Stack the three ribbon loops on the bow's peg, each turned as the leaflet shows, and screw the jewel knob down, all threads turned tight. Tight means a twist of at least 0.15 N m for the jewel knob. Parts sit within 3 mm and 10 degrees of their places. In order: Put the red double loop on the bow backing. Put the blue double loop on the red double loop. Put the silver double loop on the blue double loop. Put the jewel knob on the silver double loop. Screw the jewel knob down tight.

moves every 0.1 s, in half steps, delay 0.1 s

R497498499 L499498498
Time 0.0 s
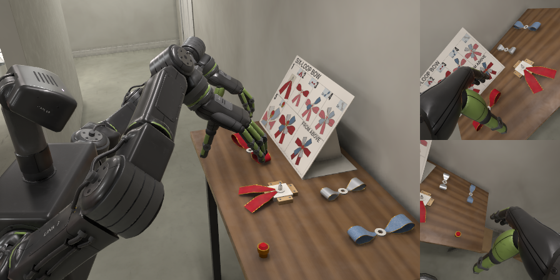C529 R506612430500600500600500495096t515488623i521606624m504606625r487607622l472604602e466584359 L508636528500600500400500505096t515512623i521394624m504394625r487393622l472396602e434637556

B501502501
R498498496 B502509504
B505518509
L498500505 B507527513
B509535516
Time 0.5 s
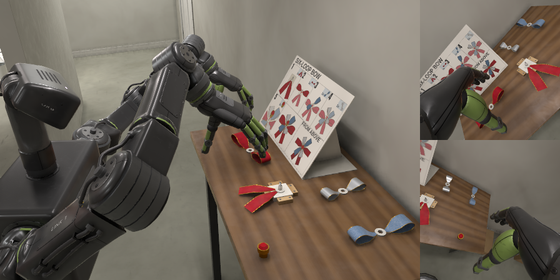C529 R508611439500600500600500497096t515488623i521606624m504606625r487607622l472604602e470584368 L508636537500600500400500502096t515512623i521394624m504394625r487393622l472396602e432637564

B511542519
B512548523
B513553525
B514556526
B515558527
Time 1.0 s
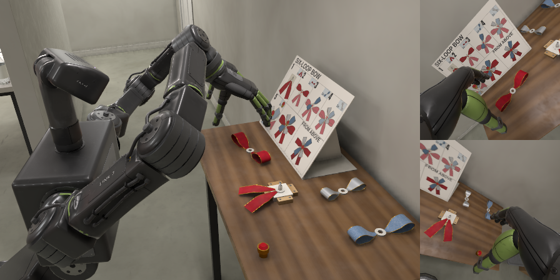C529 R514612476500600500600500506096t515488623i521606624m504606625r487607622l472604602e482584401 L505636574500600500400500494096t515512623i521394624m504394625r487393622l472396602e428637593

B514558527
B514557527
B514554526
B513550524
B511546521
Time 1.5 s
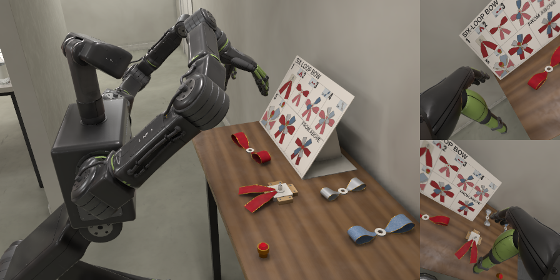C529 R516612519500600500599500516096t515488623i521606624m504606625r487607622l472604602e493584439 L498637615500600500401500484096t515512623i521394624m504394625r487393622l472396602e419637626

B510539518
B509532515
B507524512
B504515507
B501506503
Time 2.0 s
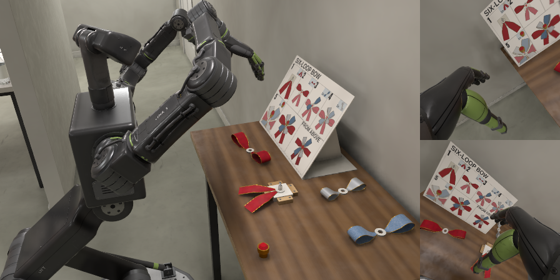C529 R516612541500600500598500521096t515488623i521606624m504606625r487607622l472604602e497584460 L493637636500600500402500478096t515512623i521394624m504394625r487393622l472396602e414637642

hold
hold
hold
hold
hold
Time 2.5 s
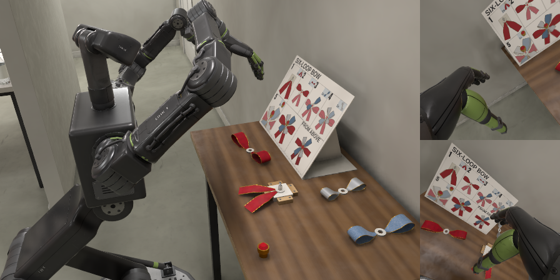C529 R516612540500600500598500521096t515488623i521606624m504606625r487607622l472604602e496584461 L493636635500600500402500478096t515512623i521394624m504394625r487393622l472396602e413637642

hold
hold
hold
hold
hold
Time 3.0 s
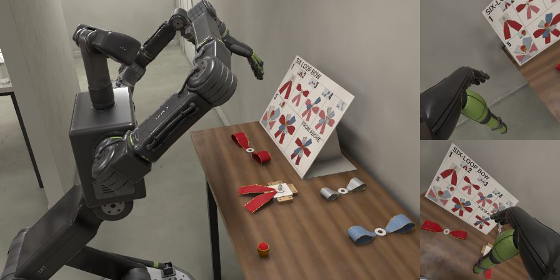C529 R516612540500600500598500521096t515488623i521606624m504606625r487607622l472604602e496584461 L493636636500600500402500478096t515512623i521394624m504394625r487393622l472396602e413637642

Rr500499500
Ri501500500m501500500r500482501l500495503
Ri502500500r501452490l503467506
Ri502500500m502500500r502438461l507440489
Rr502457450l507444460
Rl502472455
Rr501498481
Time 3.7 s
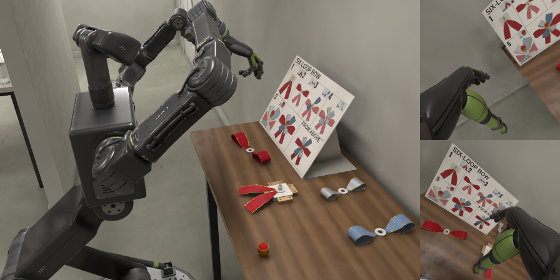C529 R516612540500600500598500521096t515488623i523606624m506606625r489540579l478538579e496584461 L493636636500600500402500478096t515512623i521394624m504394625r487393622l472396602e413637642

Rl501500492
Rr500500495l501500496
R497500499501500502500r500500498l501500498
R494504502504500505500l500501497
R489510509508500509500l500500499e503504501
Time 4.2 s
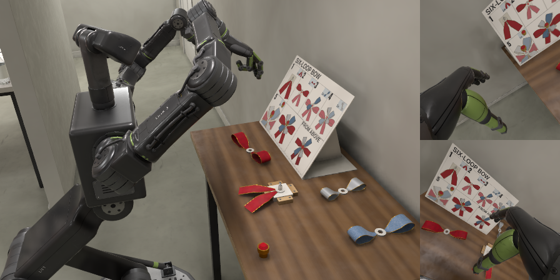C529 R516612541499600501598501521096t515488623i523606624m506606625r490540566l479539561e497584461 L493636636500600500402500478096t515512623i521394624m504394625r487393622l472396602e413637642

R480514515513502516500e504504498
R474518520518504523500e506506498
R467522525523504529500e509510496
R459522531527506536500e511514495
R450520535530510544500e513516494
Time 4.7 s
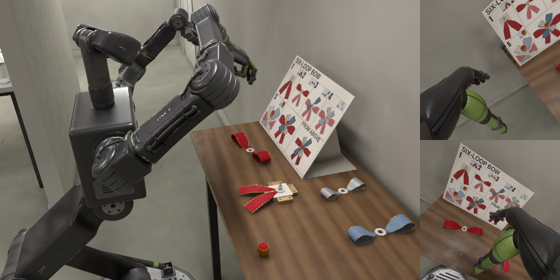C529 R508617548479596517596518520096t515488623i523606624m506606625r490540566l479539560e499587459 L493636636500600500402500478096t515512623i521394624m504394625r487393622l472396602e413637642

R444516537531514552500e514518492
R440510537532518560500e514520492
R436500538532522569500e515522489
R436488538531528578500e517524488
R440474537529534588500e518528486
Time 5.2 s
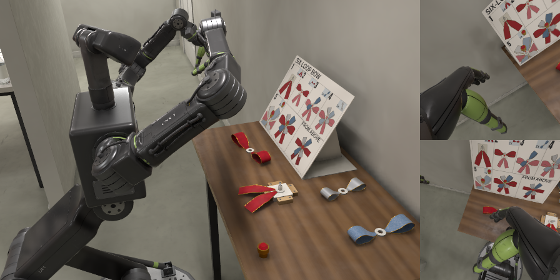C529 R491619560439562550577562517096t515488623i523606624m506606625r490540566l479539560e503592457 L493636636500600500402500478096t515512623i521394624m504394625r487393622l472396602e413637642

R450462535526540596500e518530486
R464450533522544606500e518532486
R483438531517546615500e519534488
R507428532515546622500e519538489
R532424530514546623500e518538492
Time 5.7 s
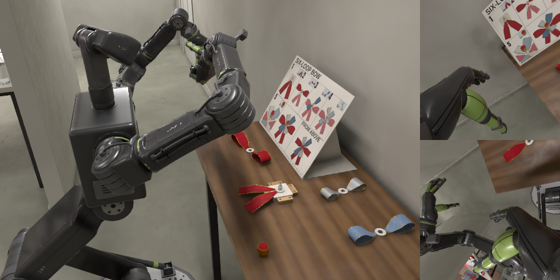C529 R481603572446483582498598518096t515488623i523606624m506606625r490540566l479539560e507601453 L493636635500600500402500478096t515512623i521394624m504394625r487393622l472396602e413637642

R557426526510546624500e516538497
R574432520510544624500e515538500
R588446512510540624500e514538503
R602466504511538626500
R608490497508536625500
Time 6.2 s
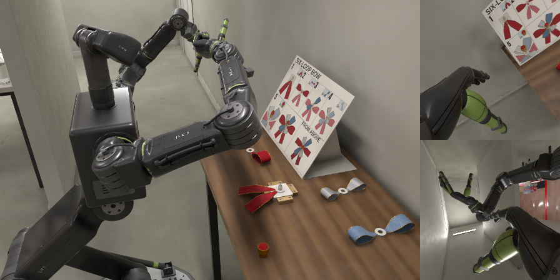C529 R504585578527456586420538545096t515488623i523606624m506606625r490540566l479539560e511610452 L493636636500600500402500478096t515512623i521394624m504394625r487393622l472396602e413638642

R609514490506536626500
R602538484507534623500
R593560478507534621500
R578578475505534618500e508534503
R562590471503534612500
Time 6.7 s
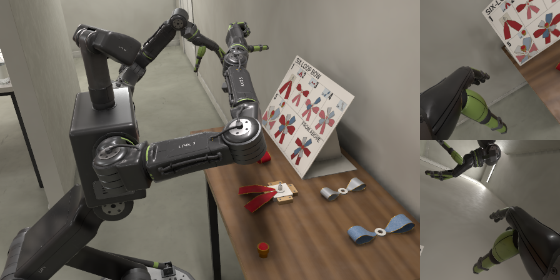C529 R534597574573519566451446569096t515488623i523606624m506606625r490540566l479539560e514620452 L493636636500600500402500478096t515512623i521394624m504394625r487393622l472396602e413637642

R546602469499536605500
R529610470494536596500e504524509
R513612468490538587500e501508508
R501610467484540574500e501502506
R491606465479538563500e500500511
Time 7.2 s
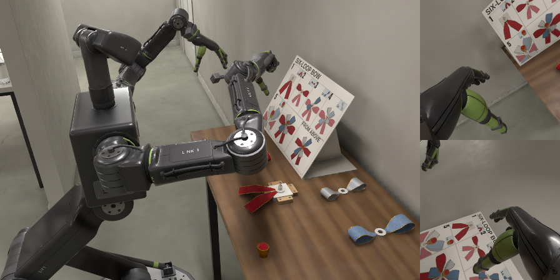C529 R542630565544579542536442573096t515488623i523606624m506606625r490540566l479539560e515626453 L493636636500600500402500478096t515512623i521394624m504394625r487393622l472396602e413637642

R487600460477538553500e499494513
R488588457478538544500e498488512
R485574456478536535500e498488512
R485562456478532529500e499494513
R485552461480528524500e499496513
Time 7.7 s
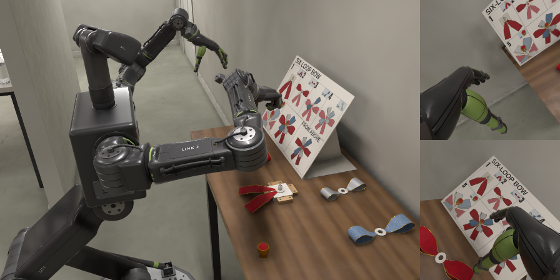C529 R538654555515597516576478561096t515488623i523606624m506606625r490540566l479539560e515624455 L493636636500600500402500478096t515512623i521394624m504394625r487393622l472396602e413637642

R488540466484524518500e499492507
R490526472488518512500e499492507
R493516479491512508500e500498504
R496510486493508505500e500498504
R497504493
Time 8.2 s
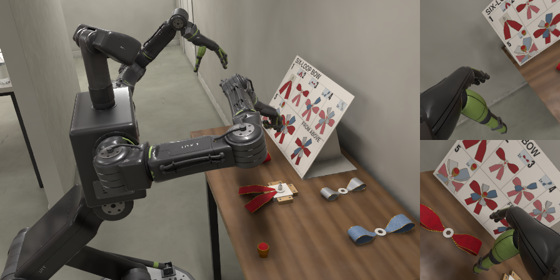C529 R535665546500600501589499545096t515488623i523606624m506606625r490540566l479539560e515623457 L493636636500600500402500478096t515512623i521394624m504394625r487393622l472396602e413637642

hold
hold
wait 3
R498496496
hold
R498496496
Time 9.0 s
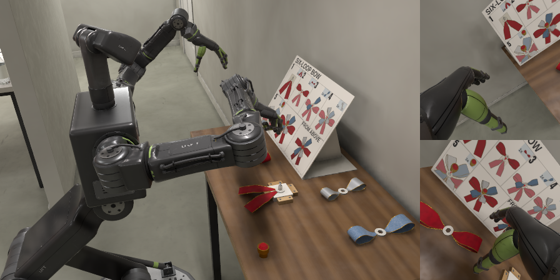C529 R534665545500600500590500545096t515488623i523606624m506606625r490540566l479539560e515623457 L493636636500600500402500478096t515512623i521394624m504394625r487393622l472396602e413637642

hold
hold
R499508498t500503501i500496501m500496500
R498518496t500512501i500485501m500488500
R500532496m500488500
R502540495t500512500i501489500m500488500
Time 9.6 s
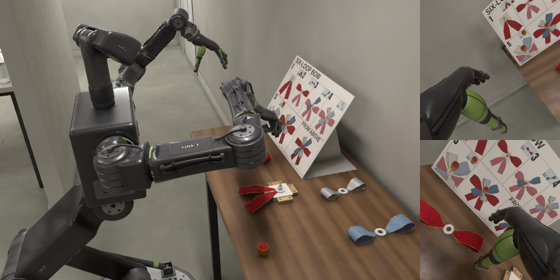C529 R534669545500600500589500545081t515498625i523592626m506596625r490540566l479539560e515625457 L493636636500600500402500478096t515512623i521394624m504394625r487393622l472396602e413637642

R500548496501500502500t500511500i501489500m500488500
R498548496t500512500i500495500m500488500
R498542496t500506500i500496500m500495500
R499536498t500504500i500497500m500496500e501516502
R499526498t500505500i500496500r500501499l500500499e500506500
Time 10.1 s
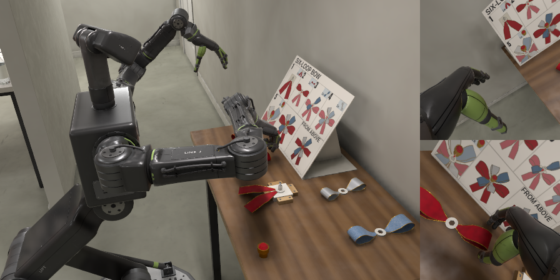C529 R535682545499600500589501545057t515510624i524583626m506583625r490540566l479539560e515632456 L493636636500600500402500478096t515512623i521394624m504394625r487393622l472396602e413637642

R497516499t500502500i500498500r500501500e501508502 Le498500501
R497506499t500507499i500497499m500496499r500500499
Rt500499500i500501500m501500500r500500501
R498500496i500501500m500501500
Rl501500501
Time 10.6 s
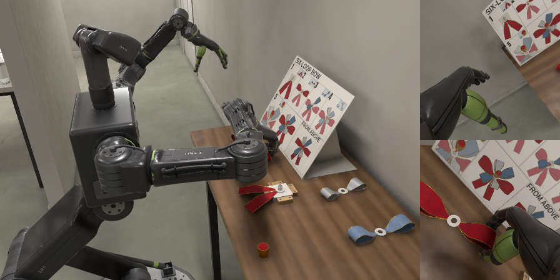C529 R535685545500600500589500545052t515514624i524581625m507580625r490540566l478539559e515633456 L493636636500600500402500478096t515512623i521394624m504394625r487393622l472396602e413637642

hold
R499502498
R499506498
R499508498
R497508499
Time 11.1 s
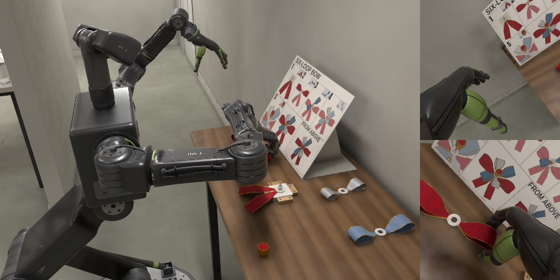C529 R535686544500600500589501545053t515513624i524581625m506581625r490540567l479539560e515634456 L493636636500600500402500478096t515512623i521394624m504394625r487393622l472396602e413637642

R497508499
R499508498
R499510498
R499510498
R499498498
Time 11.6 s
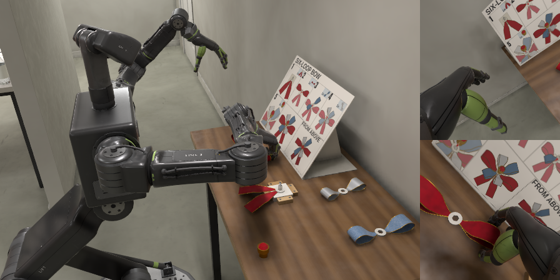C529 R535688545500600500589500545053t515513624i524581625m506581625r490540567l479539560e515636456 L493636635500600500402500478096t515512623i521394624m504394625r487393622l472396602e413637642

hold
hold
R497498497
hold
hold
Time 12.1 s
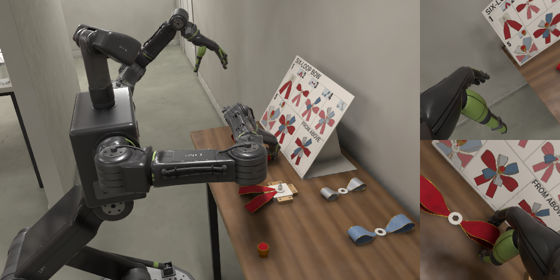C529 R535688545500600500589500545053t515513624i524581625m506581625r490540567l479539560e515636456 L493636636500600500402500478096t515512623i521394624m504394625r487393622l472396602e413637642

R499494498m501500500
R499490498
hold
hold
Rm499500500
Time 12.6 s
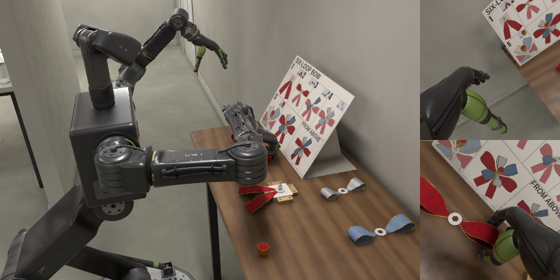C529 R535687545500600500589501545054t515512624i524581625m506581625r490540567l479539560e515635456 L493636636500600500402500478096t515512623i521394624m504394625r487393622l472396602e413637642

hold
Rt500505500i500495500m500495500
hold
Rt500505500i500495500m500495500
Rt500504500i500495500m500495500
Rt500504500i500495500m500495500
Rt500504500i500495500m500495500
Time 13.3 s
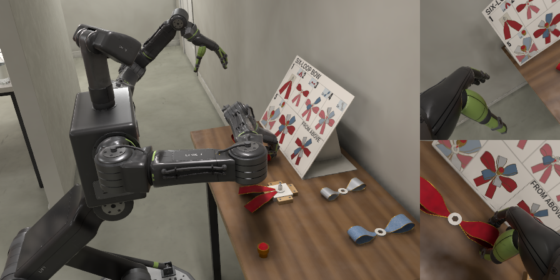C529 R535687545500600500589501545039t515519624i524573625m506573625r490540567l479539560e515635456 L493636636500600500402500478096t515512623i521394624m504394625r487393622l472396602e413637642

Rt500504500i500495500m500495500
Rt500504500i500495500m500495500
Rt500504500i500495500m500495500
Rt500505500i500495500m500495500
Rt500505500i500495500m500495500
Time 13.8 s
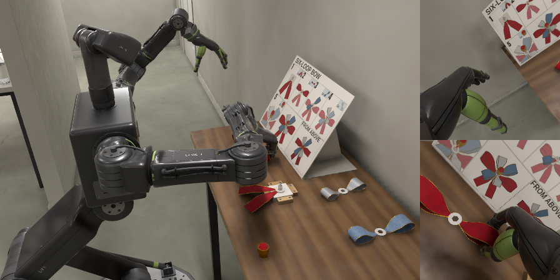C529 R535687545500600500589501545026t515524624i524566625m506566625r490540567l479539560e515635456 L493636636500600500402500478096t515512623i521394624m504394625r487393622l472396602e413637642

Rt500505500i500495500m500495500
Rt499500500i500495500m500500499
Ri500495500
Rt500505499i500499499m500497499r500500499l500500499
Rt501508498r500500497l500500498
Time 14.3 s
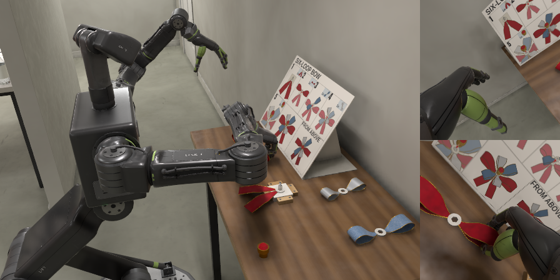C529 R535687545500600500589500545021t515526625i524559626m507564625r490540567l479539560e515635456 L493636636500600500402500478096t515512623i521394624m504394625r487393622l472396602e413637642

R498494496l500500497
R498478496t500506499i499499500r500500497
R499458498m499496499r500500497l500501498
R499434494l500501498
R501418482502502499500
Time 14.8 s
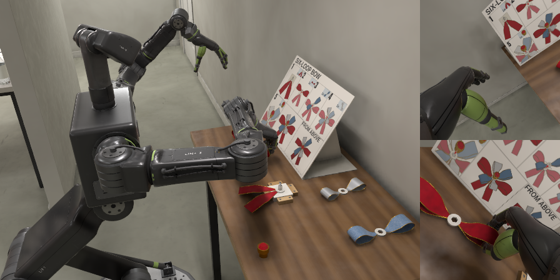C529 R535679544500600500589500545019t515528624i523560625m506564626r490540562l479540556e515631456 L493636636500600500402500478096t515512623i521394624m504394625r487393622l472396602e413637642

R508422453502504499500e495460459
R514440426502506499500e492466436
R518460410504508498500
R518476401504510498500r500501499
R519486398501510497500
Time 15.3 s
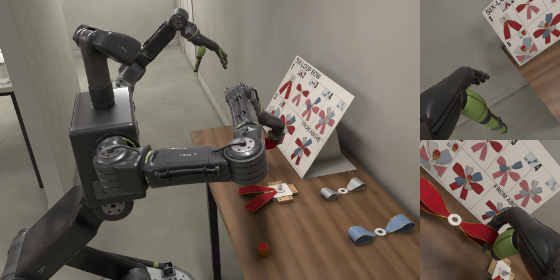C529 R539665525501600503592498538018t515529624i523560625m506563626r490541561l479540555e512625437 L493636635500600500402500478096t515512623i521394624m504394625r487393622l472396602e413637642

R520490400501510497500
R520494400504510498500e465502413
R519496398504510498500
R518496396501510497500
R517500399501510497500
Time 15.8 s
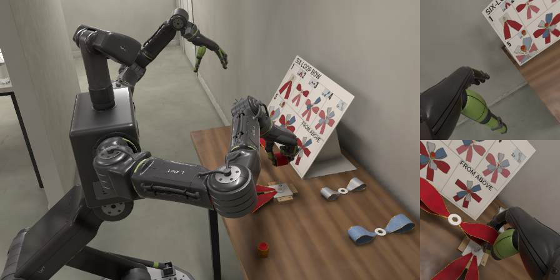C529 R544663497504600505595494529017t515529624i523560625m506563626r490541561l479540555e502627412 L493636635500600500402500478096t515512623i521394624m504394625r487393622l472396602e413638642

R517506403504508498500
R517510412502506499500
R510520443
R505528476500502500500
R502520495
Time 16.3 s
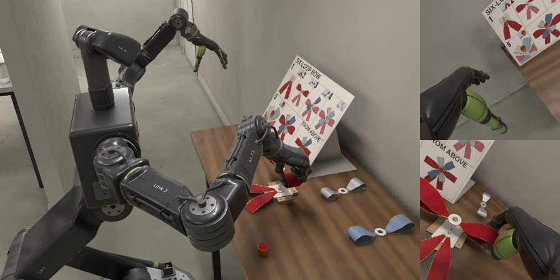C529 R548668479505600506597493525017t515529624i523560625m506563626r490541561l479540555e492632399 L493636635500600500402500478096t515512623i521394624m504394625r487393622l472396602e413638642

hold
R497498499
hold
hold
R498502496501498497500
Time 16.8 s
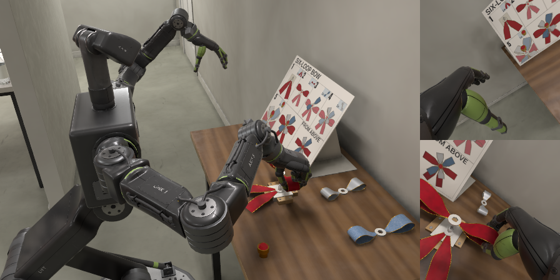C529 R548669479506600506597493524017t515529624i523560625m506563626r490541561l479540555e492632399 L493636635500600500402500478096t515512623i521394624m504394625r487393622l472396602e413638642

R498506496
R498512496501498497500
R498518496501498497500e492498492
R498520494e492500492
R498520496502498499500
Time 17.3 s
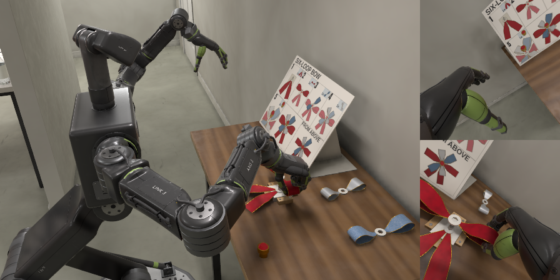C529 R547673478508599506596491526017t515530624i523560625m506563626r490541561l479540555e490633398 L493636635500600500402500478096t515512623i521394624m504394625r487393622l472396602e413638642

R499522498
R500520500
R499520498
R499516498
R499508498
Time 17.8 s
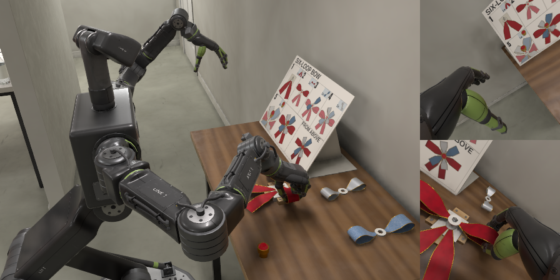C529 R547679478508599507596491527017t515530624i523560625m506563626r490541561l479540555e489635397 L493636635500600500402500478096t515512623i521394624m504394625r487393622l472396602e414638642

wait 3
Rt501502499i500501500m500499499r500500501l500500501
Rt500499500i501505500m500502500r500499503l501499502
Rt500497500i501507500m500504500r500499505l501498503
Rr500499503
Rr500500502l500500502
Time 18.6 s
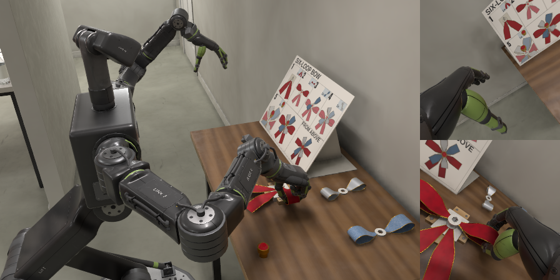C529 R547679478508599507596491527022t515528624i524565625m506566625r490540565l479538558e489636397 L493636635500600500402500478096t515512623i521394624m504394625r487393622l472396602e414638642

hold
hold
hold
R498500501
hold
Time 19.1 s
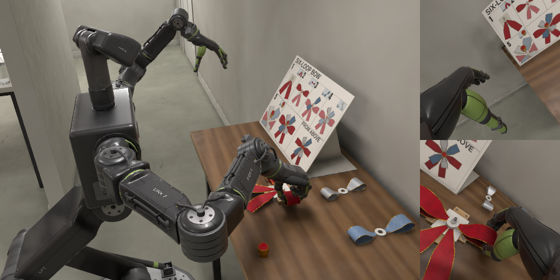C529 R548679478508599507596491527025t515527624i524567625m506567625r490540566l479539559e489636397 L493636635500600500402500478096t515512623i521394624m504394625r487393622l472396602e413638642

hold
hold
R499504498
R499508498
R499508498
R499508498
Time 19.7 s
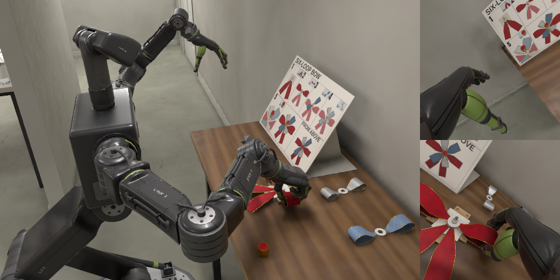C529 R547680478508599507596491527025t515527624i524567625m506567625r490540566l479539559e490636397 L493636635500600500402500478096t515512623i521394624m504394625r487393622l472396602e414638642

hold
hold
hold
Rt500489500i500511500m500511500
hold
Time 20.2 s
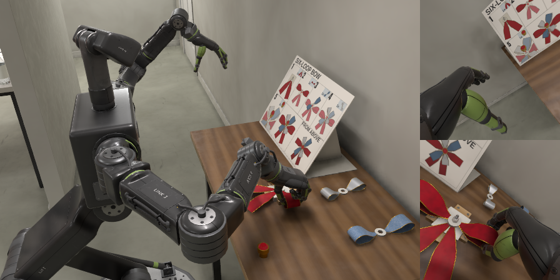C529 R547682478508599507596491527029t515525624i524569625m506569626r490540566l479539559e489636397 L493636635500600500402500478096t515512623i521394624m504394625r487393622l472396602e414638642

hold
hold
hold
hold
R500488500
R500470500
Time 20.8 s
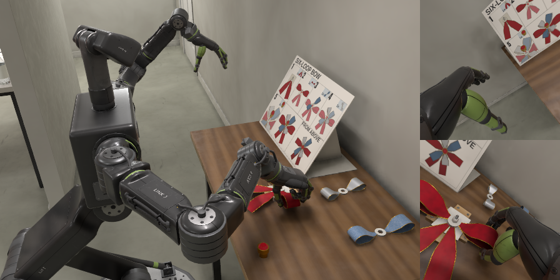C529 R547681478508599507596491527047t515516624i524578625m506578625r490540566l479539559e490636397 L493636635500600500402500478096t515512623i521394624m504394625r487393622l472396602e414638642

R506450493498508501500
R517432484498524501500
R536432472499542503500
R553452457497562503500e529470533
R562472452497574503500 Le496496500
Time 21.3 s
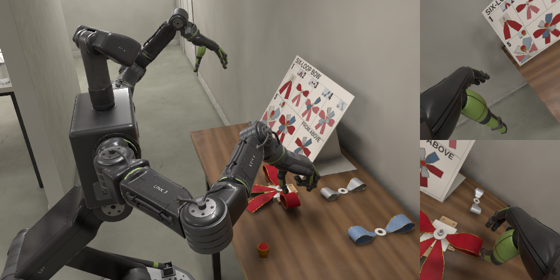C529 R553667473507600505600492503047t515516624i524578625m506578625r490540566l479539559e494630402 L493636635500600500402500478096t515512623i521394624m504394625r487393622l472396602e414638642

R562484452497576503500
R560490452498576505500
R560496452500578504500
R560498452500578504500
R563500449500576504500
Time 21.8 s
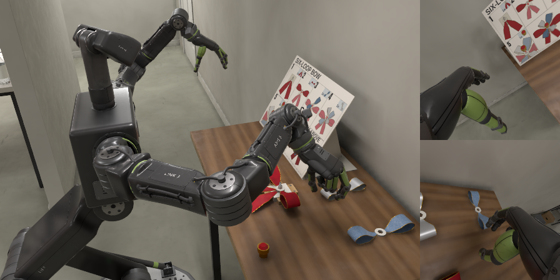C529 R570663460504600500577497436047t515516624i524578625m506578625r490540566l479539559e505627417 L493636635500600500402500478096t515512623i521394624m504394625r487393622l472396602e413637642

R563506449501572502500
R562516452501564502500
R552524458501550502500
R528534473500528500500
R508534488
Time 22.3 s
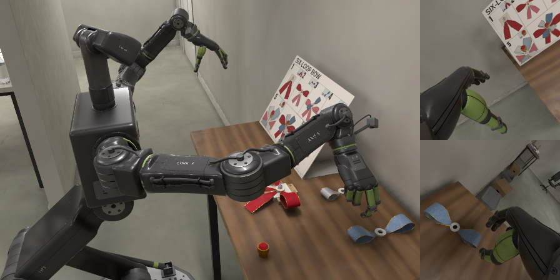C529 R585667448499600501530501404047t515516624i524578625m506578625r490540566l479539559e512628434 L493636636500600500402500478096t515512623i521394624m504394625r487393622l472396602e413637642

R500520496
hold
hold
R497510497t500498500i500502500m500502500
R493524494
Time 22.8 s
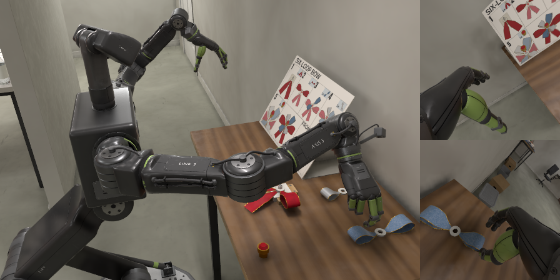C529 R586671448500600500528500404047t515516624i524578625m506578625r490540566l479539559e512630433 L493636636500600500402500478096t515512623i521394624m504394625r487393622l472396602e413637642

R492538491e499514487
R492548491e500518489
R495550493500502500500e498520494
R496546495
R499530498500500500500
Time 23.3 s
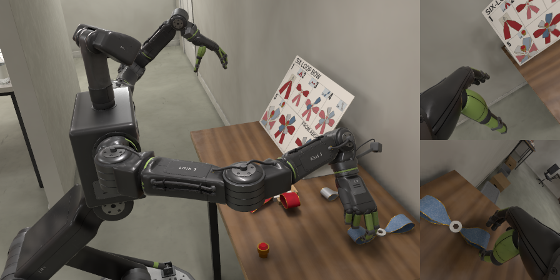C529 R584683446500600500528500404050t515514624i524579625m506580626r490540566l479539559e511635431 L493636635500600500402500478096t515512623i521394624m504394625r487393622l472396602e413637642

R497522499
R499510498
hold
hold
R497498499
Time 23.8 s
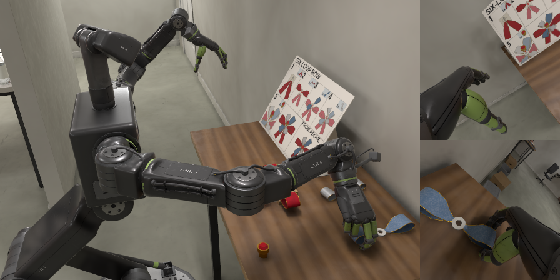C529 R584688446500600500528500404050t515514624i524579625m506580626r490540566l479539559e511637431 L493636635500600500402500478096t515512623i521394624m504394625r487393622l472396602e413637642

hold
Rt500506500i500495500m500495500
hold
Ri500495500m500495500
Rt500504500i500495500m500495500
Rt500503500m500495500
Rt500503500i500496500m500495500
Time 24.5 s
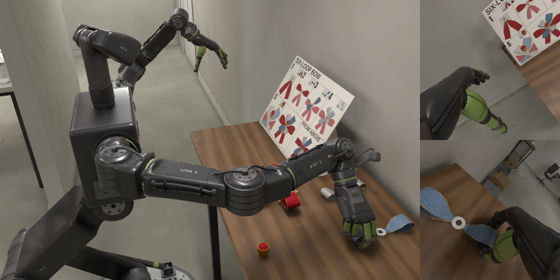C529 R584688446500600500528500404036t515521624i524572625m506572626r490540566l479539559e511637431 L493636635500600500402500478096t515512623i521394624m504394625r487393622l472396602e413637642

Rt500504500i500496500m500495500
Rt500504500i500496500m500495500
Rt500504500i500496500m500495500
Rt500499500i500496500m500499499
Ri500496500
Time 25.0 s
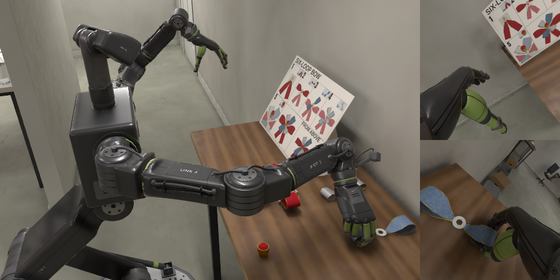C529 R584688446500600500528500404026t515525624i524566625m506566626r490540566l479539559e511637431 L493636636500600500402500478096t515512623i521394624m504394625r487393622l472396602e413637642

Ri500496500
Ri500496500
Ri500495500m500501500
Ri500495500
Rt500502500i499500500
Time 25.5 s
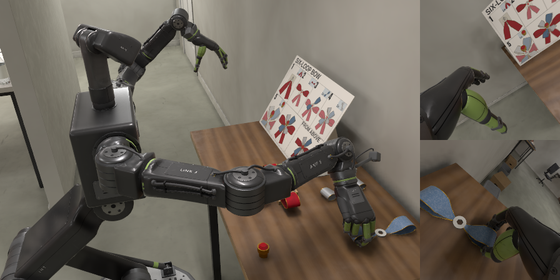C529 R584688446500600500528500404026t515523624i524560625m506567625r490540566l479539559e511637431 L493636635500600500402500478096t515512623i521394624m504394625r487393622l472396602e413637642

R499496498t501505499m500499500r500500499l500500499
R499480498r500500498l500501498
R497458499i500498500
R496434502500494500500t500501500i500497499r500500498
R495420504500486500500l500500499
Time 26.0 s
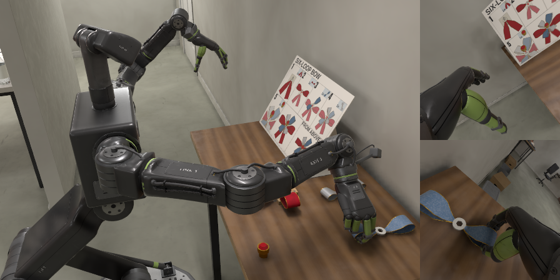C529 R584683446500600500528500404023t515526624i524561626m506567625r490540564l479540557e511635431 L493636635500600500402500478096t515512623i521394624m504394625r487393622l472396602e413637642

R490430513499470498500
R486448523499454498500t500502500i500499500e484474463
R482464529499446498500e479478457
R479474533499444498500m500499500
R479484533502444499500
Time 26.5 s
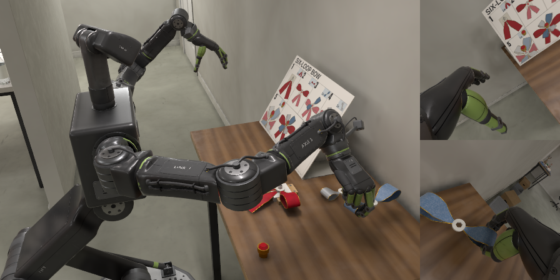C529 R581667452502600499562498421022t515526624i524560625m506566625r491540563l478540557e507627421 L493636635500600500402500478096t515512623i521394624m504394625r487393622l472396602e413637642

R481488532502446499500i500498499
R481490532502446499500
R481492532502446499500
R482494529501446497500
R481498528501446497500
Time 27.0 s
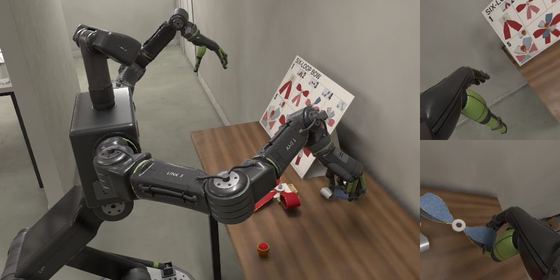C529 R576664462503600500593497463022t515526624i524559625m506566625r491540563l478540557e502629412 L493636635500600500402500478096t515512623i521394624m504394625r487393622l472396602e413637642

R481498528502446499500e483500475
R482496529502446499500
R482496529502446499500
R482498529502444499500
R482498529504444498500
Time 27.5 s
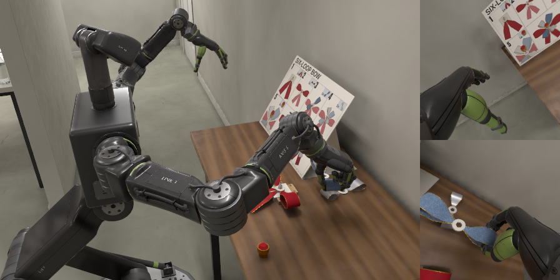C529 R572664471503600502599496515021t515526624i524559625m506566625r491540563l478540557e498630407 L493636635500600500402500478096t515512623i521394624m504394625r487393622l472396602e413637642

R482498529504446498500t499502500m500499500
R482500529502446499500
R480500530502446499500
R481500532502446499500
R481500532504446498500e510504513
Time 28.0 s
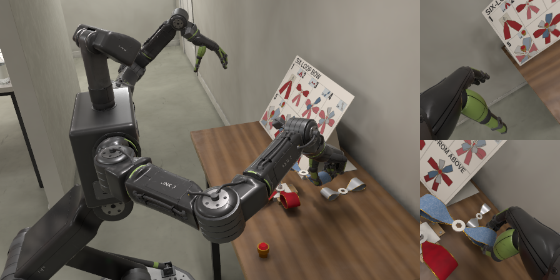C529 R567664480502600505578495562021t514526624i524559625m506566625r491540563l478540557e498633407 L493636635500600500402500478096t515512623i521394624m504394625r487393622l472396602e413637642

R479502537504444498500i500499500m500498499
R477502538502444499500
R478508540503448501500
R477514538503452501500
R484524524500468500500
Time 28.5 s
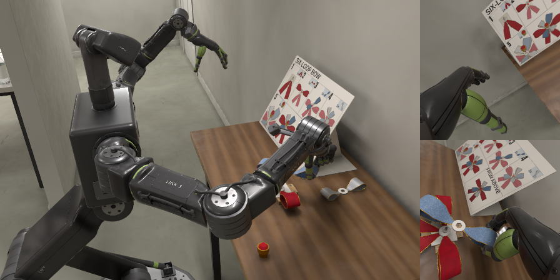C529 R562666490499600508542493591021t514526624i524559625m506565625r491540563l478540557e502635412 L493636635500600500402500478096t515512623i521394624m504394625r487393622l472396602e413637642

R493528509500486500500
R498518501
hold
Rt501502500m500499500
hold
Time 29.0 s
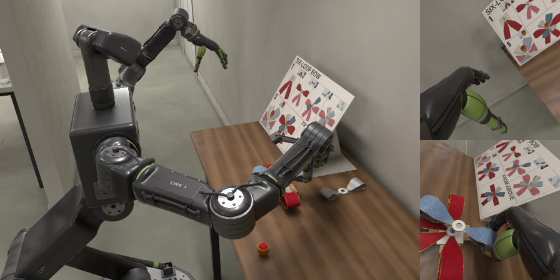C529 R560671493498600508527493596021t514526624i524559625m506565625r491540563l478540557e504639415 L493636635500600500402500478096t515512623i521394624m504394625r487393622l472396602e413637642

hold
R497502497499502503500
R497506497499502507500
R497510499498502510500
R498512501498504510500
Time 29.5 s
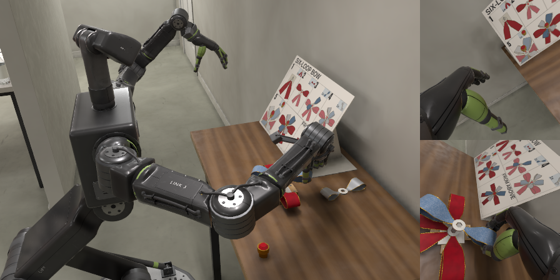C529 R560672493495600507529495596020t515527624i524559625m506565625r491540563l478540557e505639416 L493636635500600500402500478096t515512623i521394624m504394625r487393622l472396602e413637642

R497512499499504507500
R497512497500502504500
R497516497
R497520499
R499520498
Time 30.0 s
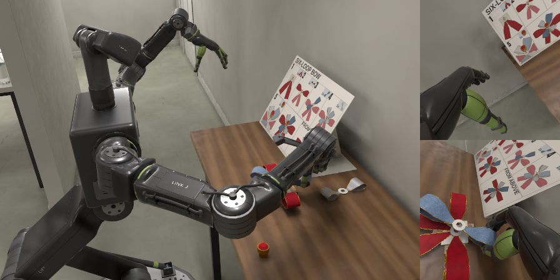C529 R559677493490599506531497595020t515527624i524559625m506565625r491540563l478540557e505641417 L493636635500600500402500478096t515512623i521394624m504394625r487393622l472396602e413637642

R499516498
R499508498500500500500
hold
hold
R498498496
R498498494e498494496
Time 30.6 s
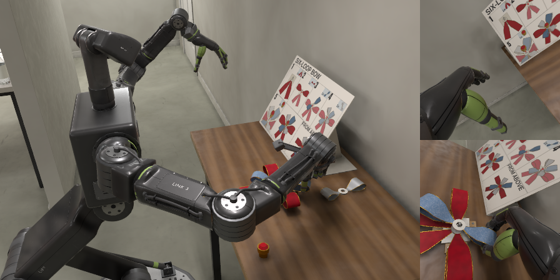C529 R560680493490599506531497595020t515527624i524559625m506565625r491540563l478540557e505642417 L493636635500600500402500478096t515512623i521394624m504394625r487393622l472396602e413637642

R498498494e498494496
Re499496498
hold
hold
hold
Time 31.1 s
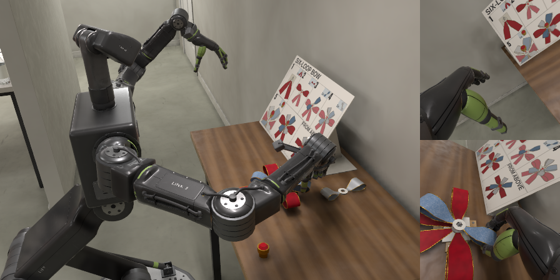C529 R559680493490599506531497595020t515527624i524559625m506565625r491540563l478540557e505641416 L493636635500600500402500478096t515512623i521394624m504394625r487393622l472396602e413637642

R499498498t500501500
Rt500499500i500501500m500501500
Rt500496500i500504500m500504500
Rt500496500i500504500m500504500
Rm500503500
Rt500501500i500506500m500501500r500500501l500500501
Rt500501500i500506500r500500502l500500502
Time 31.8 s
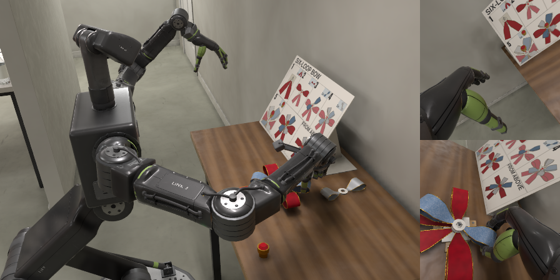C529 R560680493490599506531497595028t515523624i524563625m506569625r491540563l478540557e505641416 L493636635500600500402500478096t515512623i521394624m504394625r487393622l472396602e413637642

hold
Rr500500502
Rl501500501
hold
R497498499
Rt500501500
R497500497
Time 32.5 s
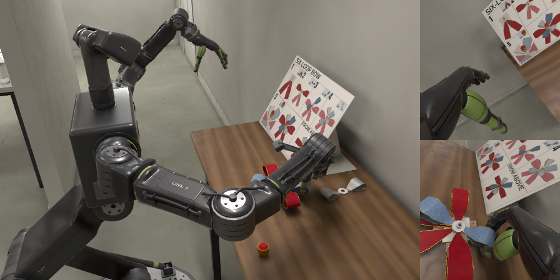C529 R559680493490599506531497595030t515524624i524569625m506569625r491540566l479539559e505641416 L493636635500600500402500478096t515512623i521394624m504394625r487393622l472396602e413637642

R498504496
R499506498
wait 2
R499498498
hold
Rt500494500i499506501m500506501
Rt500492500i499508501m500508501
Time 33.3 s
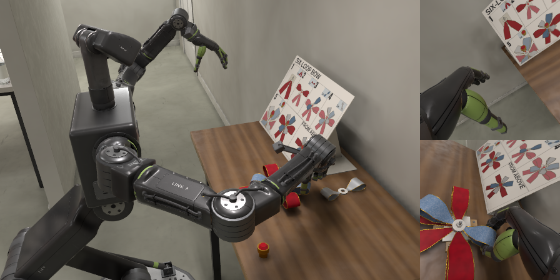C529 R559681493490599506531497595029t515525624i524569625m506569625r491540566l479539559e505642416 L493636635500600500402500478096t515512623i521394624m504394625r487393622l472396602e413637642

Ri500507500m500507500
Rt500496500
hold
hold
R499494498
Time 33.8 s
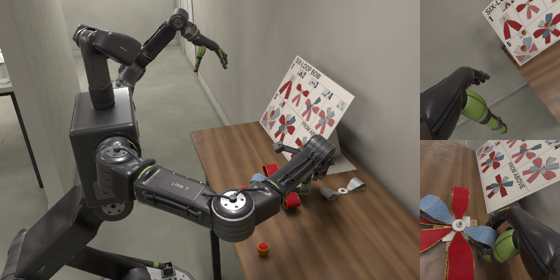C529 R559681493490599506531497595046t515517624i524577625m506577625r491540566l479539559e505642416 L493636635500600500402500478096t515512623i521394624m504394625r487393622l472396602e413637642

R499480498
R499462498500502500500
R499450498500518500500
R501446497501536502500
R505458496501556502500
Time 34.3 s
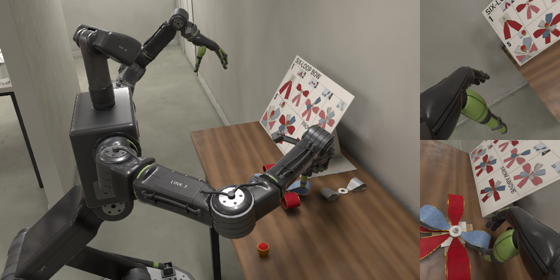C529 R560671493490599508544497590046t515516624i524577625m506577625r491540566l479539559e504637414 L493636635500600500402500478096t515512623i521394624m504394625r487393622l472396602e413637642

R507470495499568503500
R511478495501572502500
R513482494501574502500e496472495
R514488496501576502500e502474506
R515490496503576501500e510478518
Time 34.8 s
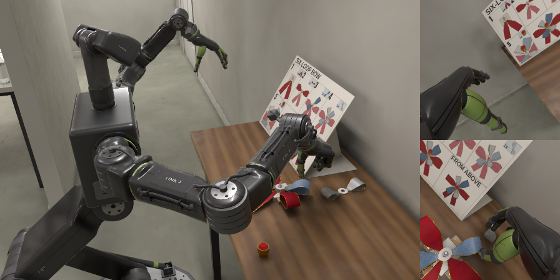C529 R563666492495599513591499542046t515516624i524577625m506577625r491540566l479539559e502630412 L493636635500600500402500478096t515512623i521394624m504394625r487393622l472396602e413637642

R515494496503574501500e512478523
R515496496503574501500e520484537
R516496497503574501500e524488546
R518498497503576501500e525484552
R518500497503576501500
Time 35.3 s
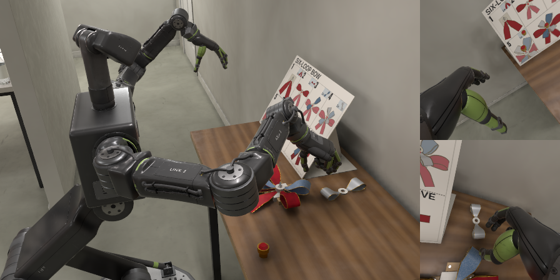C529 R569665491505599516596499472046t515516624i524577625m506577625r491540566l479539559e507626422 L493636635500600500402500478096t515512623i521394624m504394625r487393622l472396602e413638642

R518500497502574499500
R515506496500574500500
R515510496502574499500
R514516498502572499500
R510522498502566499500e516510572
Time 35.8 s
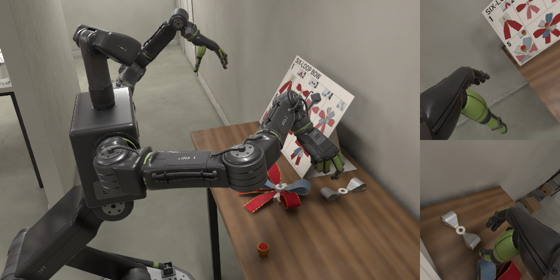C529 R574667490515598511561500421046t515516624i524577625m506577625r491540566l479539559e512625437 L493636636500600500402500478096t515512623i521394624m504394625r487393622l472396602e413637642

R506530498500540500500e509512546
R501532497e502512514
R498522496500502500500e501510502 Le503504501
hold
hold
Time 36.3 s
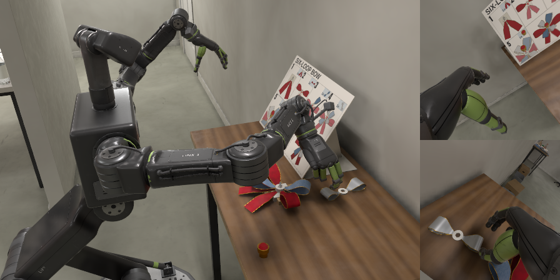C529 R575673490518598507539500408046t515516624i524577625m506577625r491540566l479539559e515628446 L493636635500600500402500478096t515512623i521394624m504394625r487393622l472396602e413637642

hold
R501508502t500498500i500502500m500502500
R506518504
R508532503
R506542504500498500500
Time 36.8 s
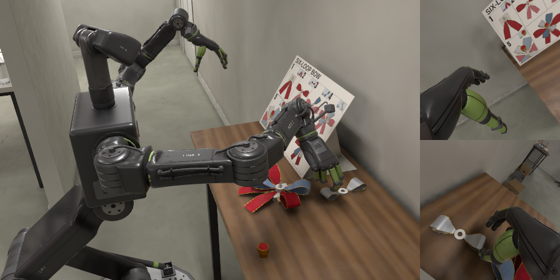C529 R576678491517598507540500408049t515515625i524579625m506579625r491540566l479539559e515631448 L493636636500600500402500478096t515512623i521394624m504394625r487393622l472396602e413637642

R503544503
R500538500
R499528498
R499518498
hold
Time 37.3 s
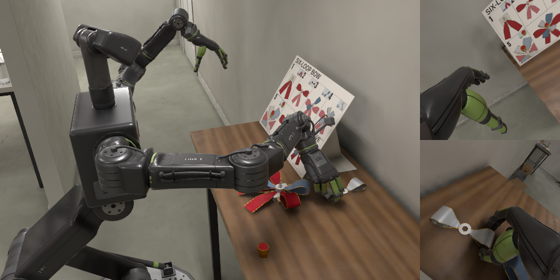C529 R577688492517598507540500408049t515515625i524579625m506579625r491540566l479539559e515636449 L493636635500600500402500478096t515512623i521394624m504394625r487393622l472396602e413637642

R497500499
R497498499502500499500
hold
Rt500506500i500495500m500496500
hold
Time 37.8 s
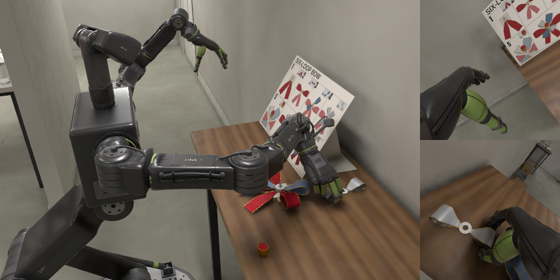C529 R577688492517598508540500408048t515516625i524578625m506579625r491540566l479539559e515636448 L493636636500600500402500478096t515512623i521394624m504394625r487393622l472396602e413637642

Ri500495500m500495500
Rt500505500i500495500m500496500
Ri500495500m500496500
Rt500504500i500495500m500496500
Rt500505500i500495500m500496500
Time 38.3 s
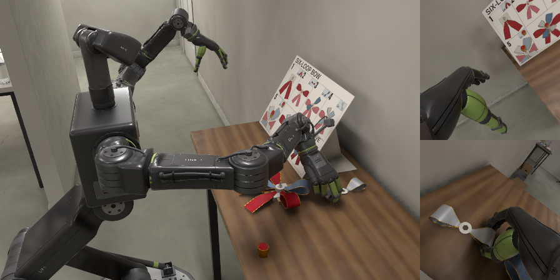C529 R577688492517598508540500408032t515523625i524569625m506572625r491540566l479539559e515636448 L493636636500600500402500478096t515512623i521394624m504394625r487393622l472396602e413637642

Rt500505500i500495500m500496500
Rt500505500i500495500m500496500
Rt500502499i499499500m500499500
R499496498t500503499r499500499l500500499
R499480498r499500498
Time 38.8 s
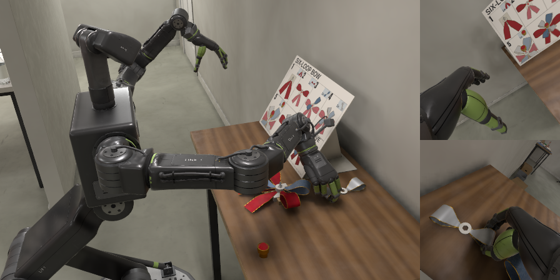C529 R577688492517598508540500408027t515526624i524567626m506570625r490540566l479539559e515636448 L493636636500600500402500478096t515512623i521394624m504394625r487393622l472396602e413637642

R498458496
R494432496499498498500t500502500l500500499e498460494
R486414497499496498500
R460416493499490498500e492446471
R432432490498480496500e484434448
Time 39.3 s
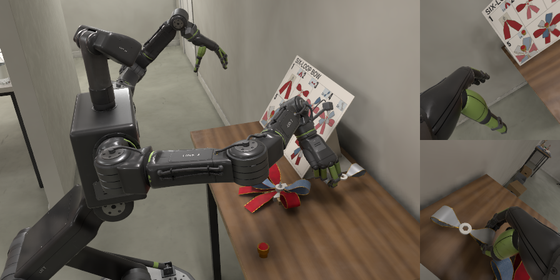C529 R575672492518598508543500410027t515527625i523567626m506570625r490540564l479540558e515629447 L493636636500600500402500478096t515512623i521394624m504394625r487393622l472396602e414638642

R412458488498476494500e477430440
R400480486497474497500e469430444
R396496486497472497500e469446448
R394504487498472496500i500497499m500498499r500501499
R399512489499476498500e483492460
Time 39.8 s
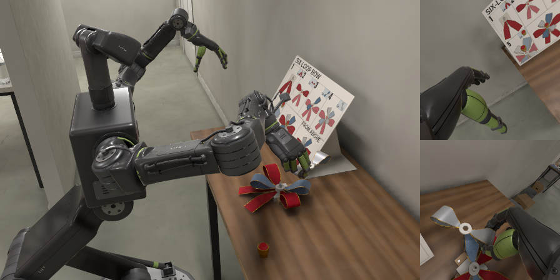C529 R547664489522597511565494424026t515527625i523567626m506570625r490540564l479540558e507611429 L493636636500600500402500478096t515512623i521394624m504394625r487393622l472396602e413637642

R410520489499482498500e483480477
R444528491499490498500e492486492
R477532497498494501500e503504501
R495522498499498503500
R499508498
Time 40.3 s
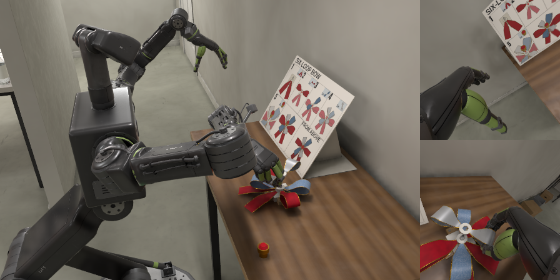C529 R534671488522597512572492431026t515527625i523566625m506569625r490541563l479540557e505609426 L493636636500600500402500478096t515512623i521394624m504394625r487393622l472396602e413637642

hold
hold
R497500499503500501500
R496504500503502503500
R496508500503502503500
R496512500
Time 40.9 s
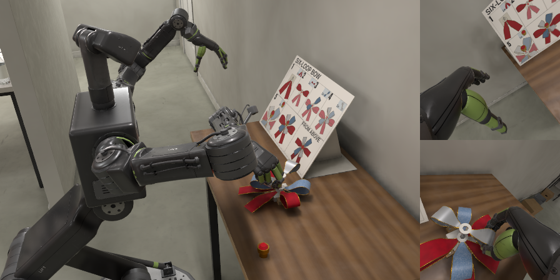C529 R533672488520597513571495430025t515527625i523565625m506569625r490541563l479540557e505611426 L493636635500600500402500478096t515512623i521394624m504394625r487393622l472396602e413637642

R496514500503500501500
R497516499
R498518496
R499520498
R499518498
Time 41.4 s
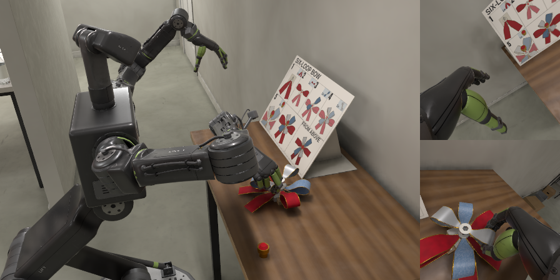C529 R533677488520597514571496430025t515527625i523565625m506569625r490541563l479540557e506614426 L493636636500600500402500478096t515512623i521394624m504394625r487393622l472396602e413637642

R499516498
hold
hold
hold
Ri500499500m500500501
Rt500499500i500501500m500500501
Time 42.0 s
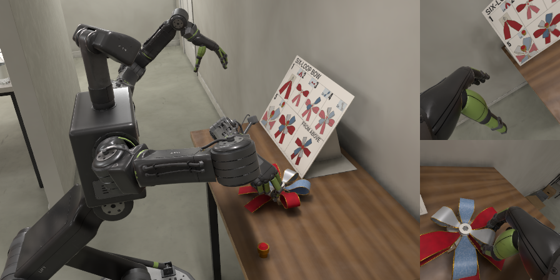C529 R533680488520597514571496430025t515527625i523565625m506569625r490541563l479540557e507615426 L493636636500600500402500478096t515512623i521394624m504394625r487393622l472396602e413637642

Rt500498500i500502500m500502500
Rt500497500i500503500m500503499
hold
Rt500498500i500503500m500501500
Rm500499500r500500502l500500501
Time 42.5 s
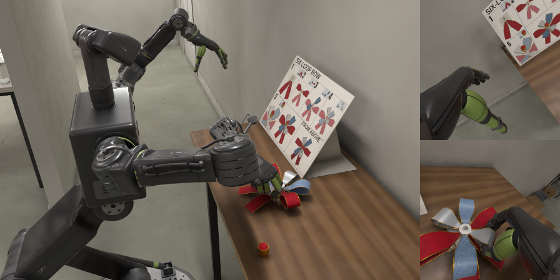C529 R533680488520597514571496430031t515524625i524568625m506572625r490541563l479540557e507615426 L493636636500600500402500478096t515512623i521394624m504394625r487393622l472396602e413637642

hold
R499500498m500499501l500500501
Rr500500501l501500501
hold
hold
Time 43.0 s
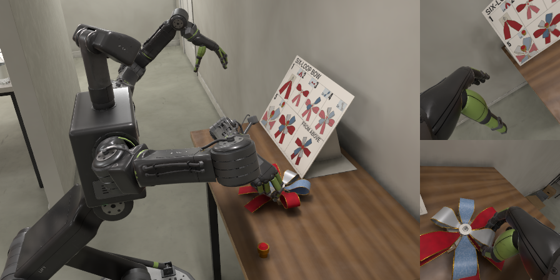C529 R533680488520597514571496430032t514523625i524570625m506571626r490541565l479540559e507615426 L493636636500600500402500478096t515512623i521394624m504394625r487393622l472396602e413637642

R499500498
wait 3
Rt501493500i500507500m500507500
hold
hold
Rt500498500
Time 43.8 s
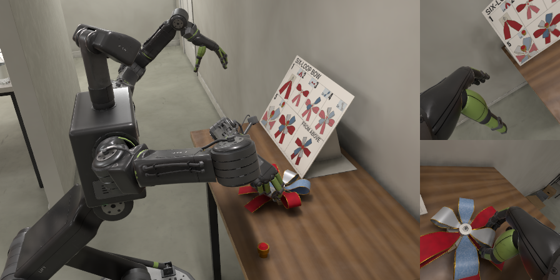C529 R533680488520597514571496430045t515517625i524577625m506577626r490541566l479540559e507615426 L493636636500600500402500478096t515512623i521394624m504394625r487393622l472396602e413637642

hold
hold
R499488498
R499472498
R497452488499492503500e481472476
R495436469497474503500e459468441
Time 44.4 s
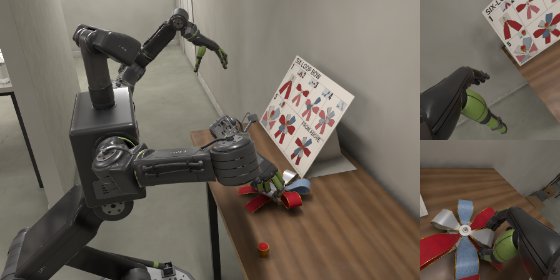C529 R533676488519597514572496430046t515516625i524577625m506578626r490541566l479540559e505612424 L493636636500600500402500478096t515512623i521394624m504394625r487393622l472396602e413637642

R494438450497456503500
R491458434494440507500
R491476428492430506500
R490486430493426503500
R491490434491426504500
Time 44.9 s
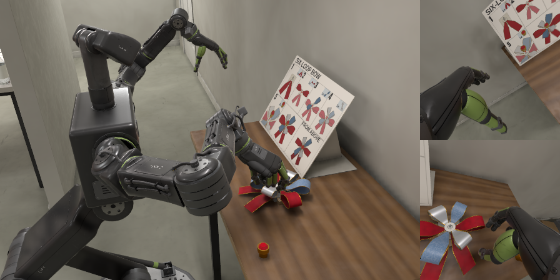C529 R530664473507599516597498475046t515516625i524577625m506578626r490541566l479540559e483618394 L493636635500600500402500478096t515512623i521394624m504394625r487393622l472396602e413637642

R492492436490426502500
R490494437491426499500
R489494435490426498500
R490496432490428498500
R490500430489426496500
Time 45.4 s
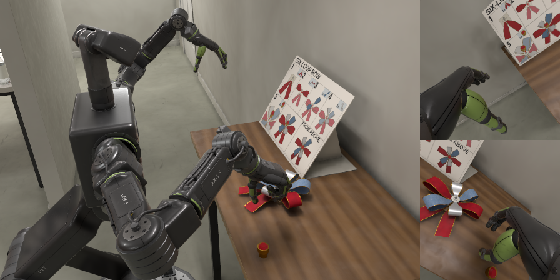C529 R527663455497600508590499543046t515516625i524577625m506578626r490541566l479540559e461632380 L493636635500600500402500478096t515512623i521394624m504394625r487393622l472396602e413637642

R489506429491428495500
R488516427493432494500
R490526441496448495500
R496534471497476497500
R499530494497494499500
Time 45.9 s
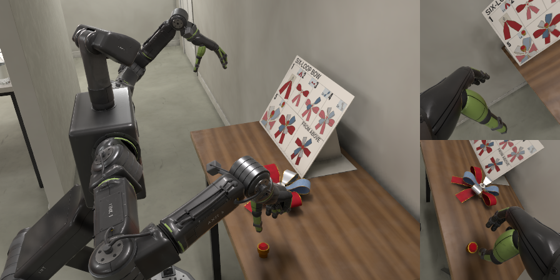C529 R524667437500600501553499585046t515516625i524577625m506578626r490541566l479540559e452637378 L493636635500600500402500478096t515512623i521394624m504394625r487393622l472396602e413637642

hold
hold
hold
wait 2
R503500501
hold
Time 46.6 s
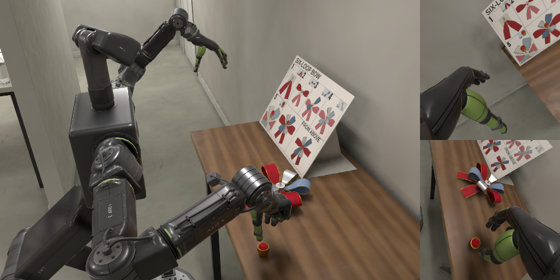C529 R524670437500600500553500585046t515516625i524577625m506578626r490541566l479540559e452638378 L493636635500600500402500478096t515512623i521394624m504394625r487393622l472396602e413637642

R501500502
hold
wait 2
Rt500497500i500504501m500495498
Rt500489501i497514502m499480487
Rt500479500i495522500m499472471
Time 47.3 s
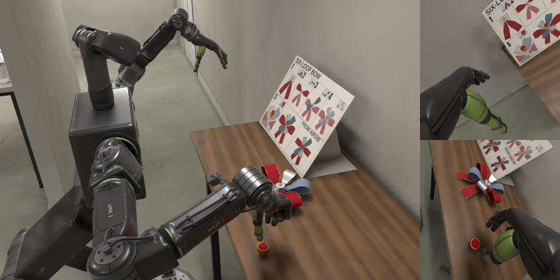C529 R525670438500600500553500585049t515512625i523583627m506569622r490541566l479540559e452637378 L493636635500600500402500478096t515512623i521394624m504394625r487393622l472396602e413637642

Rt500478499i494519498m500474458
Rt500483498i494514497m501487465
Rt500491498m501496480
Rm500499492
hold
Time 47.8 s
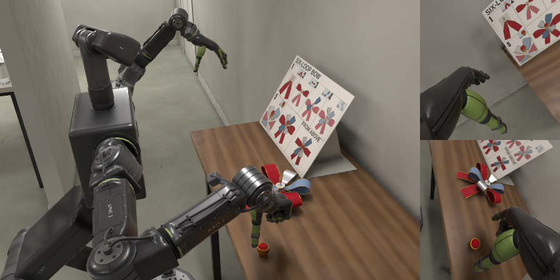C529 R525670438500600500553500585071t515488623i515605624m506544576r490541566l479540559e452637378 L493636635500600500402500478096t515512623i521394624m504394625r487393622l472396602e413637642

R500500500t500505502i500490502m500500499
R499510498t500512502i500483502
R497522497t500512501i500485501
R496534495t500511500i500489500e489512500
R496546495500498500500i500490500e489514500
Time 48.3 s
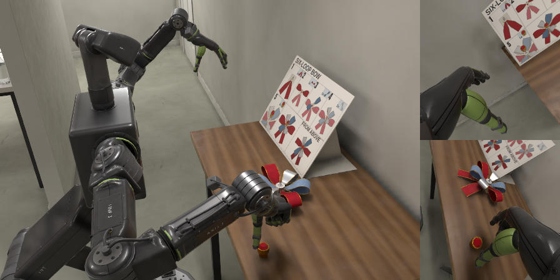C529 R524674437500600500553500585053t515498625i515589626m506544574r490541566l479540559e451638378 L493636635500600500402500478096t515512623i521394624m504394625r487393622l472396602e413637642

R499546498i500489500e491510499
R500542500t500503498i500496499
R500532500t500509500i500496500
R497520499t500512500i500498500
R500508500t500501500
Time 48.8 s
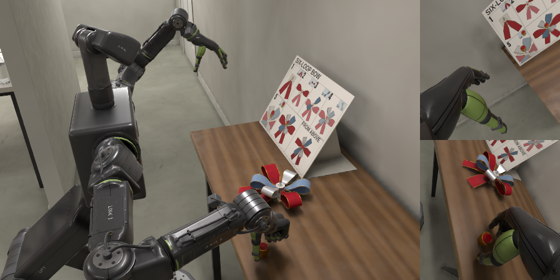C529 R524685437500600500552500585034t515512625i515577625m506544574r490541566l479540559e449640378 L493636635500600500402500478096t515512623i521394624m504394625r487393622l472396602e413637642

R500502500t500499500i500496500m500500498r500500499l500500499
Rt500503500i500499500m500499500r500500501l500499500
Rt500504500m500500501
Rt500505500i500495500m500500501l500500501
Rt500505500i500495500
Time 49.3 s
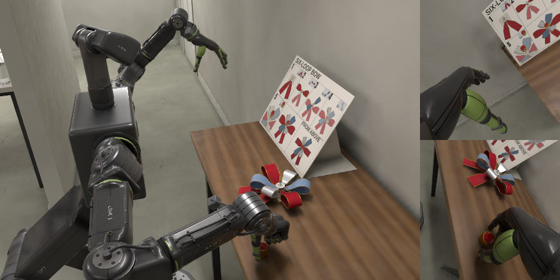C529 R524686437500600500552500585029t515515625i515575626m506543574r490540566l479539559e449640378 L493636635500600500402500478096t515512623i521394624m504394625r487393622l472396602e413637642

Rt500505500i500495500
Rt500505500i500495500
Rt500505500i500495500
Rt500505500i500494500
Rt500505500i500494500
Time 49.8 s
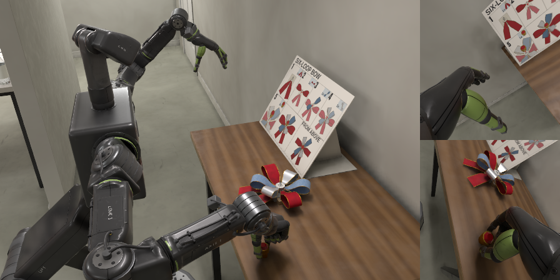C529 R524686437500600500552500585017t516522625i516567626m506543574r490541566l478539560e449640378 L493636635500600500402500478096t515512623i521394624m504394625r487393622l472396602e413637642

Rt499505500i500494500
Rt500503499i500496499r500500499
Rt500508498i501492497m500500498r500500498l501500498
Rt501512497i502489496m500500497r500500497
Rt501513497m500500497r500500497l501500497
R500496500t501513497i501489497m500500497r500500497
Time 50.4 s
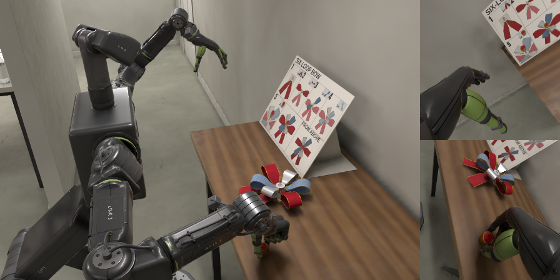C529 R524686437500600500552500585015t515524624i516564625m506544572r490541564l479539558e449640378 L493636635500600500402500478096t515512623i521394624m504394625r487393622l472396602e413637642

R500482500m500500497r500500497l501500497
R501462502i501488497m500500497r500500497
R503440507500502500500m500500497r500500497l500500498
R506426519500504500500m500500497r500501497l500500498
R513434545500510500500
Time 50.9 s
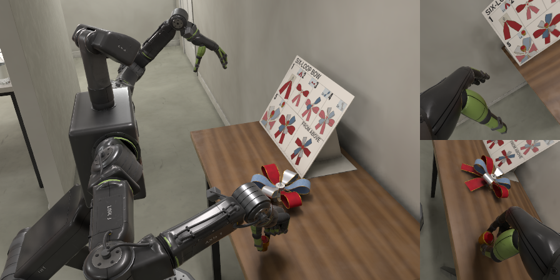C529 R524676438500600500553500585014t515525624i515564626m506544567r490540560l479539554e452638378 L493636635500600500402500478096t515512623i521394624m504394625r487393622l472396602e413637642

R521454569500516500500m500500497r500501497l500501498
R527470584500520500500
R528482590500522500500
R526492591500522500500m500501498r499501499l500501499
R528496590500524500500e571452539
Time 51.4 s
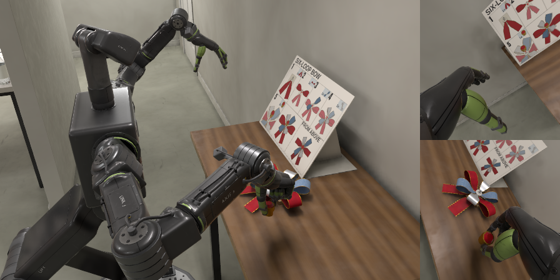C529 R531666459500600500566500575014t515525624i515564626m506544564r490541557l479540552e469627384 L493636635500600500402500478096t515512623i521394624m504394625r487393622l472396602e413637642

R528496590502526499500e575448553
R526496591502526499500e574450560
R526500591502524499500
R527502588499522498500
R526506585499518498500
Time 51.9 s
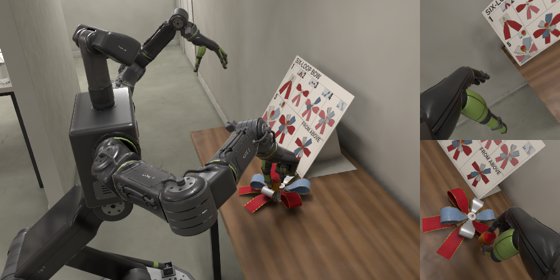C529 R539666484499600500582501558015t515525624i515564626m506545563r490542556l478541551e490614402 L493636635500600500402500478096t515512623i521394624m504394625r487393622l472396602e413637642

R522512576502514499500
R513522546502510499500
R505526517e515500520
R500518500
hold
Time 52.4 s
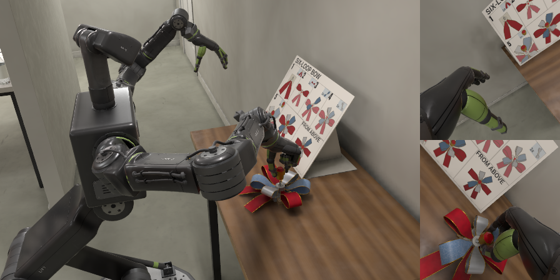C529 R543671498500600500587500550015t515525624i515564626m506545563r490542556l478541551e499612413 L493636636500600500402500478096t515512623i521394624m504394625r487393622l472396602e413637642

hold
hold
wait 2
R498498496
R498498494
hold
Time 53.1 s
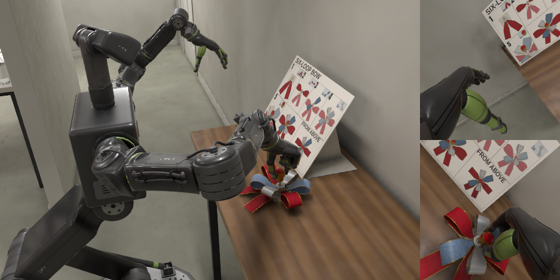C529 R543672498500600500587500550015t515525624i515564626m506545563r490542556l478541551e499613413 L493636636500600500402500478096t515512623i521394624m504394625r487393622l472396602e413637642

hold
hold
R500500500
R501504502
R503508503
R503506501
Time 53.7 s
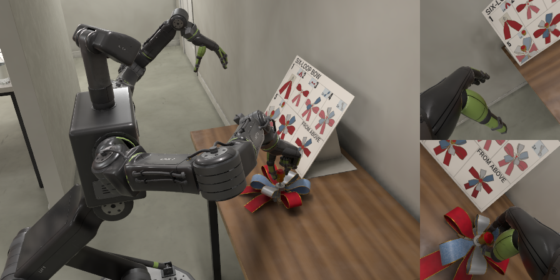C529 R543673498500600500587500550015t515525624i515564626m506545563r490542556l478541551e499613413 L493636636500600500402500478096t515512623i521394624m504394625r487393622l472396602e413637642

R499504498
R499504498
R499504498
R499502498
R499504498
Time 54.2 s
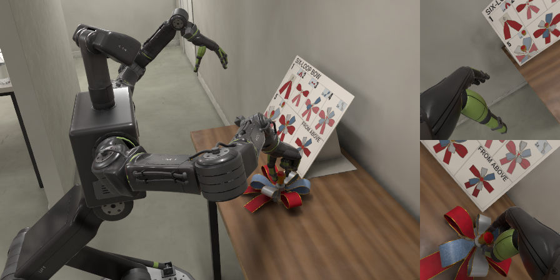C529 R544674498500600500587500550015t515525624i515564626m506545563r490542556l478541551e499614413 L493636636500600500402500478096t515512623i521394624m504394625r487393622l472396602e413637642

R499504498
R499504498
R499504498
R497506497
hold
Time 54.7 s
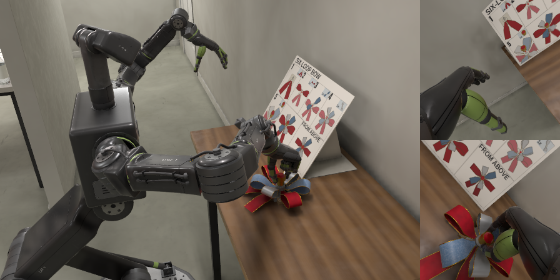C529 R543676498500600500587500550015t515525624i515564626m506545563r490542556l478541551e500615413 L493636636500600500402500478096t515512623i521394624m504394625r487393622l472396602e413637642

R499500498
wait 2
Rt501510498i502490497m500500501r500500501l500500501
Rt500499500i500501500m500500502
Rt499495500i500505500m500500503r500499502l500499502
Rt495496500i505504500r500499502
Rt488500500i511500500m500500502r500499502l501499502
Rt484505500i515495500m500500502r500500502
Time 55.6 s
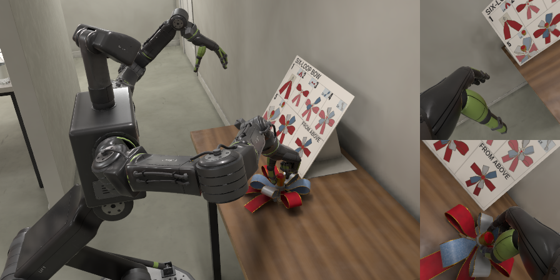C529 R543676498500600500587500550021t512521624i518568626m506545565r490541559l478540553e500615413 L493636636500600500402500478096t515512623i521394624m504394625r487393622l472396602e413637642

Rt486508500i512492500r500500502l501500502
Rt495509500i505491500m500500502
Rt504511499i497489498r500500501
Rt510513499i493487497r500500501
Rt511508500
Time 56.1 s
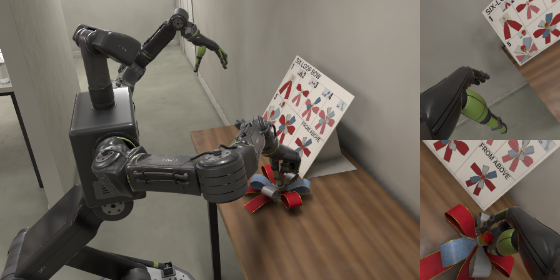C529 R543676498500600500587500550005t499531624i531558626m506545568r490541561l478540555e500615413 L493636636500600500402500478096t515512623i521394624m504394625r487393622l472396602e413637642

Rt511507500i494491497
Rt511507499i493491496l500500501
Rt512508499i493491496m500500501
Rt512508498i493491496r500500501
Rt513509497i493491495
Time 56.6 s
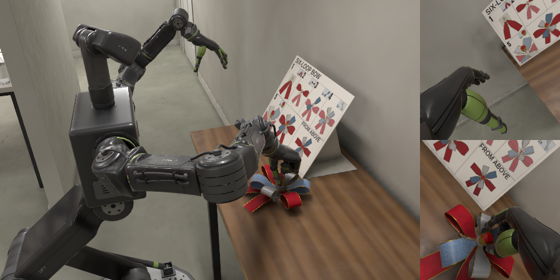C529 R544676498500600500587500550008t503529625i527560626m506545568r490541562l478540556e500615413 L493636636500600500402500478096t515512623i521394624m504394625r487393622l472396602e413637642

Rt513511497i493490496
Rt512512497i494489496
Ri496488496
Rt503500500i496501500
Rt501497500i498503500
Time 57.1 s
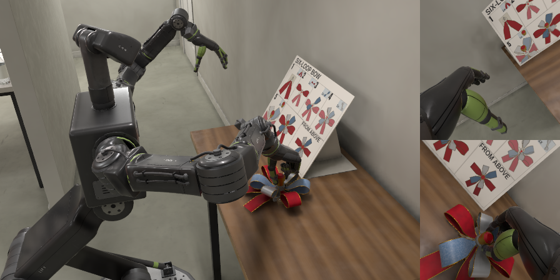C529 R544676498500600500587500550015t514524625i516564626m506545569r490541562l478540556e500615413 L493636635500600500402500478096t515512623i521394624m504394625r487393622l472396602e413637642

Rt501496500i500505500
Rt498497499i502504499
Rt492500500i509501500
Rt486504499i514496500
Rt485508500i515492500
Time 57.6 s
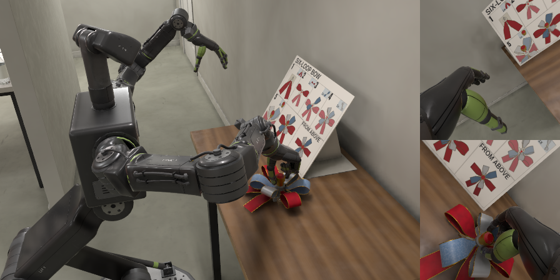C529 R543676498500600500587500550021t509521625i521568626m506545569r490541562l478540556e500615413 L493636636500600500402500478096t515512623i521394624m504394625r487393622l472396602e413637642

Rt491509500i508492500
Rt500510500i500491499
Rt508512499i494488497
Rt510512498i492487496
Rt510506500i493491497
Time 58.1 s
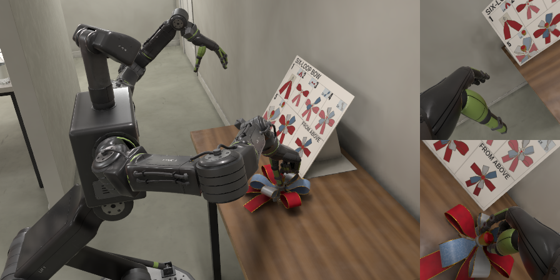C529 R544676498500600500587500550003t501533624i531557625m506545569r490541562l478540556e500615413 L493636636500600500402500478096t515512623i521394624m504394625r487393622l472396602e413637642

hold
Rt511506499i494492496
Rt512507498i493492496
Rt513508498i493491496
Rt513510497i493490496
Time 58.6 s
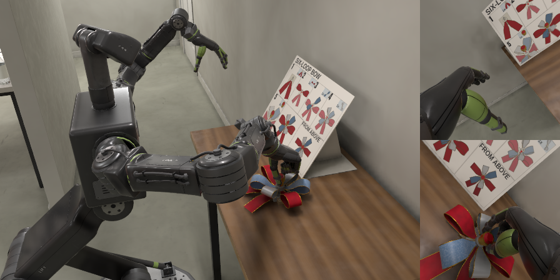C529 R544676498500600500587500550010t504528624i525561626m506545569r490541562l478540556e500615413 L493636635500600500402500478096t515512623i521394624m504394625r487393622l472396602e413637642

Rt512511497i494490496
Rt511513496
Rt509513497
Rt503499500i498502500
Rt501496500i498505500
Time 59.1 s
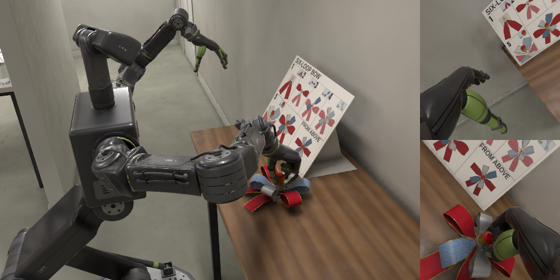C529 R544676498500600500587500550015t514524624i516564626m506545569r490541562l478540556e500615413 L493636635500600500402500478096t515512623i521394624m504394625r487393622l472396602e413637642

Rt500496500i500505500
Rt495498500i506502500
Rt488502500i512498500
Rt484506500i515494500
Rt488509500i511492500
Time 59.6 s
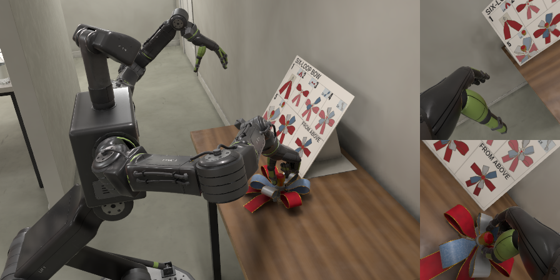C529 R543676498500600500587500550019t506522625i525567626m506545569r490541562l478540556e500615413 L493636636500600500402500478096t515512623i521394624m504394625r487393622l472396602e413637642

Rt496509499i503491499
Rt505512499i496489498
Rt510512499i493487497
Rt511507500i494490497
Ri494491497
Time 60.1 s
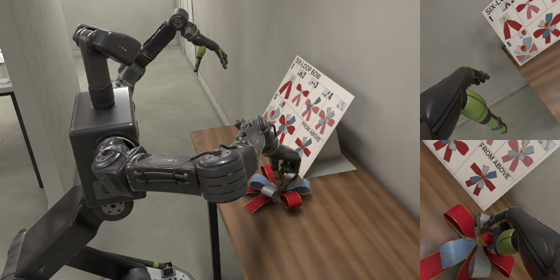C529 R544676498500600500587500550003t501533624i530557626m506545569r490541562l478540556e500615413 L493636636500600500402500478096t515512623i521394624m504394625r487393622l472396602e413637642

Rt510506499i493492496
Rt511506499i493492496
Rt512507498i492491496
Rt513509498i493491496
Rt513510497i494490496
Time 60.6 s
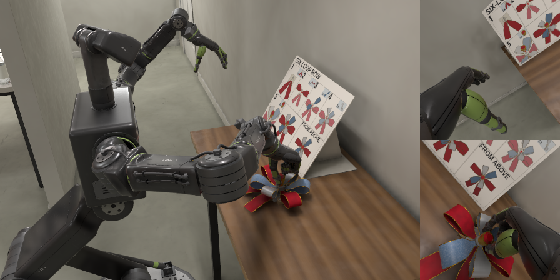C529 R544676498500600500587500550011t505527625i524561626m506545569r490541562l478540556e500615413 L493636636500600500402500478096t515512623i521394624m504394625r487393622l472396602e413637642

Rt512512497i495489496
hold
Rt504499500i496501500
Rt502497500i498504500
Rt502496500i500505500
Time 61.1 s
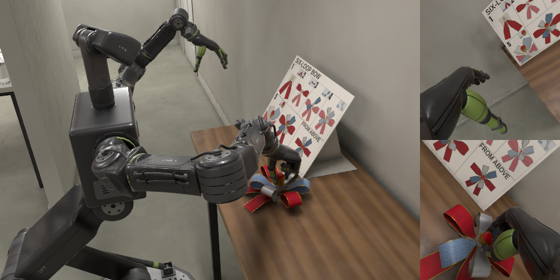C529 R544676498500600500587500550016t514523625i515565626m506545569r490541562l478540556e500615413 L493636635500600500402500478096t515512623i521394624m504394625r487393622l472396602e413637642

R499500498t498497500i504503500
Rt491500500i510500500
Rt485505500i514495500
Rt485508500i513493500
Rt492509499i507492499
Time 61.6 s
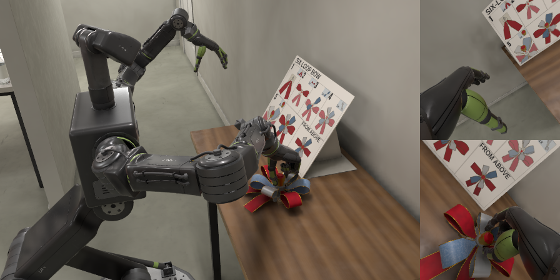C529 R544677498500600500587500550017t503523625i528565626m506545569r490541562l478540556e500615413 L493636636500600500402500478096t515512623i521394624m504394625r487393622l472396602e413637642

Rt502511499i499490498
Rt509513499i493488497
Rt509511499i492488497
Rt511506500i494491497
Ri495491497
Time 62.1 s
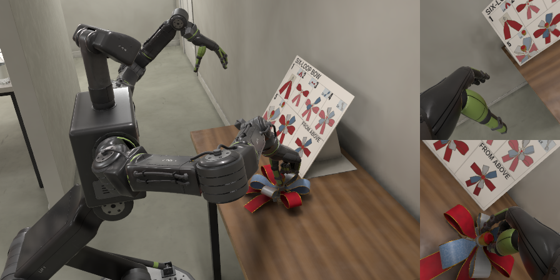C529 R544676498500600500587500550003t500533624i529558626m506545569r490541562l478540556e500615413 L493636636500600500402500478096t515512623i521394624m504394625r487393622l472396602e413637642

Rt512505499i494491496
Rt512506498i493491496
Rt513507498i492491496
Rt513509497i493491496
Rt513511497i494490496
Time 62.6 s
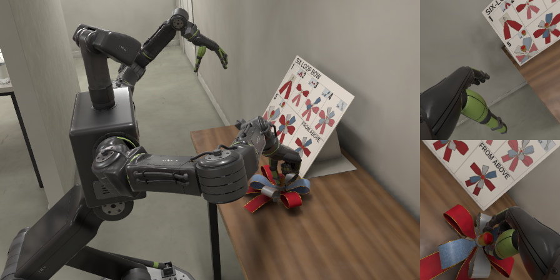C529 R544676498500600500587500550011t505527624i524561626m506545569r490541562l478540556e500615413 L493636635500600500402500478096t515512623i521394624m504394625r487393622l472396602e413637642

Ri495489496
Rt509513497
Rt503498500i498503500
Rt502495500i500505500
Rt499496500i502505500
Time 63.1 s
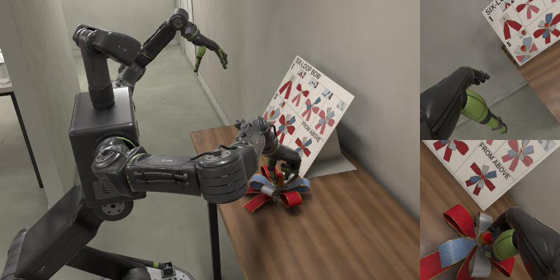C529 R544676498500600500587500550016t514524624i515565626m506545569r490541562l478540556e500615413 L493636635500600500402500478096t515512623i521394624m504394625r487393622l472396602e413637642

Rt493498500i507502500
Rt486503500i513497500
Rt484507500i515493500
Rt490509500i510492500
Rt499510500i502491499
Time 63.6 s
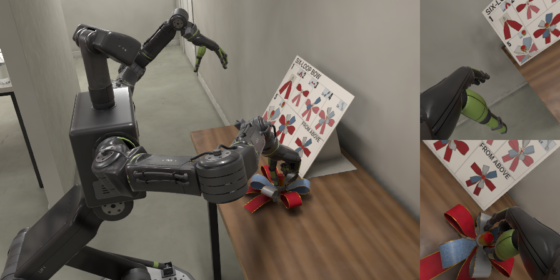C529 R543677498500600500587500550014t499525625i531564626m506545569r490541562l478540556e500615413 L493636636500600500402500478096t515512623i521394624m504394625r487393622l472396602e413637642

Rt507512499i495488497
Rt510512498i492487496
Rt510507500i493490497
Rt510506500i493491497
Rt511507499i493491496
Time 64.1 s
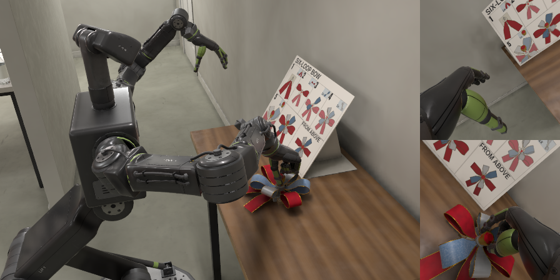C529 R544676498500600500587500550006t501531624i530558626m506545569r490541562l478540556e500615413 L493636636500600500402500478096t515512623i521394624m504394625r487393622l472396602e413637642

Rt512508498i493491496
Rt512509498i493491496
Rt513510497i493490496
Rt512511497i493490496
Rt511512497i495489496
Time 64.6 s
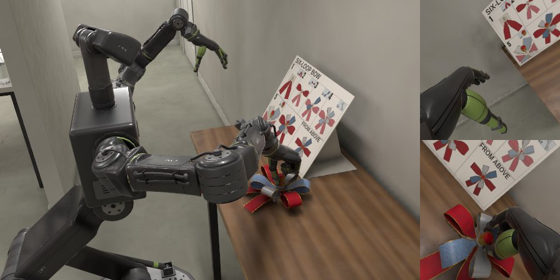C529 R544677498500600500587500550013t509525625i521563626m506545569r490541562l478540556e500615413 L493636636500600500402500478096t515512623i521394624m504394625r487393622l472396602e413637642

Ri497488496
Rt503499500i498502500
Rt501496499i499505500
Rt500496499i500505500
Rt495498500i504503500
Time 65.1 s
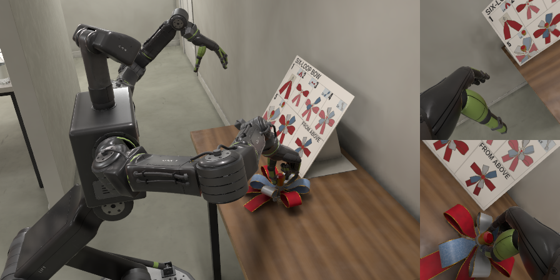C529 R544677498500600500587500550019t515522624i515566626m506545569r490541562l478540556e500615413 L493636635500600500402500478096t515512623i521394624m504394625r487393622l472396602e413637642

Rt489501500i511499500
Rt484506500i515494500
Rt486508500i513492500
Rt494509500i505492499
Rt504511500i497490498
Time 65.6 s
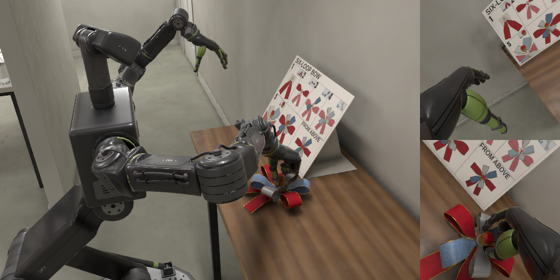C529 R544676498500600500587500550012t497526625i532562626m506545569r490541562l478540556e500615413 L493636636500600500402500478096t515512623i521394624m504394625r487393622l472396602e413637642

Rt510513499i493487497
Rt511508499i493490497
hold
Rt511507499i493491496
Rt511508499i493491496
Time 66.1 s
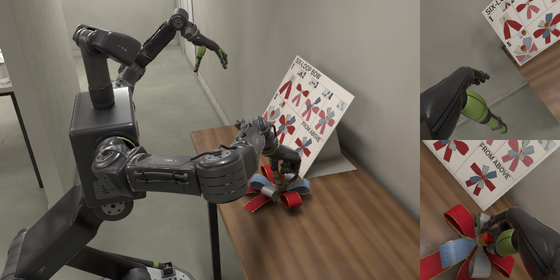C529 R544676498500600500587500550007t502530624i529559626m506545569r490541562l478540556e500615413 L493636636500600500402500478096t515512623i521394624m504394625r487393622l472396602e413637642

Rt512508498i493491496
Rt512509497i493491496
Rt513511497i494490496
Ri495489496
Rt509513497i496488496
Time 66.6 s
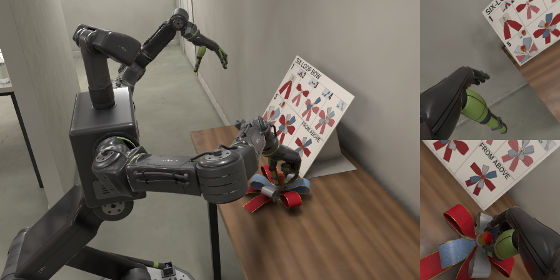C529 R544677498500600500587500550013t509525625i521563626m506545569r490541562l478540556e500615413 L493636635500600500402500478096t515512623i521394624m504394625r487393622l472396602e413637642

Rt504500500i496501500
Rt502497499i498504500
Rt501496499i499505500
Rt498497500i502504500
Rt492500500i509501500
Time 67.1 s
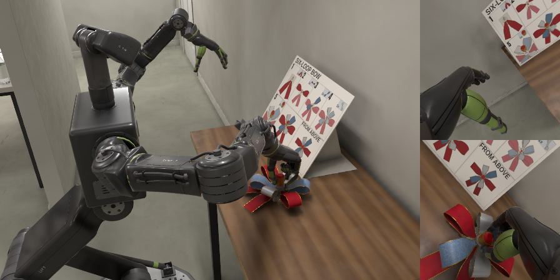C529 R543677498500600500587500550020t515521624i515567626m506545569r490541562l478540556e500615413 L493636635500600500402500478096t515512623i521394624m504394625r487393622l472396602e413637642

Rt485504500i514496500
Rt485508500i515492500
Rt491509500i508492500
Rt500510500i500491499
Rt508512499i494488497
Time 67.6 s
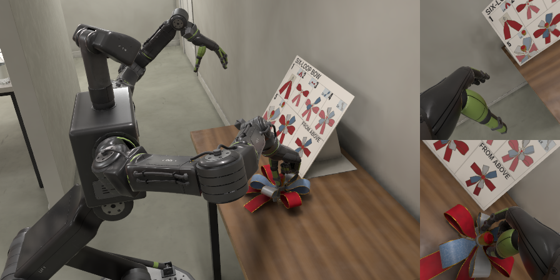C529 R544676498500600500587500550009t497528624i532560626m506545569r490541562l478540556e500615413 L493636636500600500402500478096t515512623i521394624m504394625r487393622l472396602e413637642

Rt510512499i493487496
Rt510506500i494491497
Ri494492497
Rt510504499i493492496
Rt511505498i493492496
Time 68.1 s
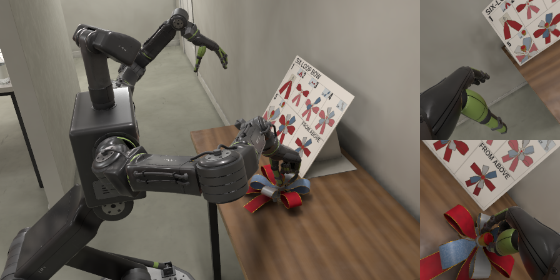C529 R544676498500600500587500550004t502532625i528558626m506545569r490541562l478540556e500615413 L493636636500600500402500478096t515512623i521394624m504394625r487393622l472396602e413637642

Rt512507498i493492496
Rt513508497i494491496
Rt512510497i494491496
Rt511511497
Rt509512497i497489497
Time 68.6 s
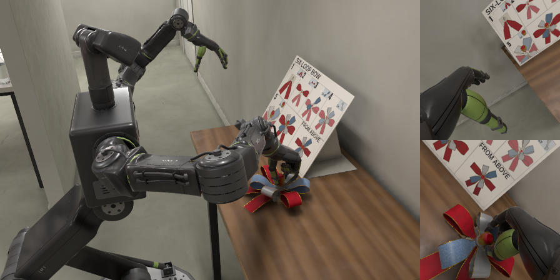C529 R544676498500600500587500550012t510526624i520562626m506545569r490541562l478540556e500615413 L493636635500600500402500478096t515512623i521394624m504394625r487393622l472396602e413637642

Rt503498500i497502500
Rt502495500i499505500
Rt500495500i501505500
Rt494498500i506503500
Rt487502500i512498500
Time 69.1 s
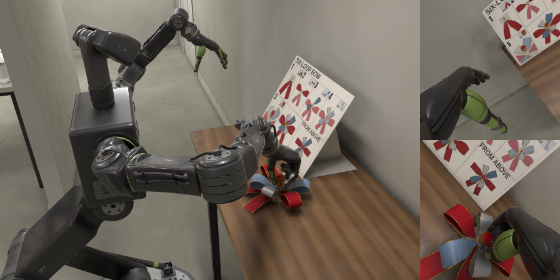C529 R543676498500600500587500550021t515520624i516568626m506545569r490541562l478540556e500615413 L493636636500600500402500478096t515512623i521394624m504394625r487393622l472396602e413637642

Rt484507500i515493500
Rt488509500i511492500
Rt496509500i503491499
Rt505511500i496489498
Rt510513499i493487497
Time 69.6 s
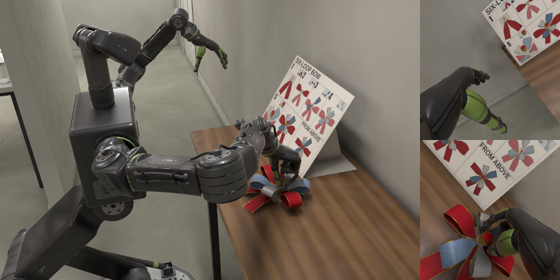C529 R544676498500600500587500550007t498530625i532559625m506545569r490541562l478540556e500615413 L493636636500600500402500478096t515512623i521394624m504394625r487393622l472396602e413637642

Rt511507499i494490497
Ri493491497
Rt510506499
Rt511507499i493491496
Rt512508498i493491496
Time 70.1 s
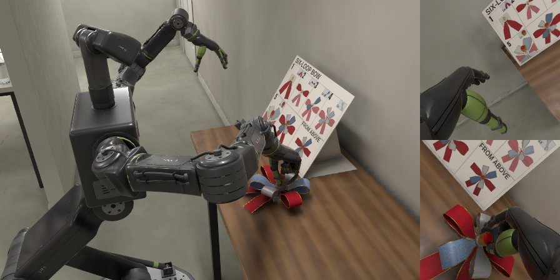C529 R544676498500600500587500550007t503529625i528559626m506545569r490541562l478540556e500615413 L493636636500600500402500478096t515512623i521394624m504394625r487393622l472396602e413637642

Rt513509497i493491495
Rt513511497i494490496
Rt512512497i495489496
Ri496488496
Rt504499500i496501500
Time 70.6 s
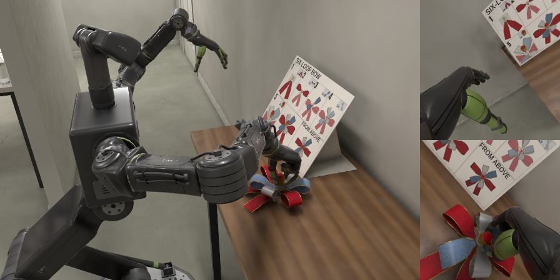C529 R544676498500600500587500550014t512525625i518563626m506545569r490541562l478540556e500615413 L493636635500600500402500478096t515512623i521394624m504394625r487393622l472396602e413637642

Rt502497500i498504500
Rt501496500i500505500
Rt497497500i503504500
Rt490500500i510500500
R499500498t485505500i515495500
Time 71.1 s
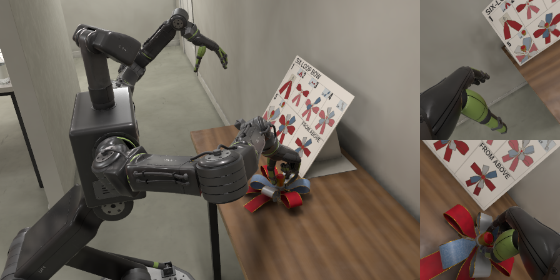C529 R543676498500600500587500550021t513520625i517569626m506545569r490541562l478540556e500615413 L493636636500600500402500478096t515512623i521394624m504394625r487393622l472396602e413637642

Rt485508500i514492500
Rt493509499i507492499
Rt502511499i498490498
Rt509513499i493488497
Rt509511499i492488497
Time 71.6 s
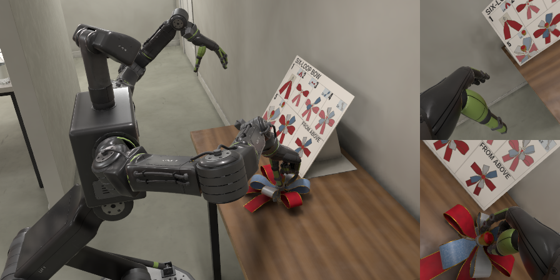C529 R544677498500600500587500550004t499532624i531558625m506545569r490541562l478540556e500615413 L493636636500600500402500478096t515512623i521394624m504394625r487393622l472396602e413637642

Rt511506500i494491497
Ri494491497
Rt511505499i494492496
Rt512507498i493492496
Rt513508498i493491496
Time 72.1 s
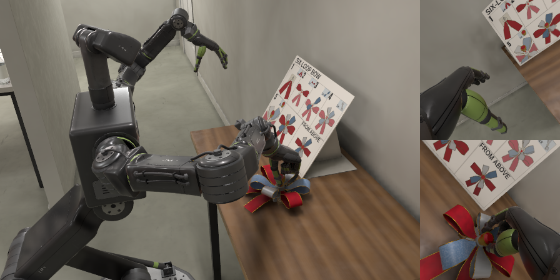C529 R544677498500600500587500550007t503530625i527560626m506545569r490541562l478540556e500615413 L493636636500600500402500478096t515512623i521394624m504394625r487393622l472396602e413637642

Rt513509497i493490496
Rt512511497i494489496
Rt511512496i495489496
hold
Rt503498500i498503500
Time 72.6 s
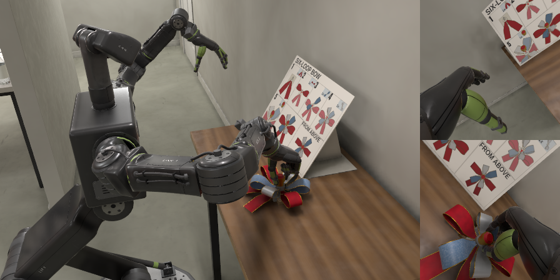C529 R544677498500600500587500550015t514524624i516563626m506545569r490541562l478540556e500615413 L493636635500600500402500478096t515512623i521394624m504394625r487393622l472396602e413637642

Rt501496500i500506500
Rt498496500i501505500
Rt492499500i507502500
Rt486503500i513497500
Rt484507500i515493500
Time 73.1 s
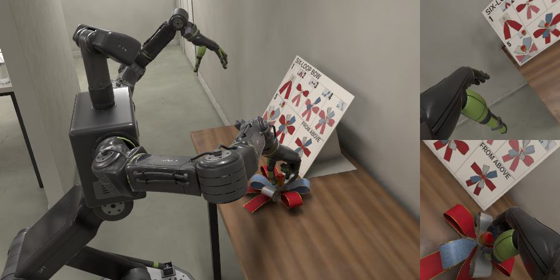C529 R543677498500600500587500550021t510521624i520568626m506545569r490541562l478540556e500615413 L493636636500600500402500478096t515512623i521394624m504394625r487393622l472396602e413637642

Rt490509500i510492500
Rt499510500i502491499
Rt507512499i495488497
Rt510512499i493487497
Rt511507500i494490497
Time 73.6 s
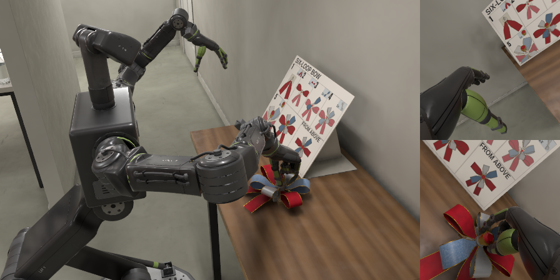C529 R544677498500600500587500550005t499532625i531558625m506545569r490541562l478540556e500615413 L493636636500600500402500478096t515512623i521394624m504394625r487393622l472396602e413637642

Ri493491497
Rt511507499
Rt511507498i492491496
Rt512508497i492491495
Rt513509497i493490495
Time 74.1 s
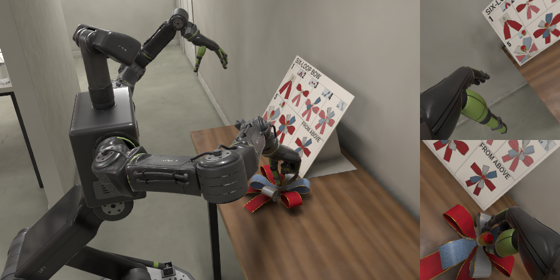C529 R544677498500600500587500550010t504528625i526561626m506545569r490541562l478540556e500615413 L493636636500600500402500478096t515512623i521394624m504394625r487393622l472396602e413637642

Rt512511497i494490496
Rt511513497i495489497
hold
Rt503499500i497502500
Rt501496500i499505500
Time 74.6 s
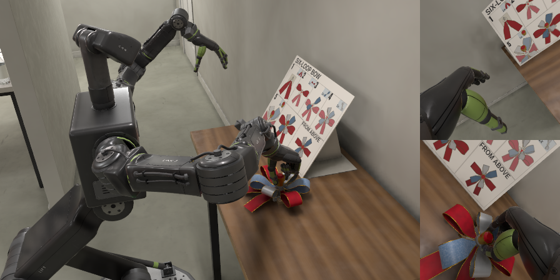C529 R544677498500600500587500550014t515525625i516564626m506545569r490541562l478540556e500615413 L493636635500600500402500478096t515512623i521394624m504394625r487393622l472396602e413637642

Rt500495500
Rt496497500i505503500
Rt489501500i511499500
Rt484506500i515494500
Rt486508500i513493500
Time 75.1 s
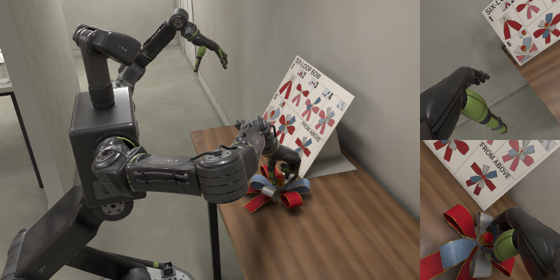C529 R543677498500600500587500550020t507521625i523567626m506545569r490541562l478540556e500615413 L493636636500600500402500478096t515512623i521394624m504394625r487393622l472396602e413637642

Rt494509499i505492499
Rt504512499i497490498
Rt510513499i493487497
Rt511507500i493490497
hold
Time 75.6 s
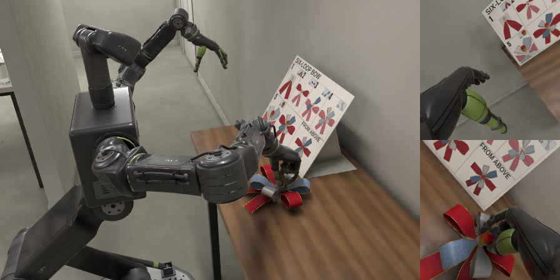C529 R544677498500600500587500550003t501533624i530557626m506545569r490541562l478540556e500615413 L493636636500600500402500478096t515512623i521394624m504394625r487393622l472396602e413637642

Rt510505499
Rt510506498i494492496
Rt511507498i493492496
Rt512508498i493492496
Rt512509497i493491496
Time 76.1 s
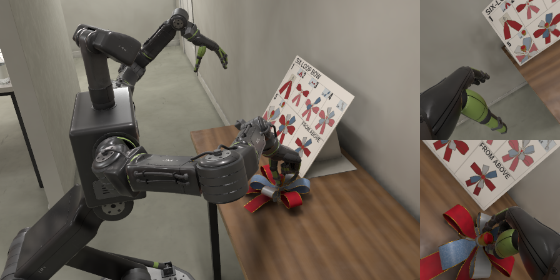C529 R544677498500600500587500550010t506528625i524561626m506545569r490541562l478540556e500615413 L493636635500600500402500478096t515512623i521394624m504394625r487393622l472396602e413637642

Rt511511497i494490496
Rt510512497
Rt504499500i497501500
Rt502497499i498503500
Rt501495499i499505500
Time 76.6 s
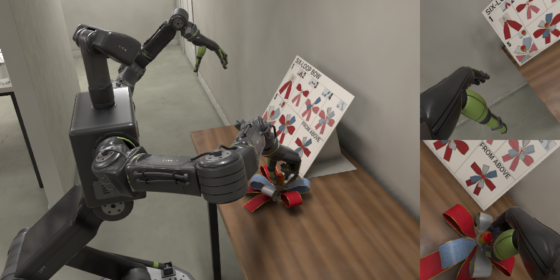C529 R544677498500600500587500550015t514524625i516564625m506545569r490541562l478540556e500615413 L493636635500600500402500478096t515512623i521394624m504394625r487393622l472396602e413637642

Rt498497500i502504500
Rt492500500i509501500
Rt486504500i514496500
Rt485508500i515492500
Rt491509500i508492500
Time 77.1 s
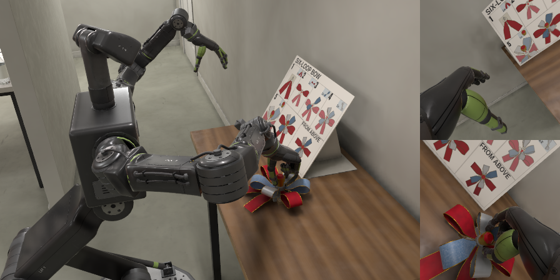C529 R543677498500600500587500550018t504523624i527566626m506545569r490541562l478540556e500615413 L493636636500600500402500478096t515512623i521394624m504394625r487393622l472396602e413637642

Rt500510500i500490499
Rt508512499i494488497
Rt510512499i492488496
Rt510507500i493491497
Rt510506500
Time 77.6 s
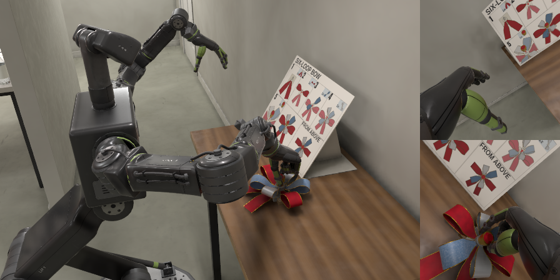C529 R544677498500600500587500550003t501533624i530558626m506545569r490541562l478540556e500615413 L493636636500600500402500478096t515512623i521394624m504394625r487393622l472396602e413637642

Rt510505499i494492496
Rt511506498i493492496
Rt512507498i493492496
Rt513509497i494491496
Rt512510497i495490496
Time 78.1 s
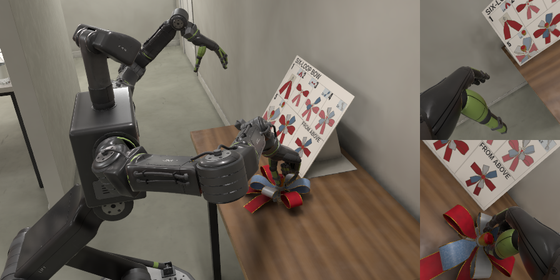C529 R544677498500600500587500550010t505528624i523561626m506545569r490541562l478540556e500615413 L493636636500600500402500478096t515512623i521394624m504394625r487393622l472396602e413637642

Rt511512497i496489497
Ri497489497
Rt503498500i497502500
Rt501495500i498505500
Rt500495500i501505500
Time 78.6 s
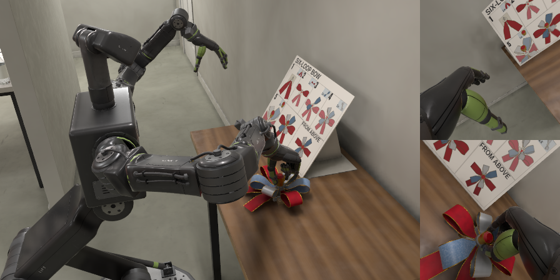C529 R543677498500600500587500550016t515523625i515565626m506545569r490541562l478540556e500615413 L493636635500600500402500478096t515512623i521394624m504394625r487393622l472396602e413637642

Rt494498500i506502500
Rt487502500i512498500
Rt484507500i515494500
Rt488509500i511492500
Rt497510500i504491499
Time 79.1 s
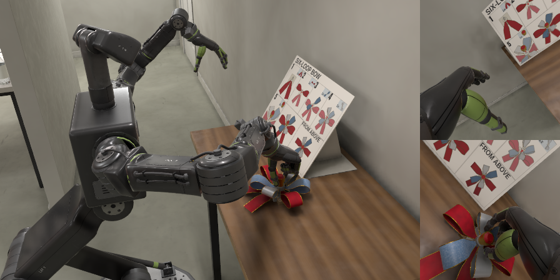C529 R543677498500600500587500550015t500524625i530564626m506545569r490541562l478540556e500615413 L493636636500600500402500478096t515512623i521394624m504394625r487393622l472396602e413637642

Rt505511499i496489497
Rt510513498i493487496
Rt511507499i493490497
hold
Rt511506500i493492497
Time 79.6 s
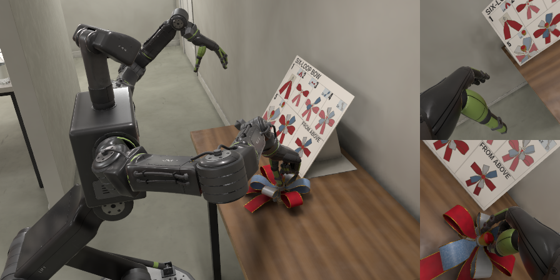C529 R544677498500600500587500550004t501532624i530558626m506545569r490541562l478540556e500615413 L493636636500600500402500478096t515512623i521394624m504394625r487393622l472396602e413637642

Rt511507499i493491496
Rt513508498i493491496
Rt513509497i493491495
Rt513510497i494490496
Rt512512497i495489496
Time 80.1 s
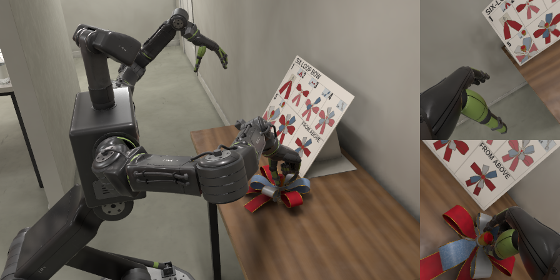C529 R544677498500600500587500550013t508526624i521562626m506545569r490541562l478540556e500615413 L493636635500600500402500478096t515512623i521394624m504394625r487393622l472396602e413637642

Rt510513497i497488497
Rt504499500i496501500
Rt502497500i498504500
Rt501496500i499505500
Rt497497500i504503500
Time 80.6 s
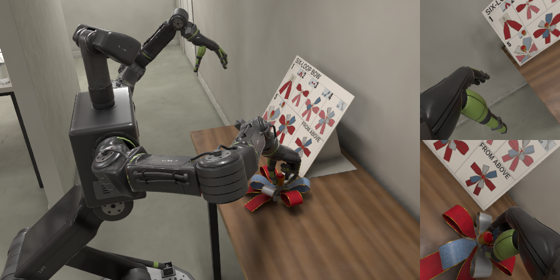C529 R544677498500600500587500550018t515522625i515566626m506545569r490541562l478540556e500615413 L493636635500600500402500478096t515512623i521394624m504394625r487393622l472396602e413637642

Rt490500500i510500500
Rt485505500i515495500
Rt485508500i513493500
Rt493509499i507492499
Rt502511499i498490498
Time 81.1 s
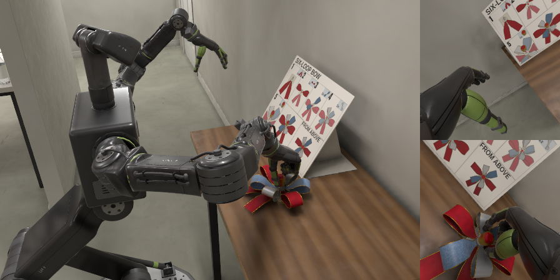C529 R543677498500600500587500550013t498526625i532563626m506545569r490541562l478540556e500615413 L493636636500600500402500478096t515512623i521394624m504394625r487393622l472396602e413637642

Rt509513499i493488497
Rt510511499i493488497
Rt510506500i494491497
Rt511506500
Rt511505499i493492496
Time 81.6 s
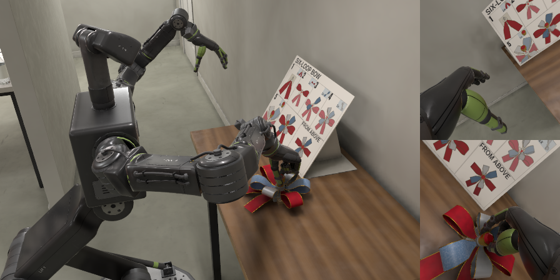C529 R544677498500600500587500550004t501532624i529558626m506545569r490541562l478540556e500615413 L493636636500600500402500478096t515512623i521394624m504394625r487393622l472396602e413637642

Rt512506498i493492496
Rt513507498i493491496
Rt513509497i494490496
Rt512511497i494490496
Rt511512497
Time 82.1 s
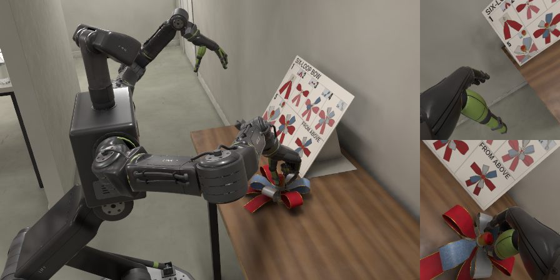C529 R544677498500600500587500550013t509526624i521563626m506545569r490541562l478540556e500615413 L493636635500600500402500478096t515512623i521394624m504394625r487393622l472396602e413637642

hold
Rt503498500i498503500
Rt502495500i499505500
Rt499496500i501505500
Rt493499500i507502500
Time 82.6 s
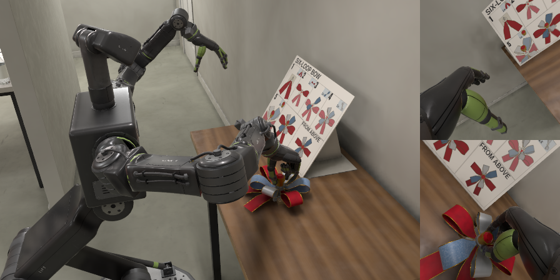C529 R543677498500600500587500550019t515521625i515567626m506545569r490541562l478540556e500615413 L493636635500600500402500478096t515512623i521394624m504394625r487393622l472396602e413637642

Rt486503500i513497500
Rt485507500i515493500
Rt490509500i510492500
Rt499510500i502491499
Rt506512499i494488497
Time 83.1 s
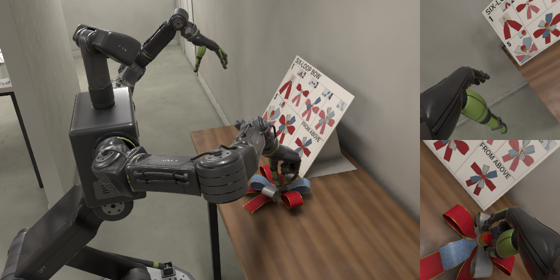C529 R543677498500600500587500550012t498526625i532562626m506545569r490541562l478540556e500615413 L493636636500600500402500478096t515512623i521394624m504394625r487393622l472396602e413637642

Rt510512498i492487496
Rt510507499i493490497
Rt511506500i494491497
Rt511507499i493491496
Rt511508498i493491496
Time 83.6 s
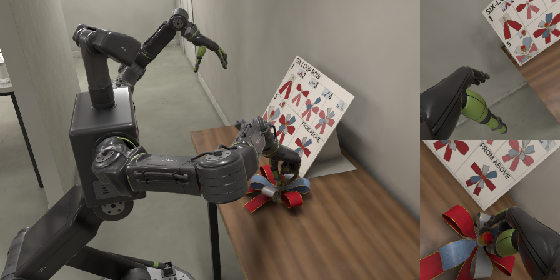C529 R544677498500600500587500550007t502530625i529559626m506545569r490541562l478540556e500615413 L493636636500600500402500478096t515512623i521394624m504394625r487393622l472396602e413637642

Rt512509498i493491496
Rt513510497i494490496
Rt513511497i494490496
Ri495489496
Rt509513496
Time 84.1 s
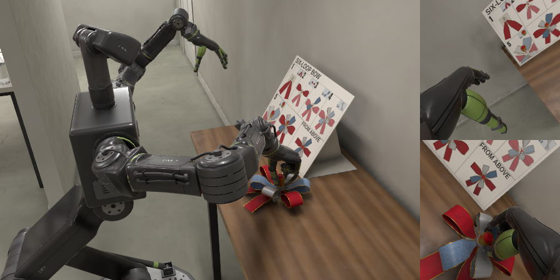C529 R544677498500600500587500550014t511525625i519563626m506545569r490541562l478540556e500615413 L493636635500600500402500478096t515512623i521394624m504394625r487393622l472396602e413637642

Rt503499500i497502500
Rt501496500i498505500
Rt500496500i500505500
Rt495498500i504503500
R499500498t489502500i511499500
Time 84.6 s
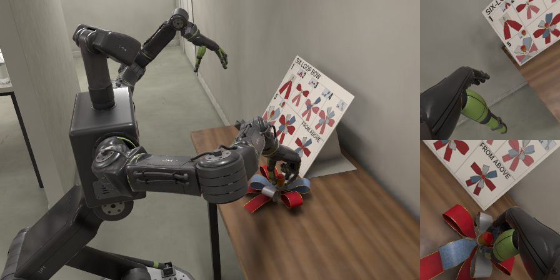C529 R543677498500600500587500550021t515521625i516568626m506545569r490541562l478540556e500615413 L493636636500600500402500478096t515512623i521394624m504394625r487393622l472396602e413637642

Rt484506500i515494500
Rt486508500i513493500
Rt494509499i505492499
Rt504511499i497490498
Rt510513499i493487497
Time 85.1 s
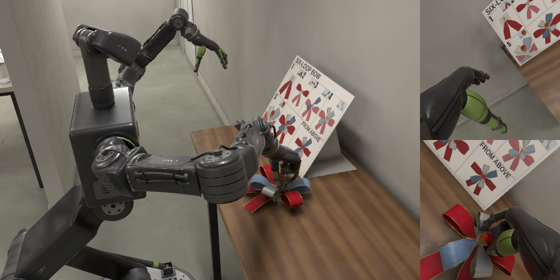C529 R544677498500600500587500550007t498530624i532560625m506545569r490541562l478540556e500615413 L493636636500600500402500478096t515512623i521394624m504394625r487393622l472396602e413637642

Rt511507500i493490497
Rt511506500
Ri493491496
Rt511507498i493491496
Rt512508498i493491496
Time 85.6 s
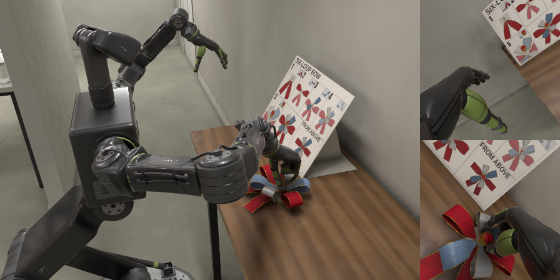C529 R544677498500600500587500550008t502529625i528560626m506545569r490541562l478540556e500615413 L493636636500600500402500478096t515512623i521394624m504394625r487393622l472396602e413637642

Rt512509497i493490496
Rt513511497i494490496
Rt512512497i495489496
Rt510513497i496489496
Rt504500500i496501500
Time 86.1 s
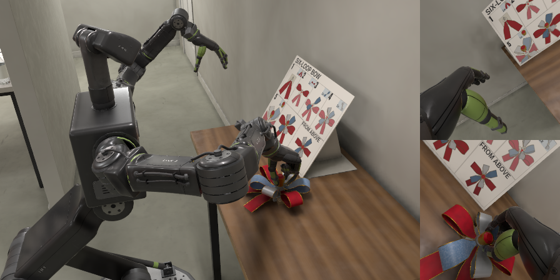C529 R544677498500600500587500550014t511525625i519563626m506545569r490541562l478540556e500615413 L493636635500600500402500478096t515512623i521394624m504394625r487393622l472396602e413637642

Rt502497500i498504500
Rt501496499i500505500
Rt499497500i503504500
Rt492500500i509501500
Rt486504500i514496500
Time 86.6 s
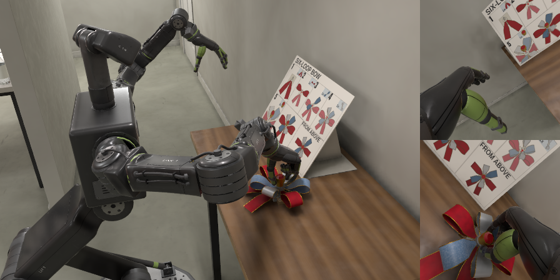C529 R543677498500600500587500550021t514520624i517569626m506545569r490541562l478540556e500615413 L493636636500600500402500478096t515512623i521394624m504394625r487393622l472396602e413637642

Rt484508500i514492500
Rt490508500i508492500
Rt500510500i500491499
Rt508512499i494488497
Rt510512498i492487496
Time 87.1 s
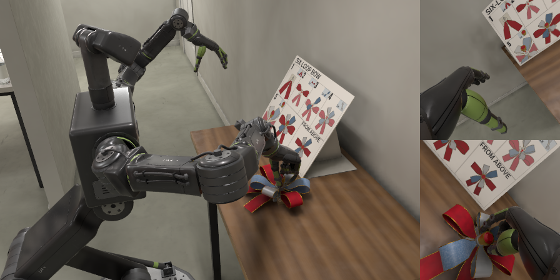C529 R544677498500600500587500550005t499531625i531558626m506545569r490541562l478540556e500615413 L493636636500600500402500478096t515512623i521394624m504394625r487393622l472396602e413637642

Rt510506500i494491497
Rt510505500i494492497
Rt511505499i494492496
Rt511506498i493492496
Rt512507498i493492496
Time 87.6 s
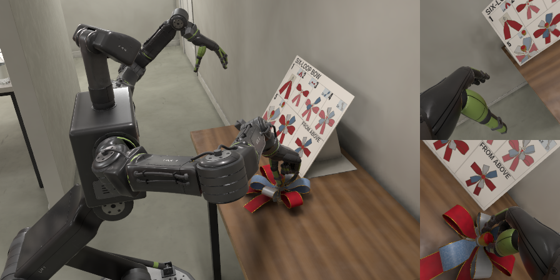C529 R544677498500600500587500550007t504530624i527559626m506545569r490541562l478540556e500615413 L493636636500600500402500478096t515512623i521394624m504394625r487393622l472396602e413637642

Rt512509497i493491496
Rt512510497i495490496
Rt511512497i496489497
hold
Rt503498500i497502500
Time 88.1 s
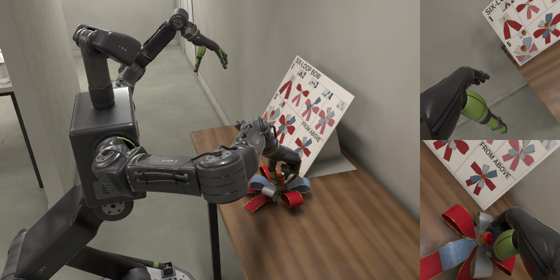C529 R544677498500600500587500550014t514525625i517563626m506545569r490541562l478540556e500615413 L493636635500600500402500478096t515512623i521394624m504394625r487393622l472396602e413637642

Rt501495500i499505500
Rt499495500i500505500
Rt494498500i506503500
Rt488502500i512498500
Rt484507500i515493500
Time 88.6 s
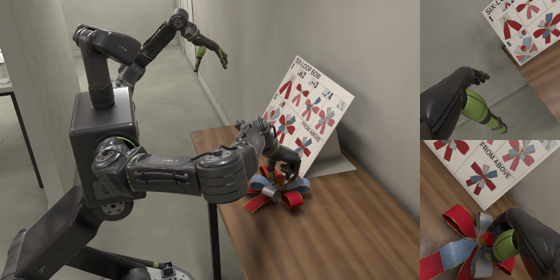C529 R543677498500600500587500550021t511520625i519569626m506545569r490541562l478540556e500615413 L493636636500600500402500478096t515512623i521394624m504394625r487393622l472396602e413637642

Rt488509499i511492499
Rt496510500i503491499
Rt505511500i496489498
Rt510512499i493487497
Rt511507499i493490497
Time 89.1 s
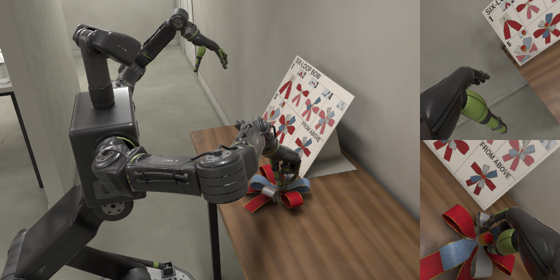C529 R544677498500600500587500550004t499532625i531558626m506545569r490541562l478540556e500615413 L493636636500600500402500478096t515512623i521394624m504394625r487393622l472396602e413637642

hold
Rt510505499i494492496
Rt511506499i494492496
Rt512507498i493492496
Rt513508498i493491496
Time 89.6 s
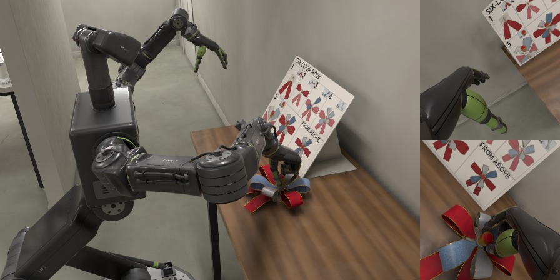C529 R544677498500600500587500550008t504529624i526560626m506545569r490541562l478540556e500615413 L493636636500600500402500478096t515512623i521394624m504394625r487393622l472396602e413637642

Rt512510497i493490496
Rt512512497i495489496
Ri497488496
Rt504499500i497501500
Rt502496500i498504500
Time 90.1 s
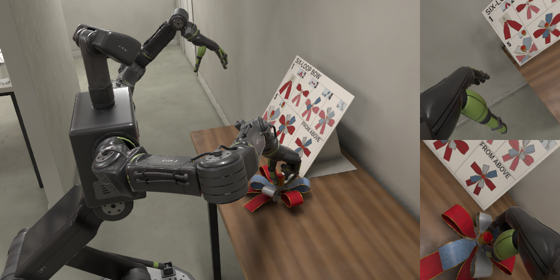C529 R544677498500600500587500550014t513525625i517563626m506545569r490541562l478540556e500615413 L493636635500600500402500478096t515512623i521394624m504394625r487393622l472396602e413637642

Rt501495500i499505500
Rt498497500i504503500
Rt490501500i510500500
Rt485505500i515495500
Rt485508500i513493500
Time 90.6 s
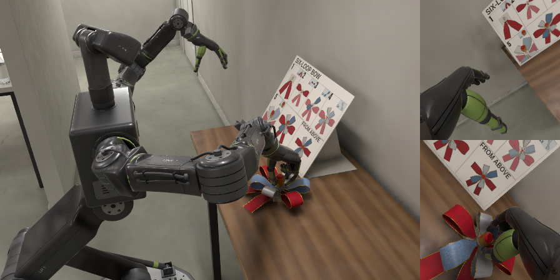C529 R543677498500600500587500550020t508521625i522567626m506545569r490541562l478540556e500615413 L493636636500600500402500478096t515512623i521394624m504394625r487393622l472396602e413637642

Rt493509499i507492499
Rt502511499i498490498
Rt509513499i493488497
Rt510511499i493488497
Rt511506500i494491497
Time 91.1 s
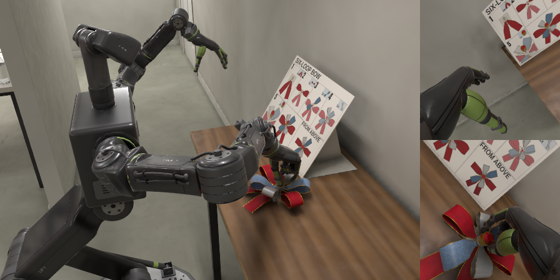C529 R544677498500600500587500550004t500532624i530558625m506545569r490541562l478540556e500615413 L493636636500600500402500478096t515512623i521394624m504394625r487393622l472396602e413637642

Ri494491497
Rt511506499i493491496
Rt512507498i493491496
Rt513508498i493491496
Rt513510497i493490496
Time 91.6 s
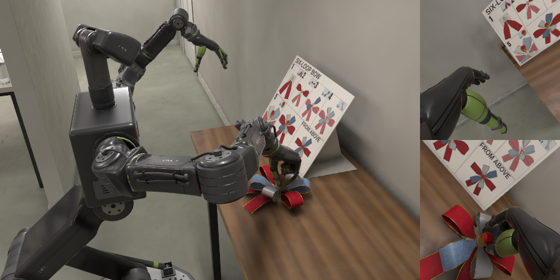C529 R544677498500600500587500550009t503528625i526560626m506545569r490541562l478540556e500615413 L493636636500600500402500478096t515512623i521394624m504394625r487393622l472396602e413637642

Rt512512497i494490496
Rt511513496i496489496
hold
Rt503498500i498503500
Rt501495500i499505500
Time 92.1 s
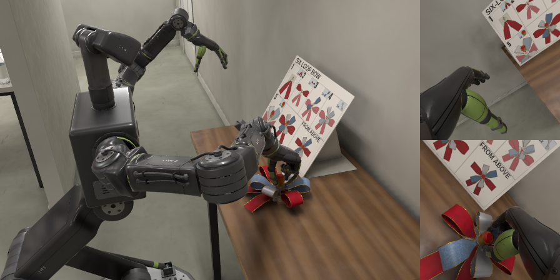C529 R544677498500600500587500550015t515524624i515564626m506545569r490541562l478540556e500615413 L493636635500600500402500478096t515512623i521394624m504394625r487393622l472396602e413637642

Rt499496500i502505500
Rt493499500i507502500
Rt486503500i513497500
Rt484507500i515493500
Rt489509500i510492500
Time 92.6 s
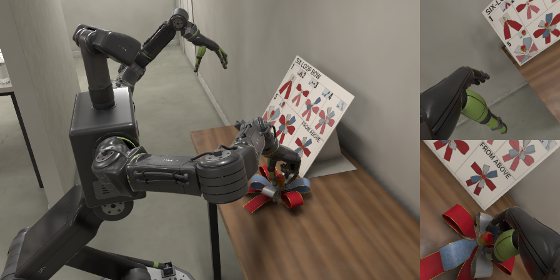C529 R543677498500600500587500550020t508521625i523568626m506545569r490541562l478540556e500615413 L493636636500600500402500478096t515512623i521394624m504394625r487393622l472396602e413637642

Rt499510500i502491499
Rt507512499i495489497
Rt510512498i492487496
Rt510507499i493490497
Rt511506500
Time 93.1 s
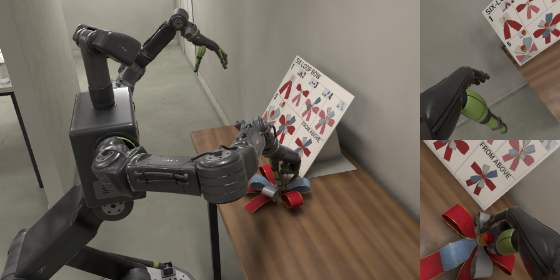C529 R544677498500600500587500550004t500532624i530558625m506545569r490541562l478540556e500615413 L493636636500600500402500478096t515512623i521394624m504394625r487393622l472396602e413637642

Rt511507499i493491496
Rt512508499i493491496
Rt512508498i492491496
Rt513510497i493490496
Rt512511497i494489496
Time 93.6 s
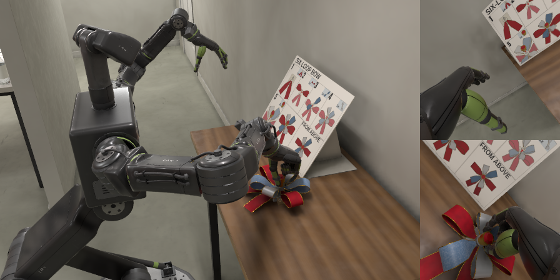C529 R544677498500600500587500550012t506526625i523562626m506545569r490541562l478540556e500615413 L493636636500600500402500478096t515512623i521394624m504394625r487393622l472396602e413637642

Rt511512497i496489496
Ri497488496
Rt503499500i497502500
Rt501496499i499505500
Rt500496499i500505500
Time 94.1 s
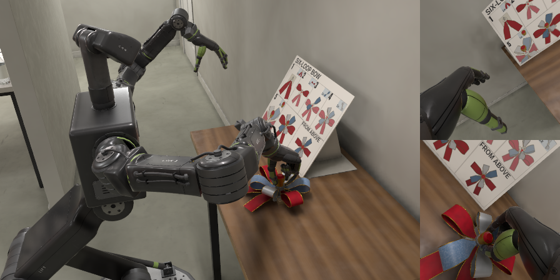C529 R544677498500600500587500550016t515523625i515565626m506545569r490541562l478540556e500615413 L493636635500600500402500478096t515512623i521394624m504394625r487393622l472396602e413637642

Rt496498500i505503500
Rt489501500i511499500
Rt484506500i515495500
Rt486508500i513493500
Rt494509500i505492499
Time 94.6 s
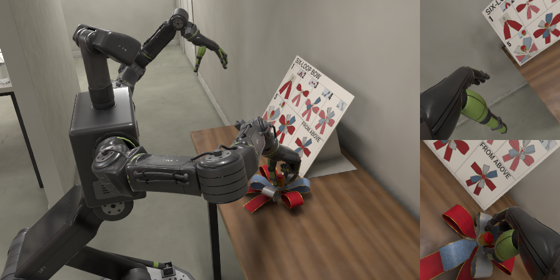C529 R543677498500600500587500550016t501524624i529565626m506545569r490541562l478540556e500615413 L493636636500600500402500478096t515512623i521394624m504394625r487393622l472396602e413637642

Rt504511500i497489498
Rt510513499i493487497
Rt511508499i493490497
hold
Rt511507499
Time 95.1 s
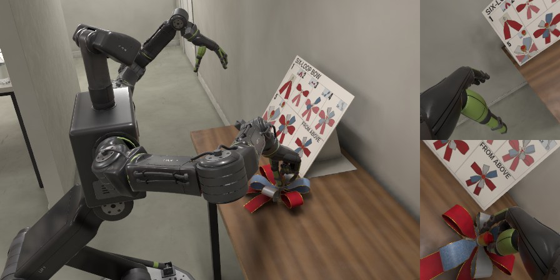C529 R544677498500600500587500550005t501531624i530558626m506545569r490541562l478540556e500615413 L493636636500600500402500478096t515512623i521394624m504394625r487393622l472396602e413637642

Rt511508499i493491496
Rt512508498i492491496
Rt512509498i492491496
Rt513510497i494490496
Rt512512497i495489496
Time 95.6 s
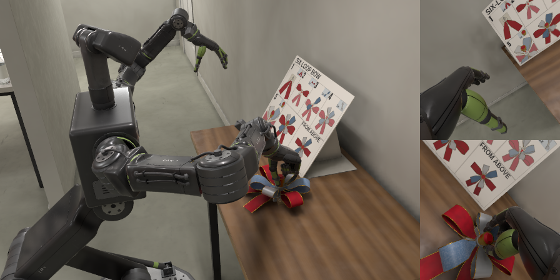C529 R544677498500600500587500550012t507526625i522562626m506545569r490541562l478540556e500615413 L493636636500600500402500478096t515512623i521394624m504394625r487393622l472396602e413637642

hold
Rt504500500i496501500
Rt502497499i498504500
Rt501496499i499505500
Rt498497500i502504500
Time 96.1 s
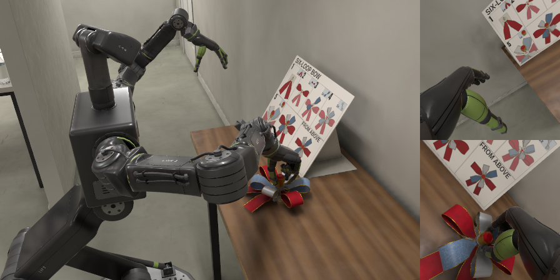C529 R544677498500600500587500550018t515522624i515566626m506545569r490541562l478540556e500615413 L493636635500600500402500478096t515512623i521394624m504394625r487393622l472396602e413637642

Rt492500500i509501500
Rt486504500i514496500
Rt485508500i515492500
Rt491509500i508492500
Rt500510500i500491499
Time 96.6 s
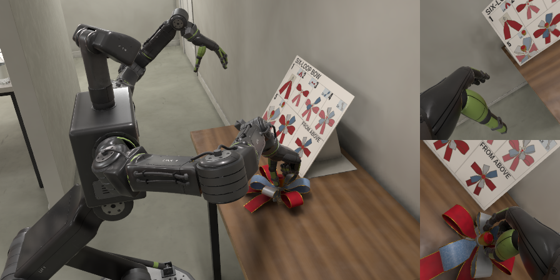C529 R543677498500600500587500550016t501524624i530565626m506545569r490541562l478540556e500615413 L493636636500600500402500478096t515512623i521394624m504394625r487393622l472396602e413637642

Rt508512499i494488497
Rt510512499i493487496
Rt510507500i493490497
Rt511506500
Rt511506499i493491496
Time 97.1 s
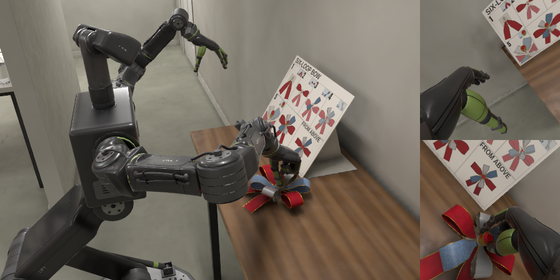C529 R544677498500600500587500550003t502533625i529558626m506545569r490541562l478540556e500615413 L493636636500600500402500478096t515512623i521394624m504394625r487393622l472396602e413637642

Rt510506498i493492496
Rt512507497i493492495
Rt512508497i493491496
Rt512510497i494490496
Rt510512497i495490497
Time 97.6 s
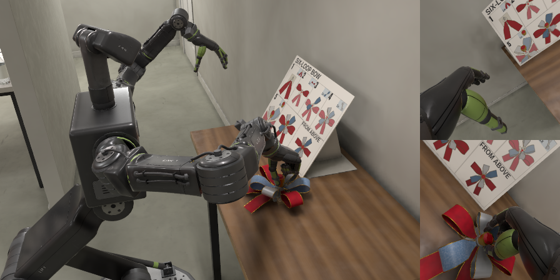C529 R544677498500600500587500550012t509526624i521562625m506545569r490541562l478540556e500615413 L493636635500600500402500478096t515512623i521394624m504394625r487393622l472396602e413637642

Rt509513497
Rt502498500i497503500
Rt501495500i499505500
Rt499495500i500505500
R499500498t494498500i506502500
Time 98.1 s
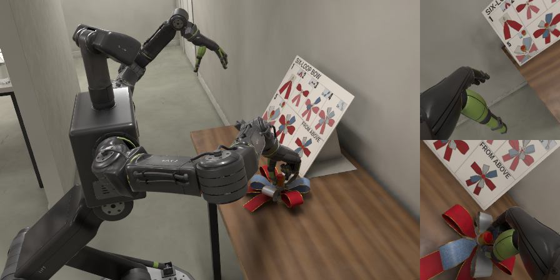C529 R543677498500600500587500550018t515523625i515566626m506545569r490541562l478540556e500615413 L493636635500600500402500478096t515512623i521394624m504394625r487393622l472396602e413637642

Rt488502500i512498500
Rt484507500i515493500
Rt488509500i511492500
Rt496509500i503491499
Rt505511499i496489497
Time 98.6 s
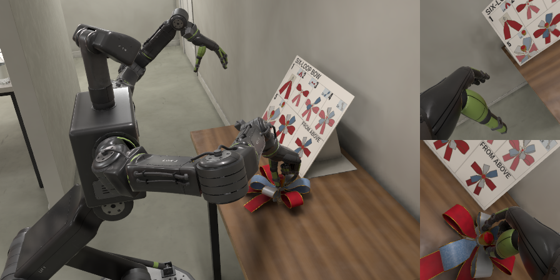C529 R544677498500600500587500550011t497527625i532561626m506545569r490541562l478540556e500615413 L493636636500600500402500478096t515512623i521394624m504394625r487393622l472396602e413637642

Rt510513498i493487496
Rt511507499i493490497
hold
Rt511505500i494492497
Rt511507499i494492496
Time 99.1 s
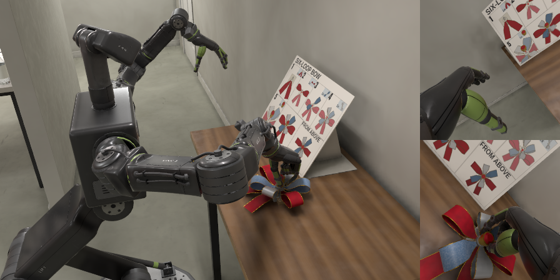C529 R544677498500600500587500550005t502531624i528558626m506545569r490541562l478540556e500615413 L493636636500600500402500478096t515512623i521394624m504394625r487393622l472396602e413637642

Rt512508498i493492496
Rt513509497i493491496
R497498499t512510497i493490496
Rt512511497i495489496
Ri496488496
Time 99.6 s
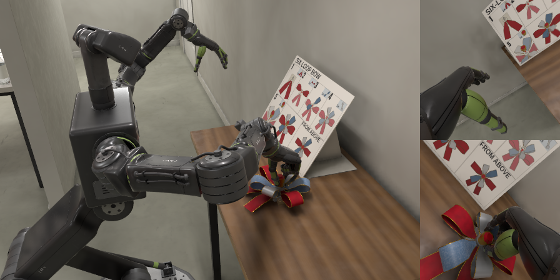C529 R544677498500600500587500550013t510525624i519563626m506545569r490541562l478540556e500615413 L493636635500600500402500478096t515512623i521394624m504394625r487393622l472396602e413637642

Rt504499500i496501500
Rt502497500i498504500
Rt501496500i500505500
Rt497497500i504503500
Rt490500500i510500500
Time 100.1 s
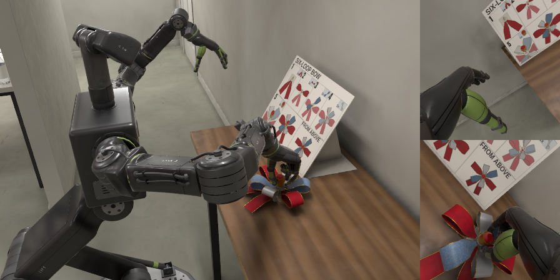C529 R543677498500600500587500550020t515521625i515567626m506545569r490541562l478540556e500615413 L493636636500600500402500478096t515512623i521394624m504394625r487393622l472396602e413637642

Rt485505500i515495500
Rt486508500i514493500
Rt493509499i507492499
Rt502511499i498490498
Rt509512499i493488497
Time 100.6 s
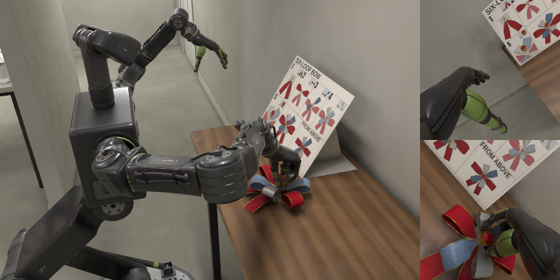C529 R543677498500600500587500550011t498527625i533561626m506545569r490541562l478540556e500615413 L493636636500600500402500478096t515512623i521394624m504394625r487393622l472396602e413637642

Rt509511499i492488497
Rt511507500i494491497
Ri494492497
Rt511505499i494492496
Rt512506498i493492496
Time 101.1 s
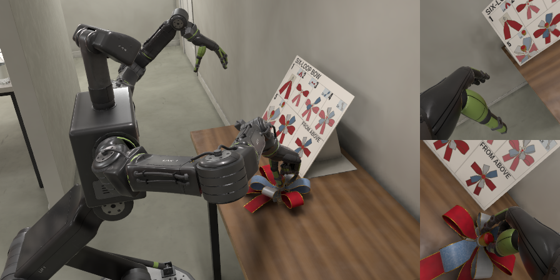C529 R544677498500600500587500550004t502532624i529558626m506545569r490541562l478540556e500615413 L493636636500600500402500478096t515512623i521394624m504394625r487393622l472396602e413637642

Rt512507498i493492496
Rt512509497i493491496
Rt512511497i494490496
Rt511512497
Ri498488497
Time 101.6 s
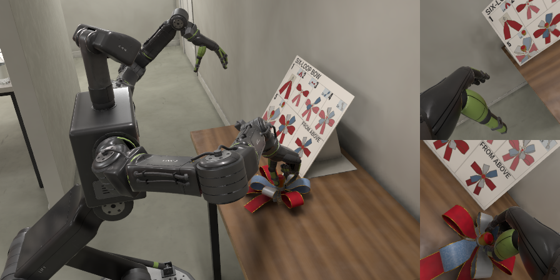C529 R544677498500600500587500550014t511525625i518563625m506545569r490541562l478540556e500615413 L493636635500600500402500478096t515512623i521394624m504394625r487393622l472396602e413637642

Rt503498500i498503500
Rt501495500i499505500
Rt499496500i502505500
Rt493499500i507502500
Rt487503500i513497500
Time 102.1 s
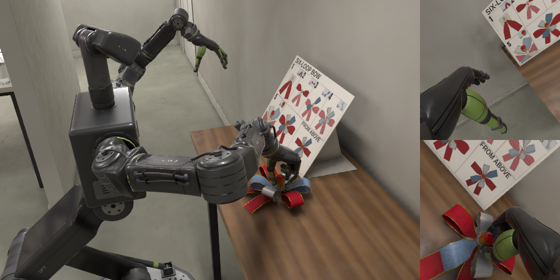C529 R543677498500600500587500550021t514521625i517568626m506545569r490541562l478540556e500615413 L493636636500600500402500478096t515512623i521394624m504394625r487393622l472396602e413637642

Rt484507500i514493500
Rt489508500i510492500
Rt498510499i502491499
Rt507512499i495488497
Rt510513498i492487496
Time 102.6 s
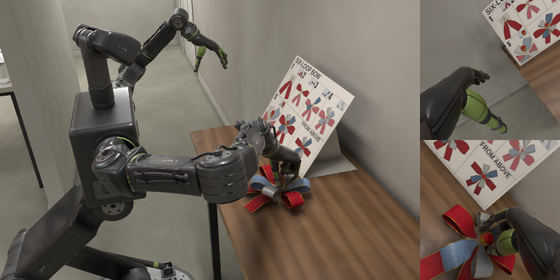C529 R543677498500600500587500550006t499531625i531559625m506545569r490541562l478540556e500615413 L493636636500600500402500478096t515512623i521394624m504394625r487393622l472396602e413637642

Rt511507500i494490497
Rt511506500i494491497
Rt511506499i493491496
Rt512507498
Rt513508498i493491496
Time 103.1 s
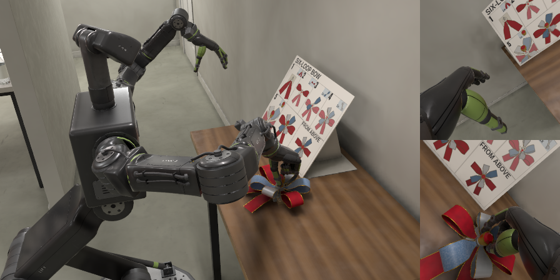C529 R544677498500600500587500550008t503529624i527560626m506545569r490541562l478540556e500615413 L493636636500600500402500478096t515512623i521394624m504394625r487393622l472396602e413637642

Rt513510497i493491496
Rt513511497i493490496
Rt511512497i494489496
Rt510513497
Rt503499500i497502500
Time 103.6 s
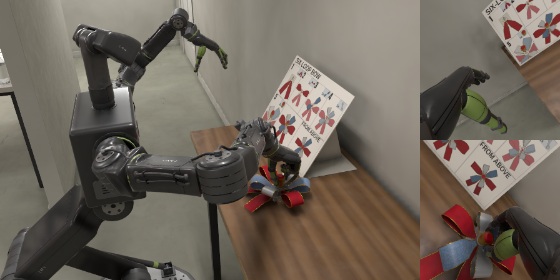C529 R544677498500600500587500550014t512525625i518563626m506545569r490541562l478540556e500615413 L493636635500600500402500478096t515512623i521394624m504394625r487393622l472396602e413637642

Rt502496500i499505500
Rt500496500i500505500
Rt496498500i505503500
Rt489501500i511499500
Rt484506500i515494500
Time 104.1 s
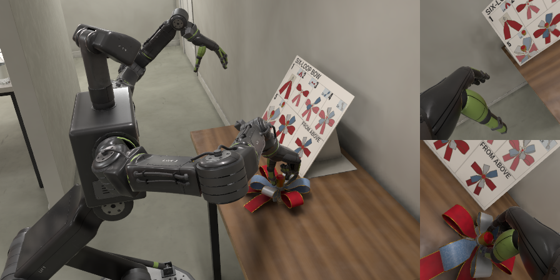C529 R543677498500600500587500550021t514520625i517568626m506545569r490541562l478540556e500615413 L493636636500600500402500478096t515512623i521394624m504394625r487393622l472396602e413637642

Rt486508500i513492500
Rt494509499i505491499
Rt504511499i497490498
Rt510513499i493487497
Rt511507500i493490497
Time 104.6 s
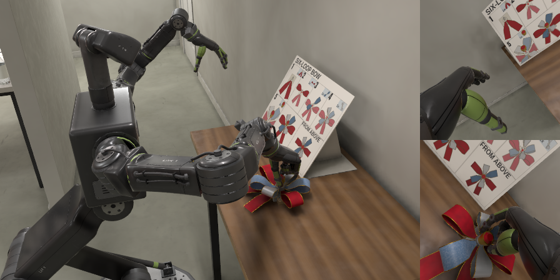C529 R543677498500600500587500550005t499532624i531558625m506545569r490541562l478540556e500615413 L493636636500600500402500478096t515512623i521394624m504394625r487393622l472396602e413637642

hold
Rt511507499i493491496
Rt511507498i493491496
Rt512508498i492491496
Rt512509498i492491496
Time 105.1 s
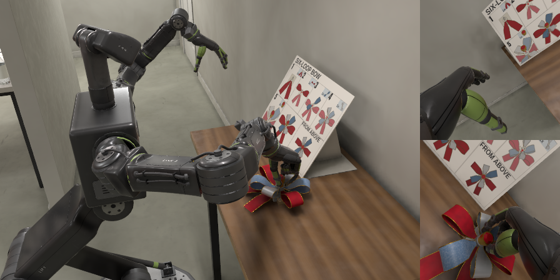C529 R544677498500600500587500550009t503529624i527560626m506545569r490541562l478540556e500615413 L493636636500600500402500478096t515512623i521394624m504394625r487393622l472396602e413637642

Rt513510497i493490496
Rt512512497i495489496
Rt511513496i496488496
Rt505500500i496501500
Rt504497500i498504500
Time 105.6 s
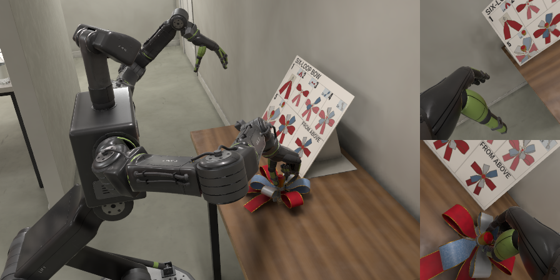C529 R544677498500600500587500550014t512524624i516563626m506545569r490541562l478540556e500615413 L493636635500600500402500478096t515512623i521394624m504394625r487393622l472396602e413637642

Rt503496500i500505500
Rt500497500i503504500
Rt492500500i509501500
Rt486504500i514496500
Rt484508500i514492500
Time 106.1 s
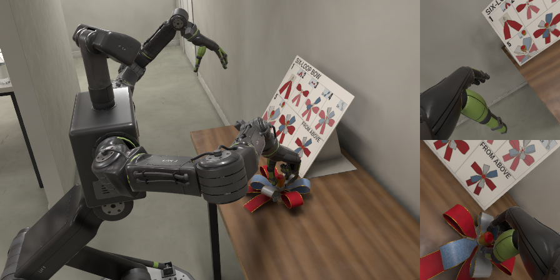C529 R543677498500600500587500550020t509521625i522568626m506545569r490541562l478540556e500615413 L493636636500600500402500478096t515512623i521394624m504394625r487393622l472396602e413637642

Rt491509500i508492500
Rt500510500i500491499
Rt508512499i494488497
Rt510512498i492487496
Rt510507500i493490497
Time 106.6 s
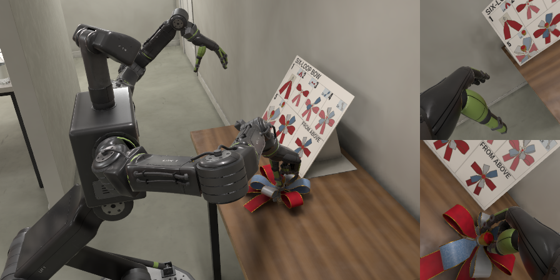C529 R543677498500600500587500550004t500532625i531558626m506545569r490541562l478540556e500615413 L493636636500600500402500478096t515512623i521394624m504394625r487393622l472396602e413637642

Rt511506500i494491497
Rt512506499i494491496
Rt512507498i493491496
Rt513507498i492491496
Rt514509498i492491496
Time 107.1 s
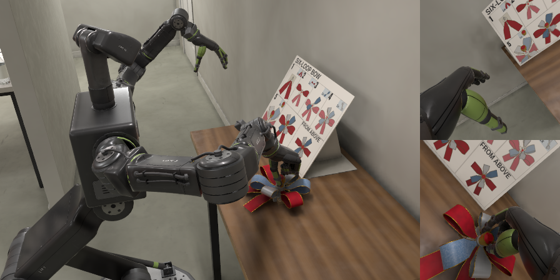C529 R544677498500600500586500550009t503529624i526560626m506545569r490541562l478540556e500615413 L493636636500600500402500478096t515512623i521394624m504394625r487393622l472396602e413637642

Rt514510497i494490496
Rt513512497i495489496
Rt511513497
Rt506510498i499491497
Rt504502499i500499499
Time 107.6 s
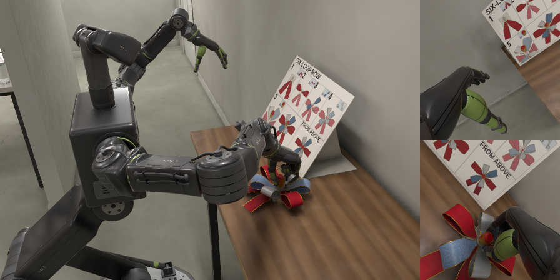C529 R544677498500600500587500550015t512524625i515563626m506545569r490541562l478540556e500615413 L493636635500600500402500478096t515512623i521394624m504394625r487393622l472396602e413637642

Rt503496500i499505500
Rt503496500
Ri500504500
hold
hold
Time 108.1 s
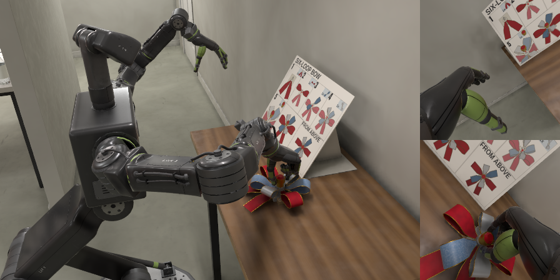C529 R543677498500600500587500550022t515520624i515569626m506545569r490541562l478540556e500615413 L493636636500600500402500478096t515512623i521394624m504394625r487393622l472396602e413637642

hold
Rt500501500i500501500m500500502r500500501
Rt500502500i500502500m500499504r500499503l500500502
Rm500499504
R499496498500498500500m500499503r500500502
R499490498500492500500r500500501l501500501
R499484498502482499500
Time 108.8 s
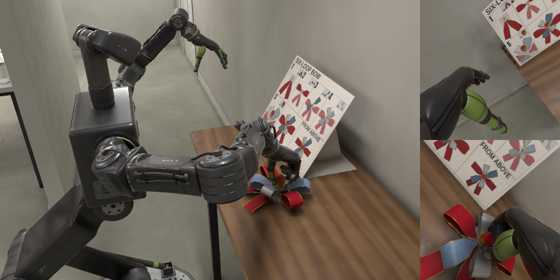C529 R543677498500600500586500551020t515522624i515571626m506543573r490540565l478540558e500615413 L493636636500600500402500478096t515512623i521394624m504394625r487393622l472396602e413637642

R498484496502470499500l501499501
R498488496500468500500
R499494498500482500500
hold
hold
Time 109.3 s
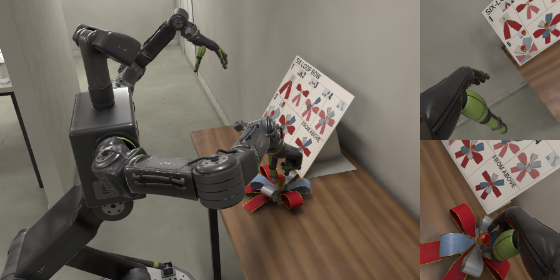C529 R544674498500600500574500568020t515522624i515571626m506543574r490540566l479539559e498616411 L493636635500600500402500478096t515512623i521394624m504394625r487393622l472396602e413637642

hold
Rt500498501i500504501m500500503
Rt500489502i500514502m499501516
Rt500477501i503519502m498519539
Rt500474499i507526498m498547546
Rt500480497i506518497m500559531
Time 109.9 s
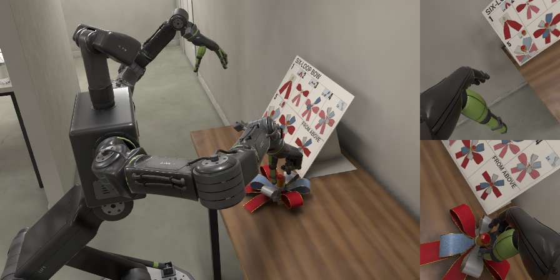C529 R544674498500600500574500567050t515505626i517589628m505552605r490540566l479539559e498616411 L493636635500600500402500478096t515512623i521394624m504394625r487393622l472396602e413637642

Rt500487497i505513497m502537511
Rm502519500
Rm501508499
R499498498500498500500t500505501i501496501m500497500
R499498498500478500500t500511501i500488501m500488500e497498497
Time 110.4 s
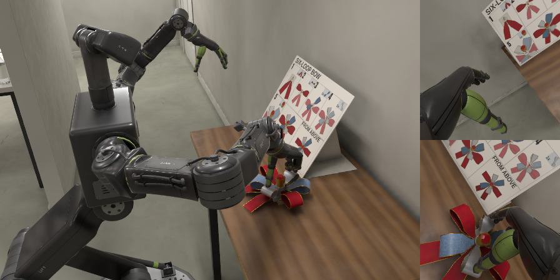C529 R544674498500600500574500567096t515488623i523606624m506603625r490540566l479539559e498616411 L493636635500600500402500478096t515512623i521394624m504394625r487393622l472396602e413637642

R497500497500452500500t500515501i500487501
R497500497500438500500t500512500i500489500m500488500
R499502498501436502500t500512500i500489500m500488500
R499502498503436501500t500513500i500489500m500488500
R497502499502434499500t500512500i500489500m500489500
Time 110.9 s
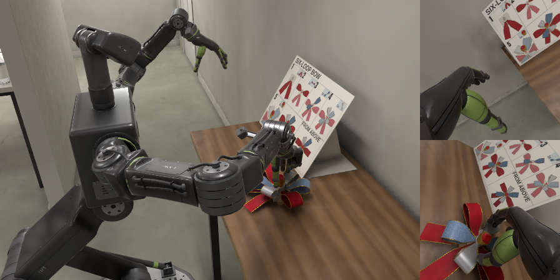C529 R543675498499600500534500594062t515508624i524586626m506584625r490540566l479539559e500622410 L493636635500600500402500478096t515512623i521394624m504394625r487393622l472396602e413638642

R497504499500434500500t500504500i500496500m500495500
R499506498500436500500t500502500i500495500m500497500e526522535
R499506498502436499500t500499500i500499500
R499506498502436499500t500504499i500497499m500497499r500500499l500500499
R499504498500456500500t499500500i500499500m500499500r500500501l500500501
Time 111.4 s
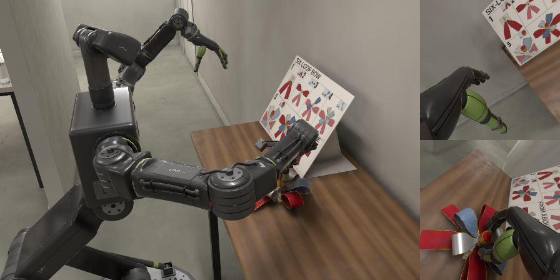C529 R543676498499600500473499596046t515516625i524577626m506576625r490540566l479539559e506629420 L493636636500600500402500478096t515512623i521394624m504394625r487393622l472396602e413637642

Rt500505500i500497500m500498500r500500499l500500499
Rt500501500i500499500m500500501r500500501l500500501
Rm500501500
Rt500503500i500496500m500496500
R497500499t500504500i500495500m500494500
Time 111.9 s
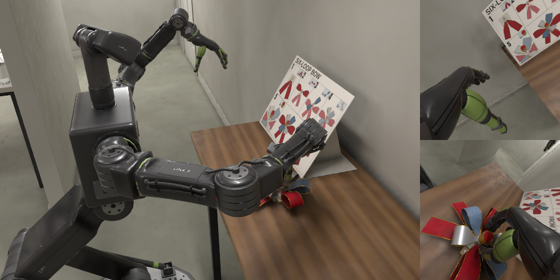C529 R543677498499600500461500592041t515519624i524575625m506574626r490540566l479539560e507630421 L493636635500600500402500478096t515512623i521394624m504394625r487393622l472396602e413637642

R496500500t500504500i500495500
Rt500504500i500495500m500495500
R497498497t500504500i500495500m500494500
Rt500504500i500495500m500494500
Rt500499500i500495500m500494500r500500499
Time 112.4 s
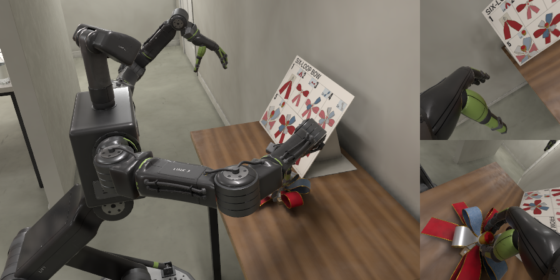C529 R543677498499600500461500592027t515524624i524566625m506565626r490540567l479539560e507630421 L493636636500600500402500478096t515512623i521394624m504394625r487393622l472396602e413637642

Ri500495500m500499499
Rt500505499i500499499m500497498l500500499
Rt501517496i499496498m500493497r500501498l500500498
R498500496499510498500t502523494i499493497m500491496r500500497l501500497
R499502498499522498500t502520495i499492498r500500497
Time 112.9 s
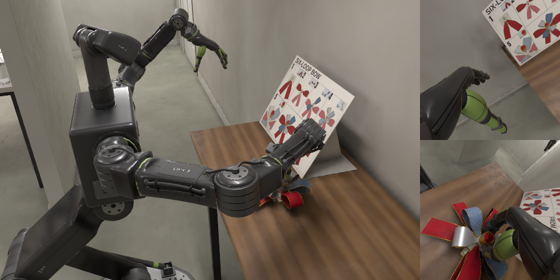C529 R543677498499600500461500592024t515525624i524564625m506564625r490540565l478539559e507630421 L493636636500600500402500478096t515512623i521394624m504394625r487393622l472396602e413637642

R499502498500530500500m499490496r500500497l501501497
R499504498500534500500t503521494i498491498m499489496r500500497
R499502498500538500500t504524492i498490497m499488495r500500497l500500498
R499502498500540500500t504527491i498489496m500487495r500500497l500500498
R499502498500540500500l500500498
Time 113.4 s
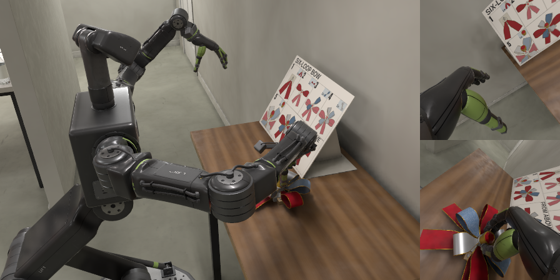C529 R543677498500600500488500599022t514526624i524563625m506563625r490540561l479540555e504629415 L493636635500600500402500478096t515512623i521394624m504394625r487393622l472396602e413637642

R498502496500538500500r500501497l500501498
R497502499500538500500l500501498
R497502499500540500500
R497500497500540500500
R497502497500538500500r500501499l500501499
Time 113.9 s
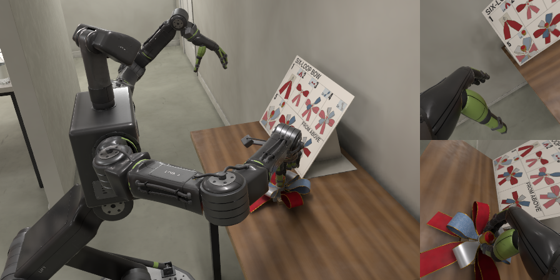C529 R543677498500600500525500597022t515526624i524563625m507564625r490541557l478541552e500626410 L493636635500600500402500478096t515512623i521394624m504394625r487393622l472396602e413637642

R497502499500538500500
R497502499500538500500
R497502497500540500500m499486494r499502499
R497502497498540501500
R497500499498540501500
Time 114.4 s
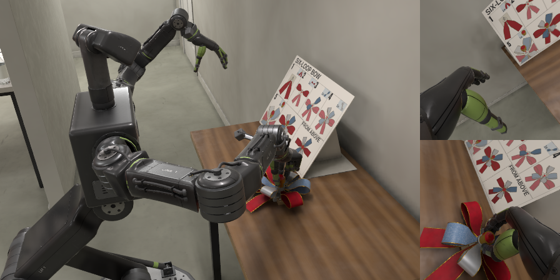C529 R543677498500600501561499579022t515527624i524564625m507564625r490543556l478542551e499621409 L493636635500600500402500478096t515512623i521394624m504394625r487393622l472396602e413637642

R497502499500538500500
R497502499500538500500
R497502499498540501500
R497502499498540501500
R497500497500538500500
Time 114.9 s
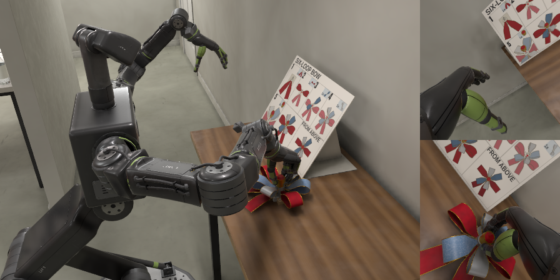C529 R543677498500600500586500551022t515527624i524563625m506564625r490543556l478542551e501620413 L493636635500600500402500478096t515512623i521394624m504394625r487393622l472396602e413637642

R497502497500538500500
R497502499498540501500
R497502499498540501500
R497502499500538500500
R497502499500538500500
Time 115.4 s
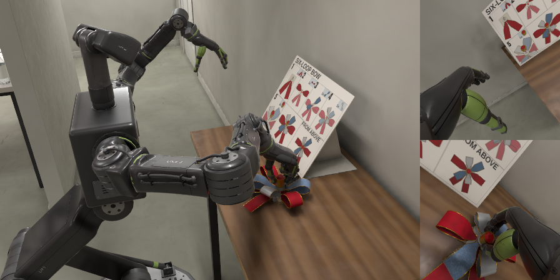C529 R543677498500600500599500517022t515527624i524564625m506564625r490543556l478542551e504618419 L493636636500600500402500478096t515512623i521394624m504394625r487393622l472396602e413637642

R497502499498540501500
R497502499498540501500
R497502499500538500500
R497502499500538500500
R497502499499540503500
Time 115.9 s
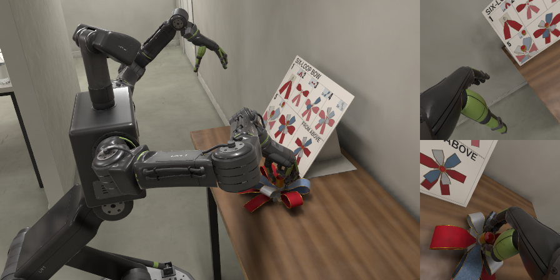C529 R543677498501600501598499481022t515527624i524564625m506564625r490543556l478542551e508617428 L493636636500600500402500478096t515512623i521394624m504394625r487393622l472396602e413637642

R497502499499536503500
R497502499500530500500
R497502499500528500500
R497502499498528501500
R497502499498528501500t505526491i498488496
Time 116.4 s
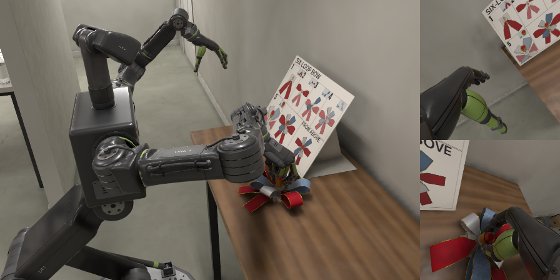C529 R543677498500600500587500452022t515527624i524564625m507564625r490543556l478542551e511618436 L493636635500600500402500478096t515512623i521394624m504394625r487393622l472396602e413637642

R497500499501528502500
R497502499501528502500
R496502500500528500500
R495502498500522500500t510526492
R499498498500500500500
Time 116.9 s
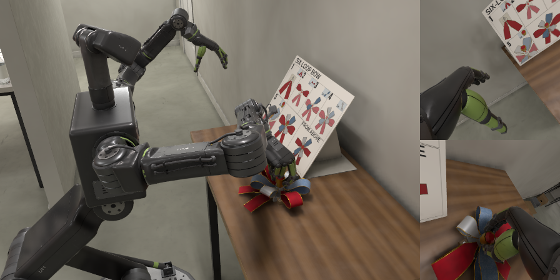C529 R543677498501600501573500431021t510528623i524563625m507565626r490543556l478542551e512619441 L493636636500600500402500478096t515512623i521394624m504394625r487393622l472396602e413637642

Rt512525491m498484493
hold
Rt513526491m499484494
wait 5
Rt514526490
hold
Rt508514497i499494498m500492497
Rt499500500i500499500m500499500
Rt500498500i500502500m500502500
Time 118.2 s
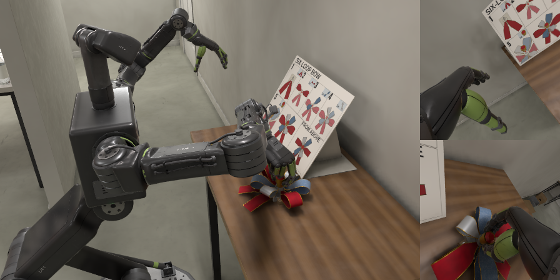C529 R543677498501600500574500433023t511526624i525563625m506565626r490543556l478542551e512619440 L493636635500600500402500478096t515512623i521394624m504394625r487393622l472396602e413637642

Rt500496500i500504500m500504500
Rt502491500i500511500m500511499r500499502l500499501
Rt503492500i499511500m500511499r501496503l501497503
Rt503496500i499507500m500506499r500499505l500499504
Rm500501500r500499504l501499503
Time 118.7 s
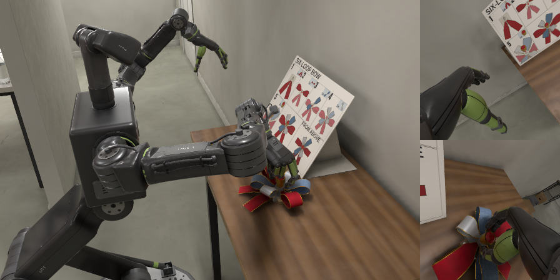C529 R543677498501600500574500433043t513518624i524575625m506576625r490541558l478540553e512619441 L493636636500600500402500478096t515512623i521394624m504394625r487393622l472396602e413637642

Rr500500506l500501504
Rr500499505l501499504
Rr500500504l501499504
Rr500500502
hold
hold
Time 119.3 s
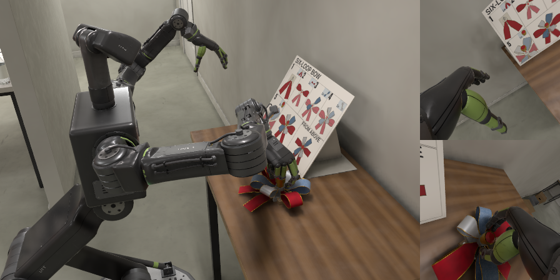C529 R543677498500600500574500433043t514518624i524575625m506576625r490540566l479539559e512619441 L493636636500600500402500478096t515512623i521394624m504394625r487393622l472396602e413637642

R497480497t501496500i500504500m500503500e495478504
R497460497500498500500e488454498
R493440488500484500500m500503500e477436482
R486430478500470500500e468438457
R479434466500456500500e464460431
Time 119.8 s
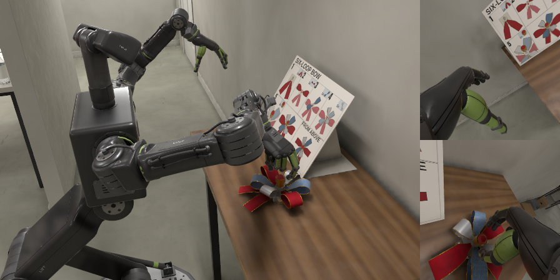C529 R542666496501600500581500442050t515514624i524579625m506579625r490540566l479539559e507607436 L493636636500600500402500478096t515512623i521394624m504394625r487393622l472396602e413637642

R475448456500448500500e462484412
R472458451500444500500e456500403
R470464452500444500500e454518404
R468466451501444502500
R470466452500448500500
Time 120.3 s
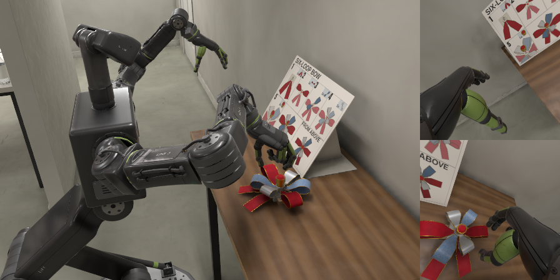C529 R535655485501600500599500485050t515514624i524579625m506579625r490540566l479539559e498607415 L493636635500600500402500478096t515512623i521394624m504394625r487393622l472396602e413637642

R476472458500462500500
R480480469498476501500
R488490483498488501500
R497498493501496502500
hold
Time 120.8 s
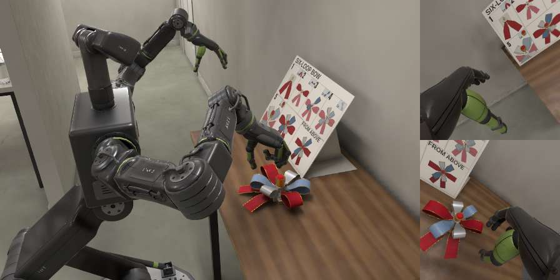C529 R529650477500600500599500512050t515514624i524579625m506579625r490540566l479539559e487612400 L493636635500600500402500478096t515512623i521394624m504394625r487393622l472396602e413637642

hold
R500498500
hold
hold
hold
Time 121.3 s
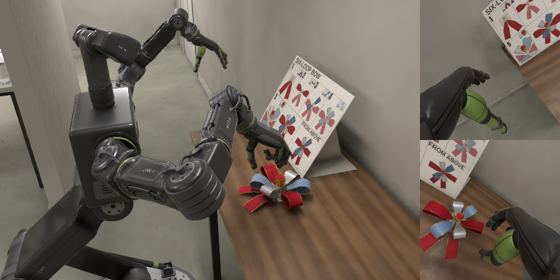C529 R530650477500600500599500512050t515514624i524579625m506579625r490540566l479539559e487612400 L493636635500600500402500478096t515512623i521394624m504394625r487393622l472396602e413637642

hold
hold
hold
hold
hold
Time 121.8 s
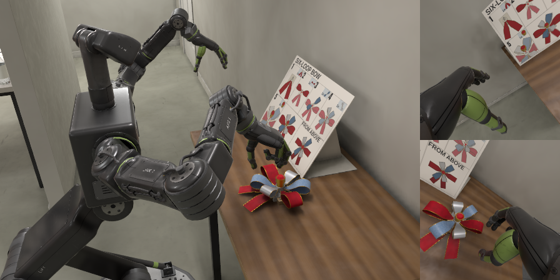C529 R530650477500600500599500512050t515514624i524579625m506579625r490540566l479539559e487612400 L493636635500600500402500478096t515512623i521394624m504394625r487393622l472396602e413637642

done
